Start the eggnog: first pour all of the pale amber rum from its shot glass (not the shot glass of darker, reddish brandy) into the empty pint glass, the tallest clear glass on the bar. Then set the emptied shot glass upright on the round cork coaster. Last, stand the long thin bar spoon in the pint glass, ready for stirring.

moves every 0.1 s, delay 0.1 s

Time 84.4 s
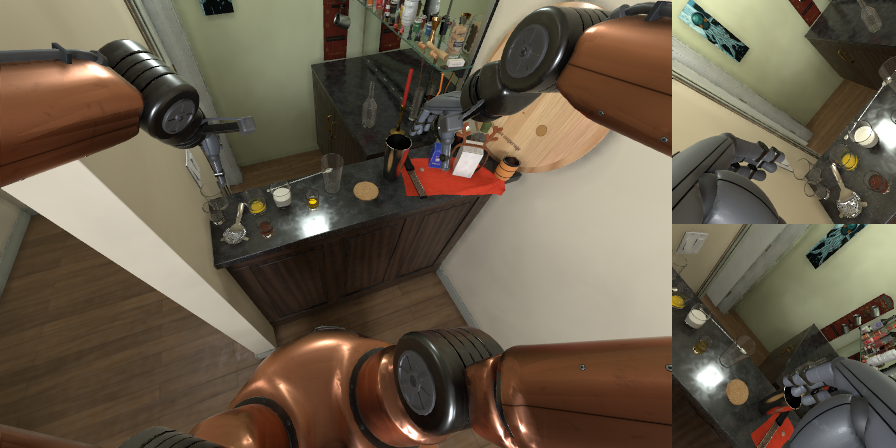C555 R541575344500600500466500594081t513490603i518589604m503590605r489590602e566523247 L447583343500600501532501405081t513510603i518411604m503411605r489410602e434521246

hold
R500501500 L500501500
R500505500e500506500 L500505500e500506500
R500511500e500512500 L500511500e500512500
R500517500e500518500 L500517500e500518500
R500521500e500520500 L500521500e500520500
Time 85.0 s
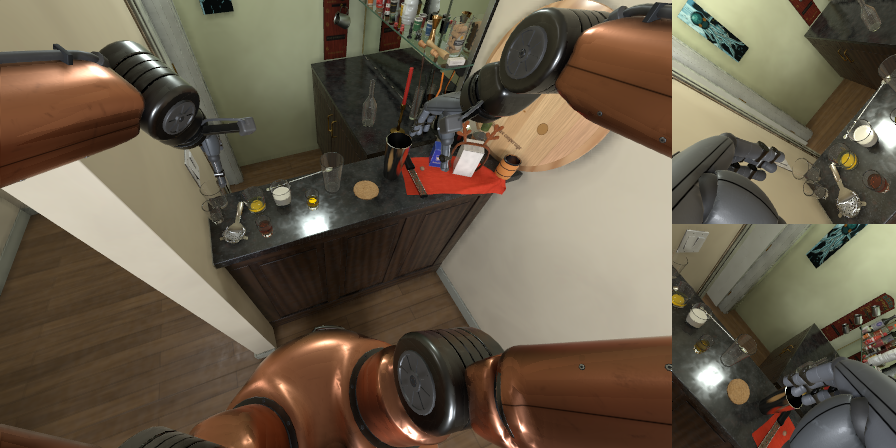C555 R541575344500600500466500594081t513490603i518589604m503590605r489590602e566523247 L447583343500600501533501405081t513510603i518411604m503411605r489410602e434521246

R500525499e500521500 L500526499e500521501
R500524500e500520500 L500525499e500521501
R500522500e500521500 L500522500e500521500
R500521499e500521500 L500520500e500521500
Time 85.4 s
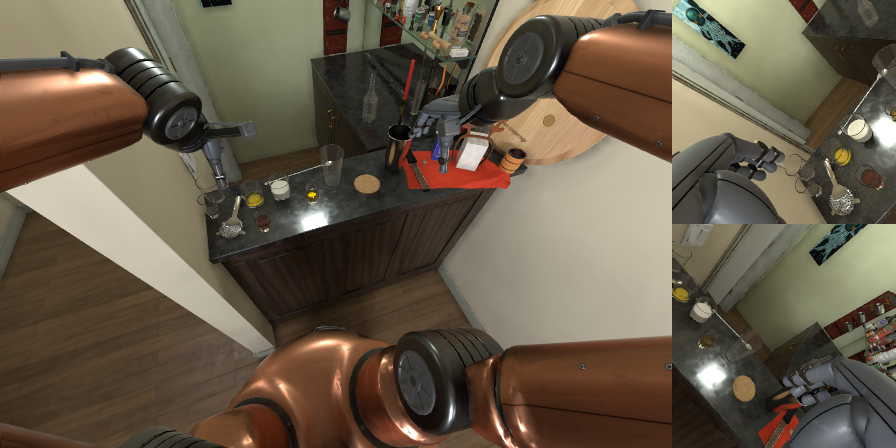C555 R541576344500600501466499594081t513490603i518589604m503590605r489590602e566523247 L447584343500600501533501405081t513510603i518411604m503411605r489410602e434521246

R500520499e500521500 L500520500e500521500
R500521500e500521500 L500520500e500521500
R500521500e500521500 L500521500e500521500
R500520500e500521500 L500520500e500521500
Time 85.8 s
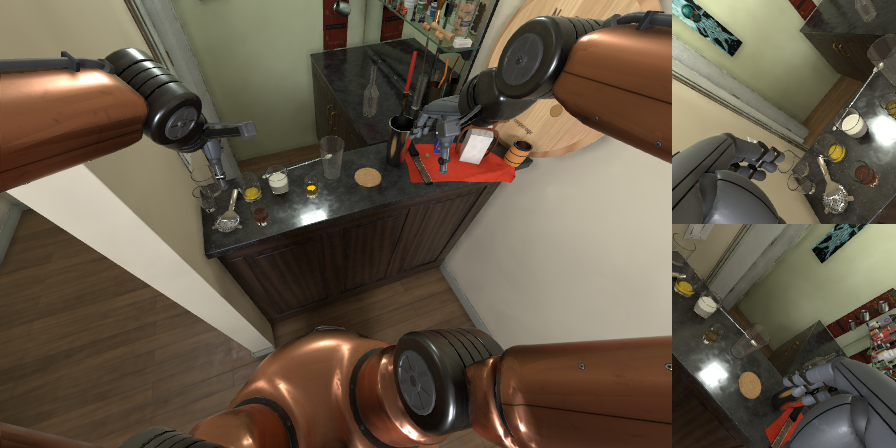C555 R541577344500600501466500594081t513490603i518589604m503590605r489590602e566523247 L447584343500600501533501405081t513510603i518411604m503411605r489410602e434521247

R500520500e500521500 L500520499e500521500
R500520499e500521500 L500520499e500521500
R500520499e500521500 L500521500e500521500
R500520500e500521500 L500520500e500521500
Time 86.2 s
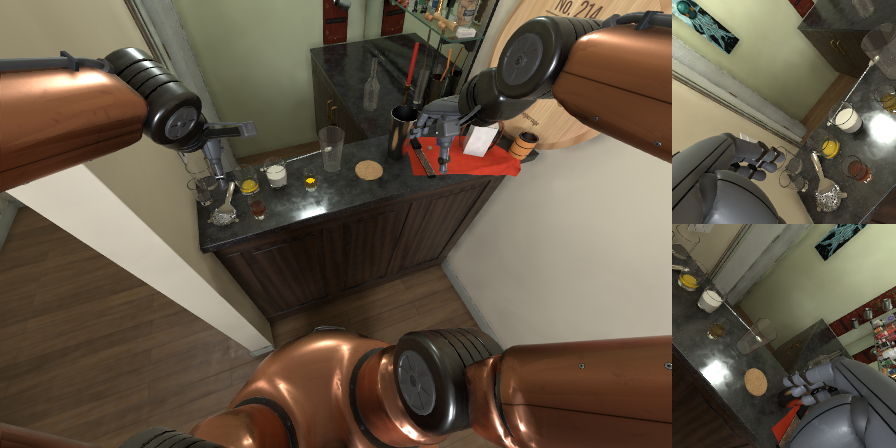C555 R541577344500600500466500594081t513490603i518589604m503590605r489590602e566523247 L447584343500600501533501405081t513510603i518411604m503411605r489410602e434521246

R500521500e500521500 L500520500e500521500
R500520500e500521500 L500520500e500521500
R500520500e500521500 L500520500e500521500
R500520500e500521500 L500521499e500521500
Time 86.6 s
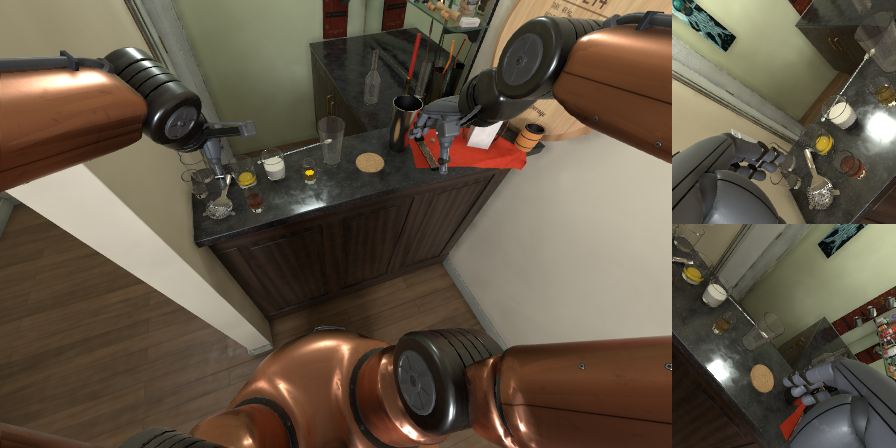C555 R541577344500600500466500594081t513490603i518589604m503590605r489590602e566523247 L447584343500600501533501405081t513510603i518411604m503411605r489410602e434521246

R500519500e500521500 L501519499e500521499
R500515500e500521499 L500515500e500521499
R500509499e500515499 L500508500e500514499
L500503500
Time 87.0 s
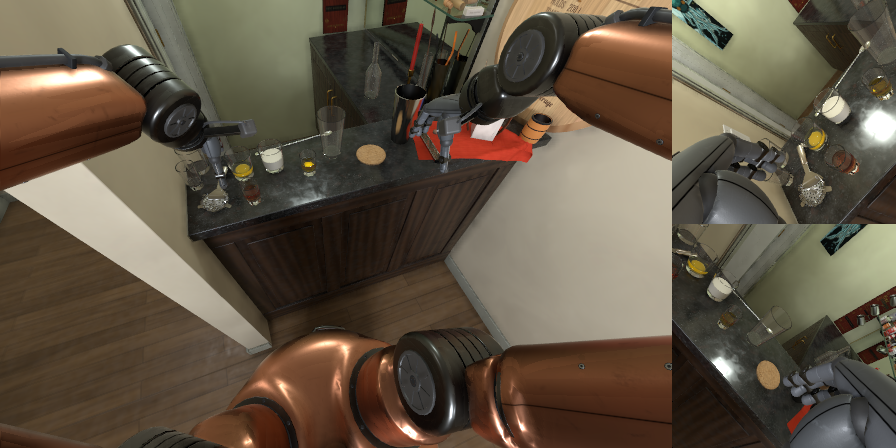C555 R541575344500600500466500594081t513490603i518589604m503590605r489590602e566523247 L447583343500600501532501405081t513510603i518411604m503411605r489410602e434521246

hold
hold
hold
hold
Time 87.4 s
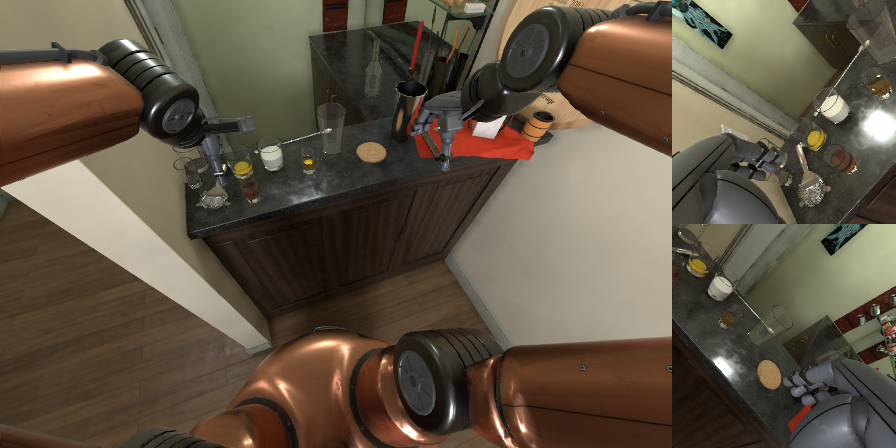C555 R541575344500600501466500594081t513490603i518589604m503590605r489590602e566523247 L447583343500600501532501405081t513510603i518411604m503411605r489410602e434521246

hold
Re492498499
Re484495498
Re481494498
R500499500e482494499
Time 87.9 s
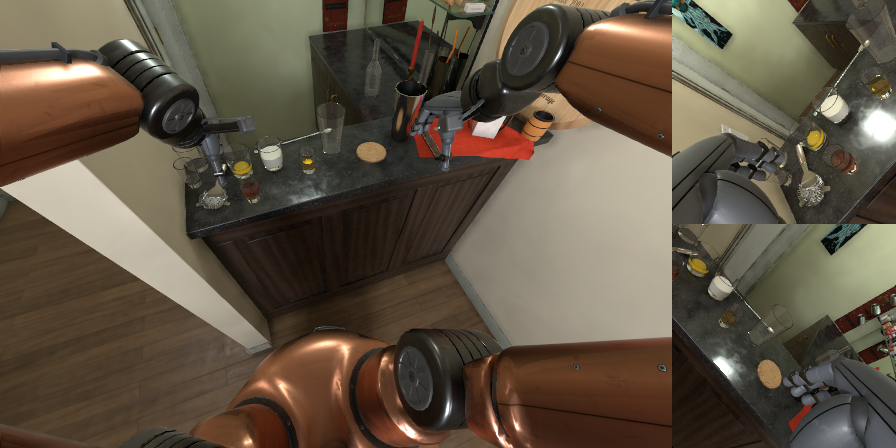C555 R541575344500600500466500594081t513490603i518589604m503590605r489590602e563522246 L447582343500600501532501405081t513510603i518411604m503411605r489410602e434521246

Re482495499
Re481496499
Re480496500
Re479496500
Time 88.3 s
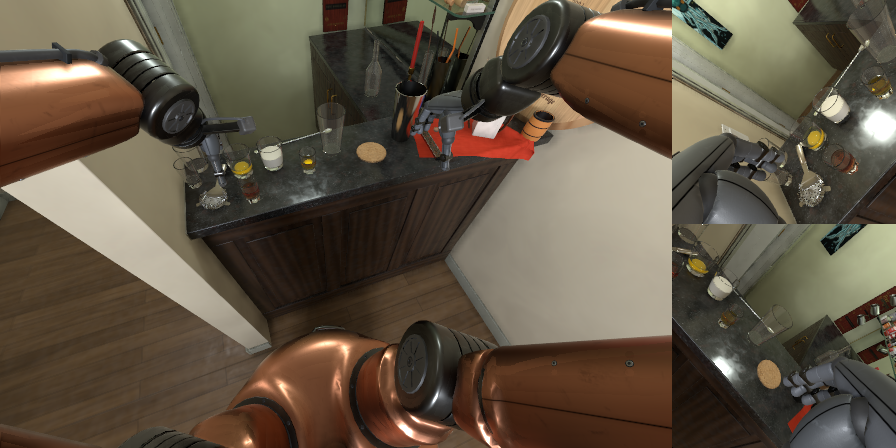C555 R541575344500600500466500594081t513490603i518589604m503590605r489590602e555519246 L447582343500600501533501405081t513510603i518411604m503411605r489410602e434521246

R500499500e479496501
Re479497501
Re478497502
Re477497503
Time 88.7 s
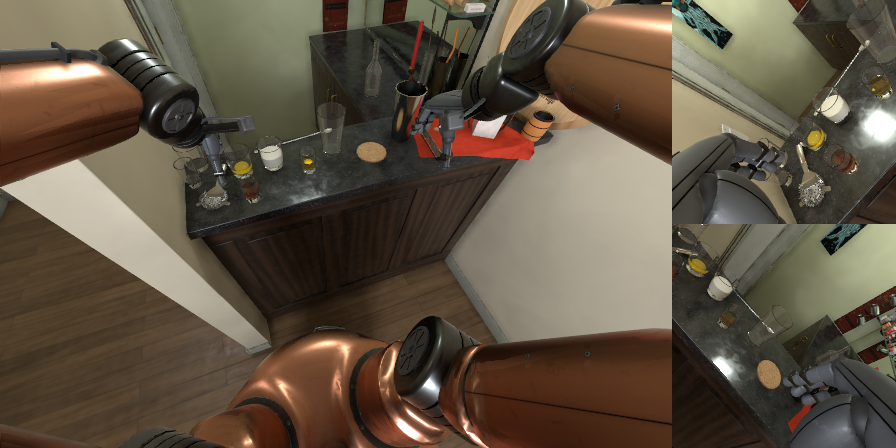C555 R541575344500600500466500594081t513490603i518589604m503590605r489590602e546518246 L447582343500600501532501405081t513510603i518411604m503411605r489410602e434521246

Re476498503
R501499499501500500500e474499504
Re473500505
R500499500t500501500i500499500m500499500r500499500e473501508
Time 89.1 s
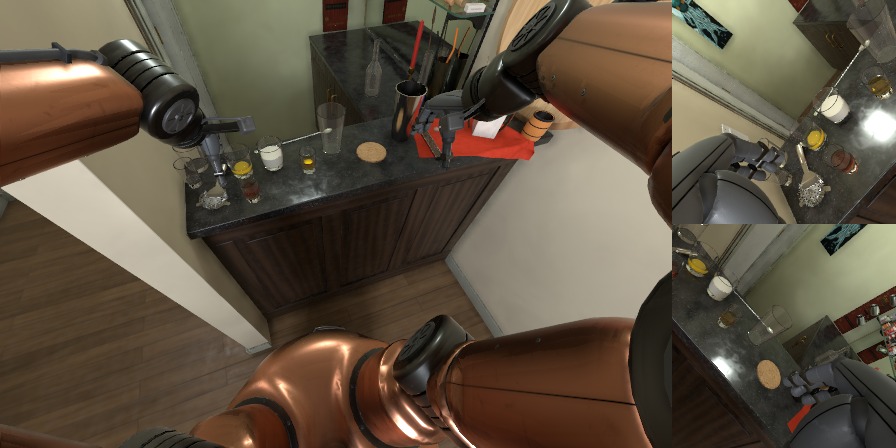C555 R541575344500600500466500594081t513490603i518589604m503590605r489590602e536517248 L447582343500600501533501405081t513510603i518411604m503411605r489410602e434521246

R497501502501499500500t500505501i500495501m500495500r500495500e481501507
R494504505502497499500t500504501i500493501
R488510509505493497500t500507501i500493501m500495500r500495500
R480516515509488494500m500495500r500495500
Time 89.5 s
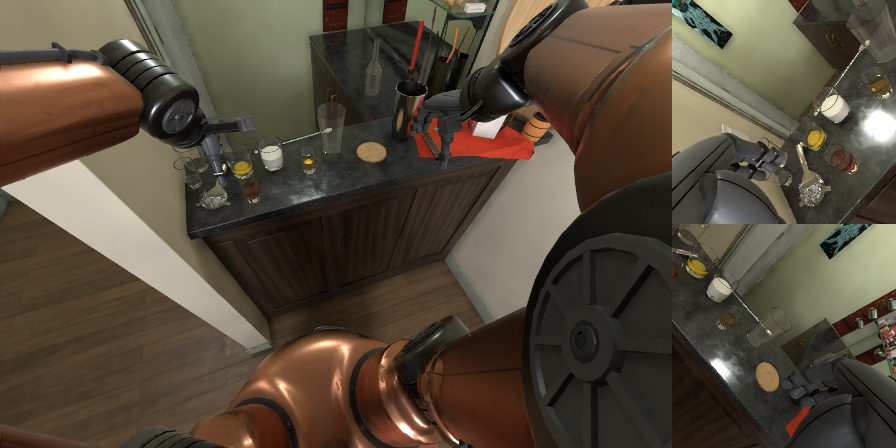C555 R540575345501600502465499594081t513493604i518585605m503587605r490587602e528517251 L447583343500600501532501405081t513510603i518411604m503411605r489410602e434521246

R473521520512483492500i500498500m500495500
R468525524513480492500t500508501i500496500m500498500r500497500
R467527526514480492500t500501500i500501500
R467528526515479491500t500511501i500495501m500496500
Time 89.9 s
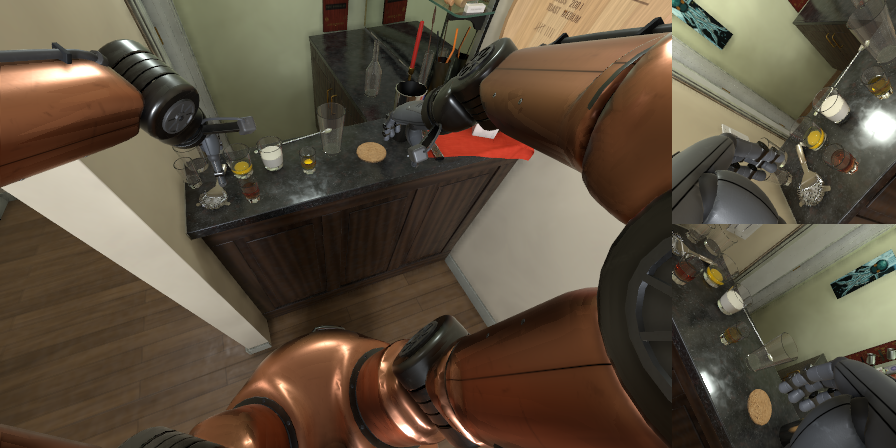C555 R529584354508598519443489581068t513500605i518579606m503581605r490581602e539516255 L447583343500600501532501405081t513510603i518411604m503411605r489410602e434521246

R470525522513481492500t500497499i500501500m500499500
R475519518511485494500
R479517516509487494500t500494499
R477519517509486494500
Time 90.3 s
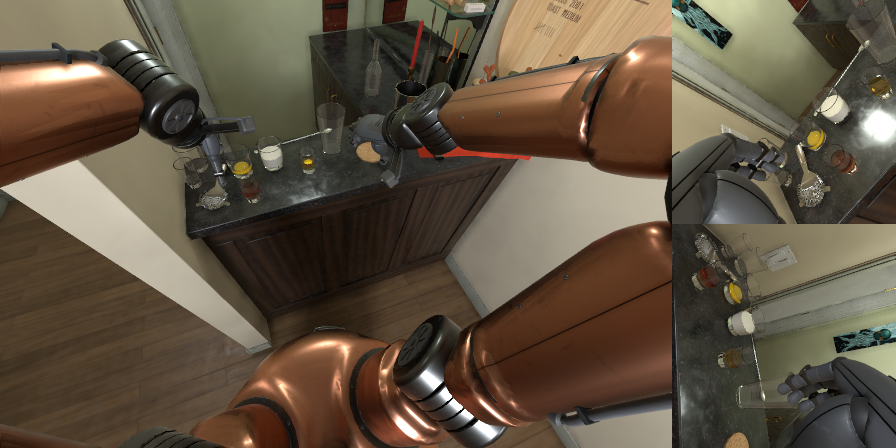C555 R516594364511591540422483560065t513501605i518578606m503579605r490580602e557519269 L447583343500600501532501405081t513510603i518411604m503411605r489410602e434521246

R473522522512483493500e532525551
R468526526514479492500e533536560
R467527528515479491500
R465528526515478491500
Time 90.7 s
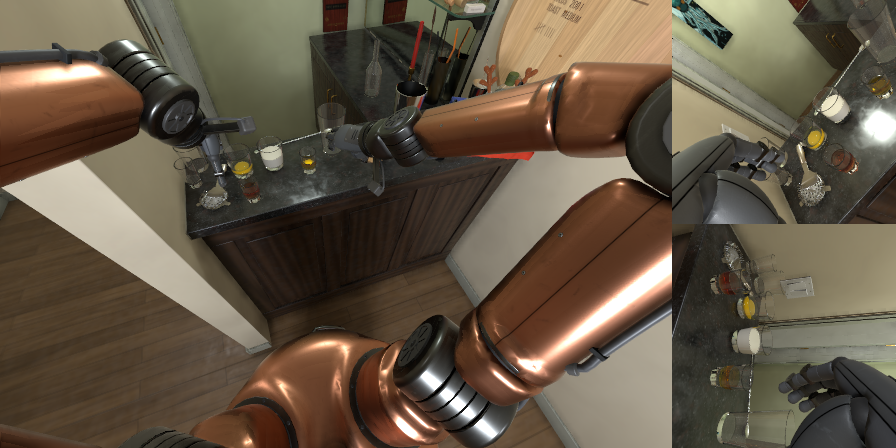C555 R505603374508582557408483536068t513499604i518579606m503580605r490580602e569530291 L447583343500600501532501405081t513510603i518411604m503411605r489410602e434521246

R466528525515478491500
R468527524514479492500
R471525522513481493500
R476521519511484493500
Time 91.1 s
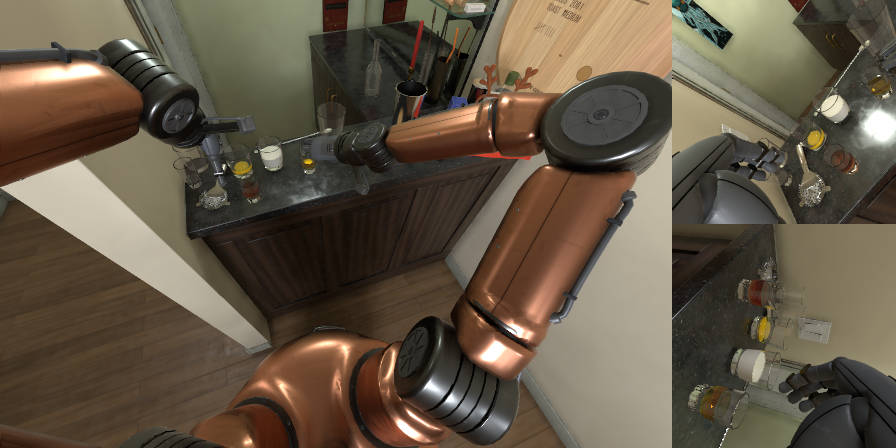C555 R492613384498568573401491506068t513499604i518579606m503580605r490580602e571547313 L447582343500600501532501405081t513510603i518411604m503411605r489410602e434521246

R484514513508489495500
R491507507505494498500
R497503503502497499500
hold
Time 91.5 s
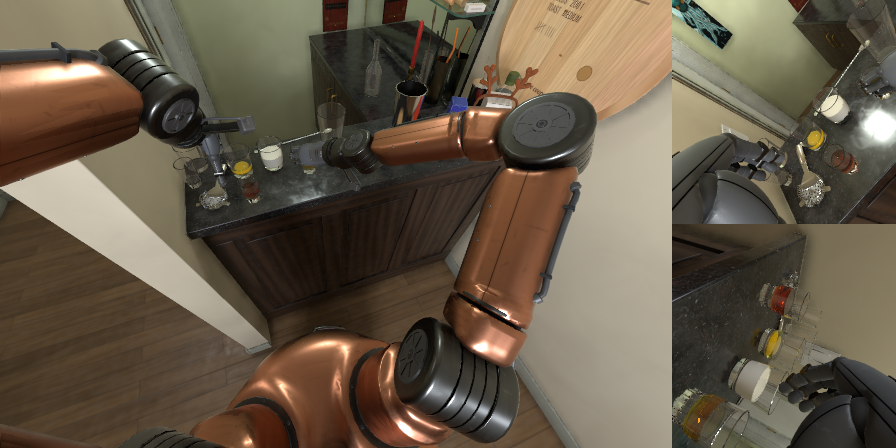C555 R482621392487557581401500484068t513499604i518579606m503580605r490580602e569557322 L447582343500600501532501405081t513510603i518411604m503411605r489410602e434521246

R500499499
hold
hold
hold
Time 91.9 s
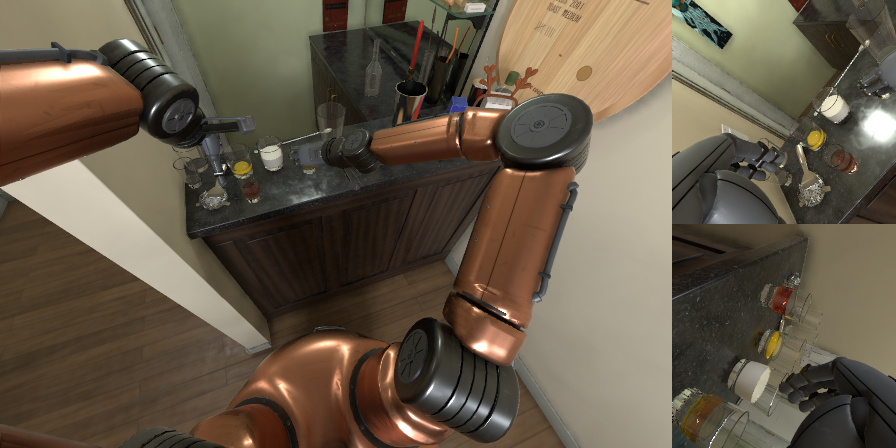C555 R482621392487557581401500484068t513499604i518579606m503580605r490580602e569557322 L447582343500600501532501405081t513510603i518411604m503411605r489410602e434521246

hold
R500499500
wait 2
R499502502
R498506505
R496511510
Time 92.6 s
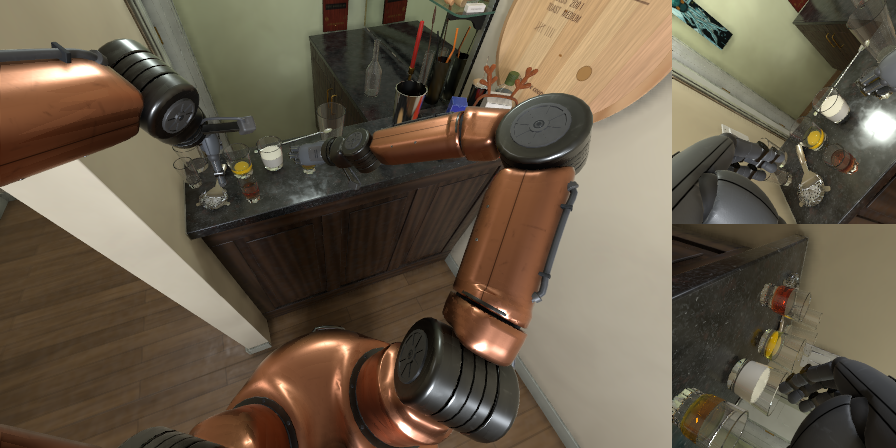C555 R482621393487557581401500484068t513499604i518579606m503580605r490580602e568557322 L447582343500600501532501405081t513510603i518411604m503411605r489410602e434521246

R494515514
R494518517
R495520519
R495519518
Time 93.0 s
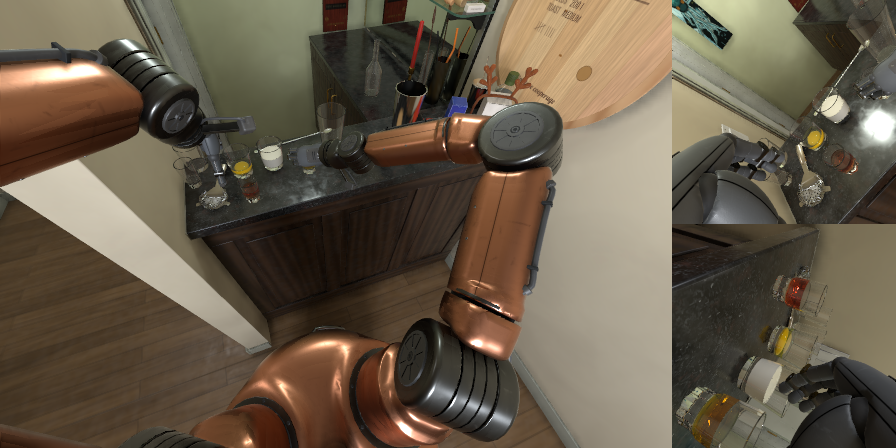C555 R480627398487557581401500484068t513499604i518579606m503580605r490580602e566563327 L447582343500600501532501405081t513510603i518411604m503411605r489410602e434521246

R497518516
R498514511
R499508507
R499503503
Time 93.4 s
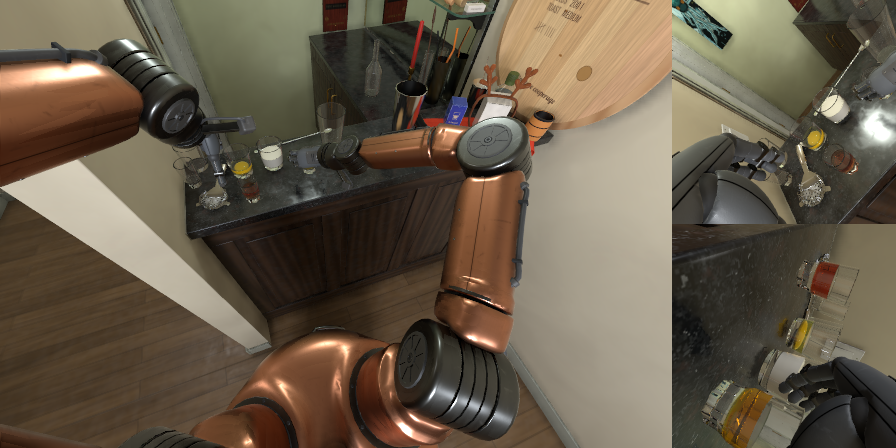C555 R479635405487557581401500484068t513499604i518579606m503580605r490580602e563572332 L447582343500600501532501405081t513510603i518411604m503411605r489410602e434521246

hold
hold
hold
Rt500505500i500497500m500495500r500495500
hold
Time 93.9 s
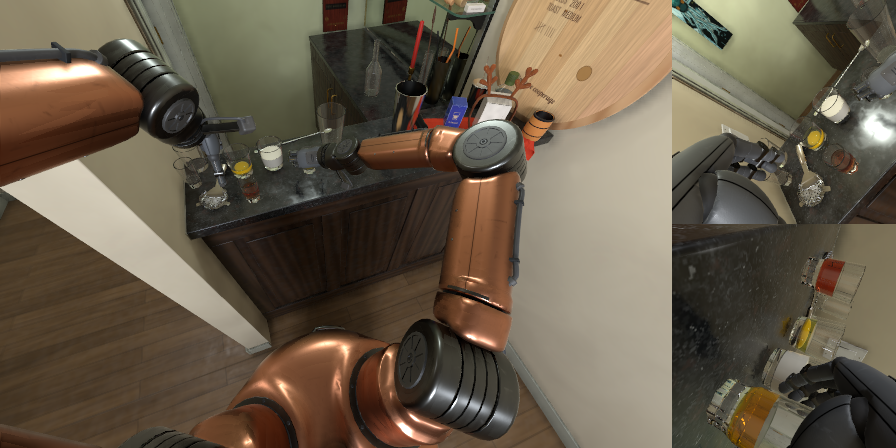C555 R478636406487557581401500484068t513499604i518579606m503579605r490580602e562573332 L447582343500600501532501405081t513510603i518411604m503411605r489410602e434521246

Rt500505500i500497500m500495500r500495500
Rt500505500i500497500m500495500r500495500
Rt500505500i500497500m500495500r500495500
Rt500505500i500497500m500495500r500495500
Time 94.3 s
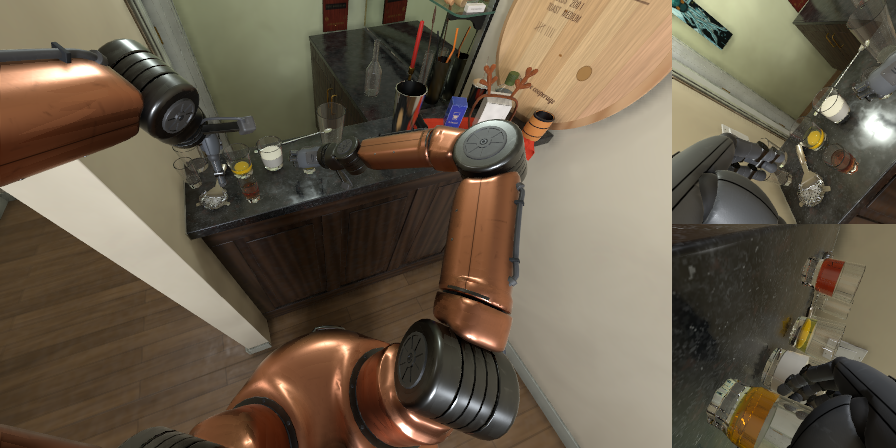C555 R478636406487557581401500484056t513506605i518575606m503573605r490573602e562573332 L447582343500600501532501405081t513510603i518411604m503411605r489410602e434521246

Rt500504500i500497500m500495500r500495500
Rt500504500i500496500m500495500r500495500
Rt500504500m500495500r500495500
Rt500499500i500496500m500499500r500495500
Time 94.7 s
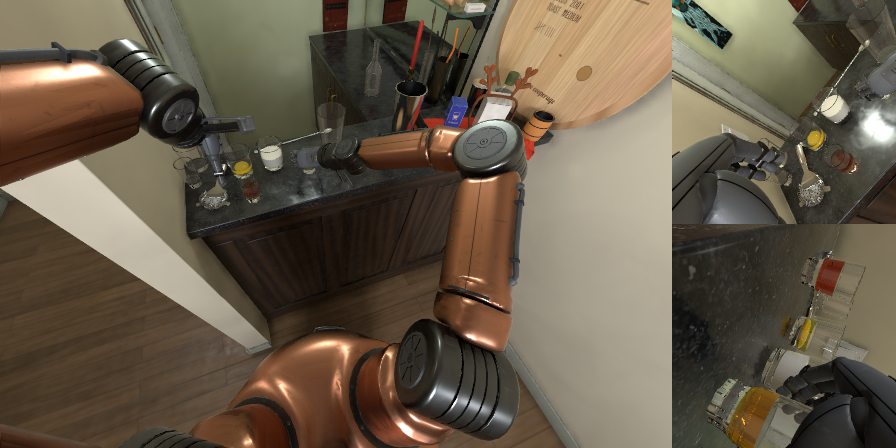C555 R478636406487557581401500484047t513510605i518571606m504567605r490567602e563573332 L447582343500600501532501405081t513510603i518411604m503411605r489410602e434521246

Ri500496500r499500500
Ri500496500m500501500r500501500
Ri500495500
Ri500495500
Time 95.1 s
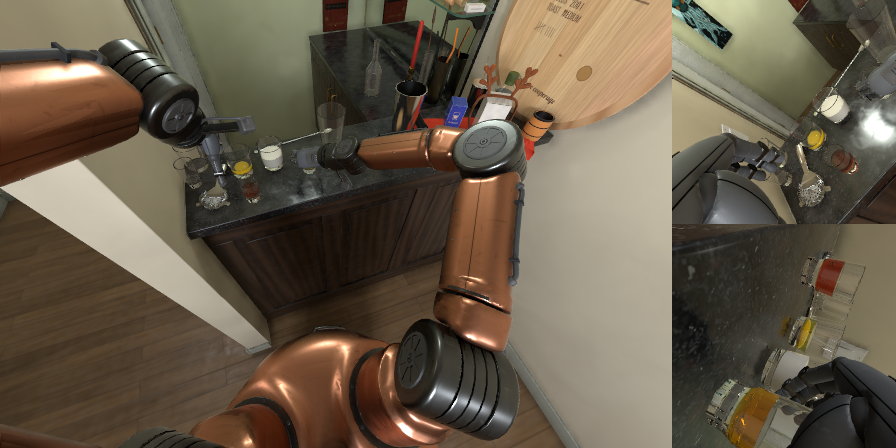C555 R478636406487557581401500484046t513508605i517567606m503567605r489566602e562573332 L447582343500600501532501405081t513510603i518411604m503411605r489410602e434521246

Rt500505500i500498500m500498500r500499500
Rt500514499i500495499m500496499r500498500
Rt501521497i500491498m500494499r500497499
Rt501521497i500489498r500497499
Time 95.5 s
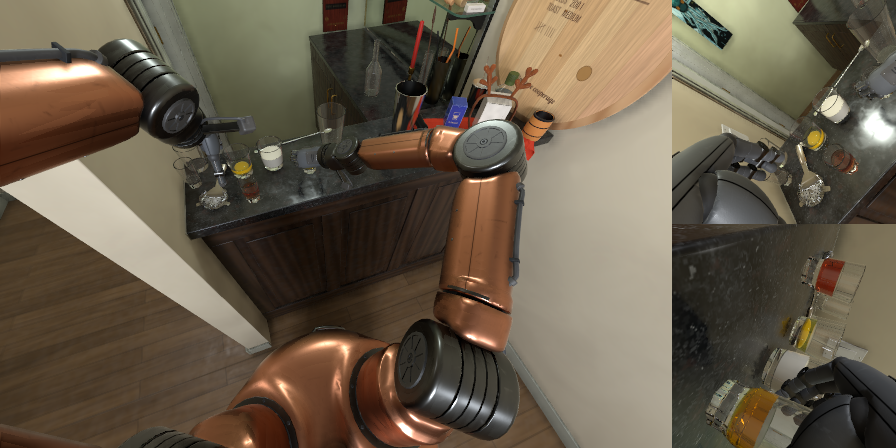C555 R478636406487557581401500484043t513510605i518565606m503566605r489566602e562573332 L447582343500600501532501405081t513510603i518411604m503411605r489410602e434521246

Rt501521496i500487497m500492498
hold
Ri499487498
Rm500493499
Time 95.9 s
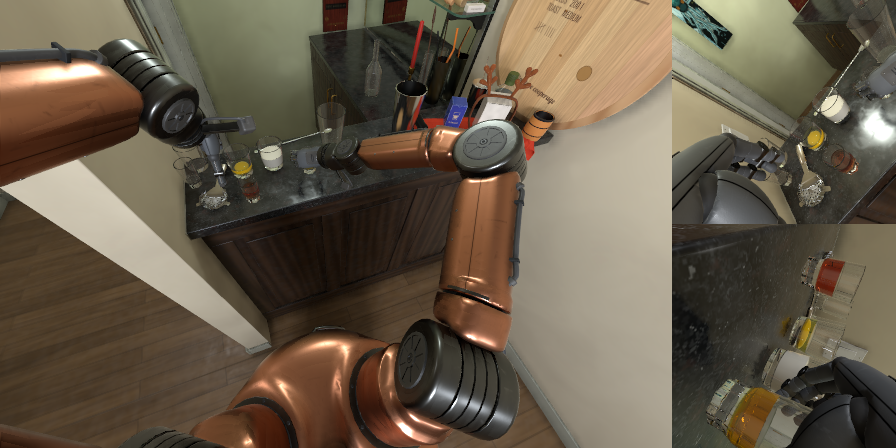C555 R478636406487557581401500484042t513511605i518565605m503565605r489565602e563573332 L447582343500600501532501405081t513510603i518411604m503411605r489410602e434521246

hold
R500497500
R500492500
R500483500500502501500
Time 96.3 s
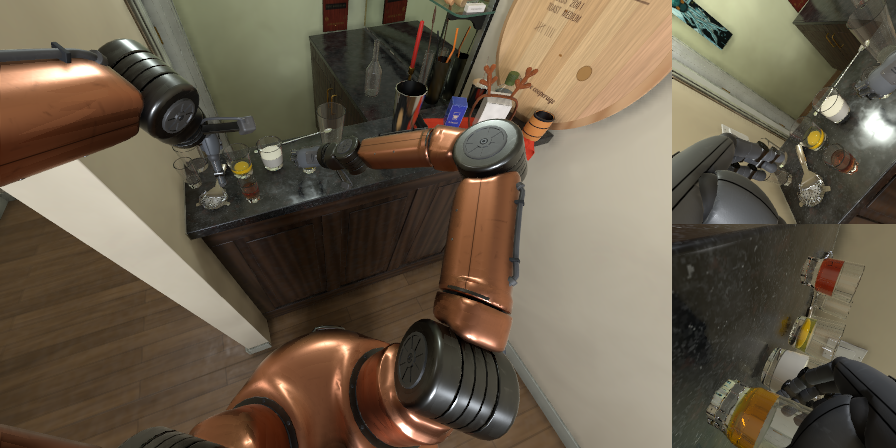C555 R478635406487557581401500484042t513511605i517565605m503565605r489565602e562572332 L447582343500600501532501405081t513510603i518411604m503411605r489410602e434521246

R500473499499504502500
R500464500499507503500
R500460501498509503500
R500461503497512504500e487468487
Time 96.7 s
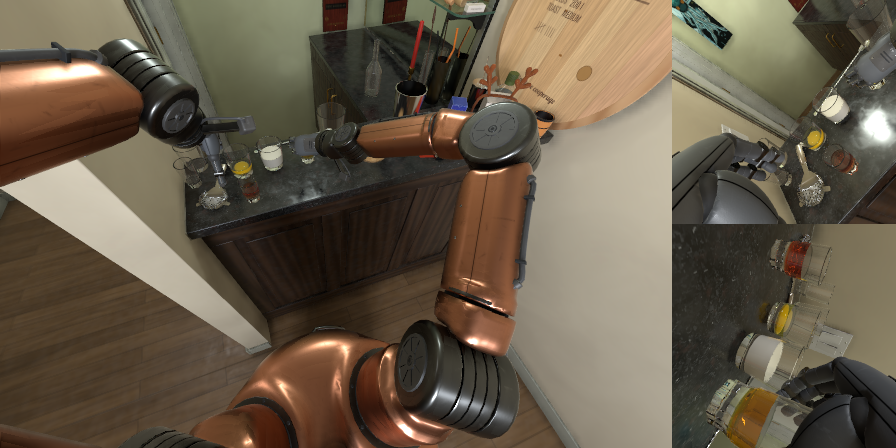C555 R478623406491558581400497491042t513511605i517565605m503565605r489565602e561564329 L447582343500600501532501405081t513510603i518411604m503411605r489410602e434521246

R500466506497514505500e485473488
R500475509497515506500
R500482512497516506500
R501487514496517506500
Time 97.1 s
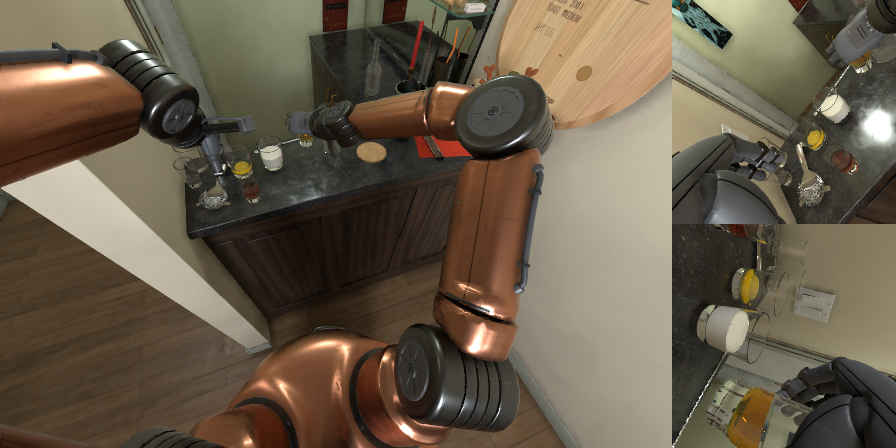C555 R478610409502562578401489512042t513511605i517565605m503565605r489565602e554552324 L447583343500600501532501405081t513510603i518411604m503411605r489410602e434521246

R501488515496517506500
R501490514496517506500
R501490514497517507500
R501490515497517507500
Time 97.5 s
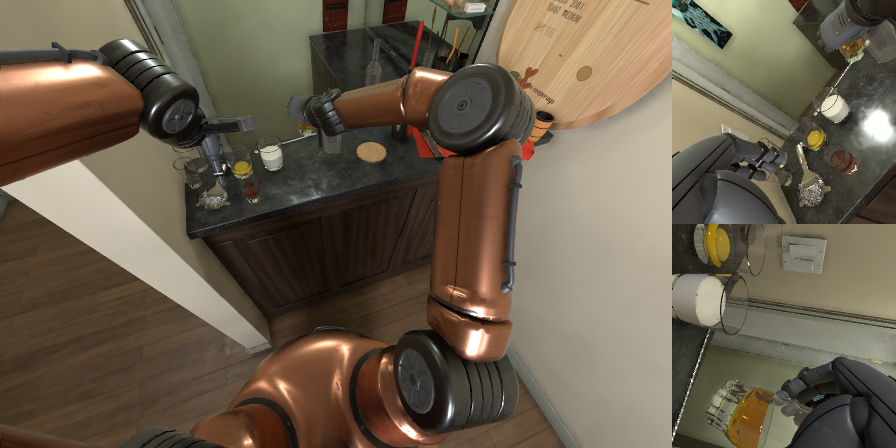C555 R479606415515568572409481537042t513511605i517565605m503565605r489565602e544547323 L447582343500600501532501405081t513510603i518411604m503411605r489410602e434521246

R501490516496517506500
R500489515496517506500
R500488515497517506500t499521496
R501489515497517507500
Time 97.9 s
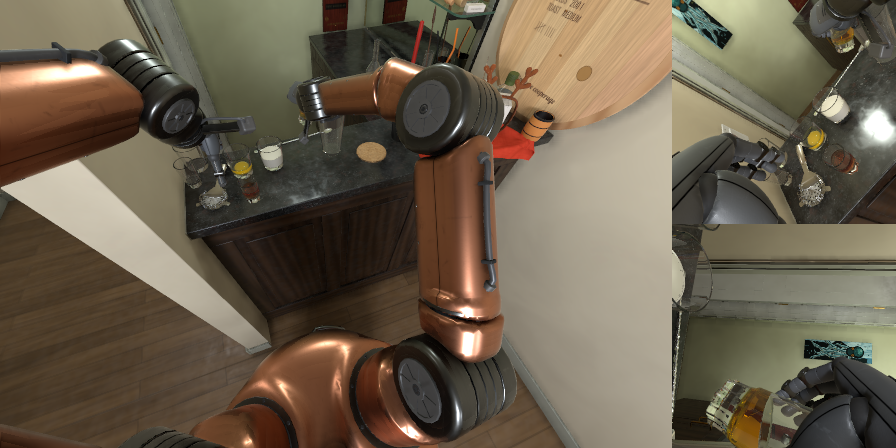C555 R480602422525574563423476560042t513511605i517565605m503565605r489565602e534547322 L447582343500600501533501405081t513510603i518411604m503411605r489410602e434521246

R501490515496517507500
R501491514496515506500
R500492512497513505500
R500493509498510504500
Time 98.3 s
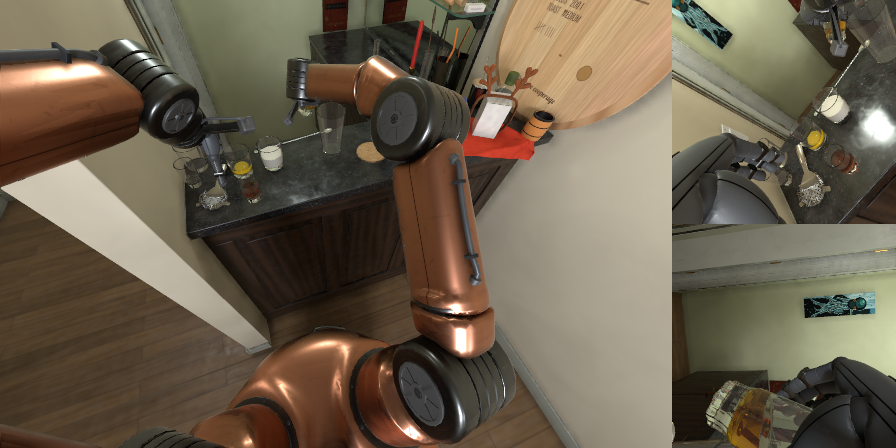C555 R481599428531580551442473577042t512511604i517565605m503565605r489565602e527551325 L447583343500600501532501405081t513510603i518411604m503411605r489410602e434521246

R500495505499507503500
R500497502
R500498500500501500500
hold
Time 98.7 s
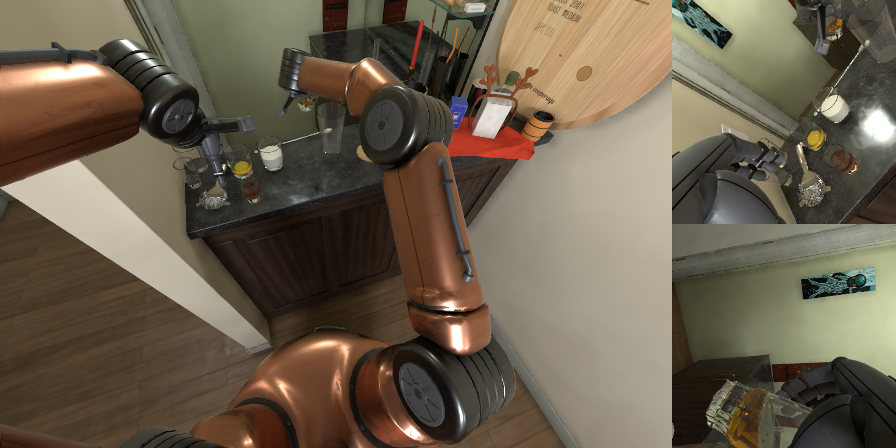C555 R481597430533582547450473582042t512511604i517565605m503565605r489565602e524555327 L447582343500600501532501405081t513510603i518411604m503411605r489410602e434521246

hold
hold
hold
hold
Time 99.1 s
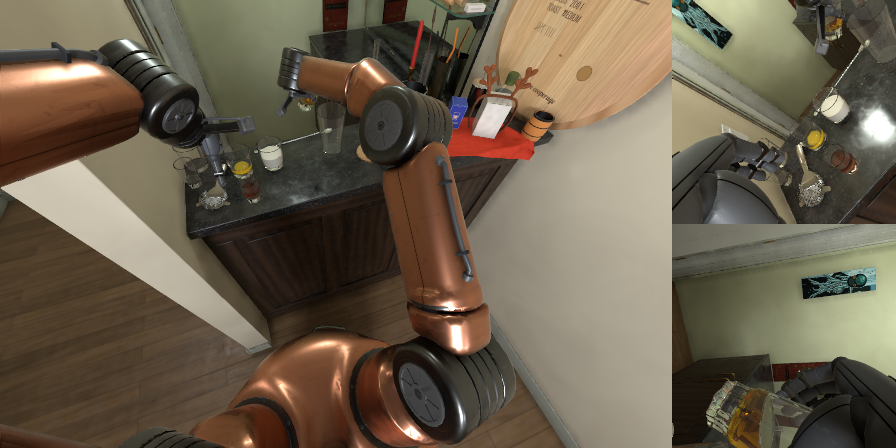C555 R481597430533582547450473582042t512511604i517565605m503565605r489565602e524555327 L447582343500600501532501405081t513510603i518411604m503411605r489410602e434521246

hold
hold
hold
hold
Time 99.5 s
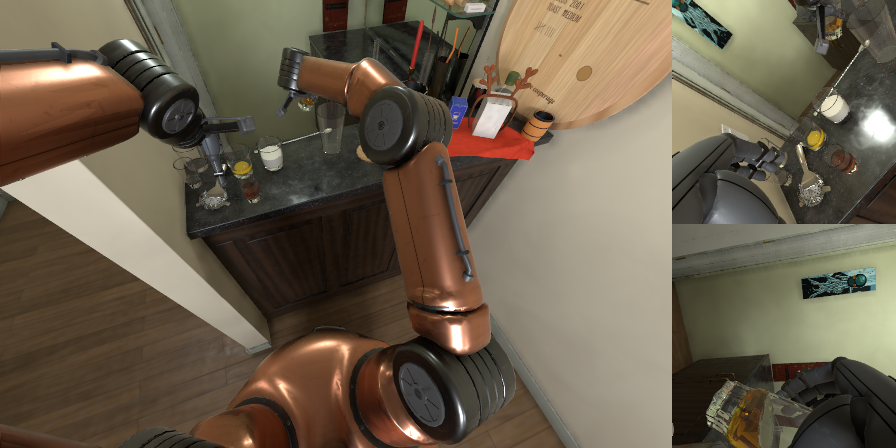C555 R481597430533582547450473582042t512511604i517565605m503565605r489565602e524555327 L447582343500600501532501405081t513510603i518411604m503411605r489410602e434521246

R502499500500500503500
R503500500500500507500
R506500500500500512500
R508500500500500515500
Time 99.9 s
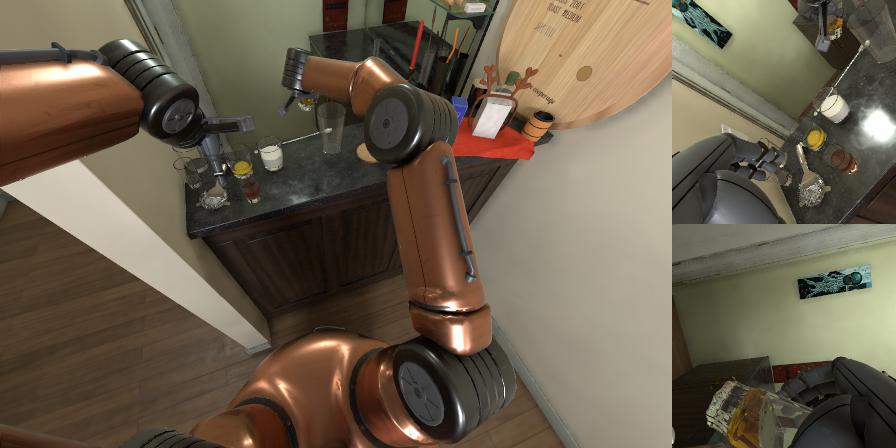C555 R481598430527584547452470582042t512511604i517565605m503565605r489565602e525554327 L447583343500600501532501405081t513510603i518411604m503411605r489410602e434521246

R509500500500501518500
R509501500501500519500
R508500500501500518500
R507500499500500516500t501522496r500498501
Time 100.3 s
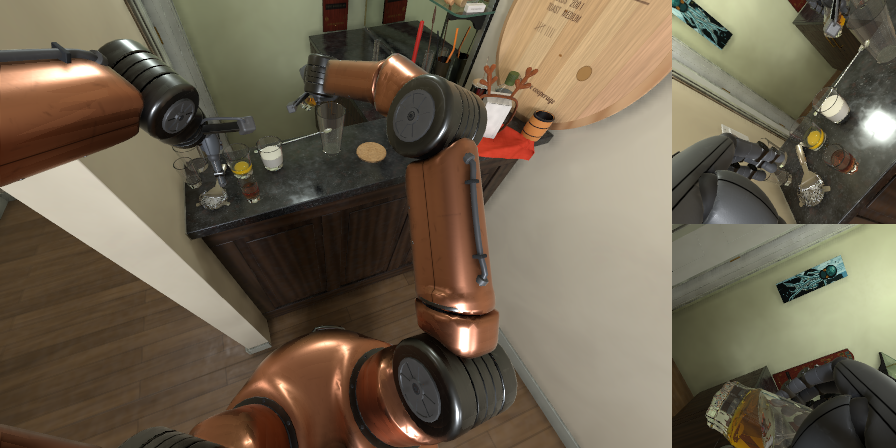C555 R484598431505588547462458582042t512510604i517564605m503565605r489565602e533551326 L447582343500600501532501405081t513510603i518411604m503411605r489410602e434521246

R505500499500500515500
R505500499500500515500e517501501
R504500499500500515500t502522496r500497499e521505503
R505500500500500515500
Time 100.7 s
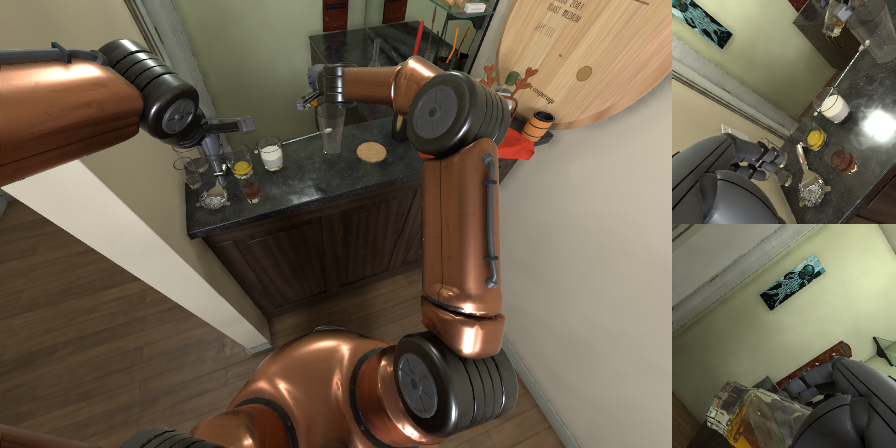C555 R486598430485587547472451582042t512510604i517564605m503565605r489565603e539550325 L447583343500600501532501405081t513510603i518411604m503411605r489410602e434521246

R504500500500500515500
R503500499500500514500
R503500499501500514500
R504500500501500514500
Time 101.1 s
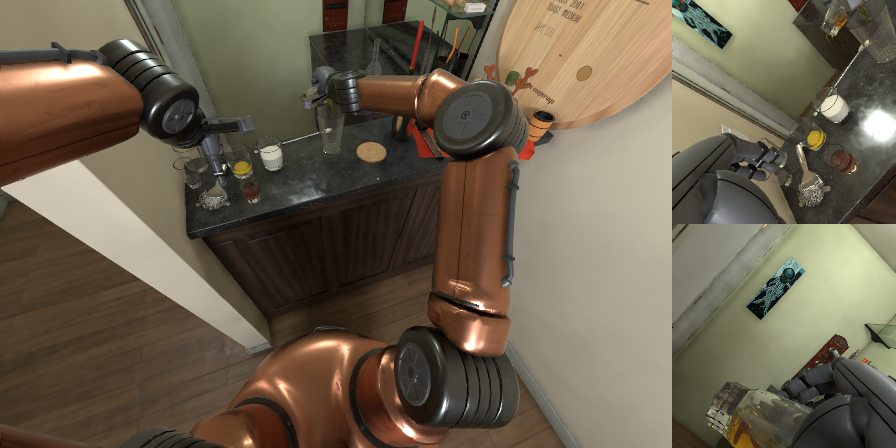C555 R487598430467582547483446582042t513510604i517564605m503565605r489564602e549555327 L447583343500600501532501405081t513510603i518411604m503411605r489410602e434521246

R505500500500500515500
R504499499500500516500
R504500499500500516500
R505500500500500517500
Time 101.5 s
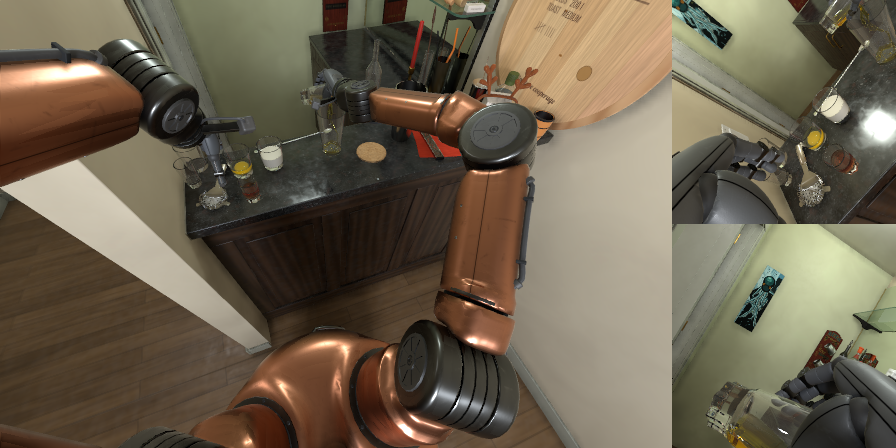C555 R488598430450572547495443582042t513510604i517564605m503565605r489564602e560564330 L447582343500600501532501405081t513510603i518411604m503411605r489410602e434521246

R505499499501500518500
R505499499501500518500
R505499500500500518500
R505499499500500518500
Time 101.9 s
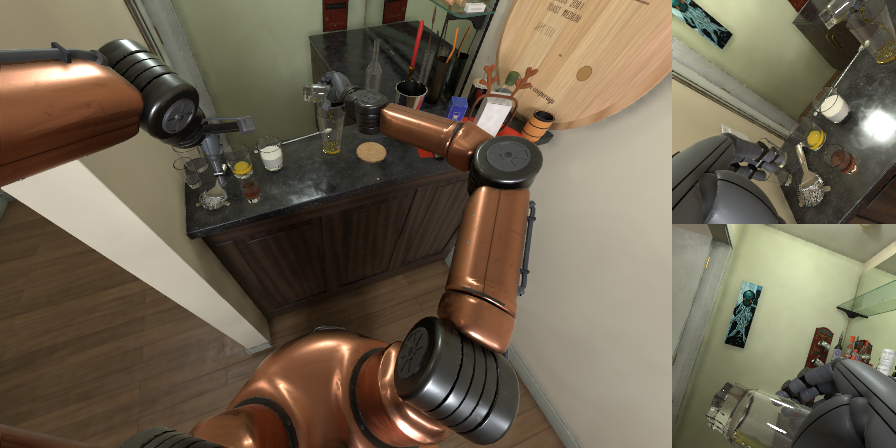C555 R490597430433557548510443582042t513510604i517564605m503565605r489564602e570579331 L447582343500600501532501405081t513510603i518411604m503411605r489410602e434521246

R505500499501500518500
R505500499501500516500
R504500499500499514500
R503499499500499513500e500536498
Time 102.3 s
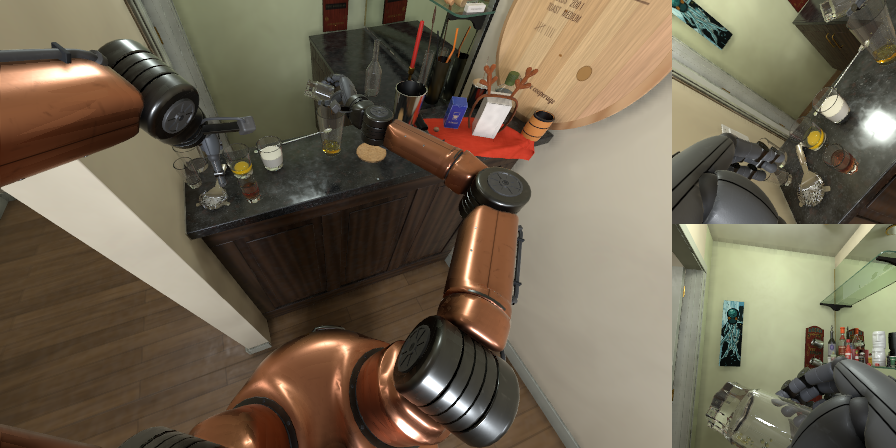C555 R493597430421539548524447582042t513510604i517564605m503565605r489564602e575596331 L447582343500600501532501405081t513510603i518411604m503411605r489410602e434521246

R503500500501500510500
R502500500501501506500
R501500499500500503500
R500499499
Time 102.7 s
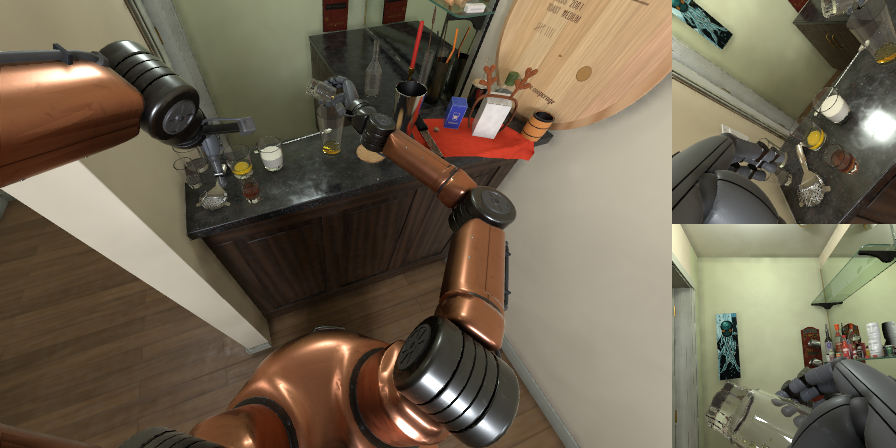C555 R494597431417528548530450581042t513510604i517564605m503565605r489564602e574609330 L447583343500600501533501405081t513510603i518411604m503411605r489410602e434521246

hold
hold
hold
hold
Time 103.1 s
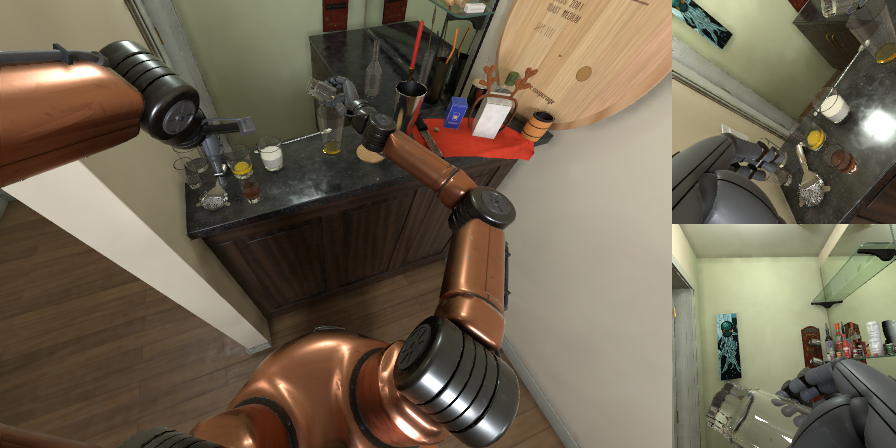C555 R494597430417528548530451582042t513510604i517564605m503565605r489564602e574609330 L447583343500600501532501405081t513510603i518411604m503411605r489410602e434521246

hold
R499499499
hold
hold
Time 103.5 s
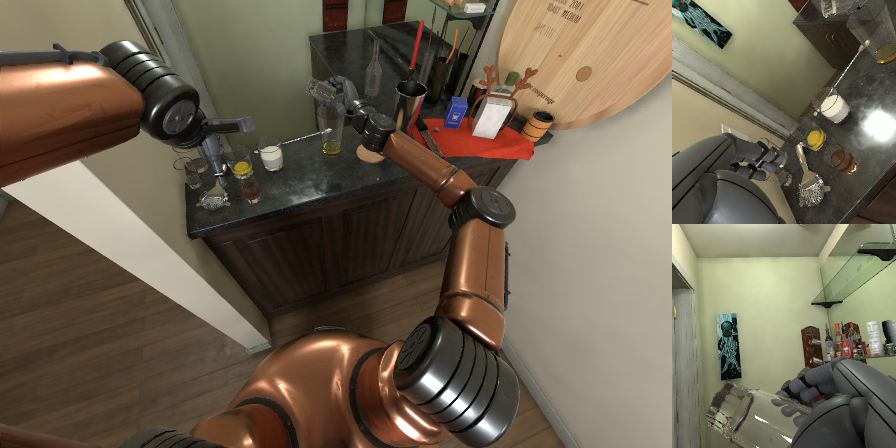C555 R494597430417528548530451582042t513510604i517564605m503565605r489564602e574609330 L447583343500600501532501405081t513510603i518411604m503411605r489410602e434521246

hold
R499499500500500497500
R497499500500500492500
R495497500500500484500
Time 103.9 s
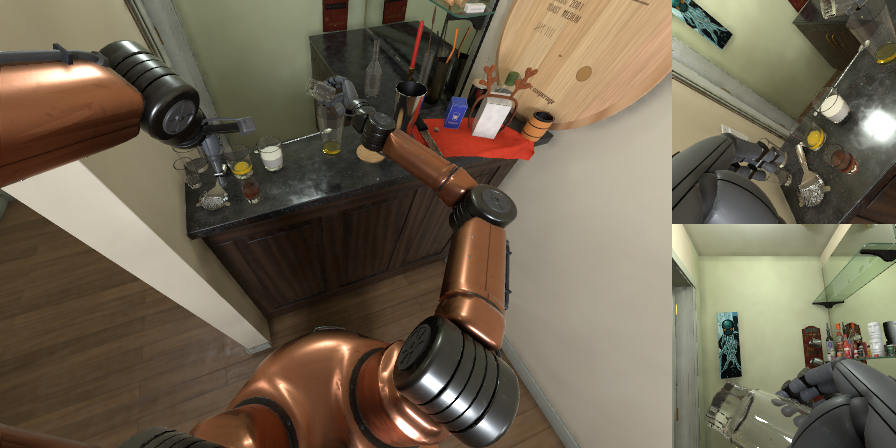C555 R493597430418531548529450582042t513510604i517564605m503565605r489564602e574608331 L447583343500600501532501405081t513510603i518411604m503411605r489410602e434521246

R493496499500500477500
R493496499500500474500
R494495500500500474500
R501493500502498474500
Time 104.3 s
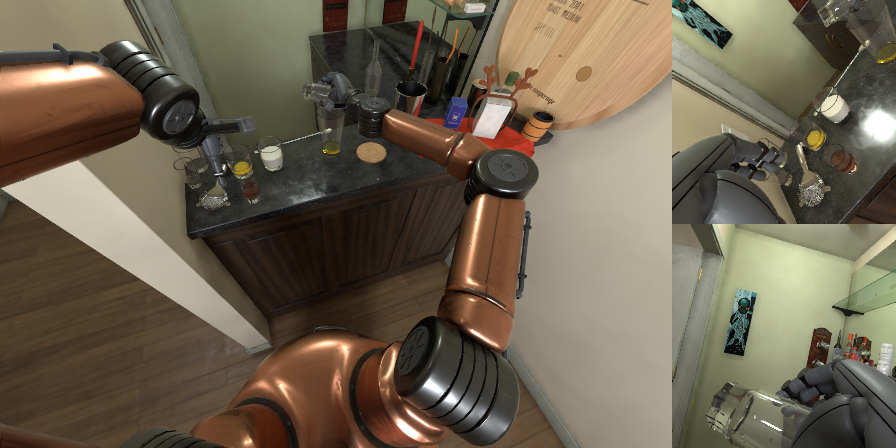C555 R490597430432556548511443582042t513510604i517564605m503565605r489564602e572586332 L447583343500600501533501405081t513510603i518411604m503411605r489410602e434521246

R510491499506495474500
R521489498509492476500
R529489497511488478500
R534493497512486479500
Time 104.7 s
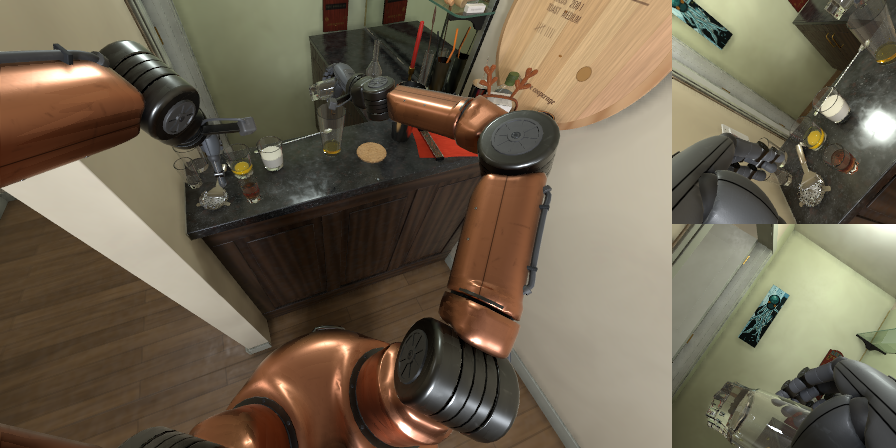C555 R496593430452572550481436575042t513510604i517564605m503565605r489564602e567566328 L447583343500600501532501405081t513510603i518411604m503411605r489410602e434521246

R536497497513485478500
R535498497514485478500
R533499496513486479500
R529505496513486480500
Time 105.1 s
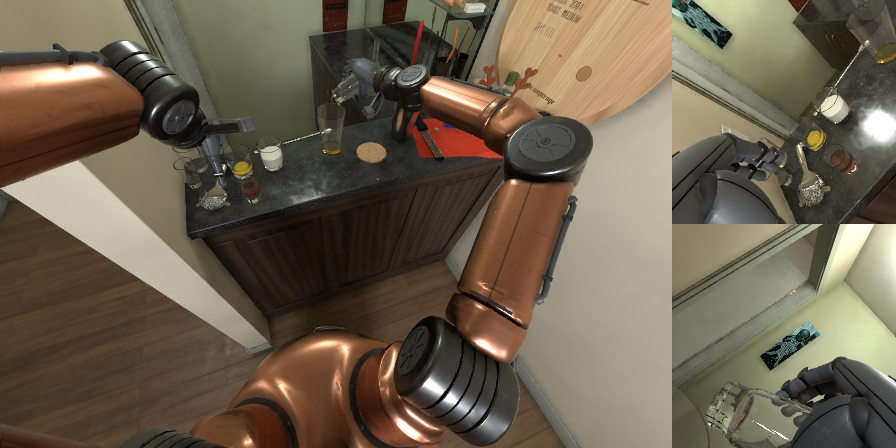C555 R512592429465575556446435553042t513510604i517564605m503565605r489564602e575566323 L447583343500600501532501405081t513510603i518411604m503411605r489410602e434521246

R525513497513486479500
R519523498513485479500
R513530498513485478500
R510534498513486478500
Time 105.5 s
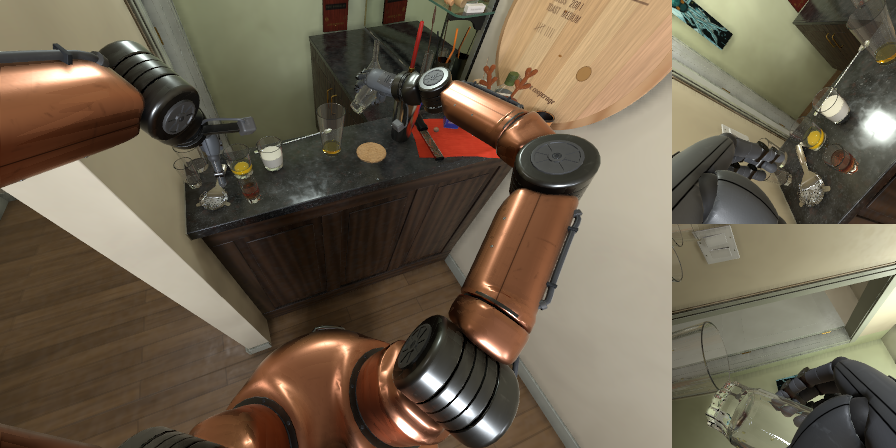C555 R521598428475573563421447531042t513510604i517564605m503565605r489564602e581572322 L447583343500600501532501405081t513510603i518411604m503411605r489410602e434521246

R510534497513486479500
R510535497513485479500
R510536497513485478500
R509534498512487480500
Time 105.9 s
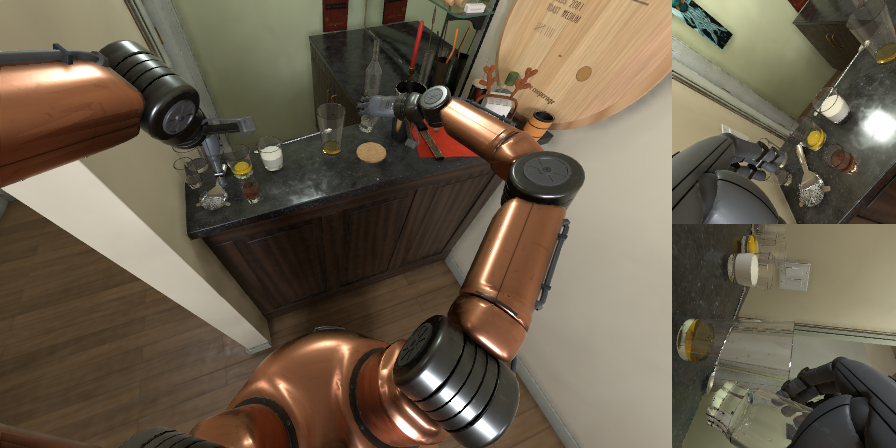C555 R527615428484565574403476500042t513510605i517564605m503565605r489564602e583581324 L447583343500600501532501405081t513510603i518411604m503411605r489410602e434521246

R508532498511489483500t500522496r501499500
R505529498507492489500
R502525499504496494500
R501517500
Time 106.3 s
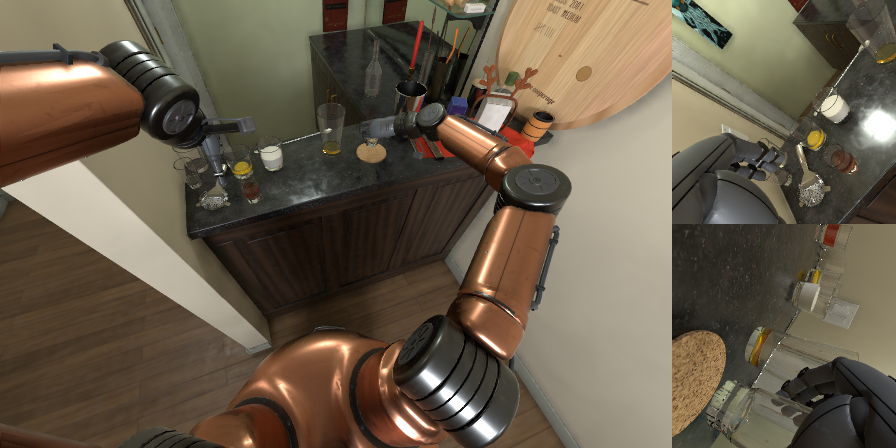C555 R530628427486558580401498485042t513510605i517564605m503565605r490564602e584588325 L447583343500600501532501405081t513510603i518411604m503411605r489410602e434521246

R500510499500500499500
R500504499
hold
hold
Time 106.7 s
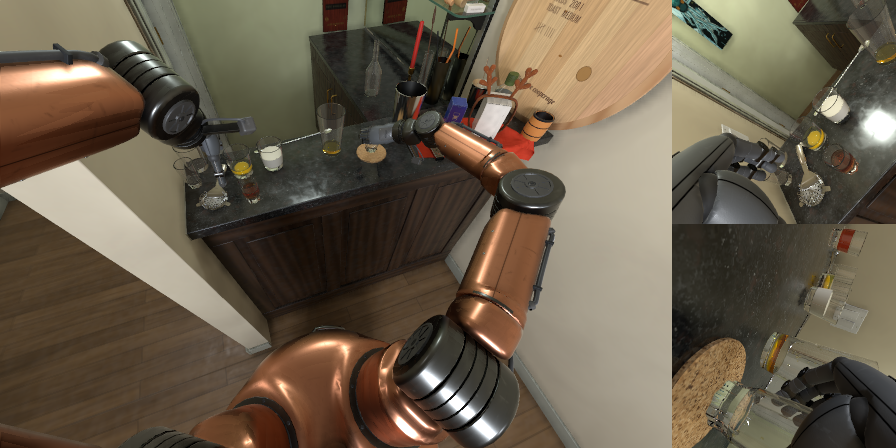C555 R530633428487557581401500484042t513510605i517564605m503565605r490564602e584591325 L447583343500600501532501405081t513510603i518411604m503411605r489410602e434521246

hold
R500500500
R500501500
R500502499
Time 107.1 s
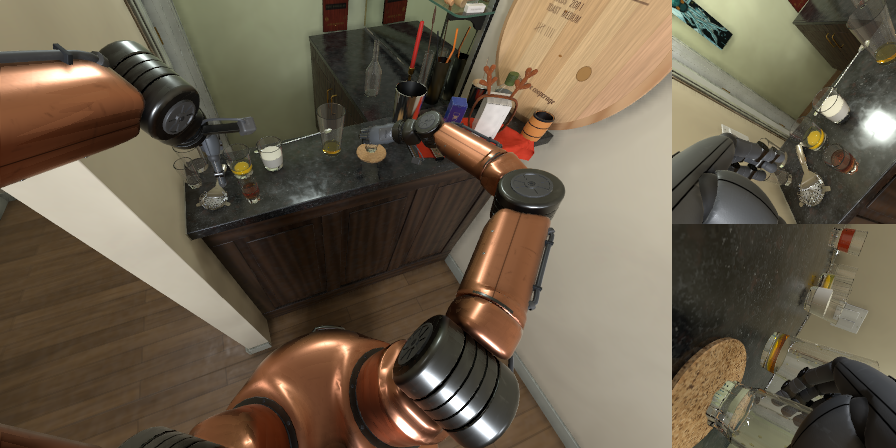C555 R530633428487558581401500484042t513510605i517564605m503565605r490564602e584591325 L447583343500600501532501405081t513510603i518411604m503411605r489410602e434521246

R500503499
R500503499
R500502500
R500502500
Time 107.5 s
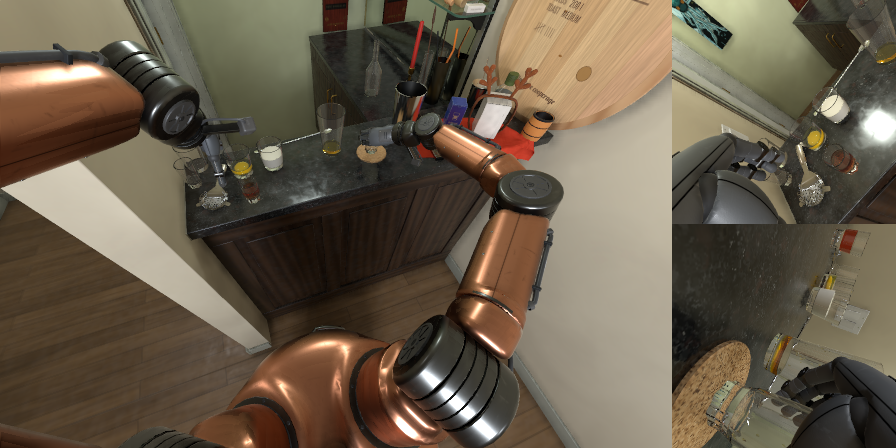C555 R530634428487558581401500484042t513510605i517564605m503565605r490564602e584592325 L447583343500600501532501405081t513510603i518411604m503411605r489410602e434521246

R500502499
R500503499
R500499500
hold
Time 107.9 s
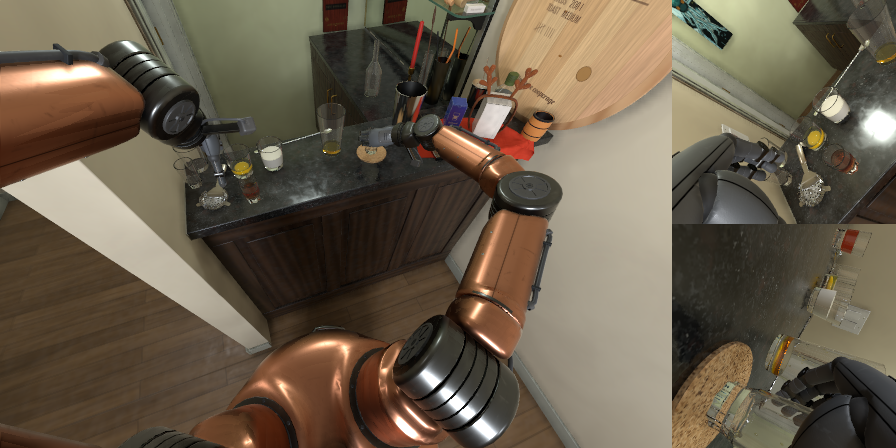C555 R530635428487557581401500484042t511511604i517564605m503565605r490565602e584593325 L447583343500600501532501405081t513510603i518411604m503411605r489410602e434521246

hold
hold
hold
hold
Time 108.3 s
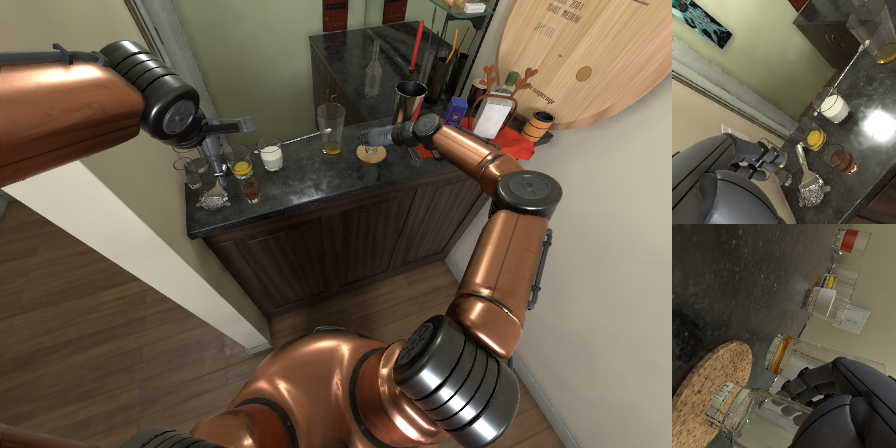C555 R530635428487558581401500484042t512510604i517564605m503565605r490565602e584593325 L447583343500600501532501405081t513510603i518411604m503411605r489410602e434521246

Rt501519497i500490498m501494498r500498500
Rt500508499i500496499m500498499r500499500
R500500499t500499500i500501500m500501500r500501500
Rt500497500i500503500m500503500r500503500
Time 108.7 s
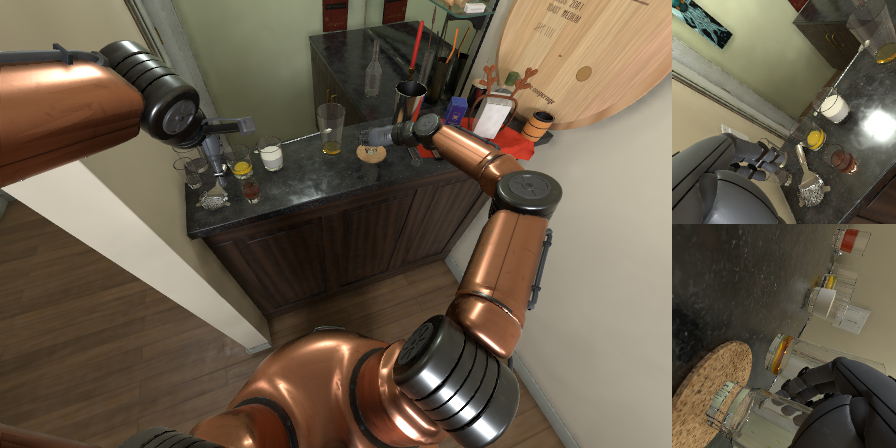C555 R530635428487558581401500484043t512510604i517565605m503566605r490565602e584593325 L447583343500600501532501405081t513510603i518411604m503411605r489410602e434521246

Rt500496500i500505500m500505500r500505500
Rt500490500i500512500m500511500r500511500
Rt501493500i500509500m500509500
Rt501497500
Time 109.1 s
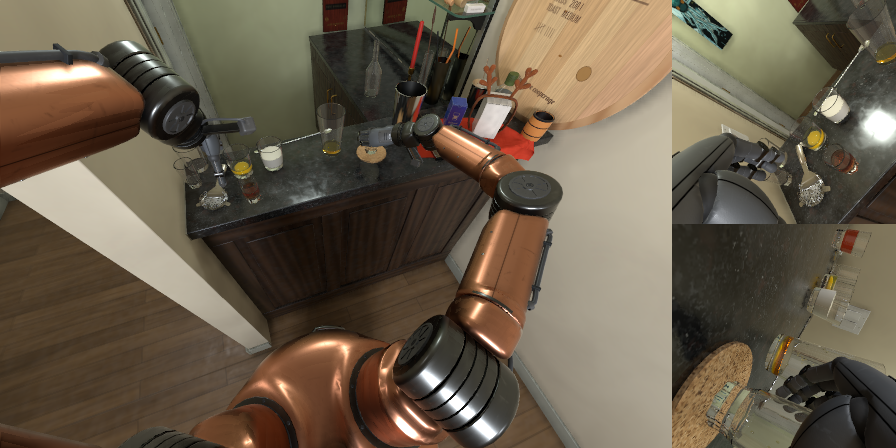C555 R530635428487558581401500484054t512505605i517571605m503571605r490571603e584593325 L447583343500600501532501405081t513510603i518411604m503411605r489410602e434521246

Rm500501500
R501496497
R501493494
R502486487
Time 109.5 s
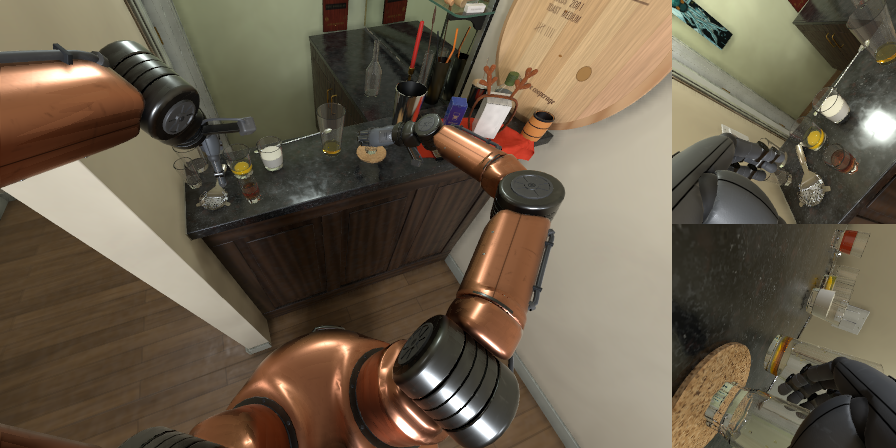C555 R530634427487558581401500484063t513502605i517577605m503577605r490577602e585592325 L447583343500600501532501405081t513510603i518411604m503411605r489410602e434521246

R504479481
R504474477
R504473477
R503479481
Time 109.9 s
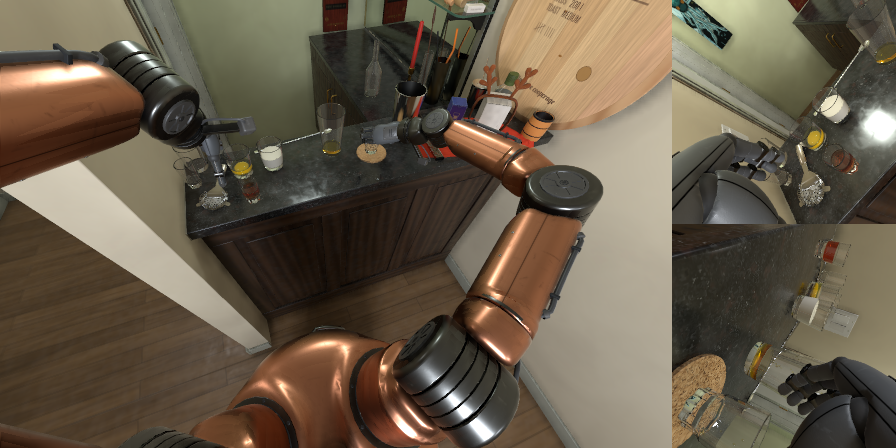C555 R531625419487557581401500484062t513502605i517577605m503576605r490577602e590584319 L447583343500600501532501405081t513510603i518411604m503411605r489410602e434521246

R502487488
R501493495
R500498498
hold
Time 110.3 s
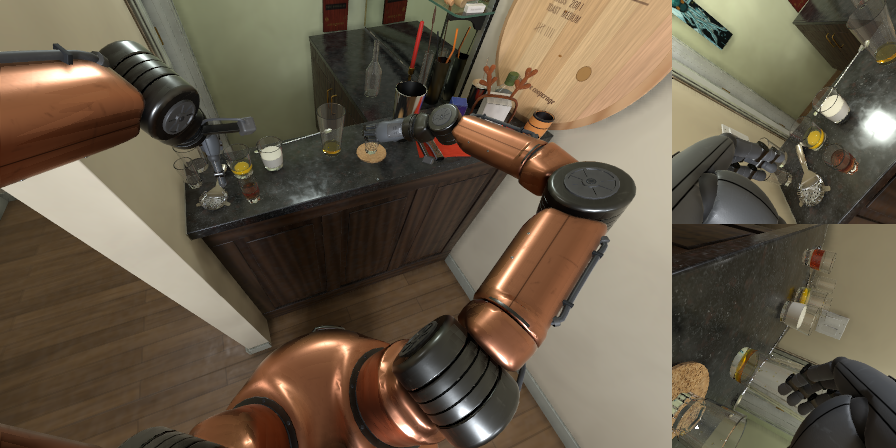C555 R532620414487557581401500484062t513502605i517577605m503576605r490577602e593578315 L447583343500600501532501405081t513510603i518411604m503411605r489410602e434521246

R500500500
hold
hold
hold
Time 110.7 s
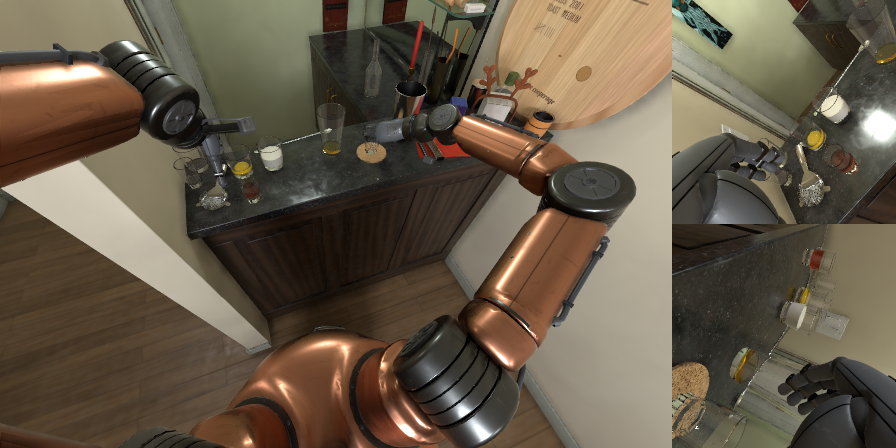C555 R532620414487557581401500484062t513502605i517577605m503576605r490577602e593578315 L447583343500600501532501405081t513510603i518411604m503411605r489410602e434521246

R501499500
hold
hold
R500500500
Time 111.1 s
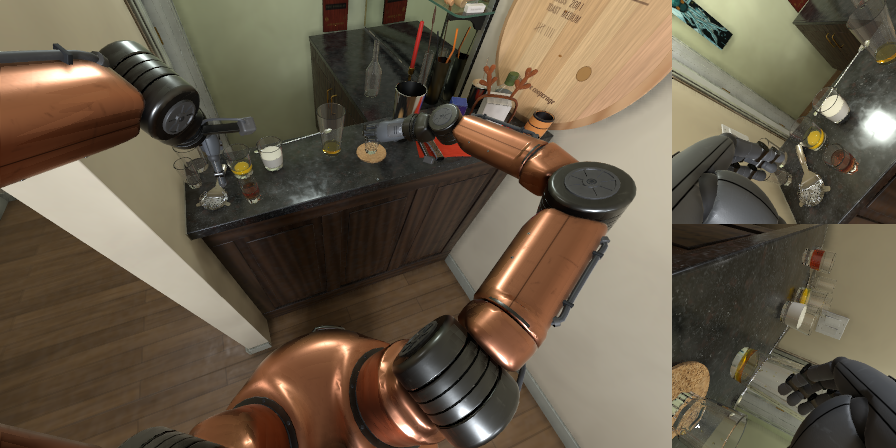C555 R532620414487557581401500484062t513502605i517577605m503576605r490577602e593578314 L447583343500600501532501405081t513510603i518411604m503411605r489410602e434521246

hold
Rt501509500i500498501m500509500r500506500
Rt502518501i501509499r500509499
Rt501516501i501509499m500509500r499509499
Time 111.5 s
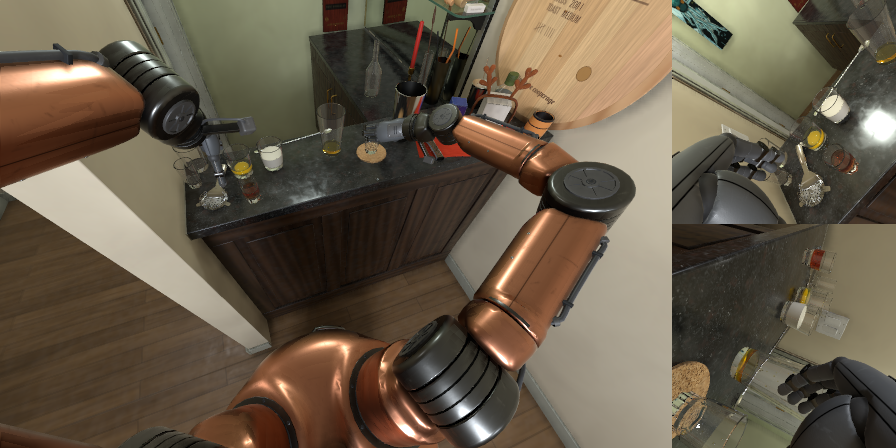C555 R532620414487557581401500484060t513506605i517576606m503581605r490580603e593578315 L447583343500600501532501405081t513510603i518411604m503411605r489410602e434521246

Rt502519498i501509498m500509499r499509498
Rt502520495i501508497m500509498r499508498
Rt503520494i500508497m500509498r500508497
Rt503519492i500508497m500509498r500508497
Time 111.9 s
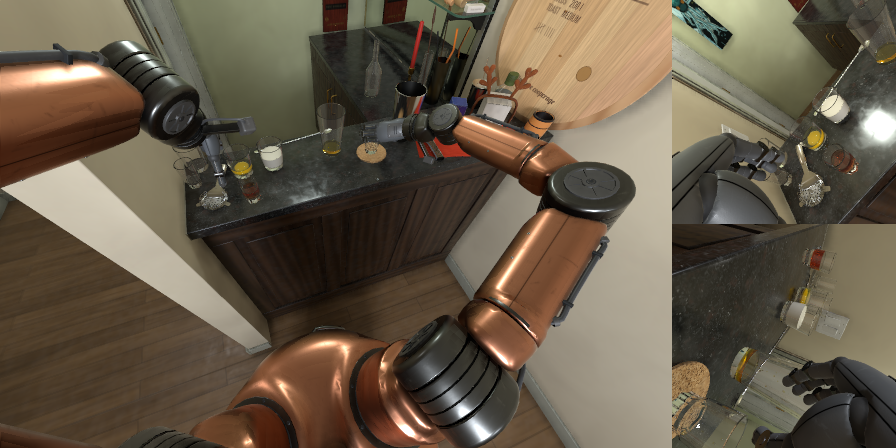C555 R532620414487557581401500484048t516530603i519589603m503592604r489591600e593578315 L447583343500600501532501405081t513510603i518411604m503411605r489410602e434521246

Rt503517491i500508497m500507498r500506498
Rt503516489i501507497m500506498r500504499
Rt502514490i501505498m500505499r500503499
Rt502512491i500504498r500503499
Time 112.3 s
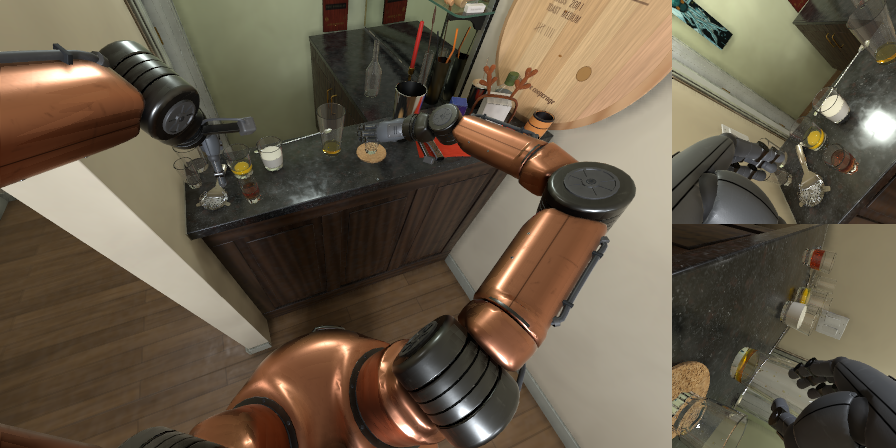C555 R532620414487557581401500484038t519549593i519597600m503601602r488598598e593578315 L447583343500600501532501405081t513510603i518411604m503411605r489410602e434521246

Rt502511492m500503499r499503499
Rt501509493i500503498m500503499
R499498500500500501500t497507495i500502499r500502499
R496495501498501502500t494503498m500502500r500502499
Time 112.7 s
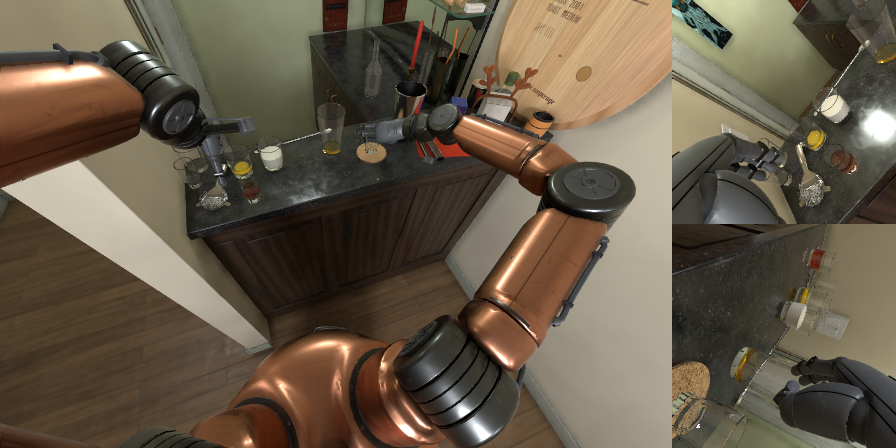C555 R532620414487557581401500484028t522564582i519602597m503606601r488602597e593578315 L447583343500600501532501405081t513510603i518411604m503411605r489410602e434521246

R491490502495502503500m500502500
R485483503492503504500t496499501i500501500r500502500
R479477504489504506500
R475472505486506507500t498498502r500501500
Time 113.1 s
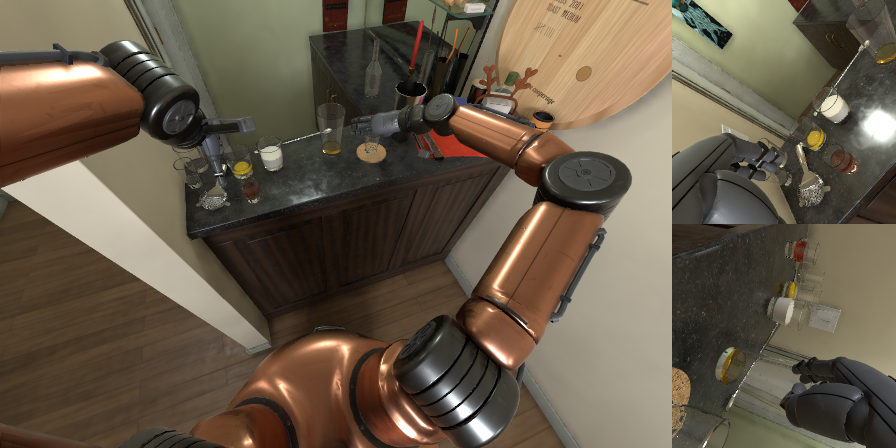C555 R527615415486564576401493488028t516565581i519604597m503608601r488605596e590575316 L447583343500600501532501405081t513510603i518411604m503411605r489410602e434521246

R472471507485507508500t499498502
R471474507485508508500t499497503
R471480506486510508500t499497503
R471486506487511507500t498496504
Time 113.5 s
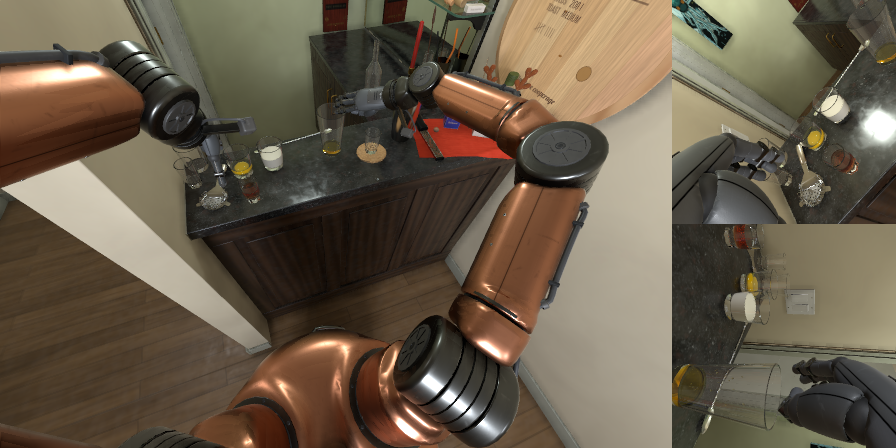C555 R515604417485577561402480501031t514562584i519604597m503608601r488605596e579566321 L447583343500600501533501405081t513510603i518411604m503411605r489410602e434521246

R471491506487512506500t498496504
R470494506487513505500t498496504
R469496507488514505500t499497503
R469496507488514505500t499498503
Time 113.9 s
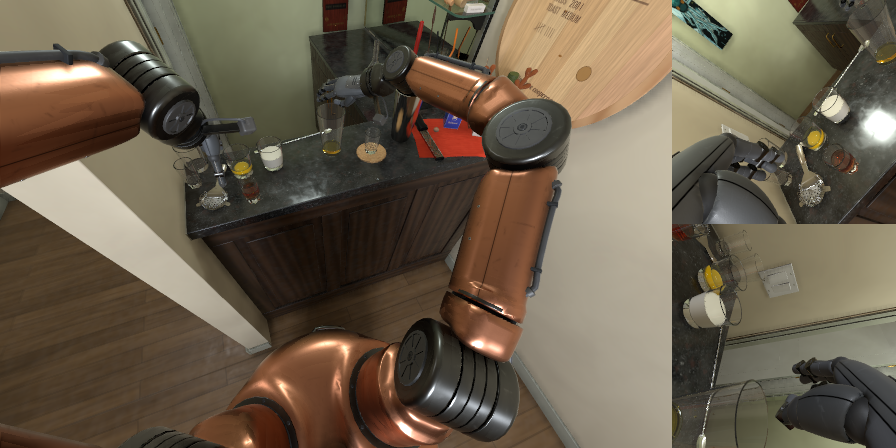C555 R502601420488587548406474523036t512558589i519604597m503608601r488605596e566560325 L447583343500600501533501405081t513510603i518411604m503411605r489410602e434521246

R469497506487514505500
R470498506487514505500t499499502
R471501507489515506500t500499502
R473507506490515505500
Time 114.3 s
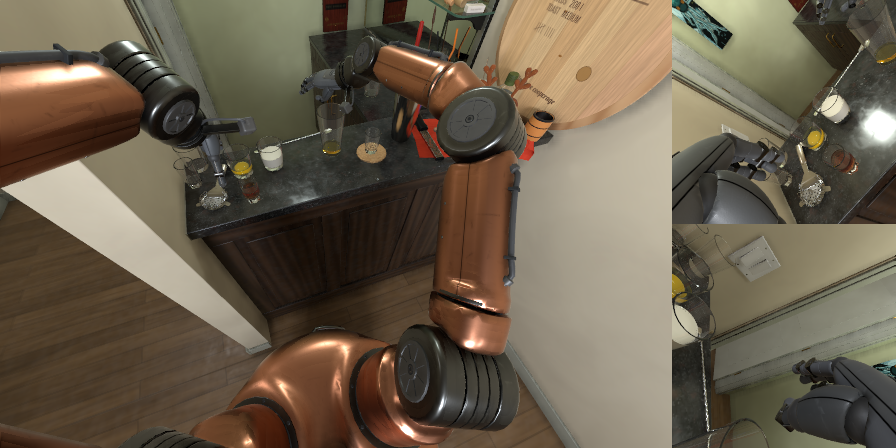C555 R489601422489594533416474547037t511556592i519604597m503608601r488605596e551558329 L447583343500600501533501405081t513510603i518411604m503411605r489410602e434521246

R475514505490515505500t500499502
R476519505491516505500t499499502
R477523505492517505500
R477525504493518504500
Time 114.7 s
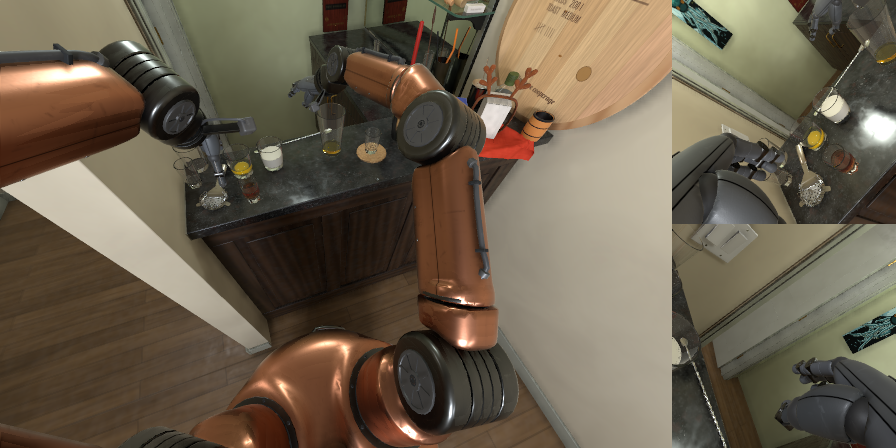C555 R478608424488597521431477569039t511555594i519604597m503608601r488605596e538560331 L447583343500600501533501405081t513510603i518411604m503411605r489410602e434521246

R478526504493517504500
R478525504493516504500t501500500
R481526505493515504500t501501499
R484528505495512503500
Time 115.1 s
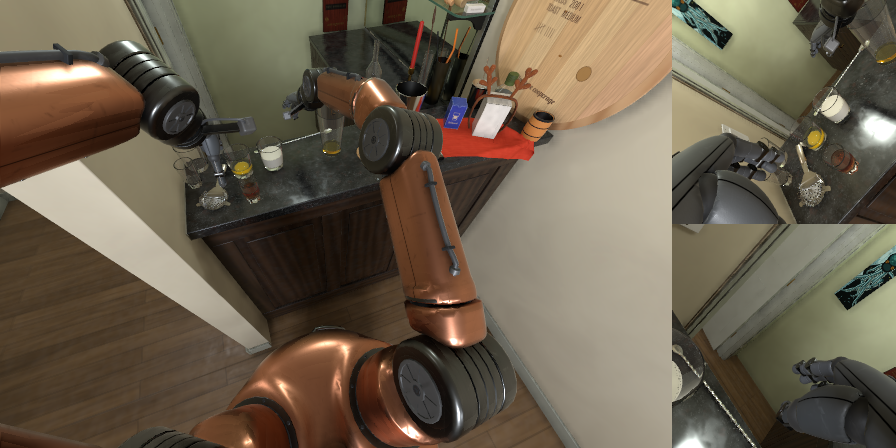C555 R470617426487598514449481584039t511555595i519604597m503608601r488605596e524564332 L447583343500600501533501405081t513510603i518411604m503411605r489410602e434521246

R488530505497508502500t501502499
R493531505498504502500t501502499
R496531505499502501500t501501499
R498528505t499500499
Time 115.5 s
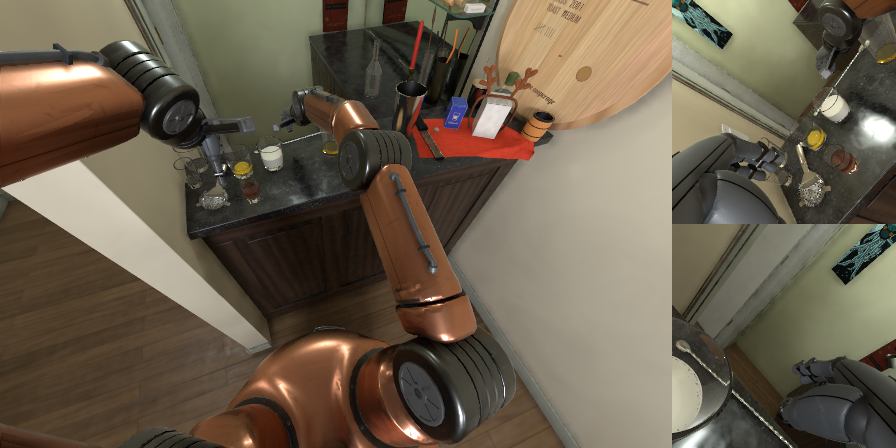C555 R464632428485598510462485591037t512557593i519604597m503608601r488605596e516574334 L447583343500600501532501405081t513510603i518411604m503411605r489410602e434521246

R498522504
R499515502t500500499
R499509501
Rt501500500
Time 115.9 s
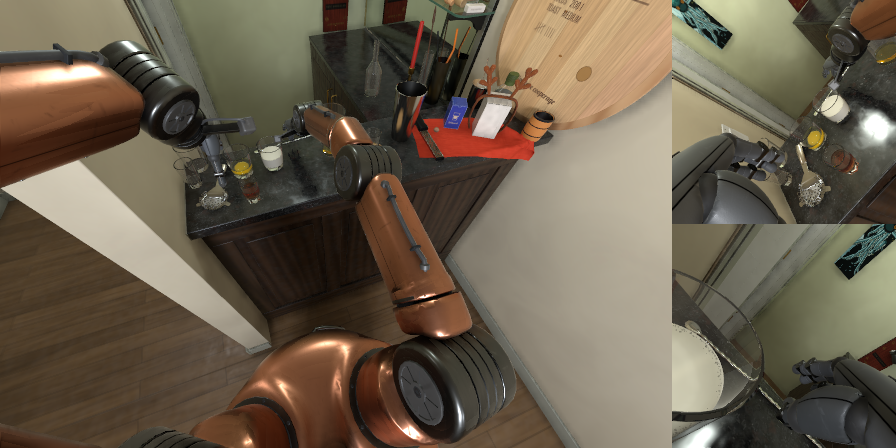C555 R464641430485598510462485591037t512557592i519604597m503608601r488605596e514583335 L447583343500600501532501405081t513510603i518411604m503411605r489410602e434521246

hold
Rt500500501
Rt499499501
R501502499t499499501
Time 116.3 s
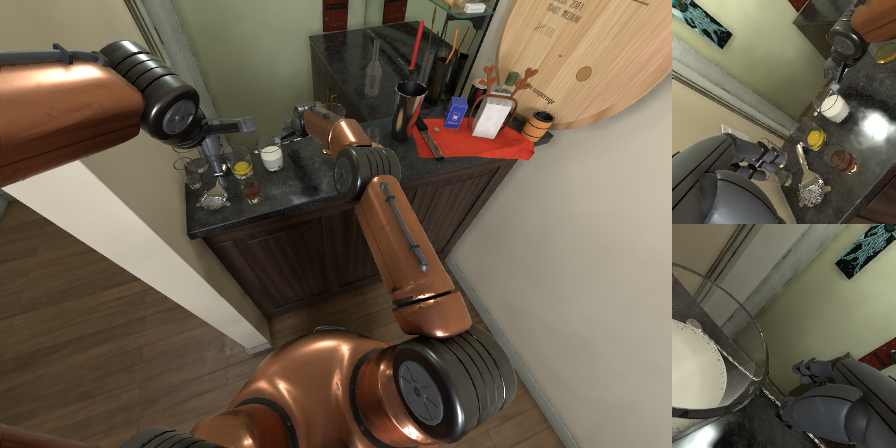C555 R463641430485598510462485591037t512557593i519604597m503608601r488605596e514584336 L447583343500600501532501405081t513510603i518411604m503411605r489410602e434521246

R501508496497499500500t499498501
R501513495496499500500t499499501
R501515497t500500501
R501513499t501500500
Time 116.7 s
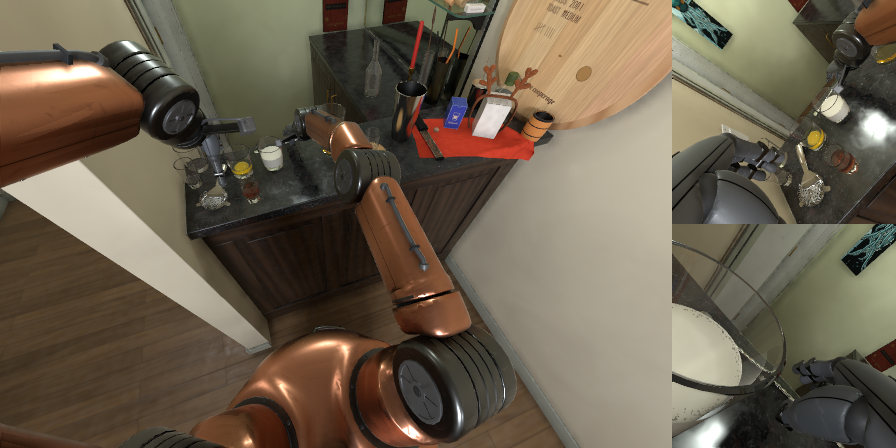C555 R464645428484599506461488591038t511555594i519604597m503608601r488605596e514586336 L447583343500600501532501405081t513510603i518411604m503411605r489410602e434521246

R500509499t500499500
R500506500t500500499
R500505500t500501499
Rt501502499
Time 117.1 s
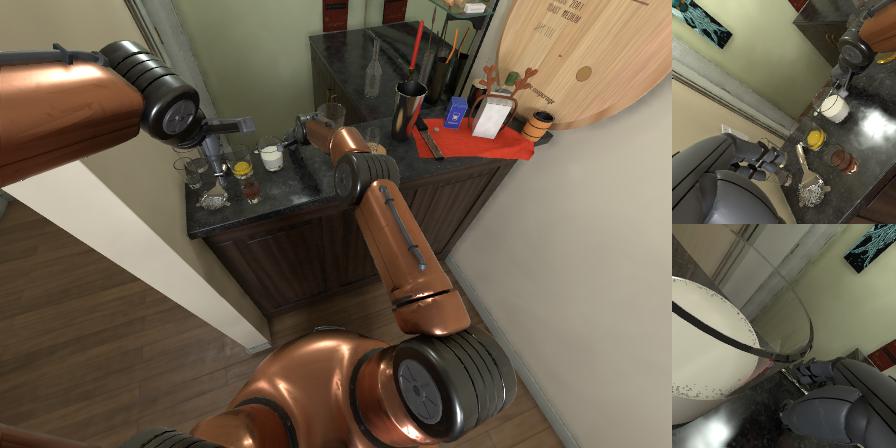C555 R464649428484599506461488591039t511555594i519604597m503608601r488605596e514588336 L447583343500600501532501405081t513510603i518411604m503411605r489410602e434521246

R500502499t500497502
Rt500495504m501499500
Rt499495503
Rt498495503m501498500
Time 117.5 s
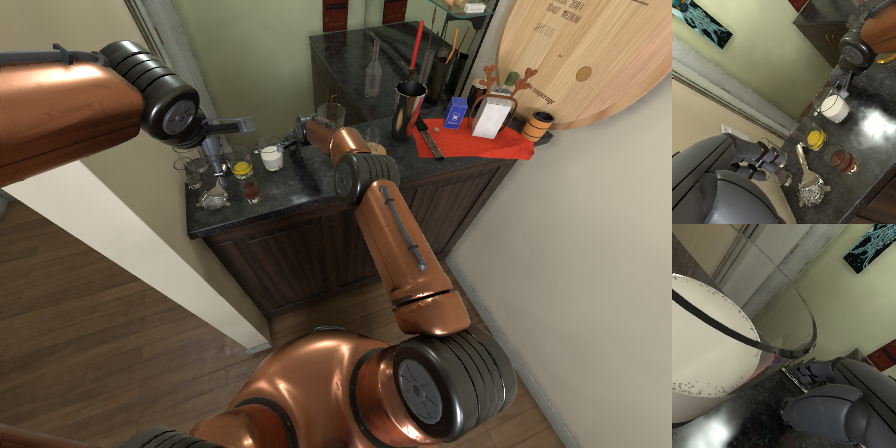C555 R464649429484599507461488591037t511557593i519604597m503608601r488605596e514588336 L447583343500600501532501405081t513510603i518411604m503411605r489410602e434521246

R501501499499500500500t499495503m500499500
R502501498498500499500m499500500
R504500496498500499500t500494503m500501500
R506500493498500499500t500494504
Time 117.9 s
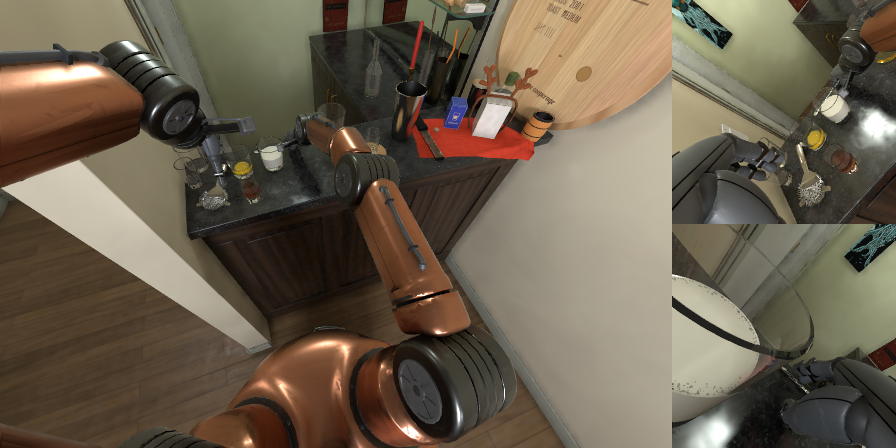C555 R464649428485599505461489592037t511556593i519604597m504608600r488605596e514588336 L447583343500600501532501405081t513510603i518411604m503411605r489410602e434521246

R508500491497500499500m500500501
R510500488t499495503
R512501487498500499500t499495503
R513500486498500499500t499495503
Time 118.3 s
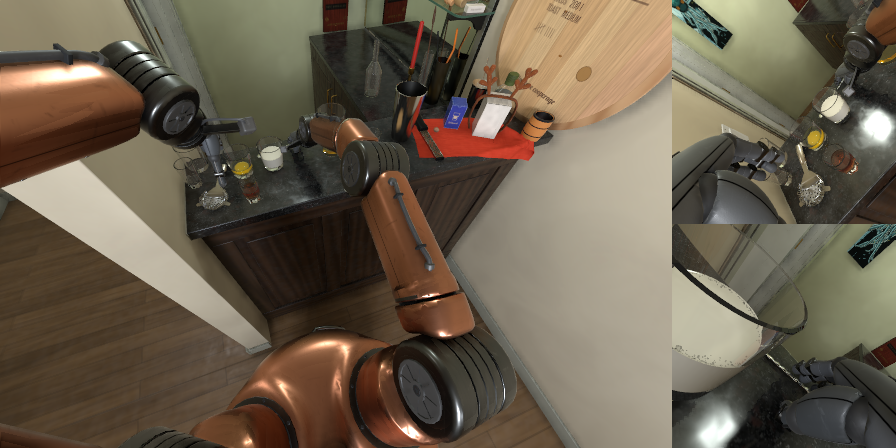C555 R467649424486599503461492592040t511554595i519604597m504609601r488605596e517581336 L447583343500600501532501405081t513510603i518411604m503411605r489410602e434521246

R512500486t500494503m499499499
R511501487t500494503m499500499
R510501488m500499500
R508501490t499494503
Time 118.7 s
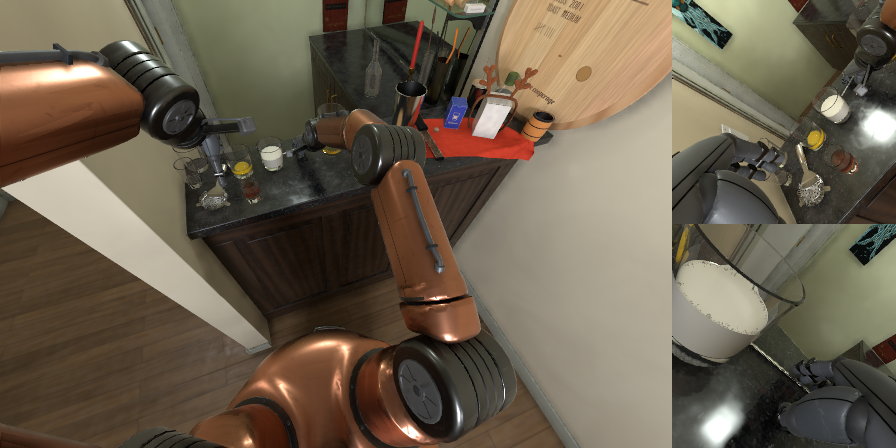C555 R472648419486599502461493592041t511552595i519604597m503608600r488605596e521573335 L447583343500600501532501405081t513510603i518411604m503411605r489410602e434521246

R506501493
R504501495
Rt500496503
Rt500496502
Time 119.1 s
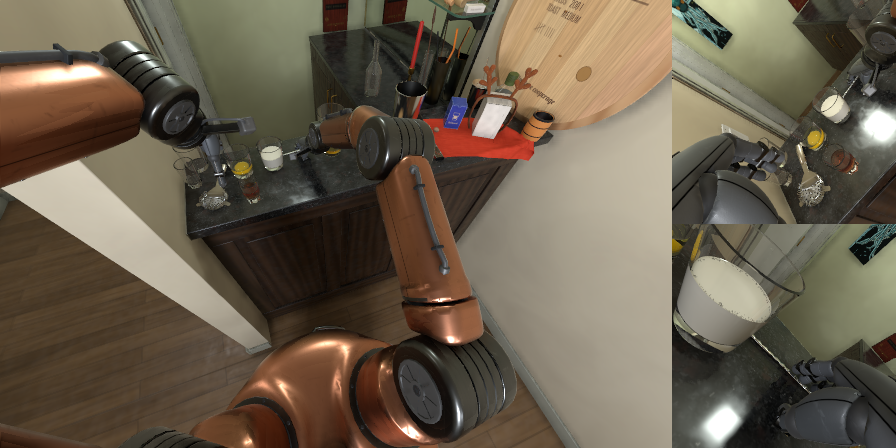C555 R474648416486599502461493592042t511551596i519604597m503607601r488605596e523569334 L447583343500600501532501405081t513510603i518411604m503411605r489410602e434521246

Rm500501500
Rt499495503
Rt499496502
R500499500t500497502
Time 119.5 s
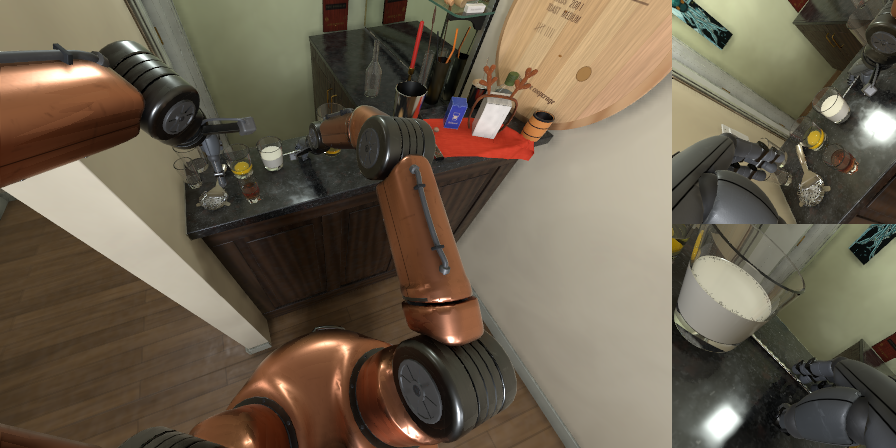C555 R474648416486599502461493592042t511551596i519604597m503608601r488605596e523568334 L447583343500600501532501405081t513510603i518411604m503411605r489410602e434521246

R500496501t500496502
R499491502t500497502
R497485503t500502500
R495484504t501506497
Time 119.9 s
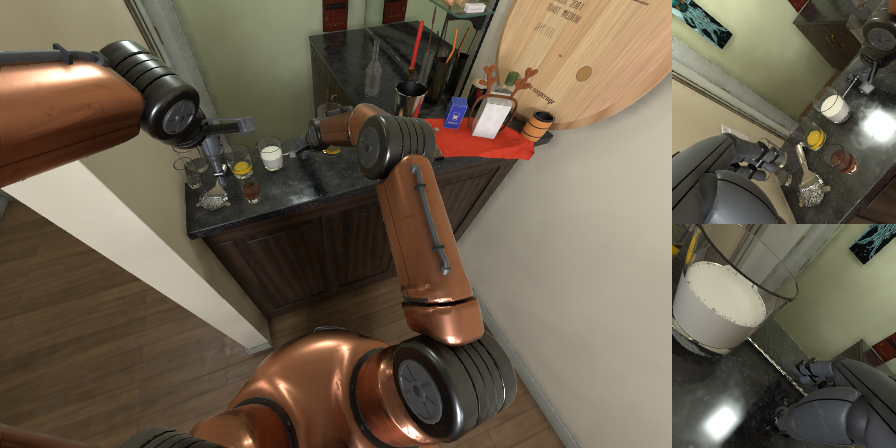C555 R474646417486599501461493592045t511548597i519604597m503609601r488605596e523568333 L447583343500600501532501405081t513510603i518411604m503411605r489410602e434521246

R495487504t501507496
R496493503
Rt501504497
R500499500t500503498
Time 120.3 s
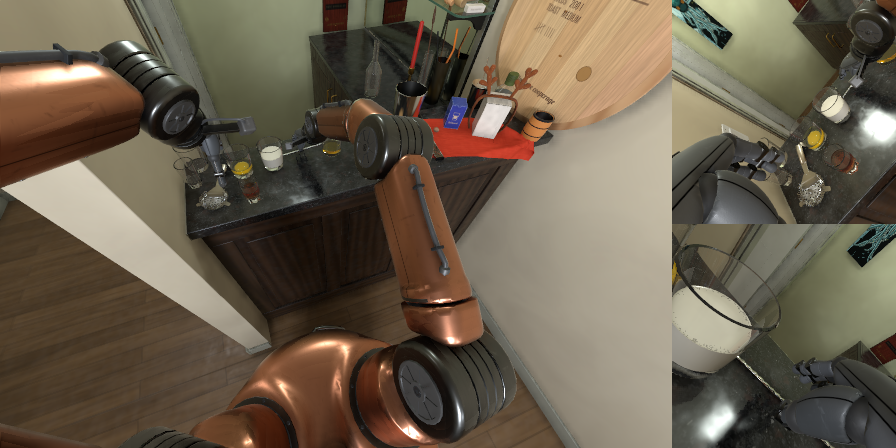C555 R472642418486599501461493592038t512555594i519604597m503609601r488605596e522567333 L447583343500600501533501405081t513510603i518411604m503411605r489410602e434521246

hold
hold
Rt499499500m500499500
Rt500490506i499497502m500488504r500495502
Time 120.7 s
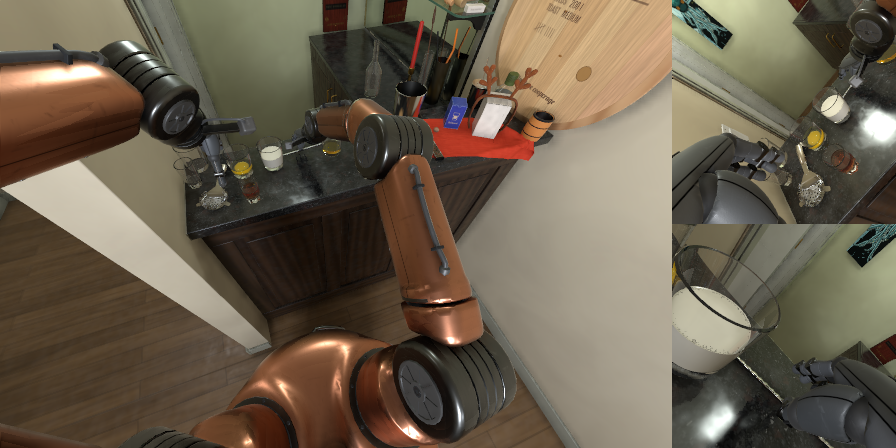C555 R472641418486599501461493592036t512558592i519604597m503609601r488605596e522567333 L447583343500600501532501405081t513510603i518411604m503411605r489410602e434521246

Rt498471513i496492504m500458502r500472506
Rt498450513i494488506m501437481r502438490
Rt500446506i495488505m502445463r503438466
Rt500461499m499473464r504461458
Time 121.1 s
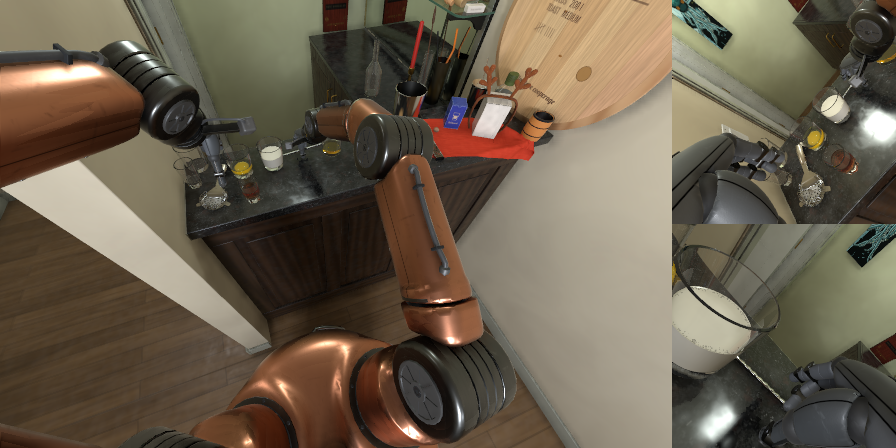C555 R472641418486599501461493592039t510522607i515594602m506553594r489557596e522567333 L447583343500600501532501405081t513510603i518411604m503411605r489410602e434521246

Rt502477496i498497501m500492479r502488471
Rt502489497m501498494
Rm501499496r500500495
Rr500501496
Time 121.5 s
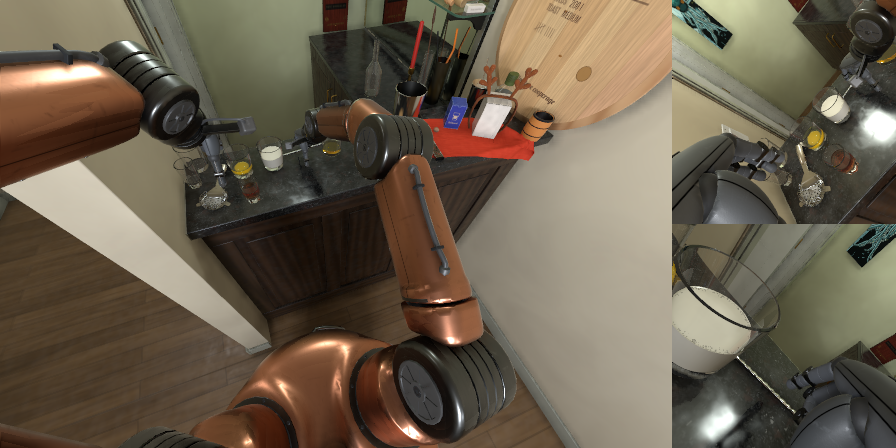C555 R472641418486599501461493592060t512491604i513589604m505537565r492533559e522567333 L447583343500600501532501405081t513510603i518411604m503411605r489410602e434521246

hold
Rr500500499
hold
hold
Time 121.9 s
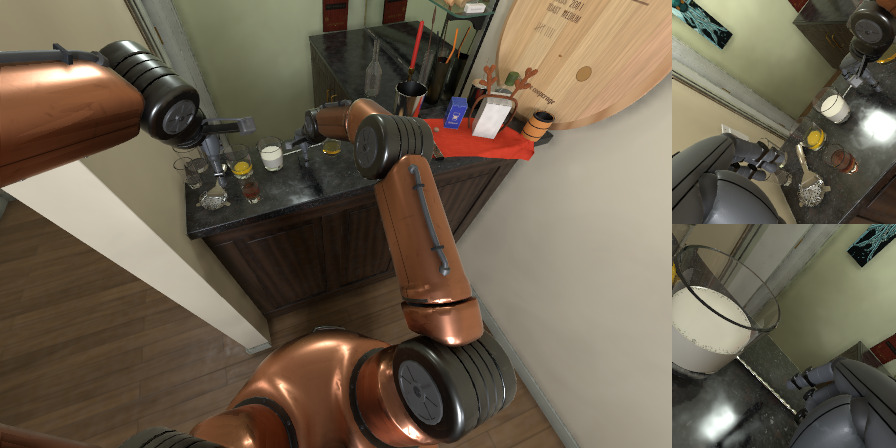C555 R472641418486599501461493592061t513490603i513589604m506537563r492534556e522567333 L447583343500600501532501405081t513510603i518411604m503411605r489410602e434521246

R498499501t500505501i500494501
R496499503t500511499i499486496
R495499504t500515494i500484490
R495500504500501500500t500514487i500487487
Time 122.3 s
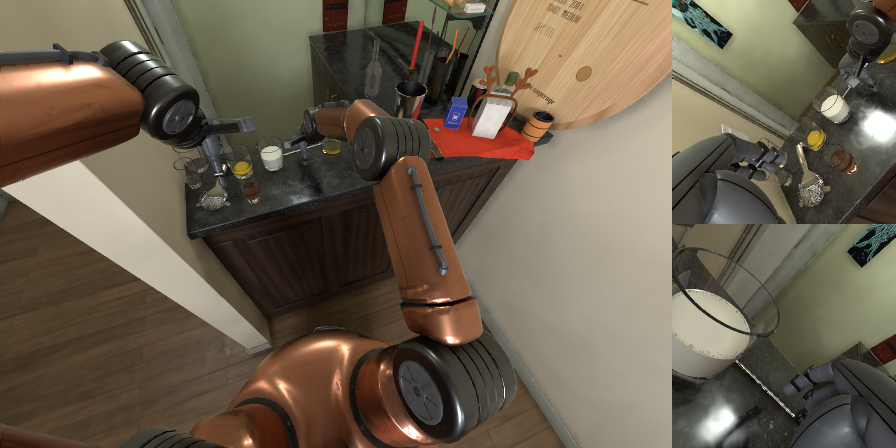C555 R471641419486599501461493592047t513498603i513577603m506537563r492534556e522568333 L447583343500600501532501405081t513510603i518411604m503411605r489410602e434521246

R493500506t500510488i501491491
R490499508500501500500t500510492i501490496
R489499508500501500500t501510497i501491499
R490499508500502500500t500506499i500495500
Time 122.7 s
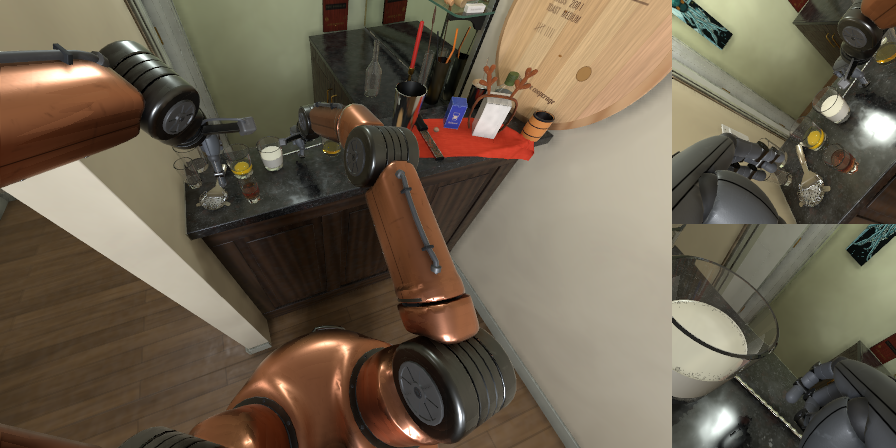C555 R467641422486599501462493592025t513513591i514563592m506537563r492534556e518572334 L447583343500600501532501405081t513510603i518411604m503411605r489410602e434521246

R490499508t500503500i500496500
R490499508500501500500
R492500506500501500500
R494500504t500502500
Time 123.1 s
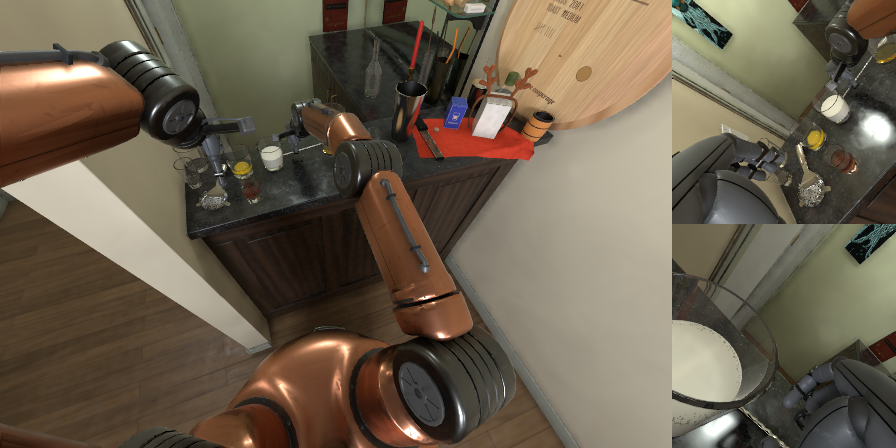C555 R464641426486599501464494593018t513517591i514558592m506537563r492534556e514580335 L447583343500600501532501405081t513510603i518411604m503411605r489410602e434521246

R495499503t501503500
R496499503501501500500t500501499i500497499
Rt500502500i500499500
R499499501t500503499i500497499m500500499r500500499
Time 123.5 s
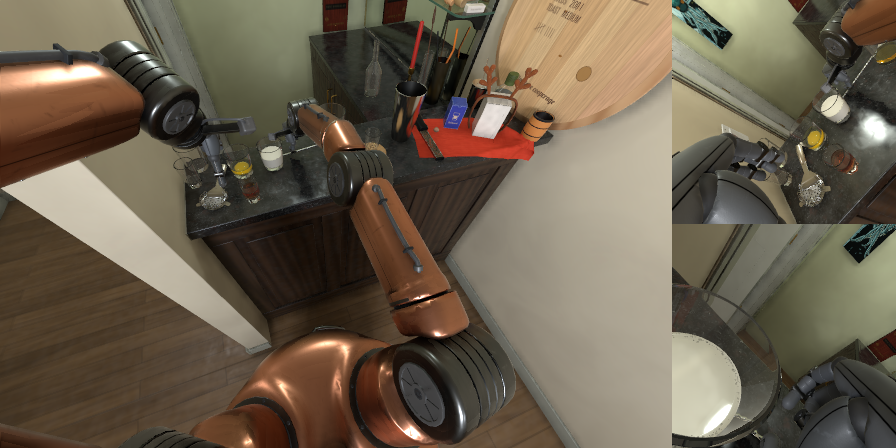C555 R462641427486599502465494594015t514520590i514557591m506537563r492534556e511585335 L447583343500600501532501405081t513510603i518411604m503411605r489410602e434521246

Rt501501500i500501500m499500500r500500499
Rr500501500
R501501499t500499501r500500501
R501508499
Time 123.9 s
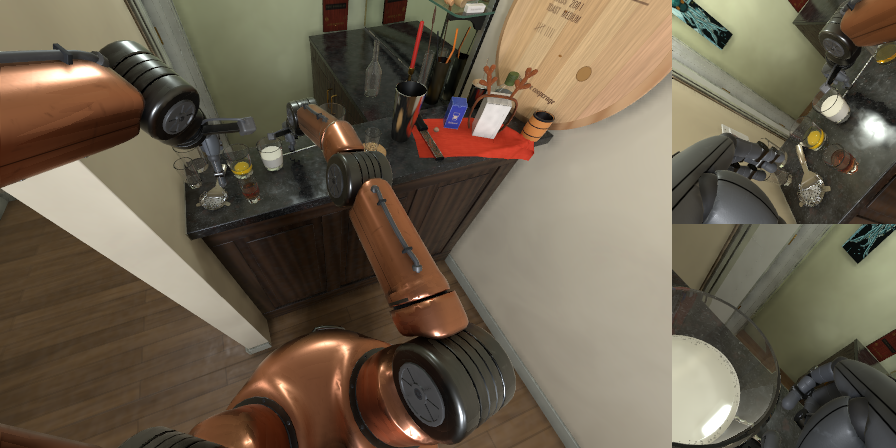C555 R462641427486599502466493594013t515521590i514557591m505537562r492534555e511586335 L447583343500600501532501405081t513510603i518411604m503411605r489410602e434521246

R500515500
R500519500
R500518500
R500514500
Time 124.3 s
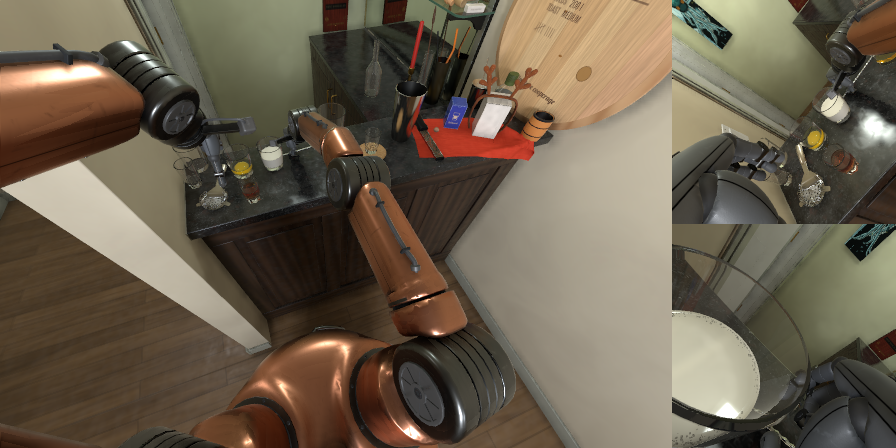C555 R462648427486599502466493594014t514521591i514557591m505537562r492534556e510589335 L447583343500600501532501405081t513510603i518411604m503411605r489410602e434521246

R500509500
R501507499
hold
R500506500t500500501
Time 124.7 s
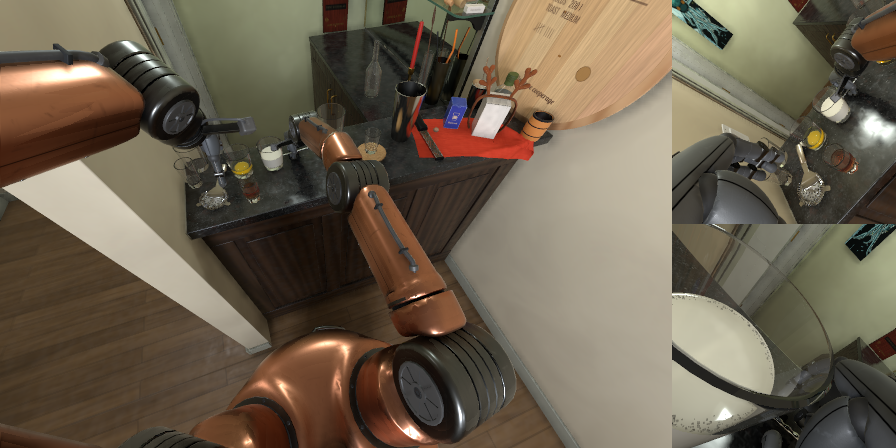C555 R462650427486599503466493594013t514522590i514557591m505537562r492534556e510591336 L447583343500600501532501405081t513510603i518411604m503411605r489410602e434521247

hold
hold
Rt500504501i500496500
hold
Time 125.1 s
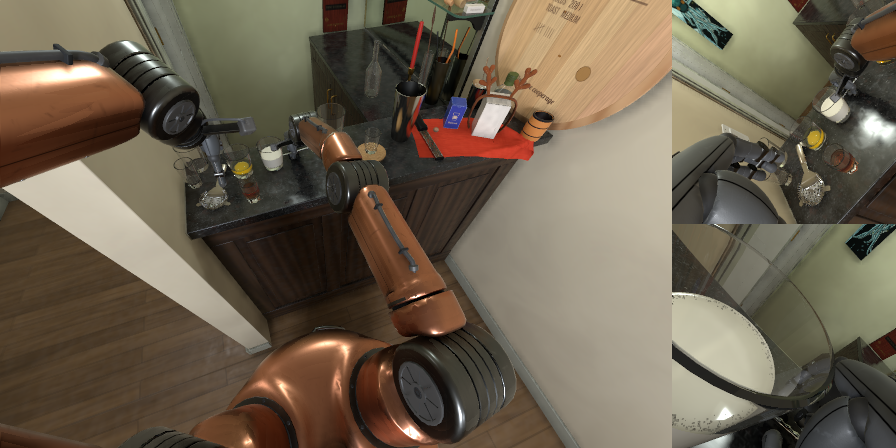C555 R461650427486599502466493594013t514522590i514557591m505537562r492534556e510591336 L447583343500600501532501405081t513510603i518411604m503411605r489410602e434521247

R500507501i500496501
Ri500495501
R500508501t500503501
R500508502i501494499
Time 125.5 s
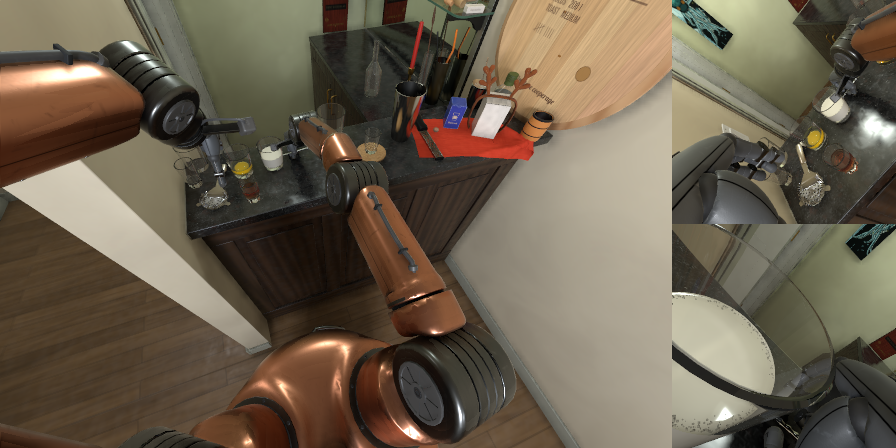C555 R461650428486599502466493594008t514524589i515553592m505537562r492534556e510592336 L447583343500600501532501405081t513510603i518411604m503411605r489410602e434521247

Rt500498501i501494499
R500508501i501495500
R500507501i501495500
Ri500495500
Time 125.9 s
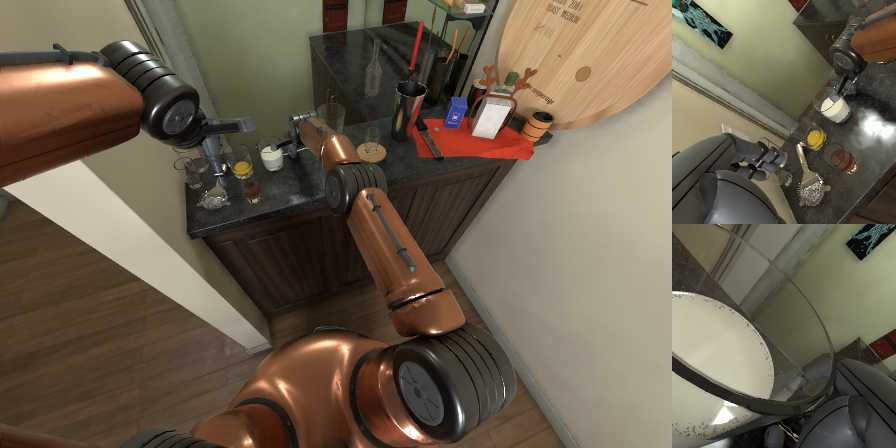C555 R461650428486599503466493594005t514524589i516546592m505537562r492534556e510594336 L447583343500600501532501405081t513510603i518411604m503411605r489410602e434521247

Rt500503500i500497498r500500499
Rt501511497i502492494m501500498r500500498
Rt502517494i503487490m501500497r500500497
Rt502515494i503488491
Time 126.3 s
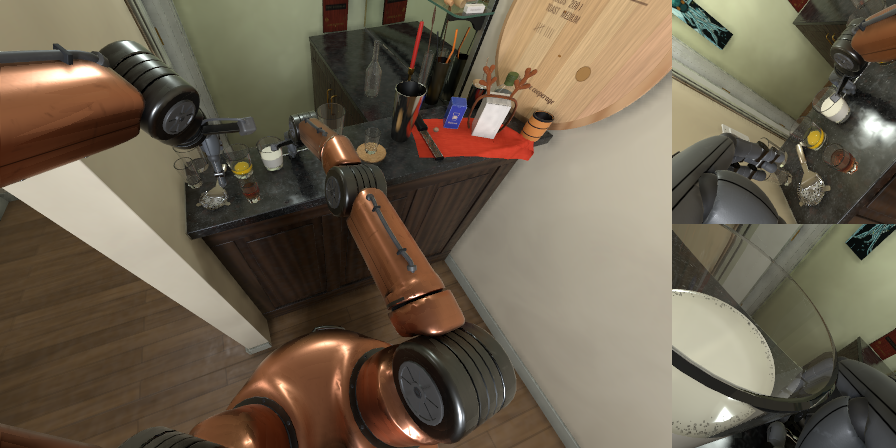C555 R461650428486599502466493594000t515527588i516542590m505537562r492534555e509594336 L447583343500600501532501405081t513510603i518411604m503411605r489410602e434521247

Rt502515494i503487491m500500497r500500498
Rt502515494i503486491r500500498
R499504500i503486490m500500497r500500498
R500503500t502515493r500500498
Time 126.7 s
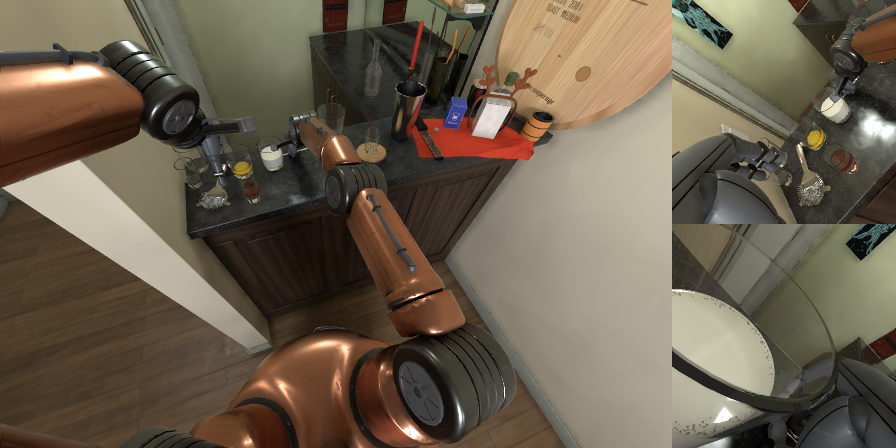C555 R461650428486599503466493594000t515529588i516541590m506537558r492534552e510594336 L447583343500600501532501405081t513510603i518411604m503411605r489410602e434521247

hold
R500502500t502516492m500500498r500500498
R500500500
R499499500
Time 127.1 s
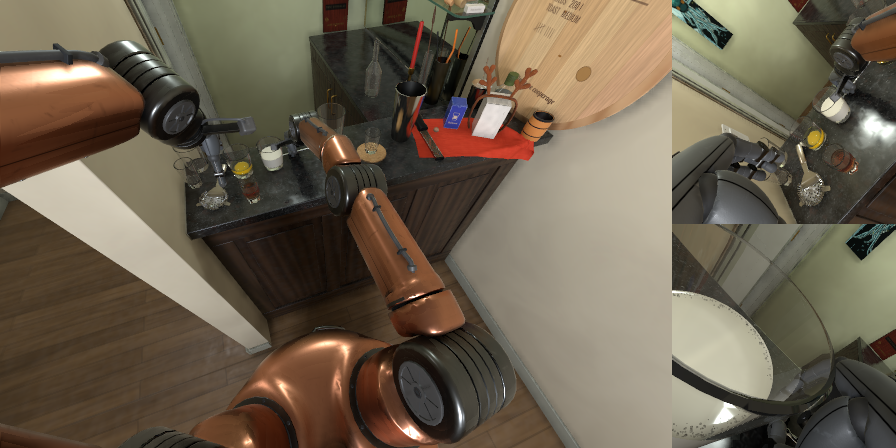C555 R462650428486599502466493594000t515530589i516541591m506537555r492534550e510594336 L447583343500600501532501405081t513510603i518411604m503411605r489410602e434521246

R499496501501499501500i503486488m500500498r500501498
R499493502502499501500t501511494i502489491
R500487503503500501500t501506497i502492495m500501498
R499483503504500501500i501493495r500501499
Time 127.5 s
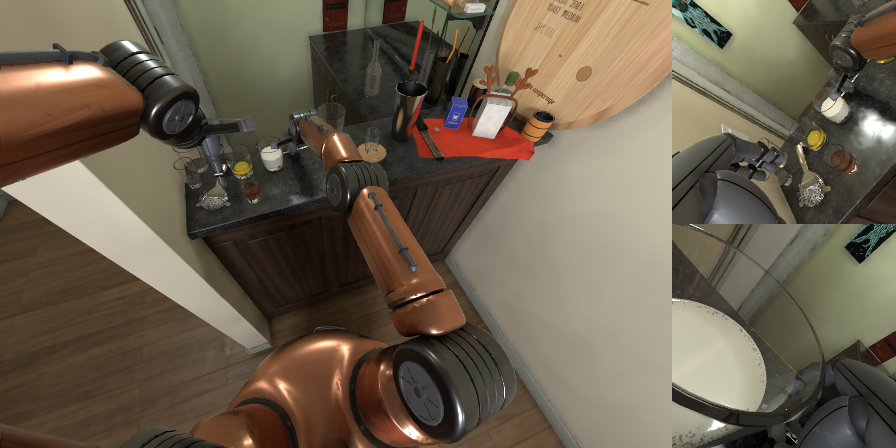C555 R461648428485599504465491593000t515530589i517541591m506537553r492535548e510593335 L447583343500600501532501405081t513510603i518411604m503411605r489410602e434521246

R498481504504500502500
R498480505504500502500r500501499
R498479505504499502500
R499481504504499501500
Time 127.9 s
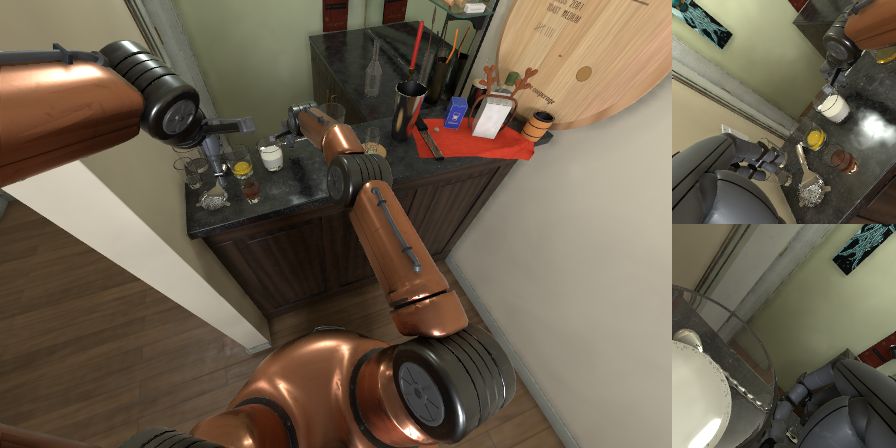C555 R460640431483598510465485593000t515530589i517541591m506538552r492536547e511588335 L447583343500600501532501405081t513510603i518411604m503411605r489410602e434521246

R499489502503500501500
R500496501
R500499500
hold
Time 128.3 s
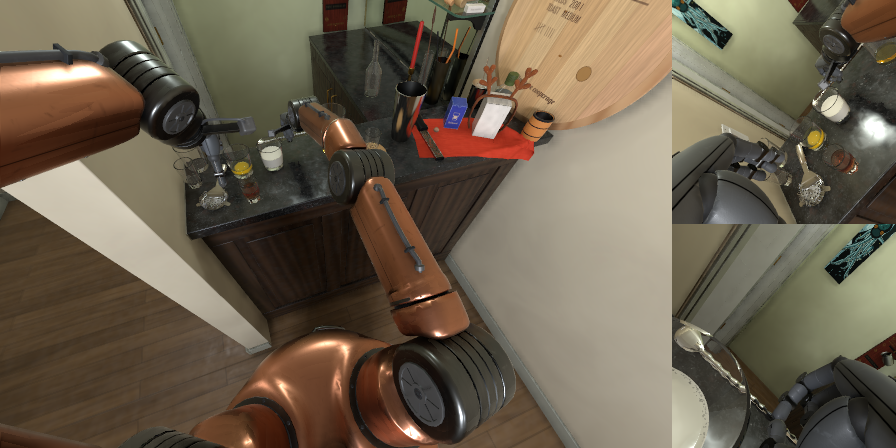C555 R460636432482597513465481592000t515530589i517541591m506538552r492536546e511585335 L447583343500600501532501405081t513510603i518411604m503411605r489410602e434521246

R500498500
R498494500500500501500
R496489500500500503500
R493480501501501507500
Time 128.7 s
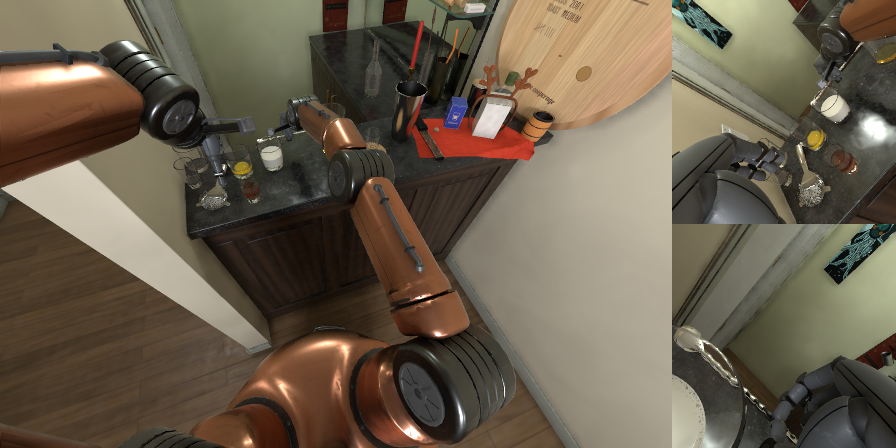C555 R459635432480597513465481592000t515530589i517541591m506538552r492536546e511585335 L447583343500600501532501405081t513510603i518411604m503411605r489410602e434521246

R490471503502502510500
R488464503502503513500
R487458502501503515500
R489457499498502515500
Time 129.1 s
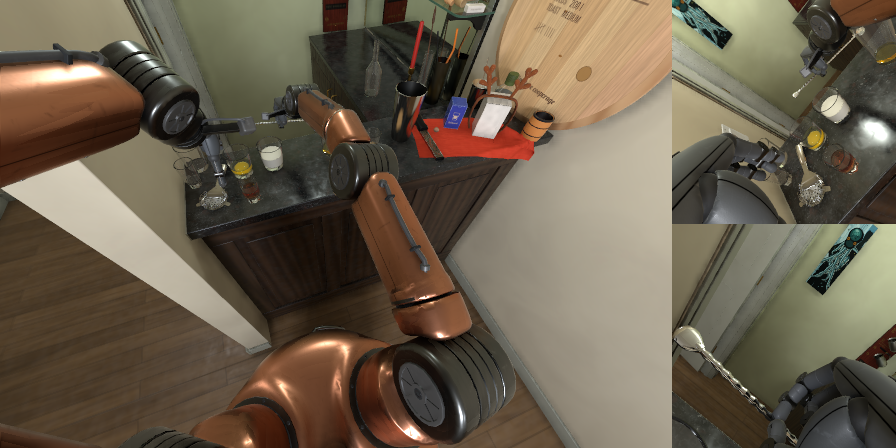C555 R454621433465592516472474592000t515530589i517541591m506538552r492536546e512581334 L447583343500600501532501405081t513510603i518411604m503411605r489410602e434521246

R492457497496502515500
R496457494494502516500
R499456491492501517500
R501456490490501517500
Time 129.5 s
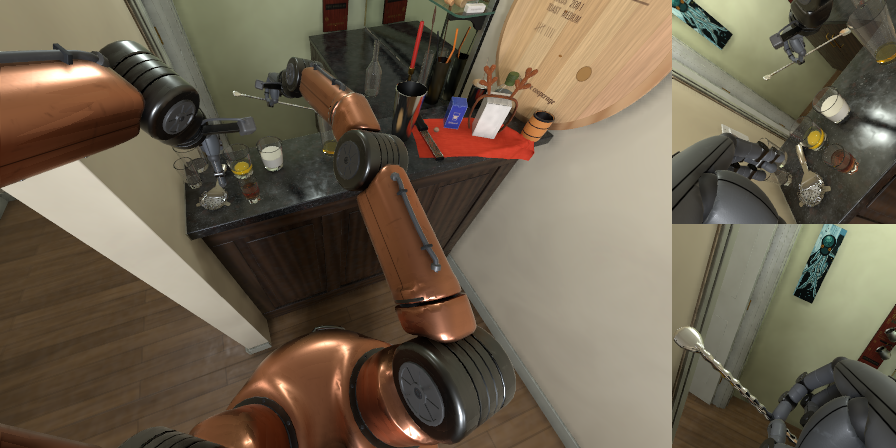C555 R451603431445583511481475595000t515530589i517541591m506538552r492536546e515575334 L447583343500600501532501405081t513510603i518411604m503411605r489410602e434521246

R502457489489501517500
R501458489490500516500
R501459489491500516500
R502460489490501516500
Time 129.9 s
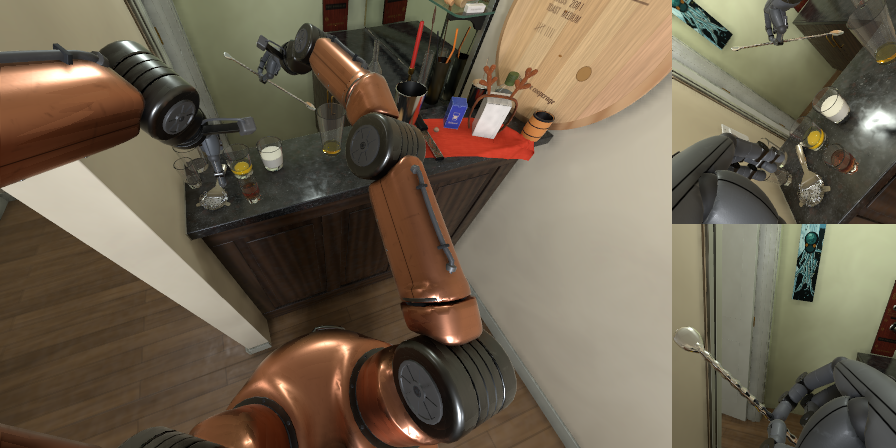C555 R451584426426568500486485598000t515530589i517541591m506538552r492536546e520568333 L447583343500600501532501405081t513510603i518411604m503411605r489410602e434521246

R505461490490501516500
R511466493492500514500
R519473496493500512500
R529481500495501510500
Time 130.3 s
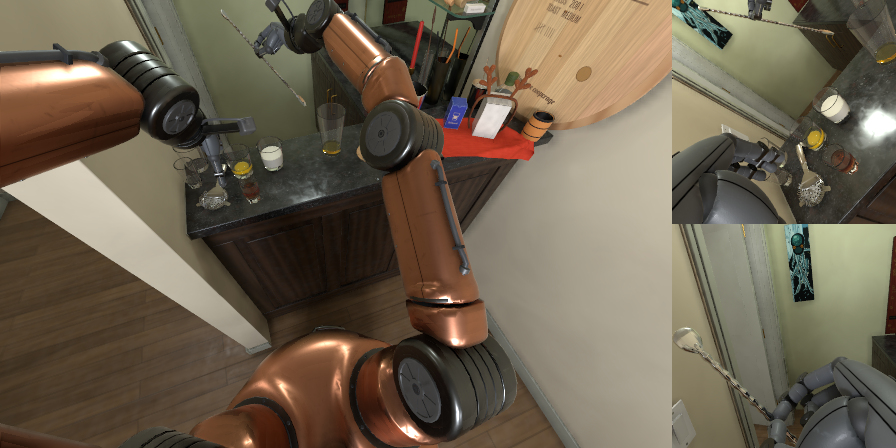C555 R454568422413550493489496599000t515530589i517541591m506538552r492536546e525563331 L447583343500600501532501405081t513510603i518411604m503411605r489410602e434521246

R536487503496501508500
R540490505497501507500
R540492505497501506500
R537493504498501505500
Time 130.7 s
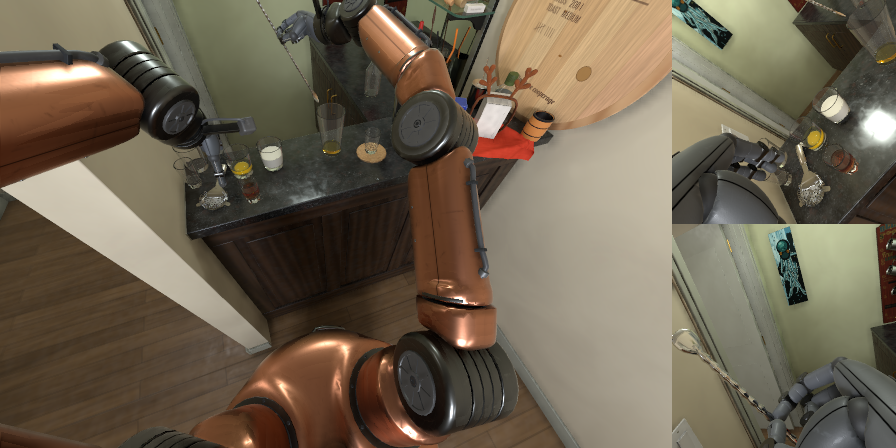C555 R469562424408538491491501600000t515530589i517541591m506538552r492536546e536560331 L447583343500600501532501405081t513510603i518411604m503411605r489410602e434521246

R532494504498501505500
R523495503499500504500
R514497501499500502500
hold
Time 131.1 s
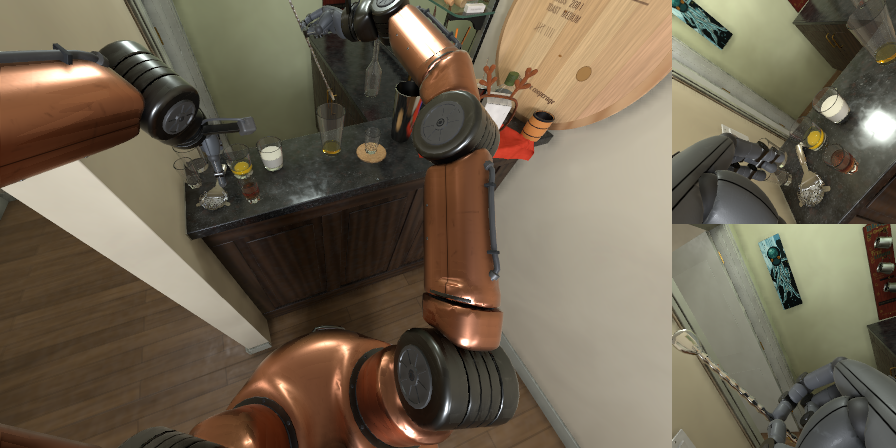C555 R481559425406532491492502600000t515530589i517541591m506538552r492536546e544560331 L447583343500600501532501405081t513510603i518411604m503411605r489410602e434521246

R501499500500500500500
hold
hold
R498505499500500501500
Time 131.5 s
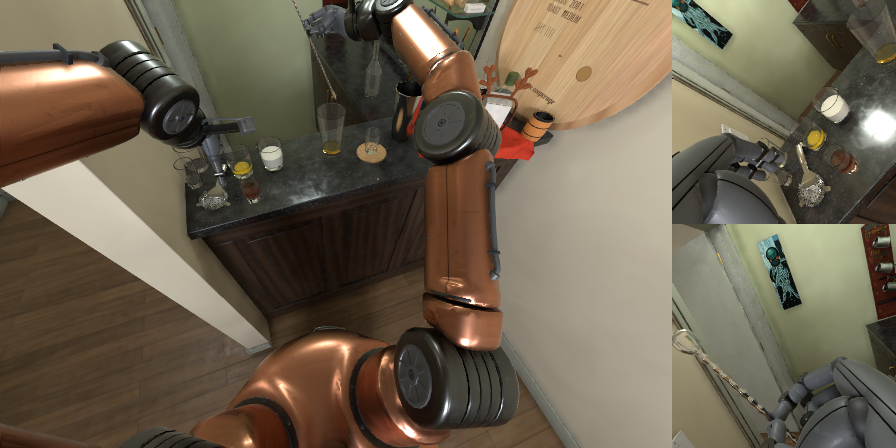C555 R482559425406532492492503600000t515530589i517541591m506538552r492536546e544560331 L447583343500600501532501405081t513510603i518411604m503411605r489410602e434521246

R497511498
R498521498501499502500
R498531498501499503500
R501539500
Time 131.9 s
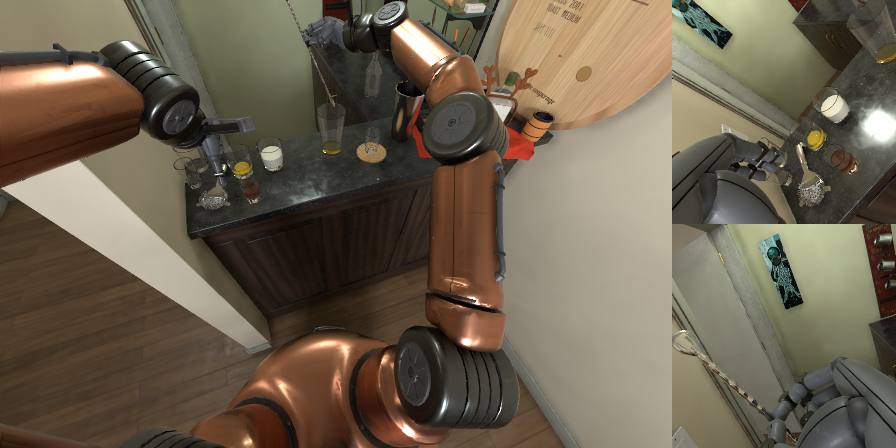C555 R481564425405530491491502600000t515530589i517541591m506538552r492536546e547561331 L447583343500600501532501405081t513510603i518411604m503411605r489410602e434521246

R504540501
R505542501500499500500
R506543502
R506541502
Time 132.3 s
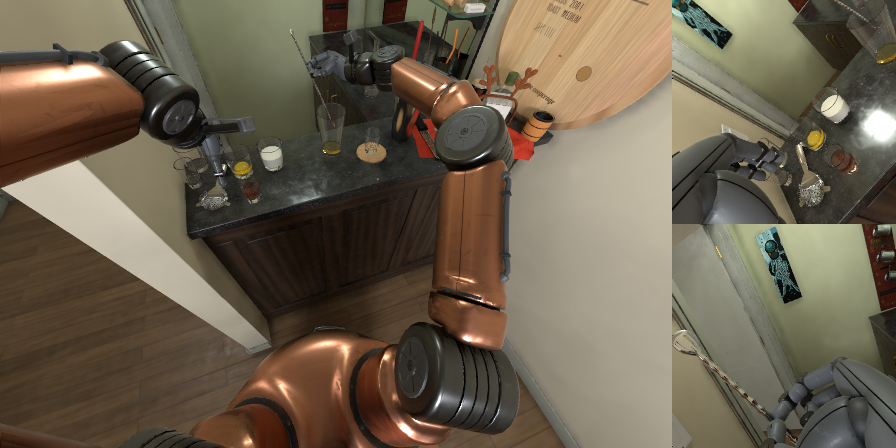C555 R482583426405529490490501600000t515530589i517541591m506538552r492536546e554567333 L447583343500600501532501405081t513510603i518411604m503411605r489410602e434521246

R505536501
R503527500
R502519500t502506498
R501511500
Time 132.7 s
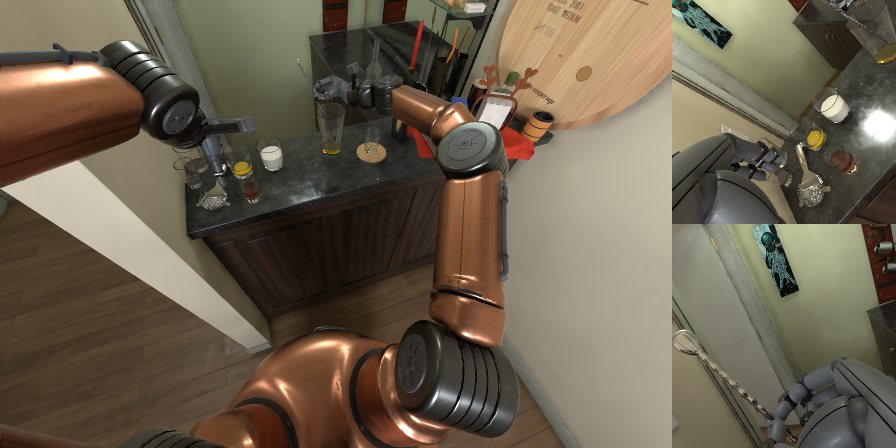C555 R484597426405528490490501600000t515530589i517541591m506538552r492536546e557575335 L447583343500600501532501405081t513510603i518411604m503411605r489410602e434521246

R500506500t502508498i501491494
hold
hold
R500499499
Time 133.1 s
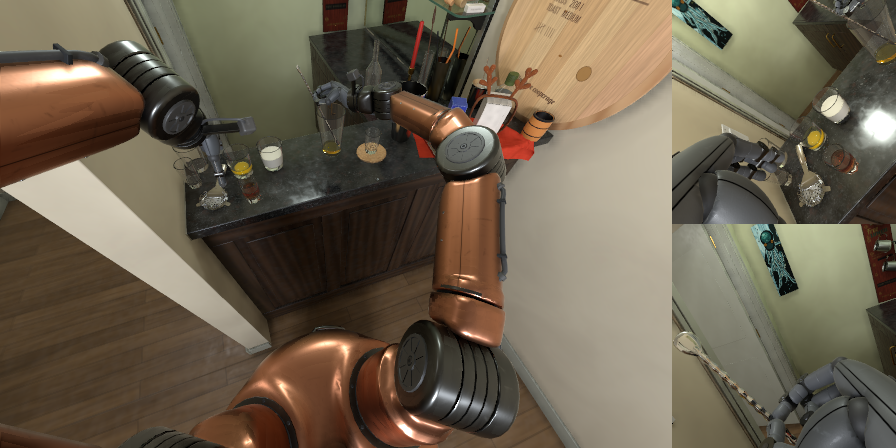C555 R484600426405528490490501600000t515530590i517541592m506538552r492536546e558577335 L447583343500600501532501405081t513510603i518411604m503411605r489410602e434521246

hold
Rt501506498i501493495
Rt500502499i500498498
Rt500499500i500501500
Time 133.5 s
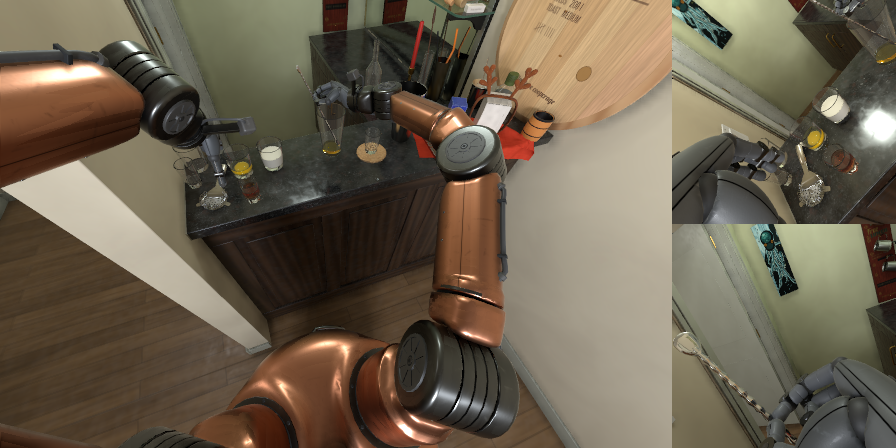C555 R484600426405529490490501600000t515530590i517541592m506538552r492536546e558577335 L447583343500600501532501405081t513510603i518411604m503411605r489410602e434521246

Rt500496500i500503501
Rt500494500i500505501
Rt499485500i498520500m500499504r500499504
Rt497485501i497520499m500498506r500499505
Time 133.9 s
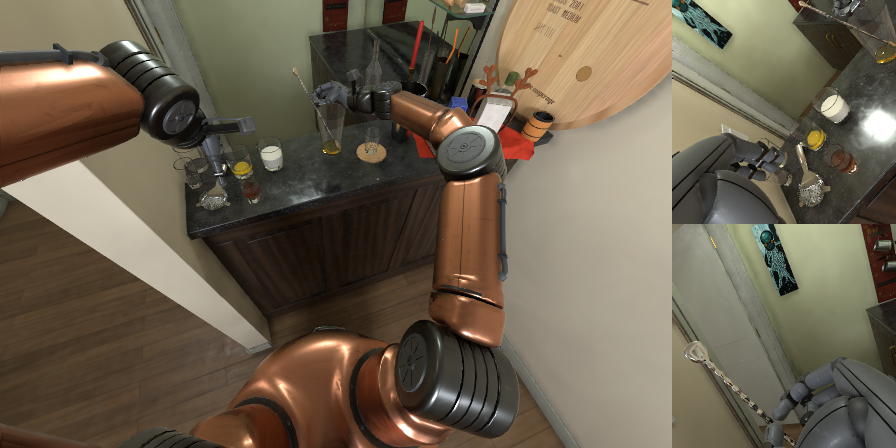C555 R484600426405529490490501600004t515525590i516546593m506538553r492536546e558577335 L447583343500600501532501405081t513510603i518411604m503411605r489410602e434521246

Rt499490500i498517498m500499507r500500506
Rm500500505r500499505
Rt500499500i499503500m500500504r500499504
hold
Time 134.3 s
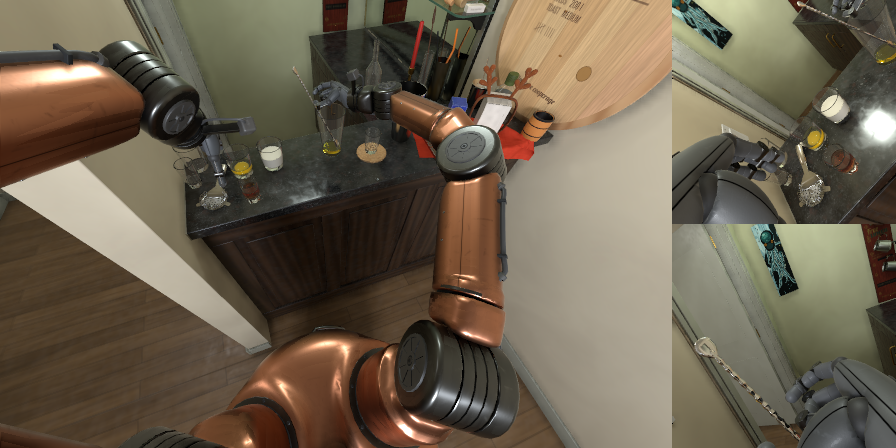C555 R484600426405529490490501600025t514513590i514566591m506536560r492535554e558577335 L447583343500600501532501405081t513510603i518411604m503411605r489410602e434521246

R501499500
hold
R501499500
R502499500
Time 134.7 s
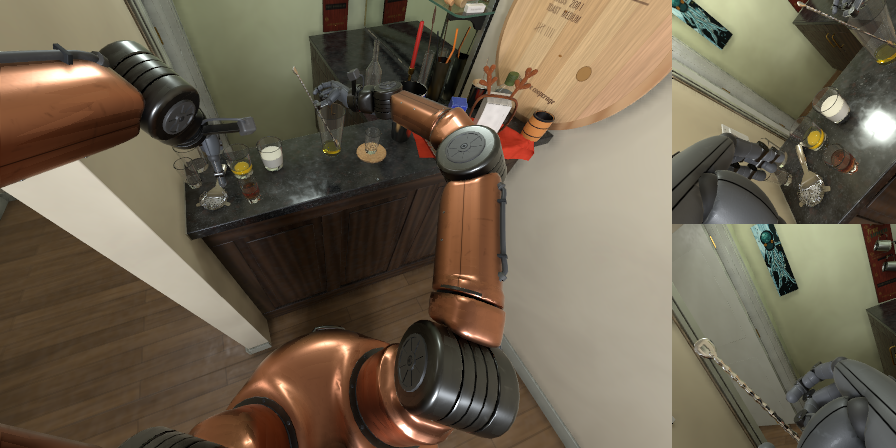C555 R484600426405529490490501600026t513513591i513566592m506536562r492534555e558577335 L447583343500600501532501405081t513510603i518411604m503411605r489410602e434521246

R504497500
R508495500
R514489497
R518482492
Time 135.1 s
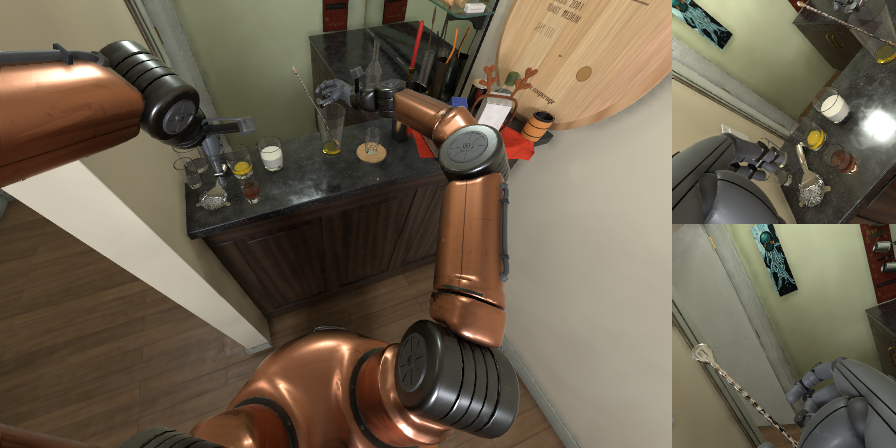C555 R487598426405529490490501600026t513513591i513566592m506536562r492534555e558577335 L447583343500600501532501405081t513510603i518411604m503411605r489410602e434521246

R520473482
R519467473
R517464468
R515465468
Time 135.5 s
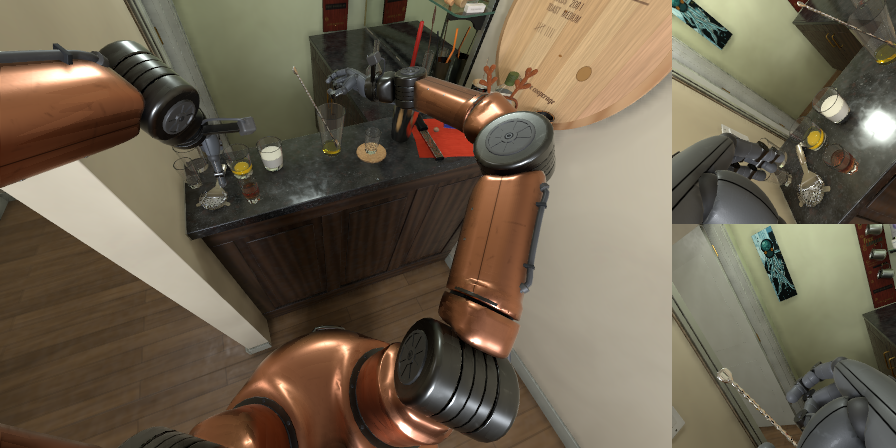C555 R495586418405529491490501600026t513513591i513566592m506536562r492534555e567567328 L447583343500600501532501405081t513510603i518411604m503411605r489410602e434521246

R511473475500500500500
R507483484
R504492492
hold
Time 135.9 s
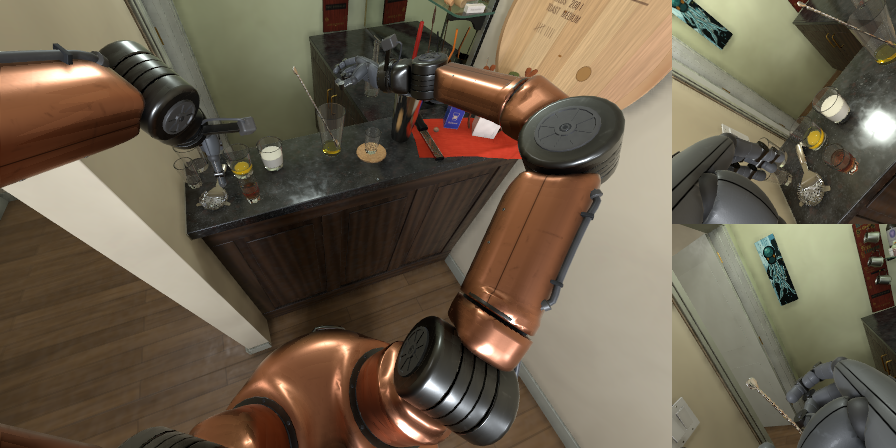C555 R499576409405529491491501600026t513513591i513566592m506536562r492534555e574555318 L447583343500600501532501405081t513510603i518411604m503411605r489410602e434521246

R500499500
hold
hold
hold
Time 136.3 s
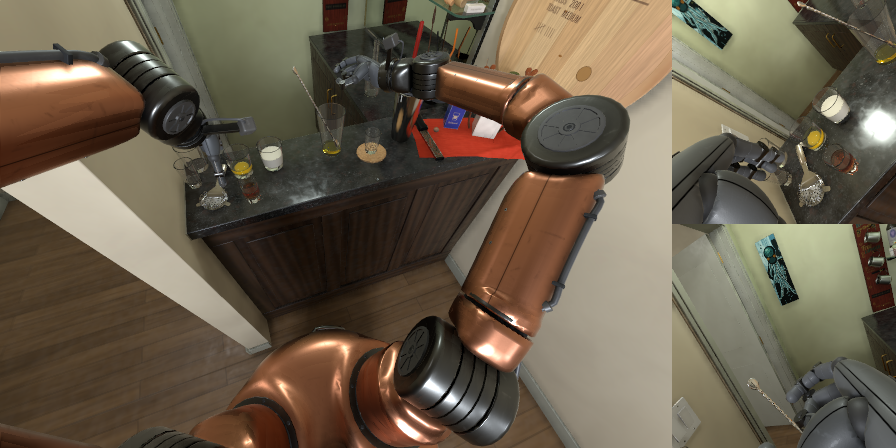C555 R499576408405529491490501600026t513513591i513566592m506536562r492534555e575555317 L447583343500600501532501405081t513510603i518411604m503411605r489410602e434521246

hold
hold
hold
hold
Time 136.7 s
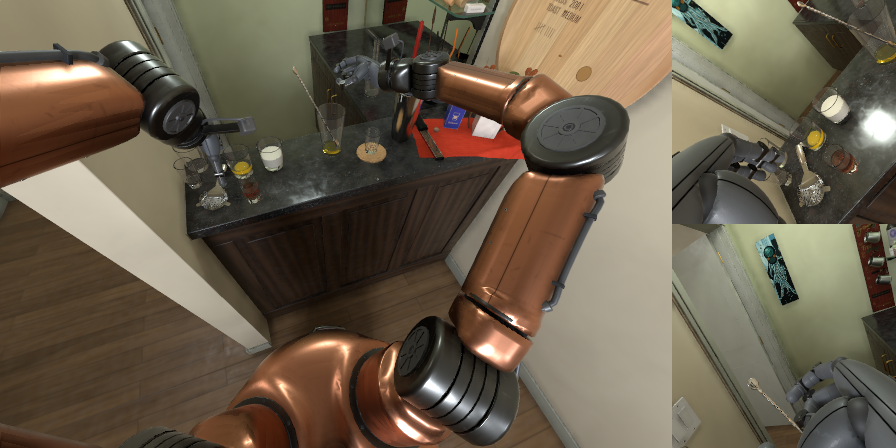C555 R499576408405529490490501600026t513513591i513566592m506536562r492534555e574555317 L447583343500600501532501405081t513510603i518411604m503411605r489410602e434521246

hold
hold
hold
hold
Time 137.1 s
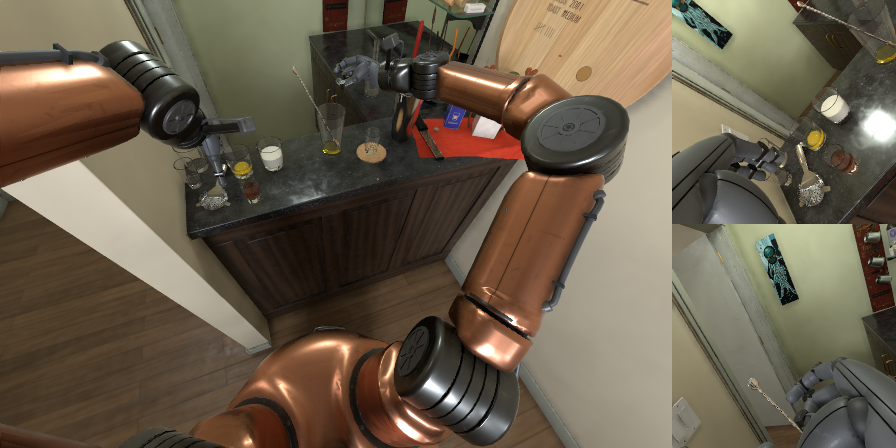C555 R499576408405529490490501600026t513513591i513566592m506536562r492534555e574555317 L447583343500600501532501405081t513510603i518411604m503411605r489410602e434521246

hold
hold
hold
hold
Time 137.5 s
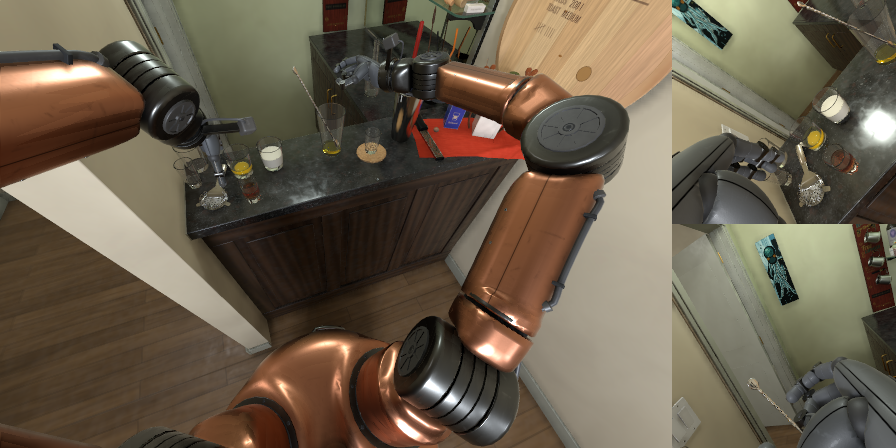C555 R499576408405529490490501600026t513513591i513566592m506536562r492534555e574555317 L447583343500600501532501405081t513510603i518411604m503411605r489410602e434521246

done
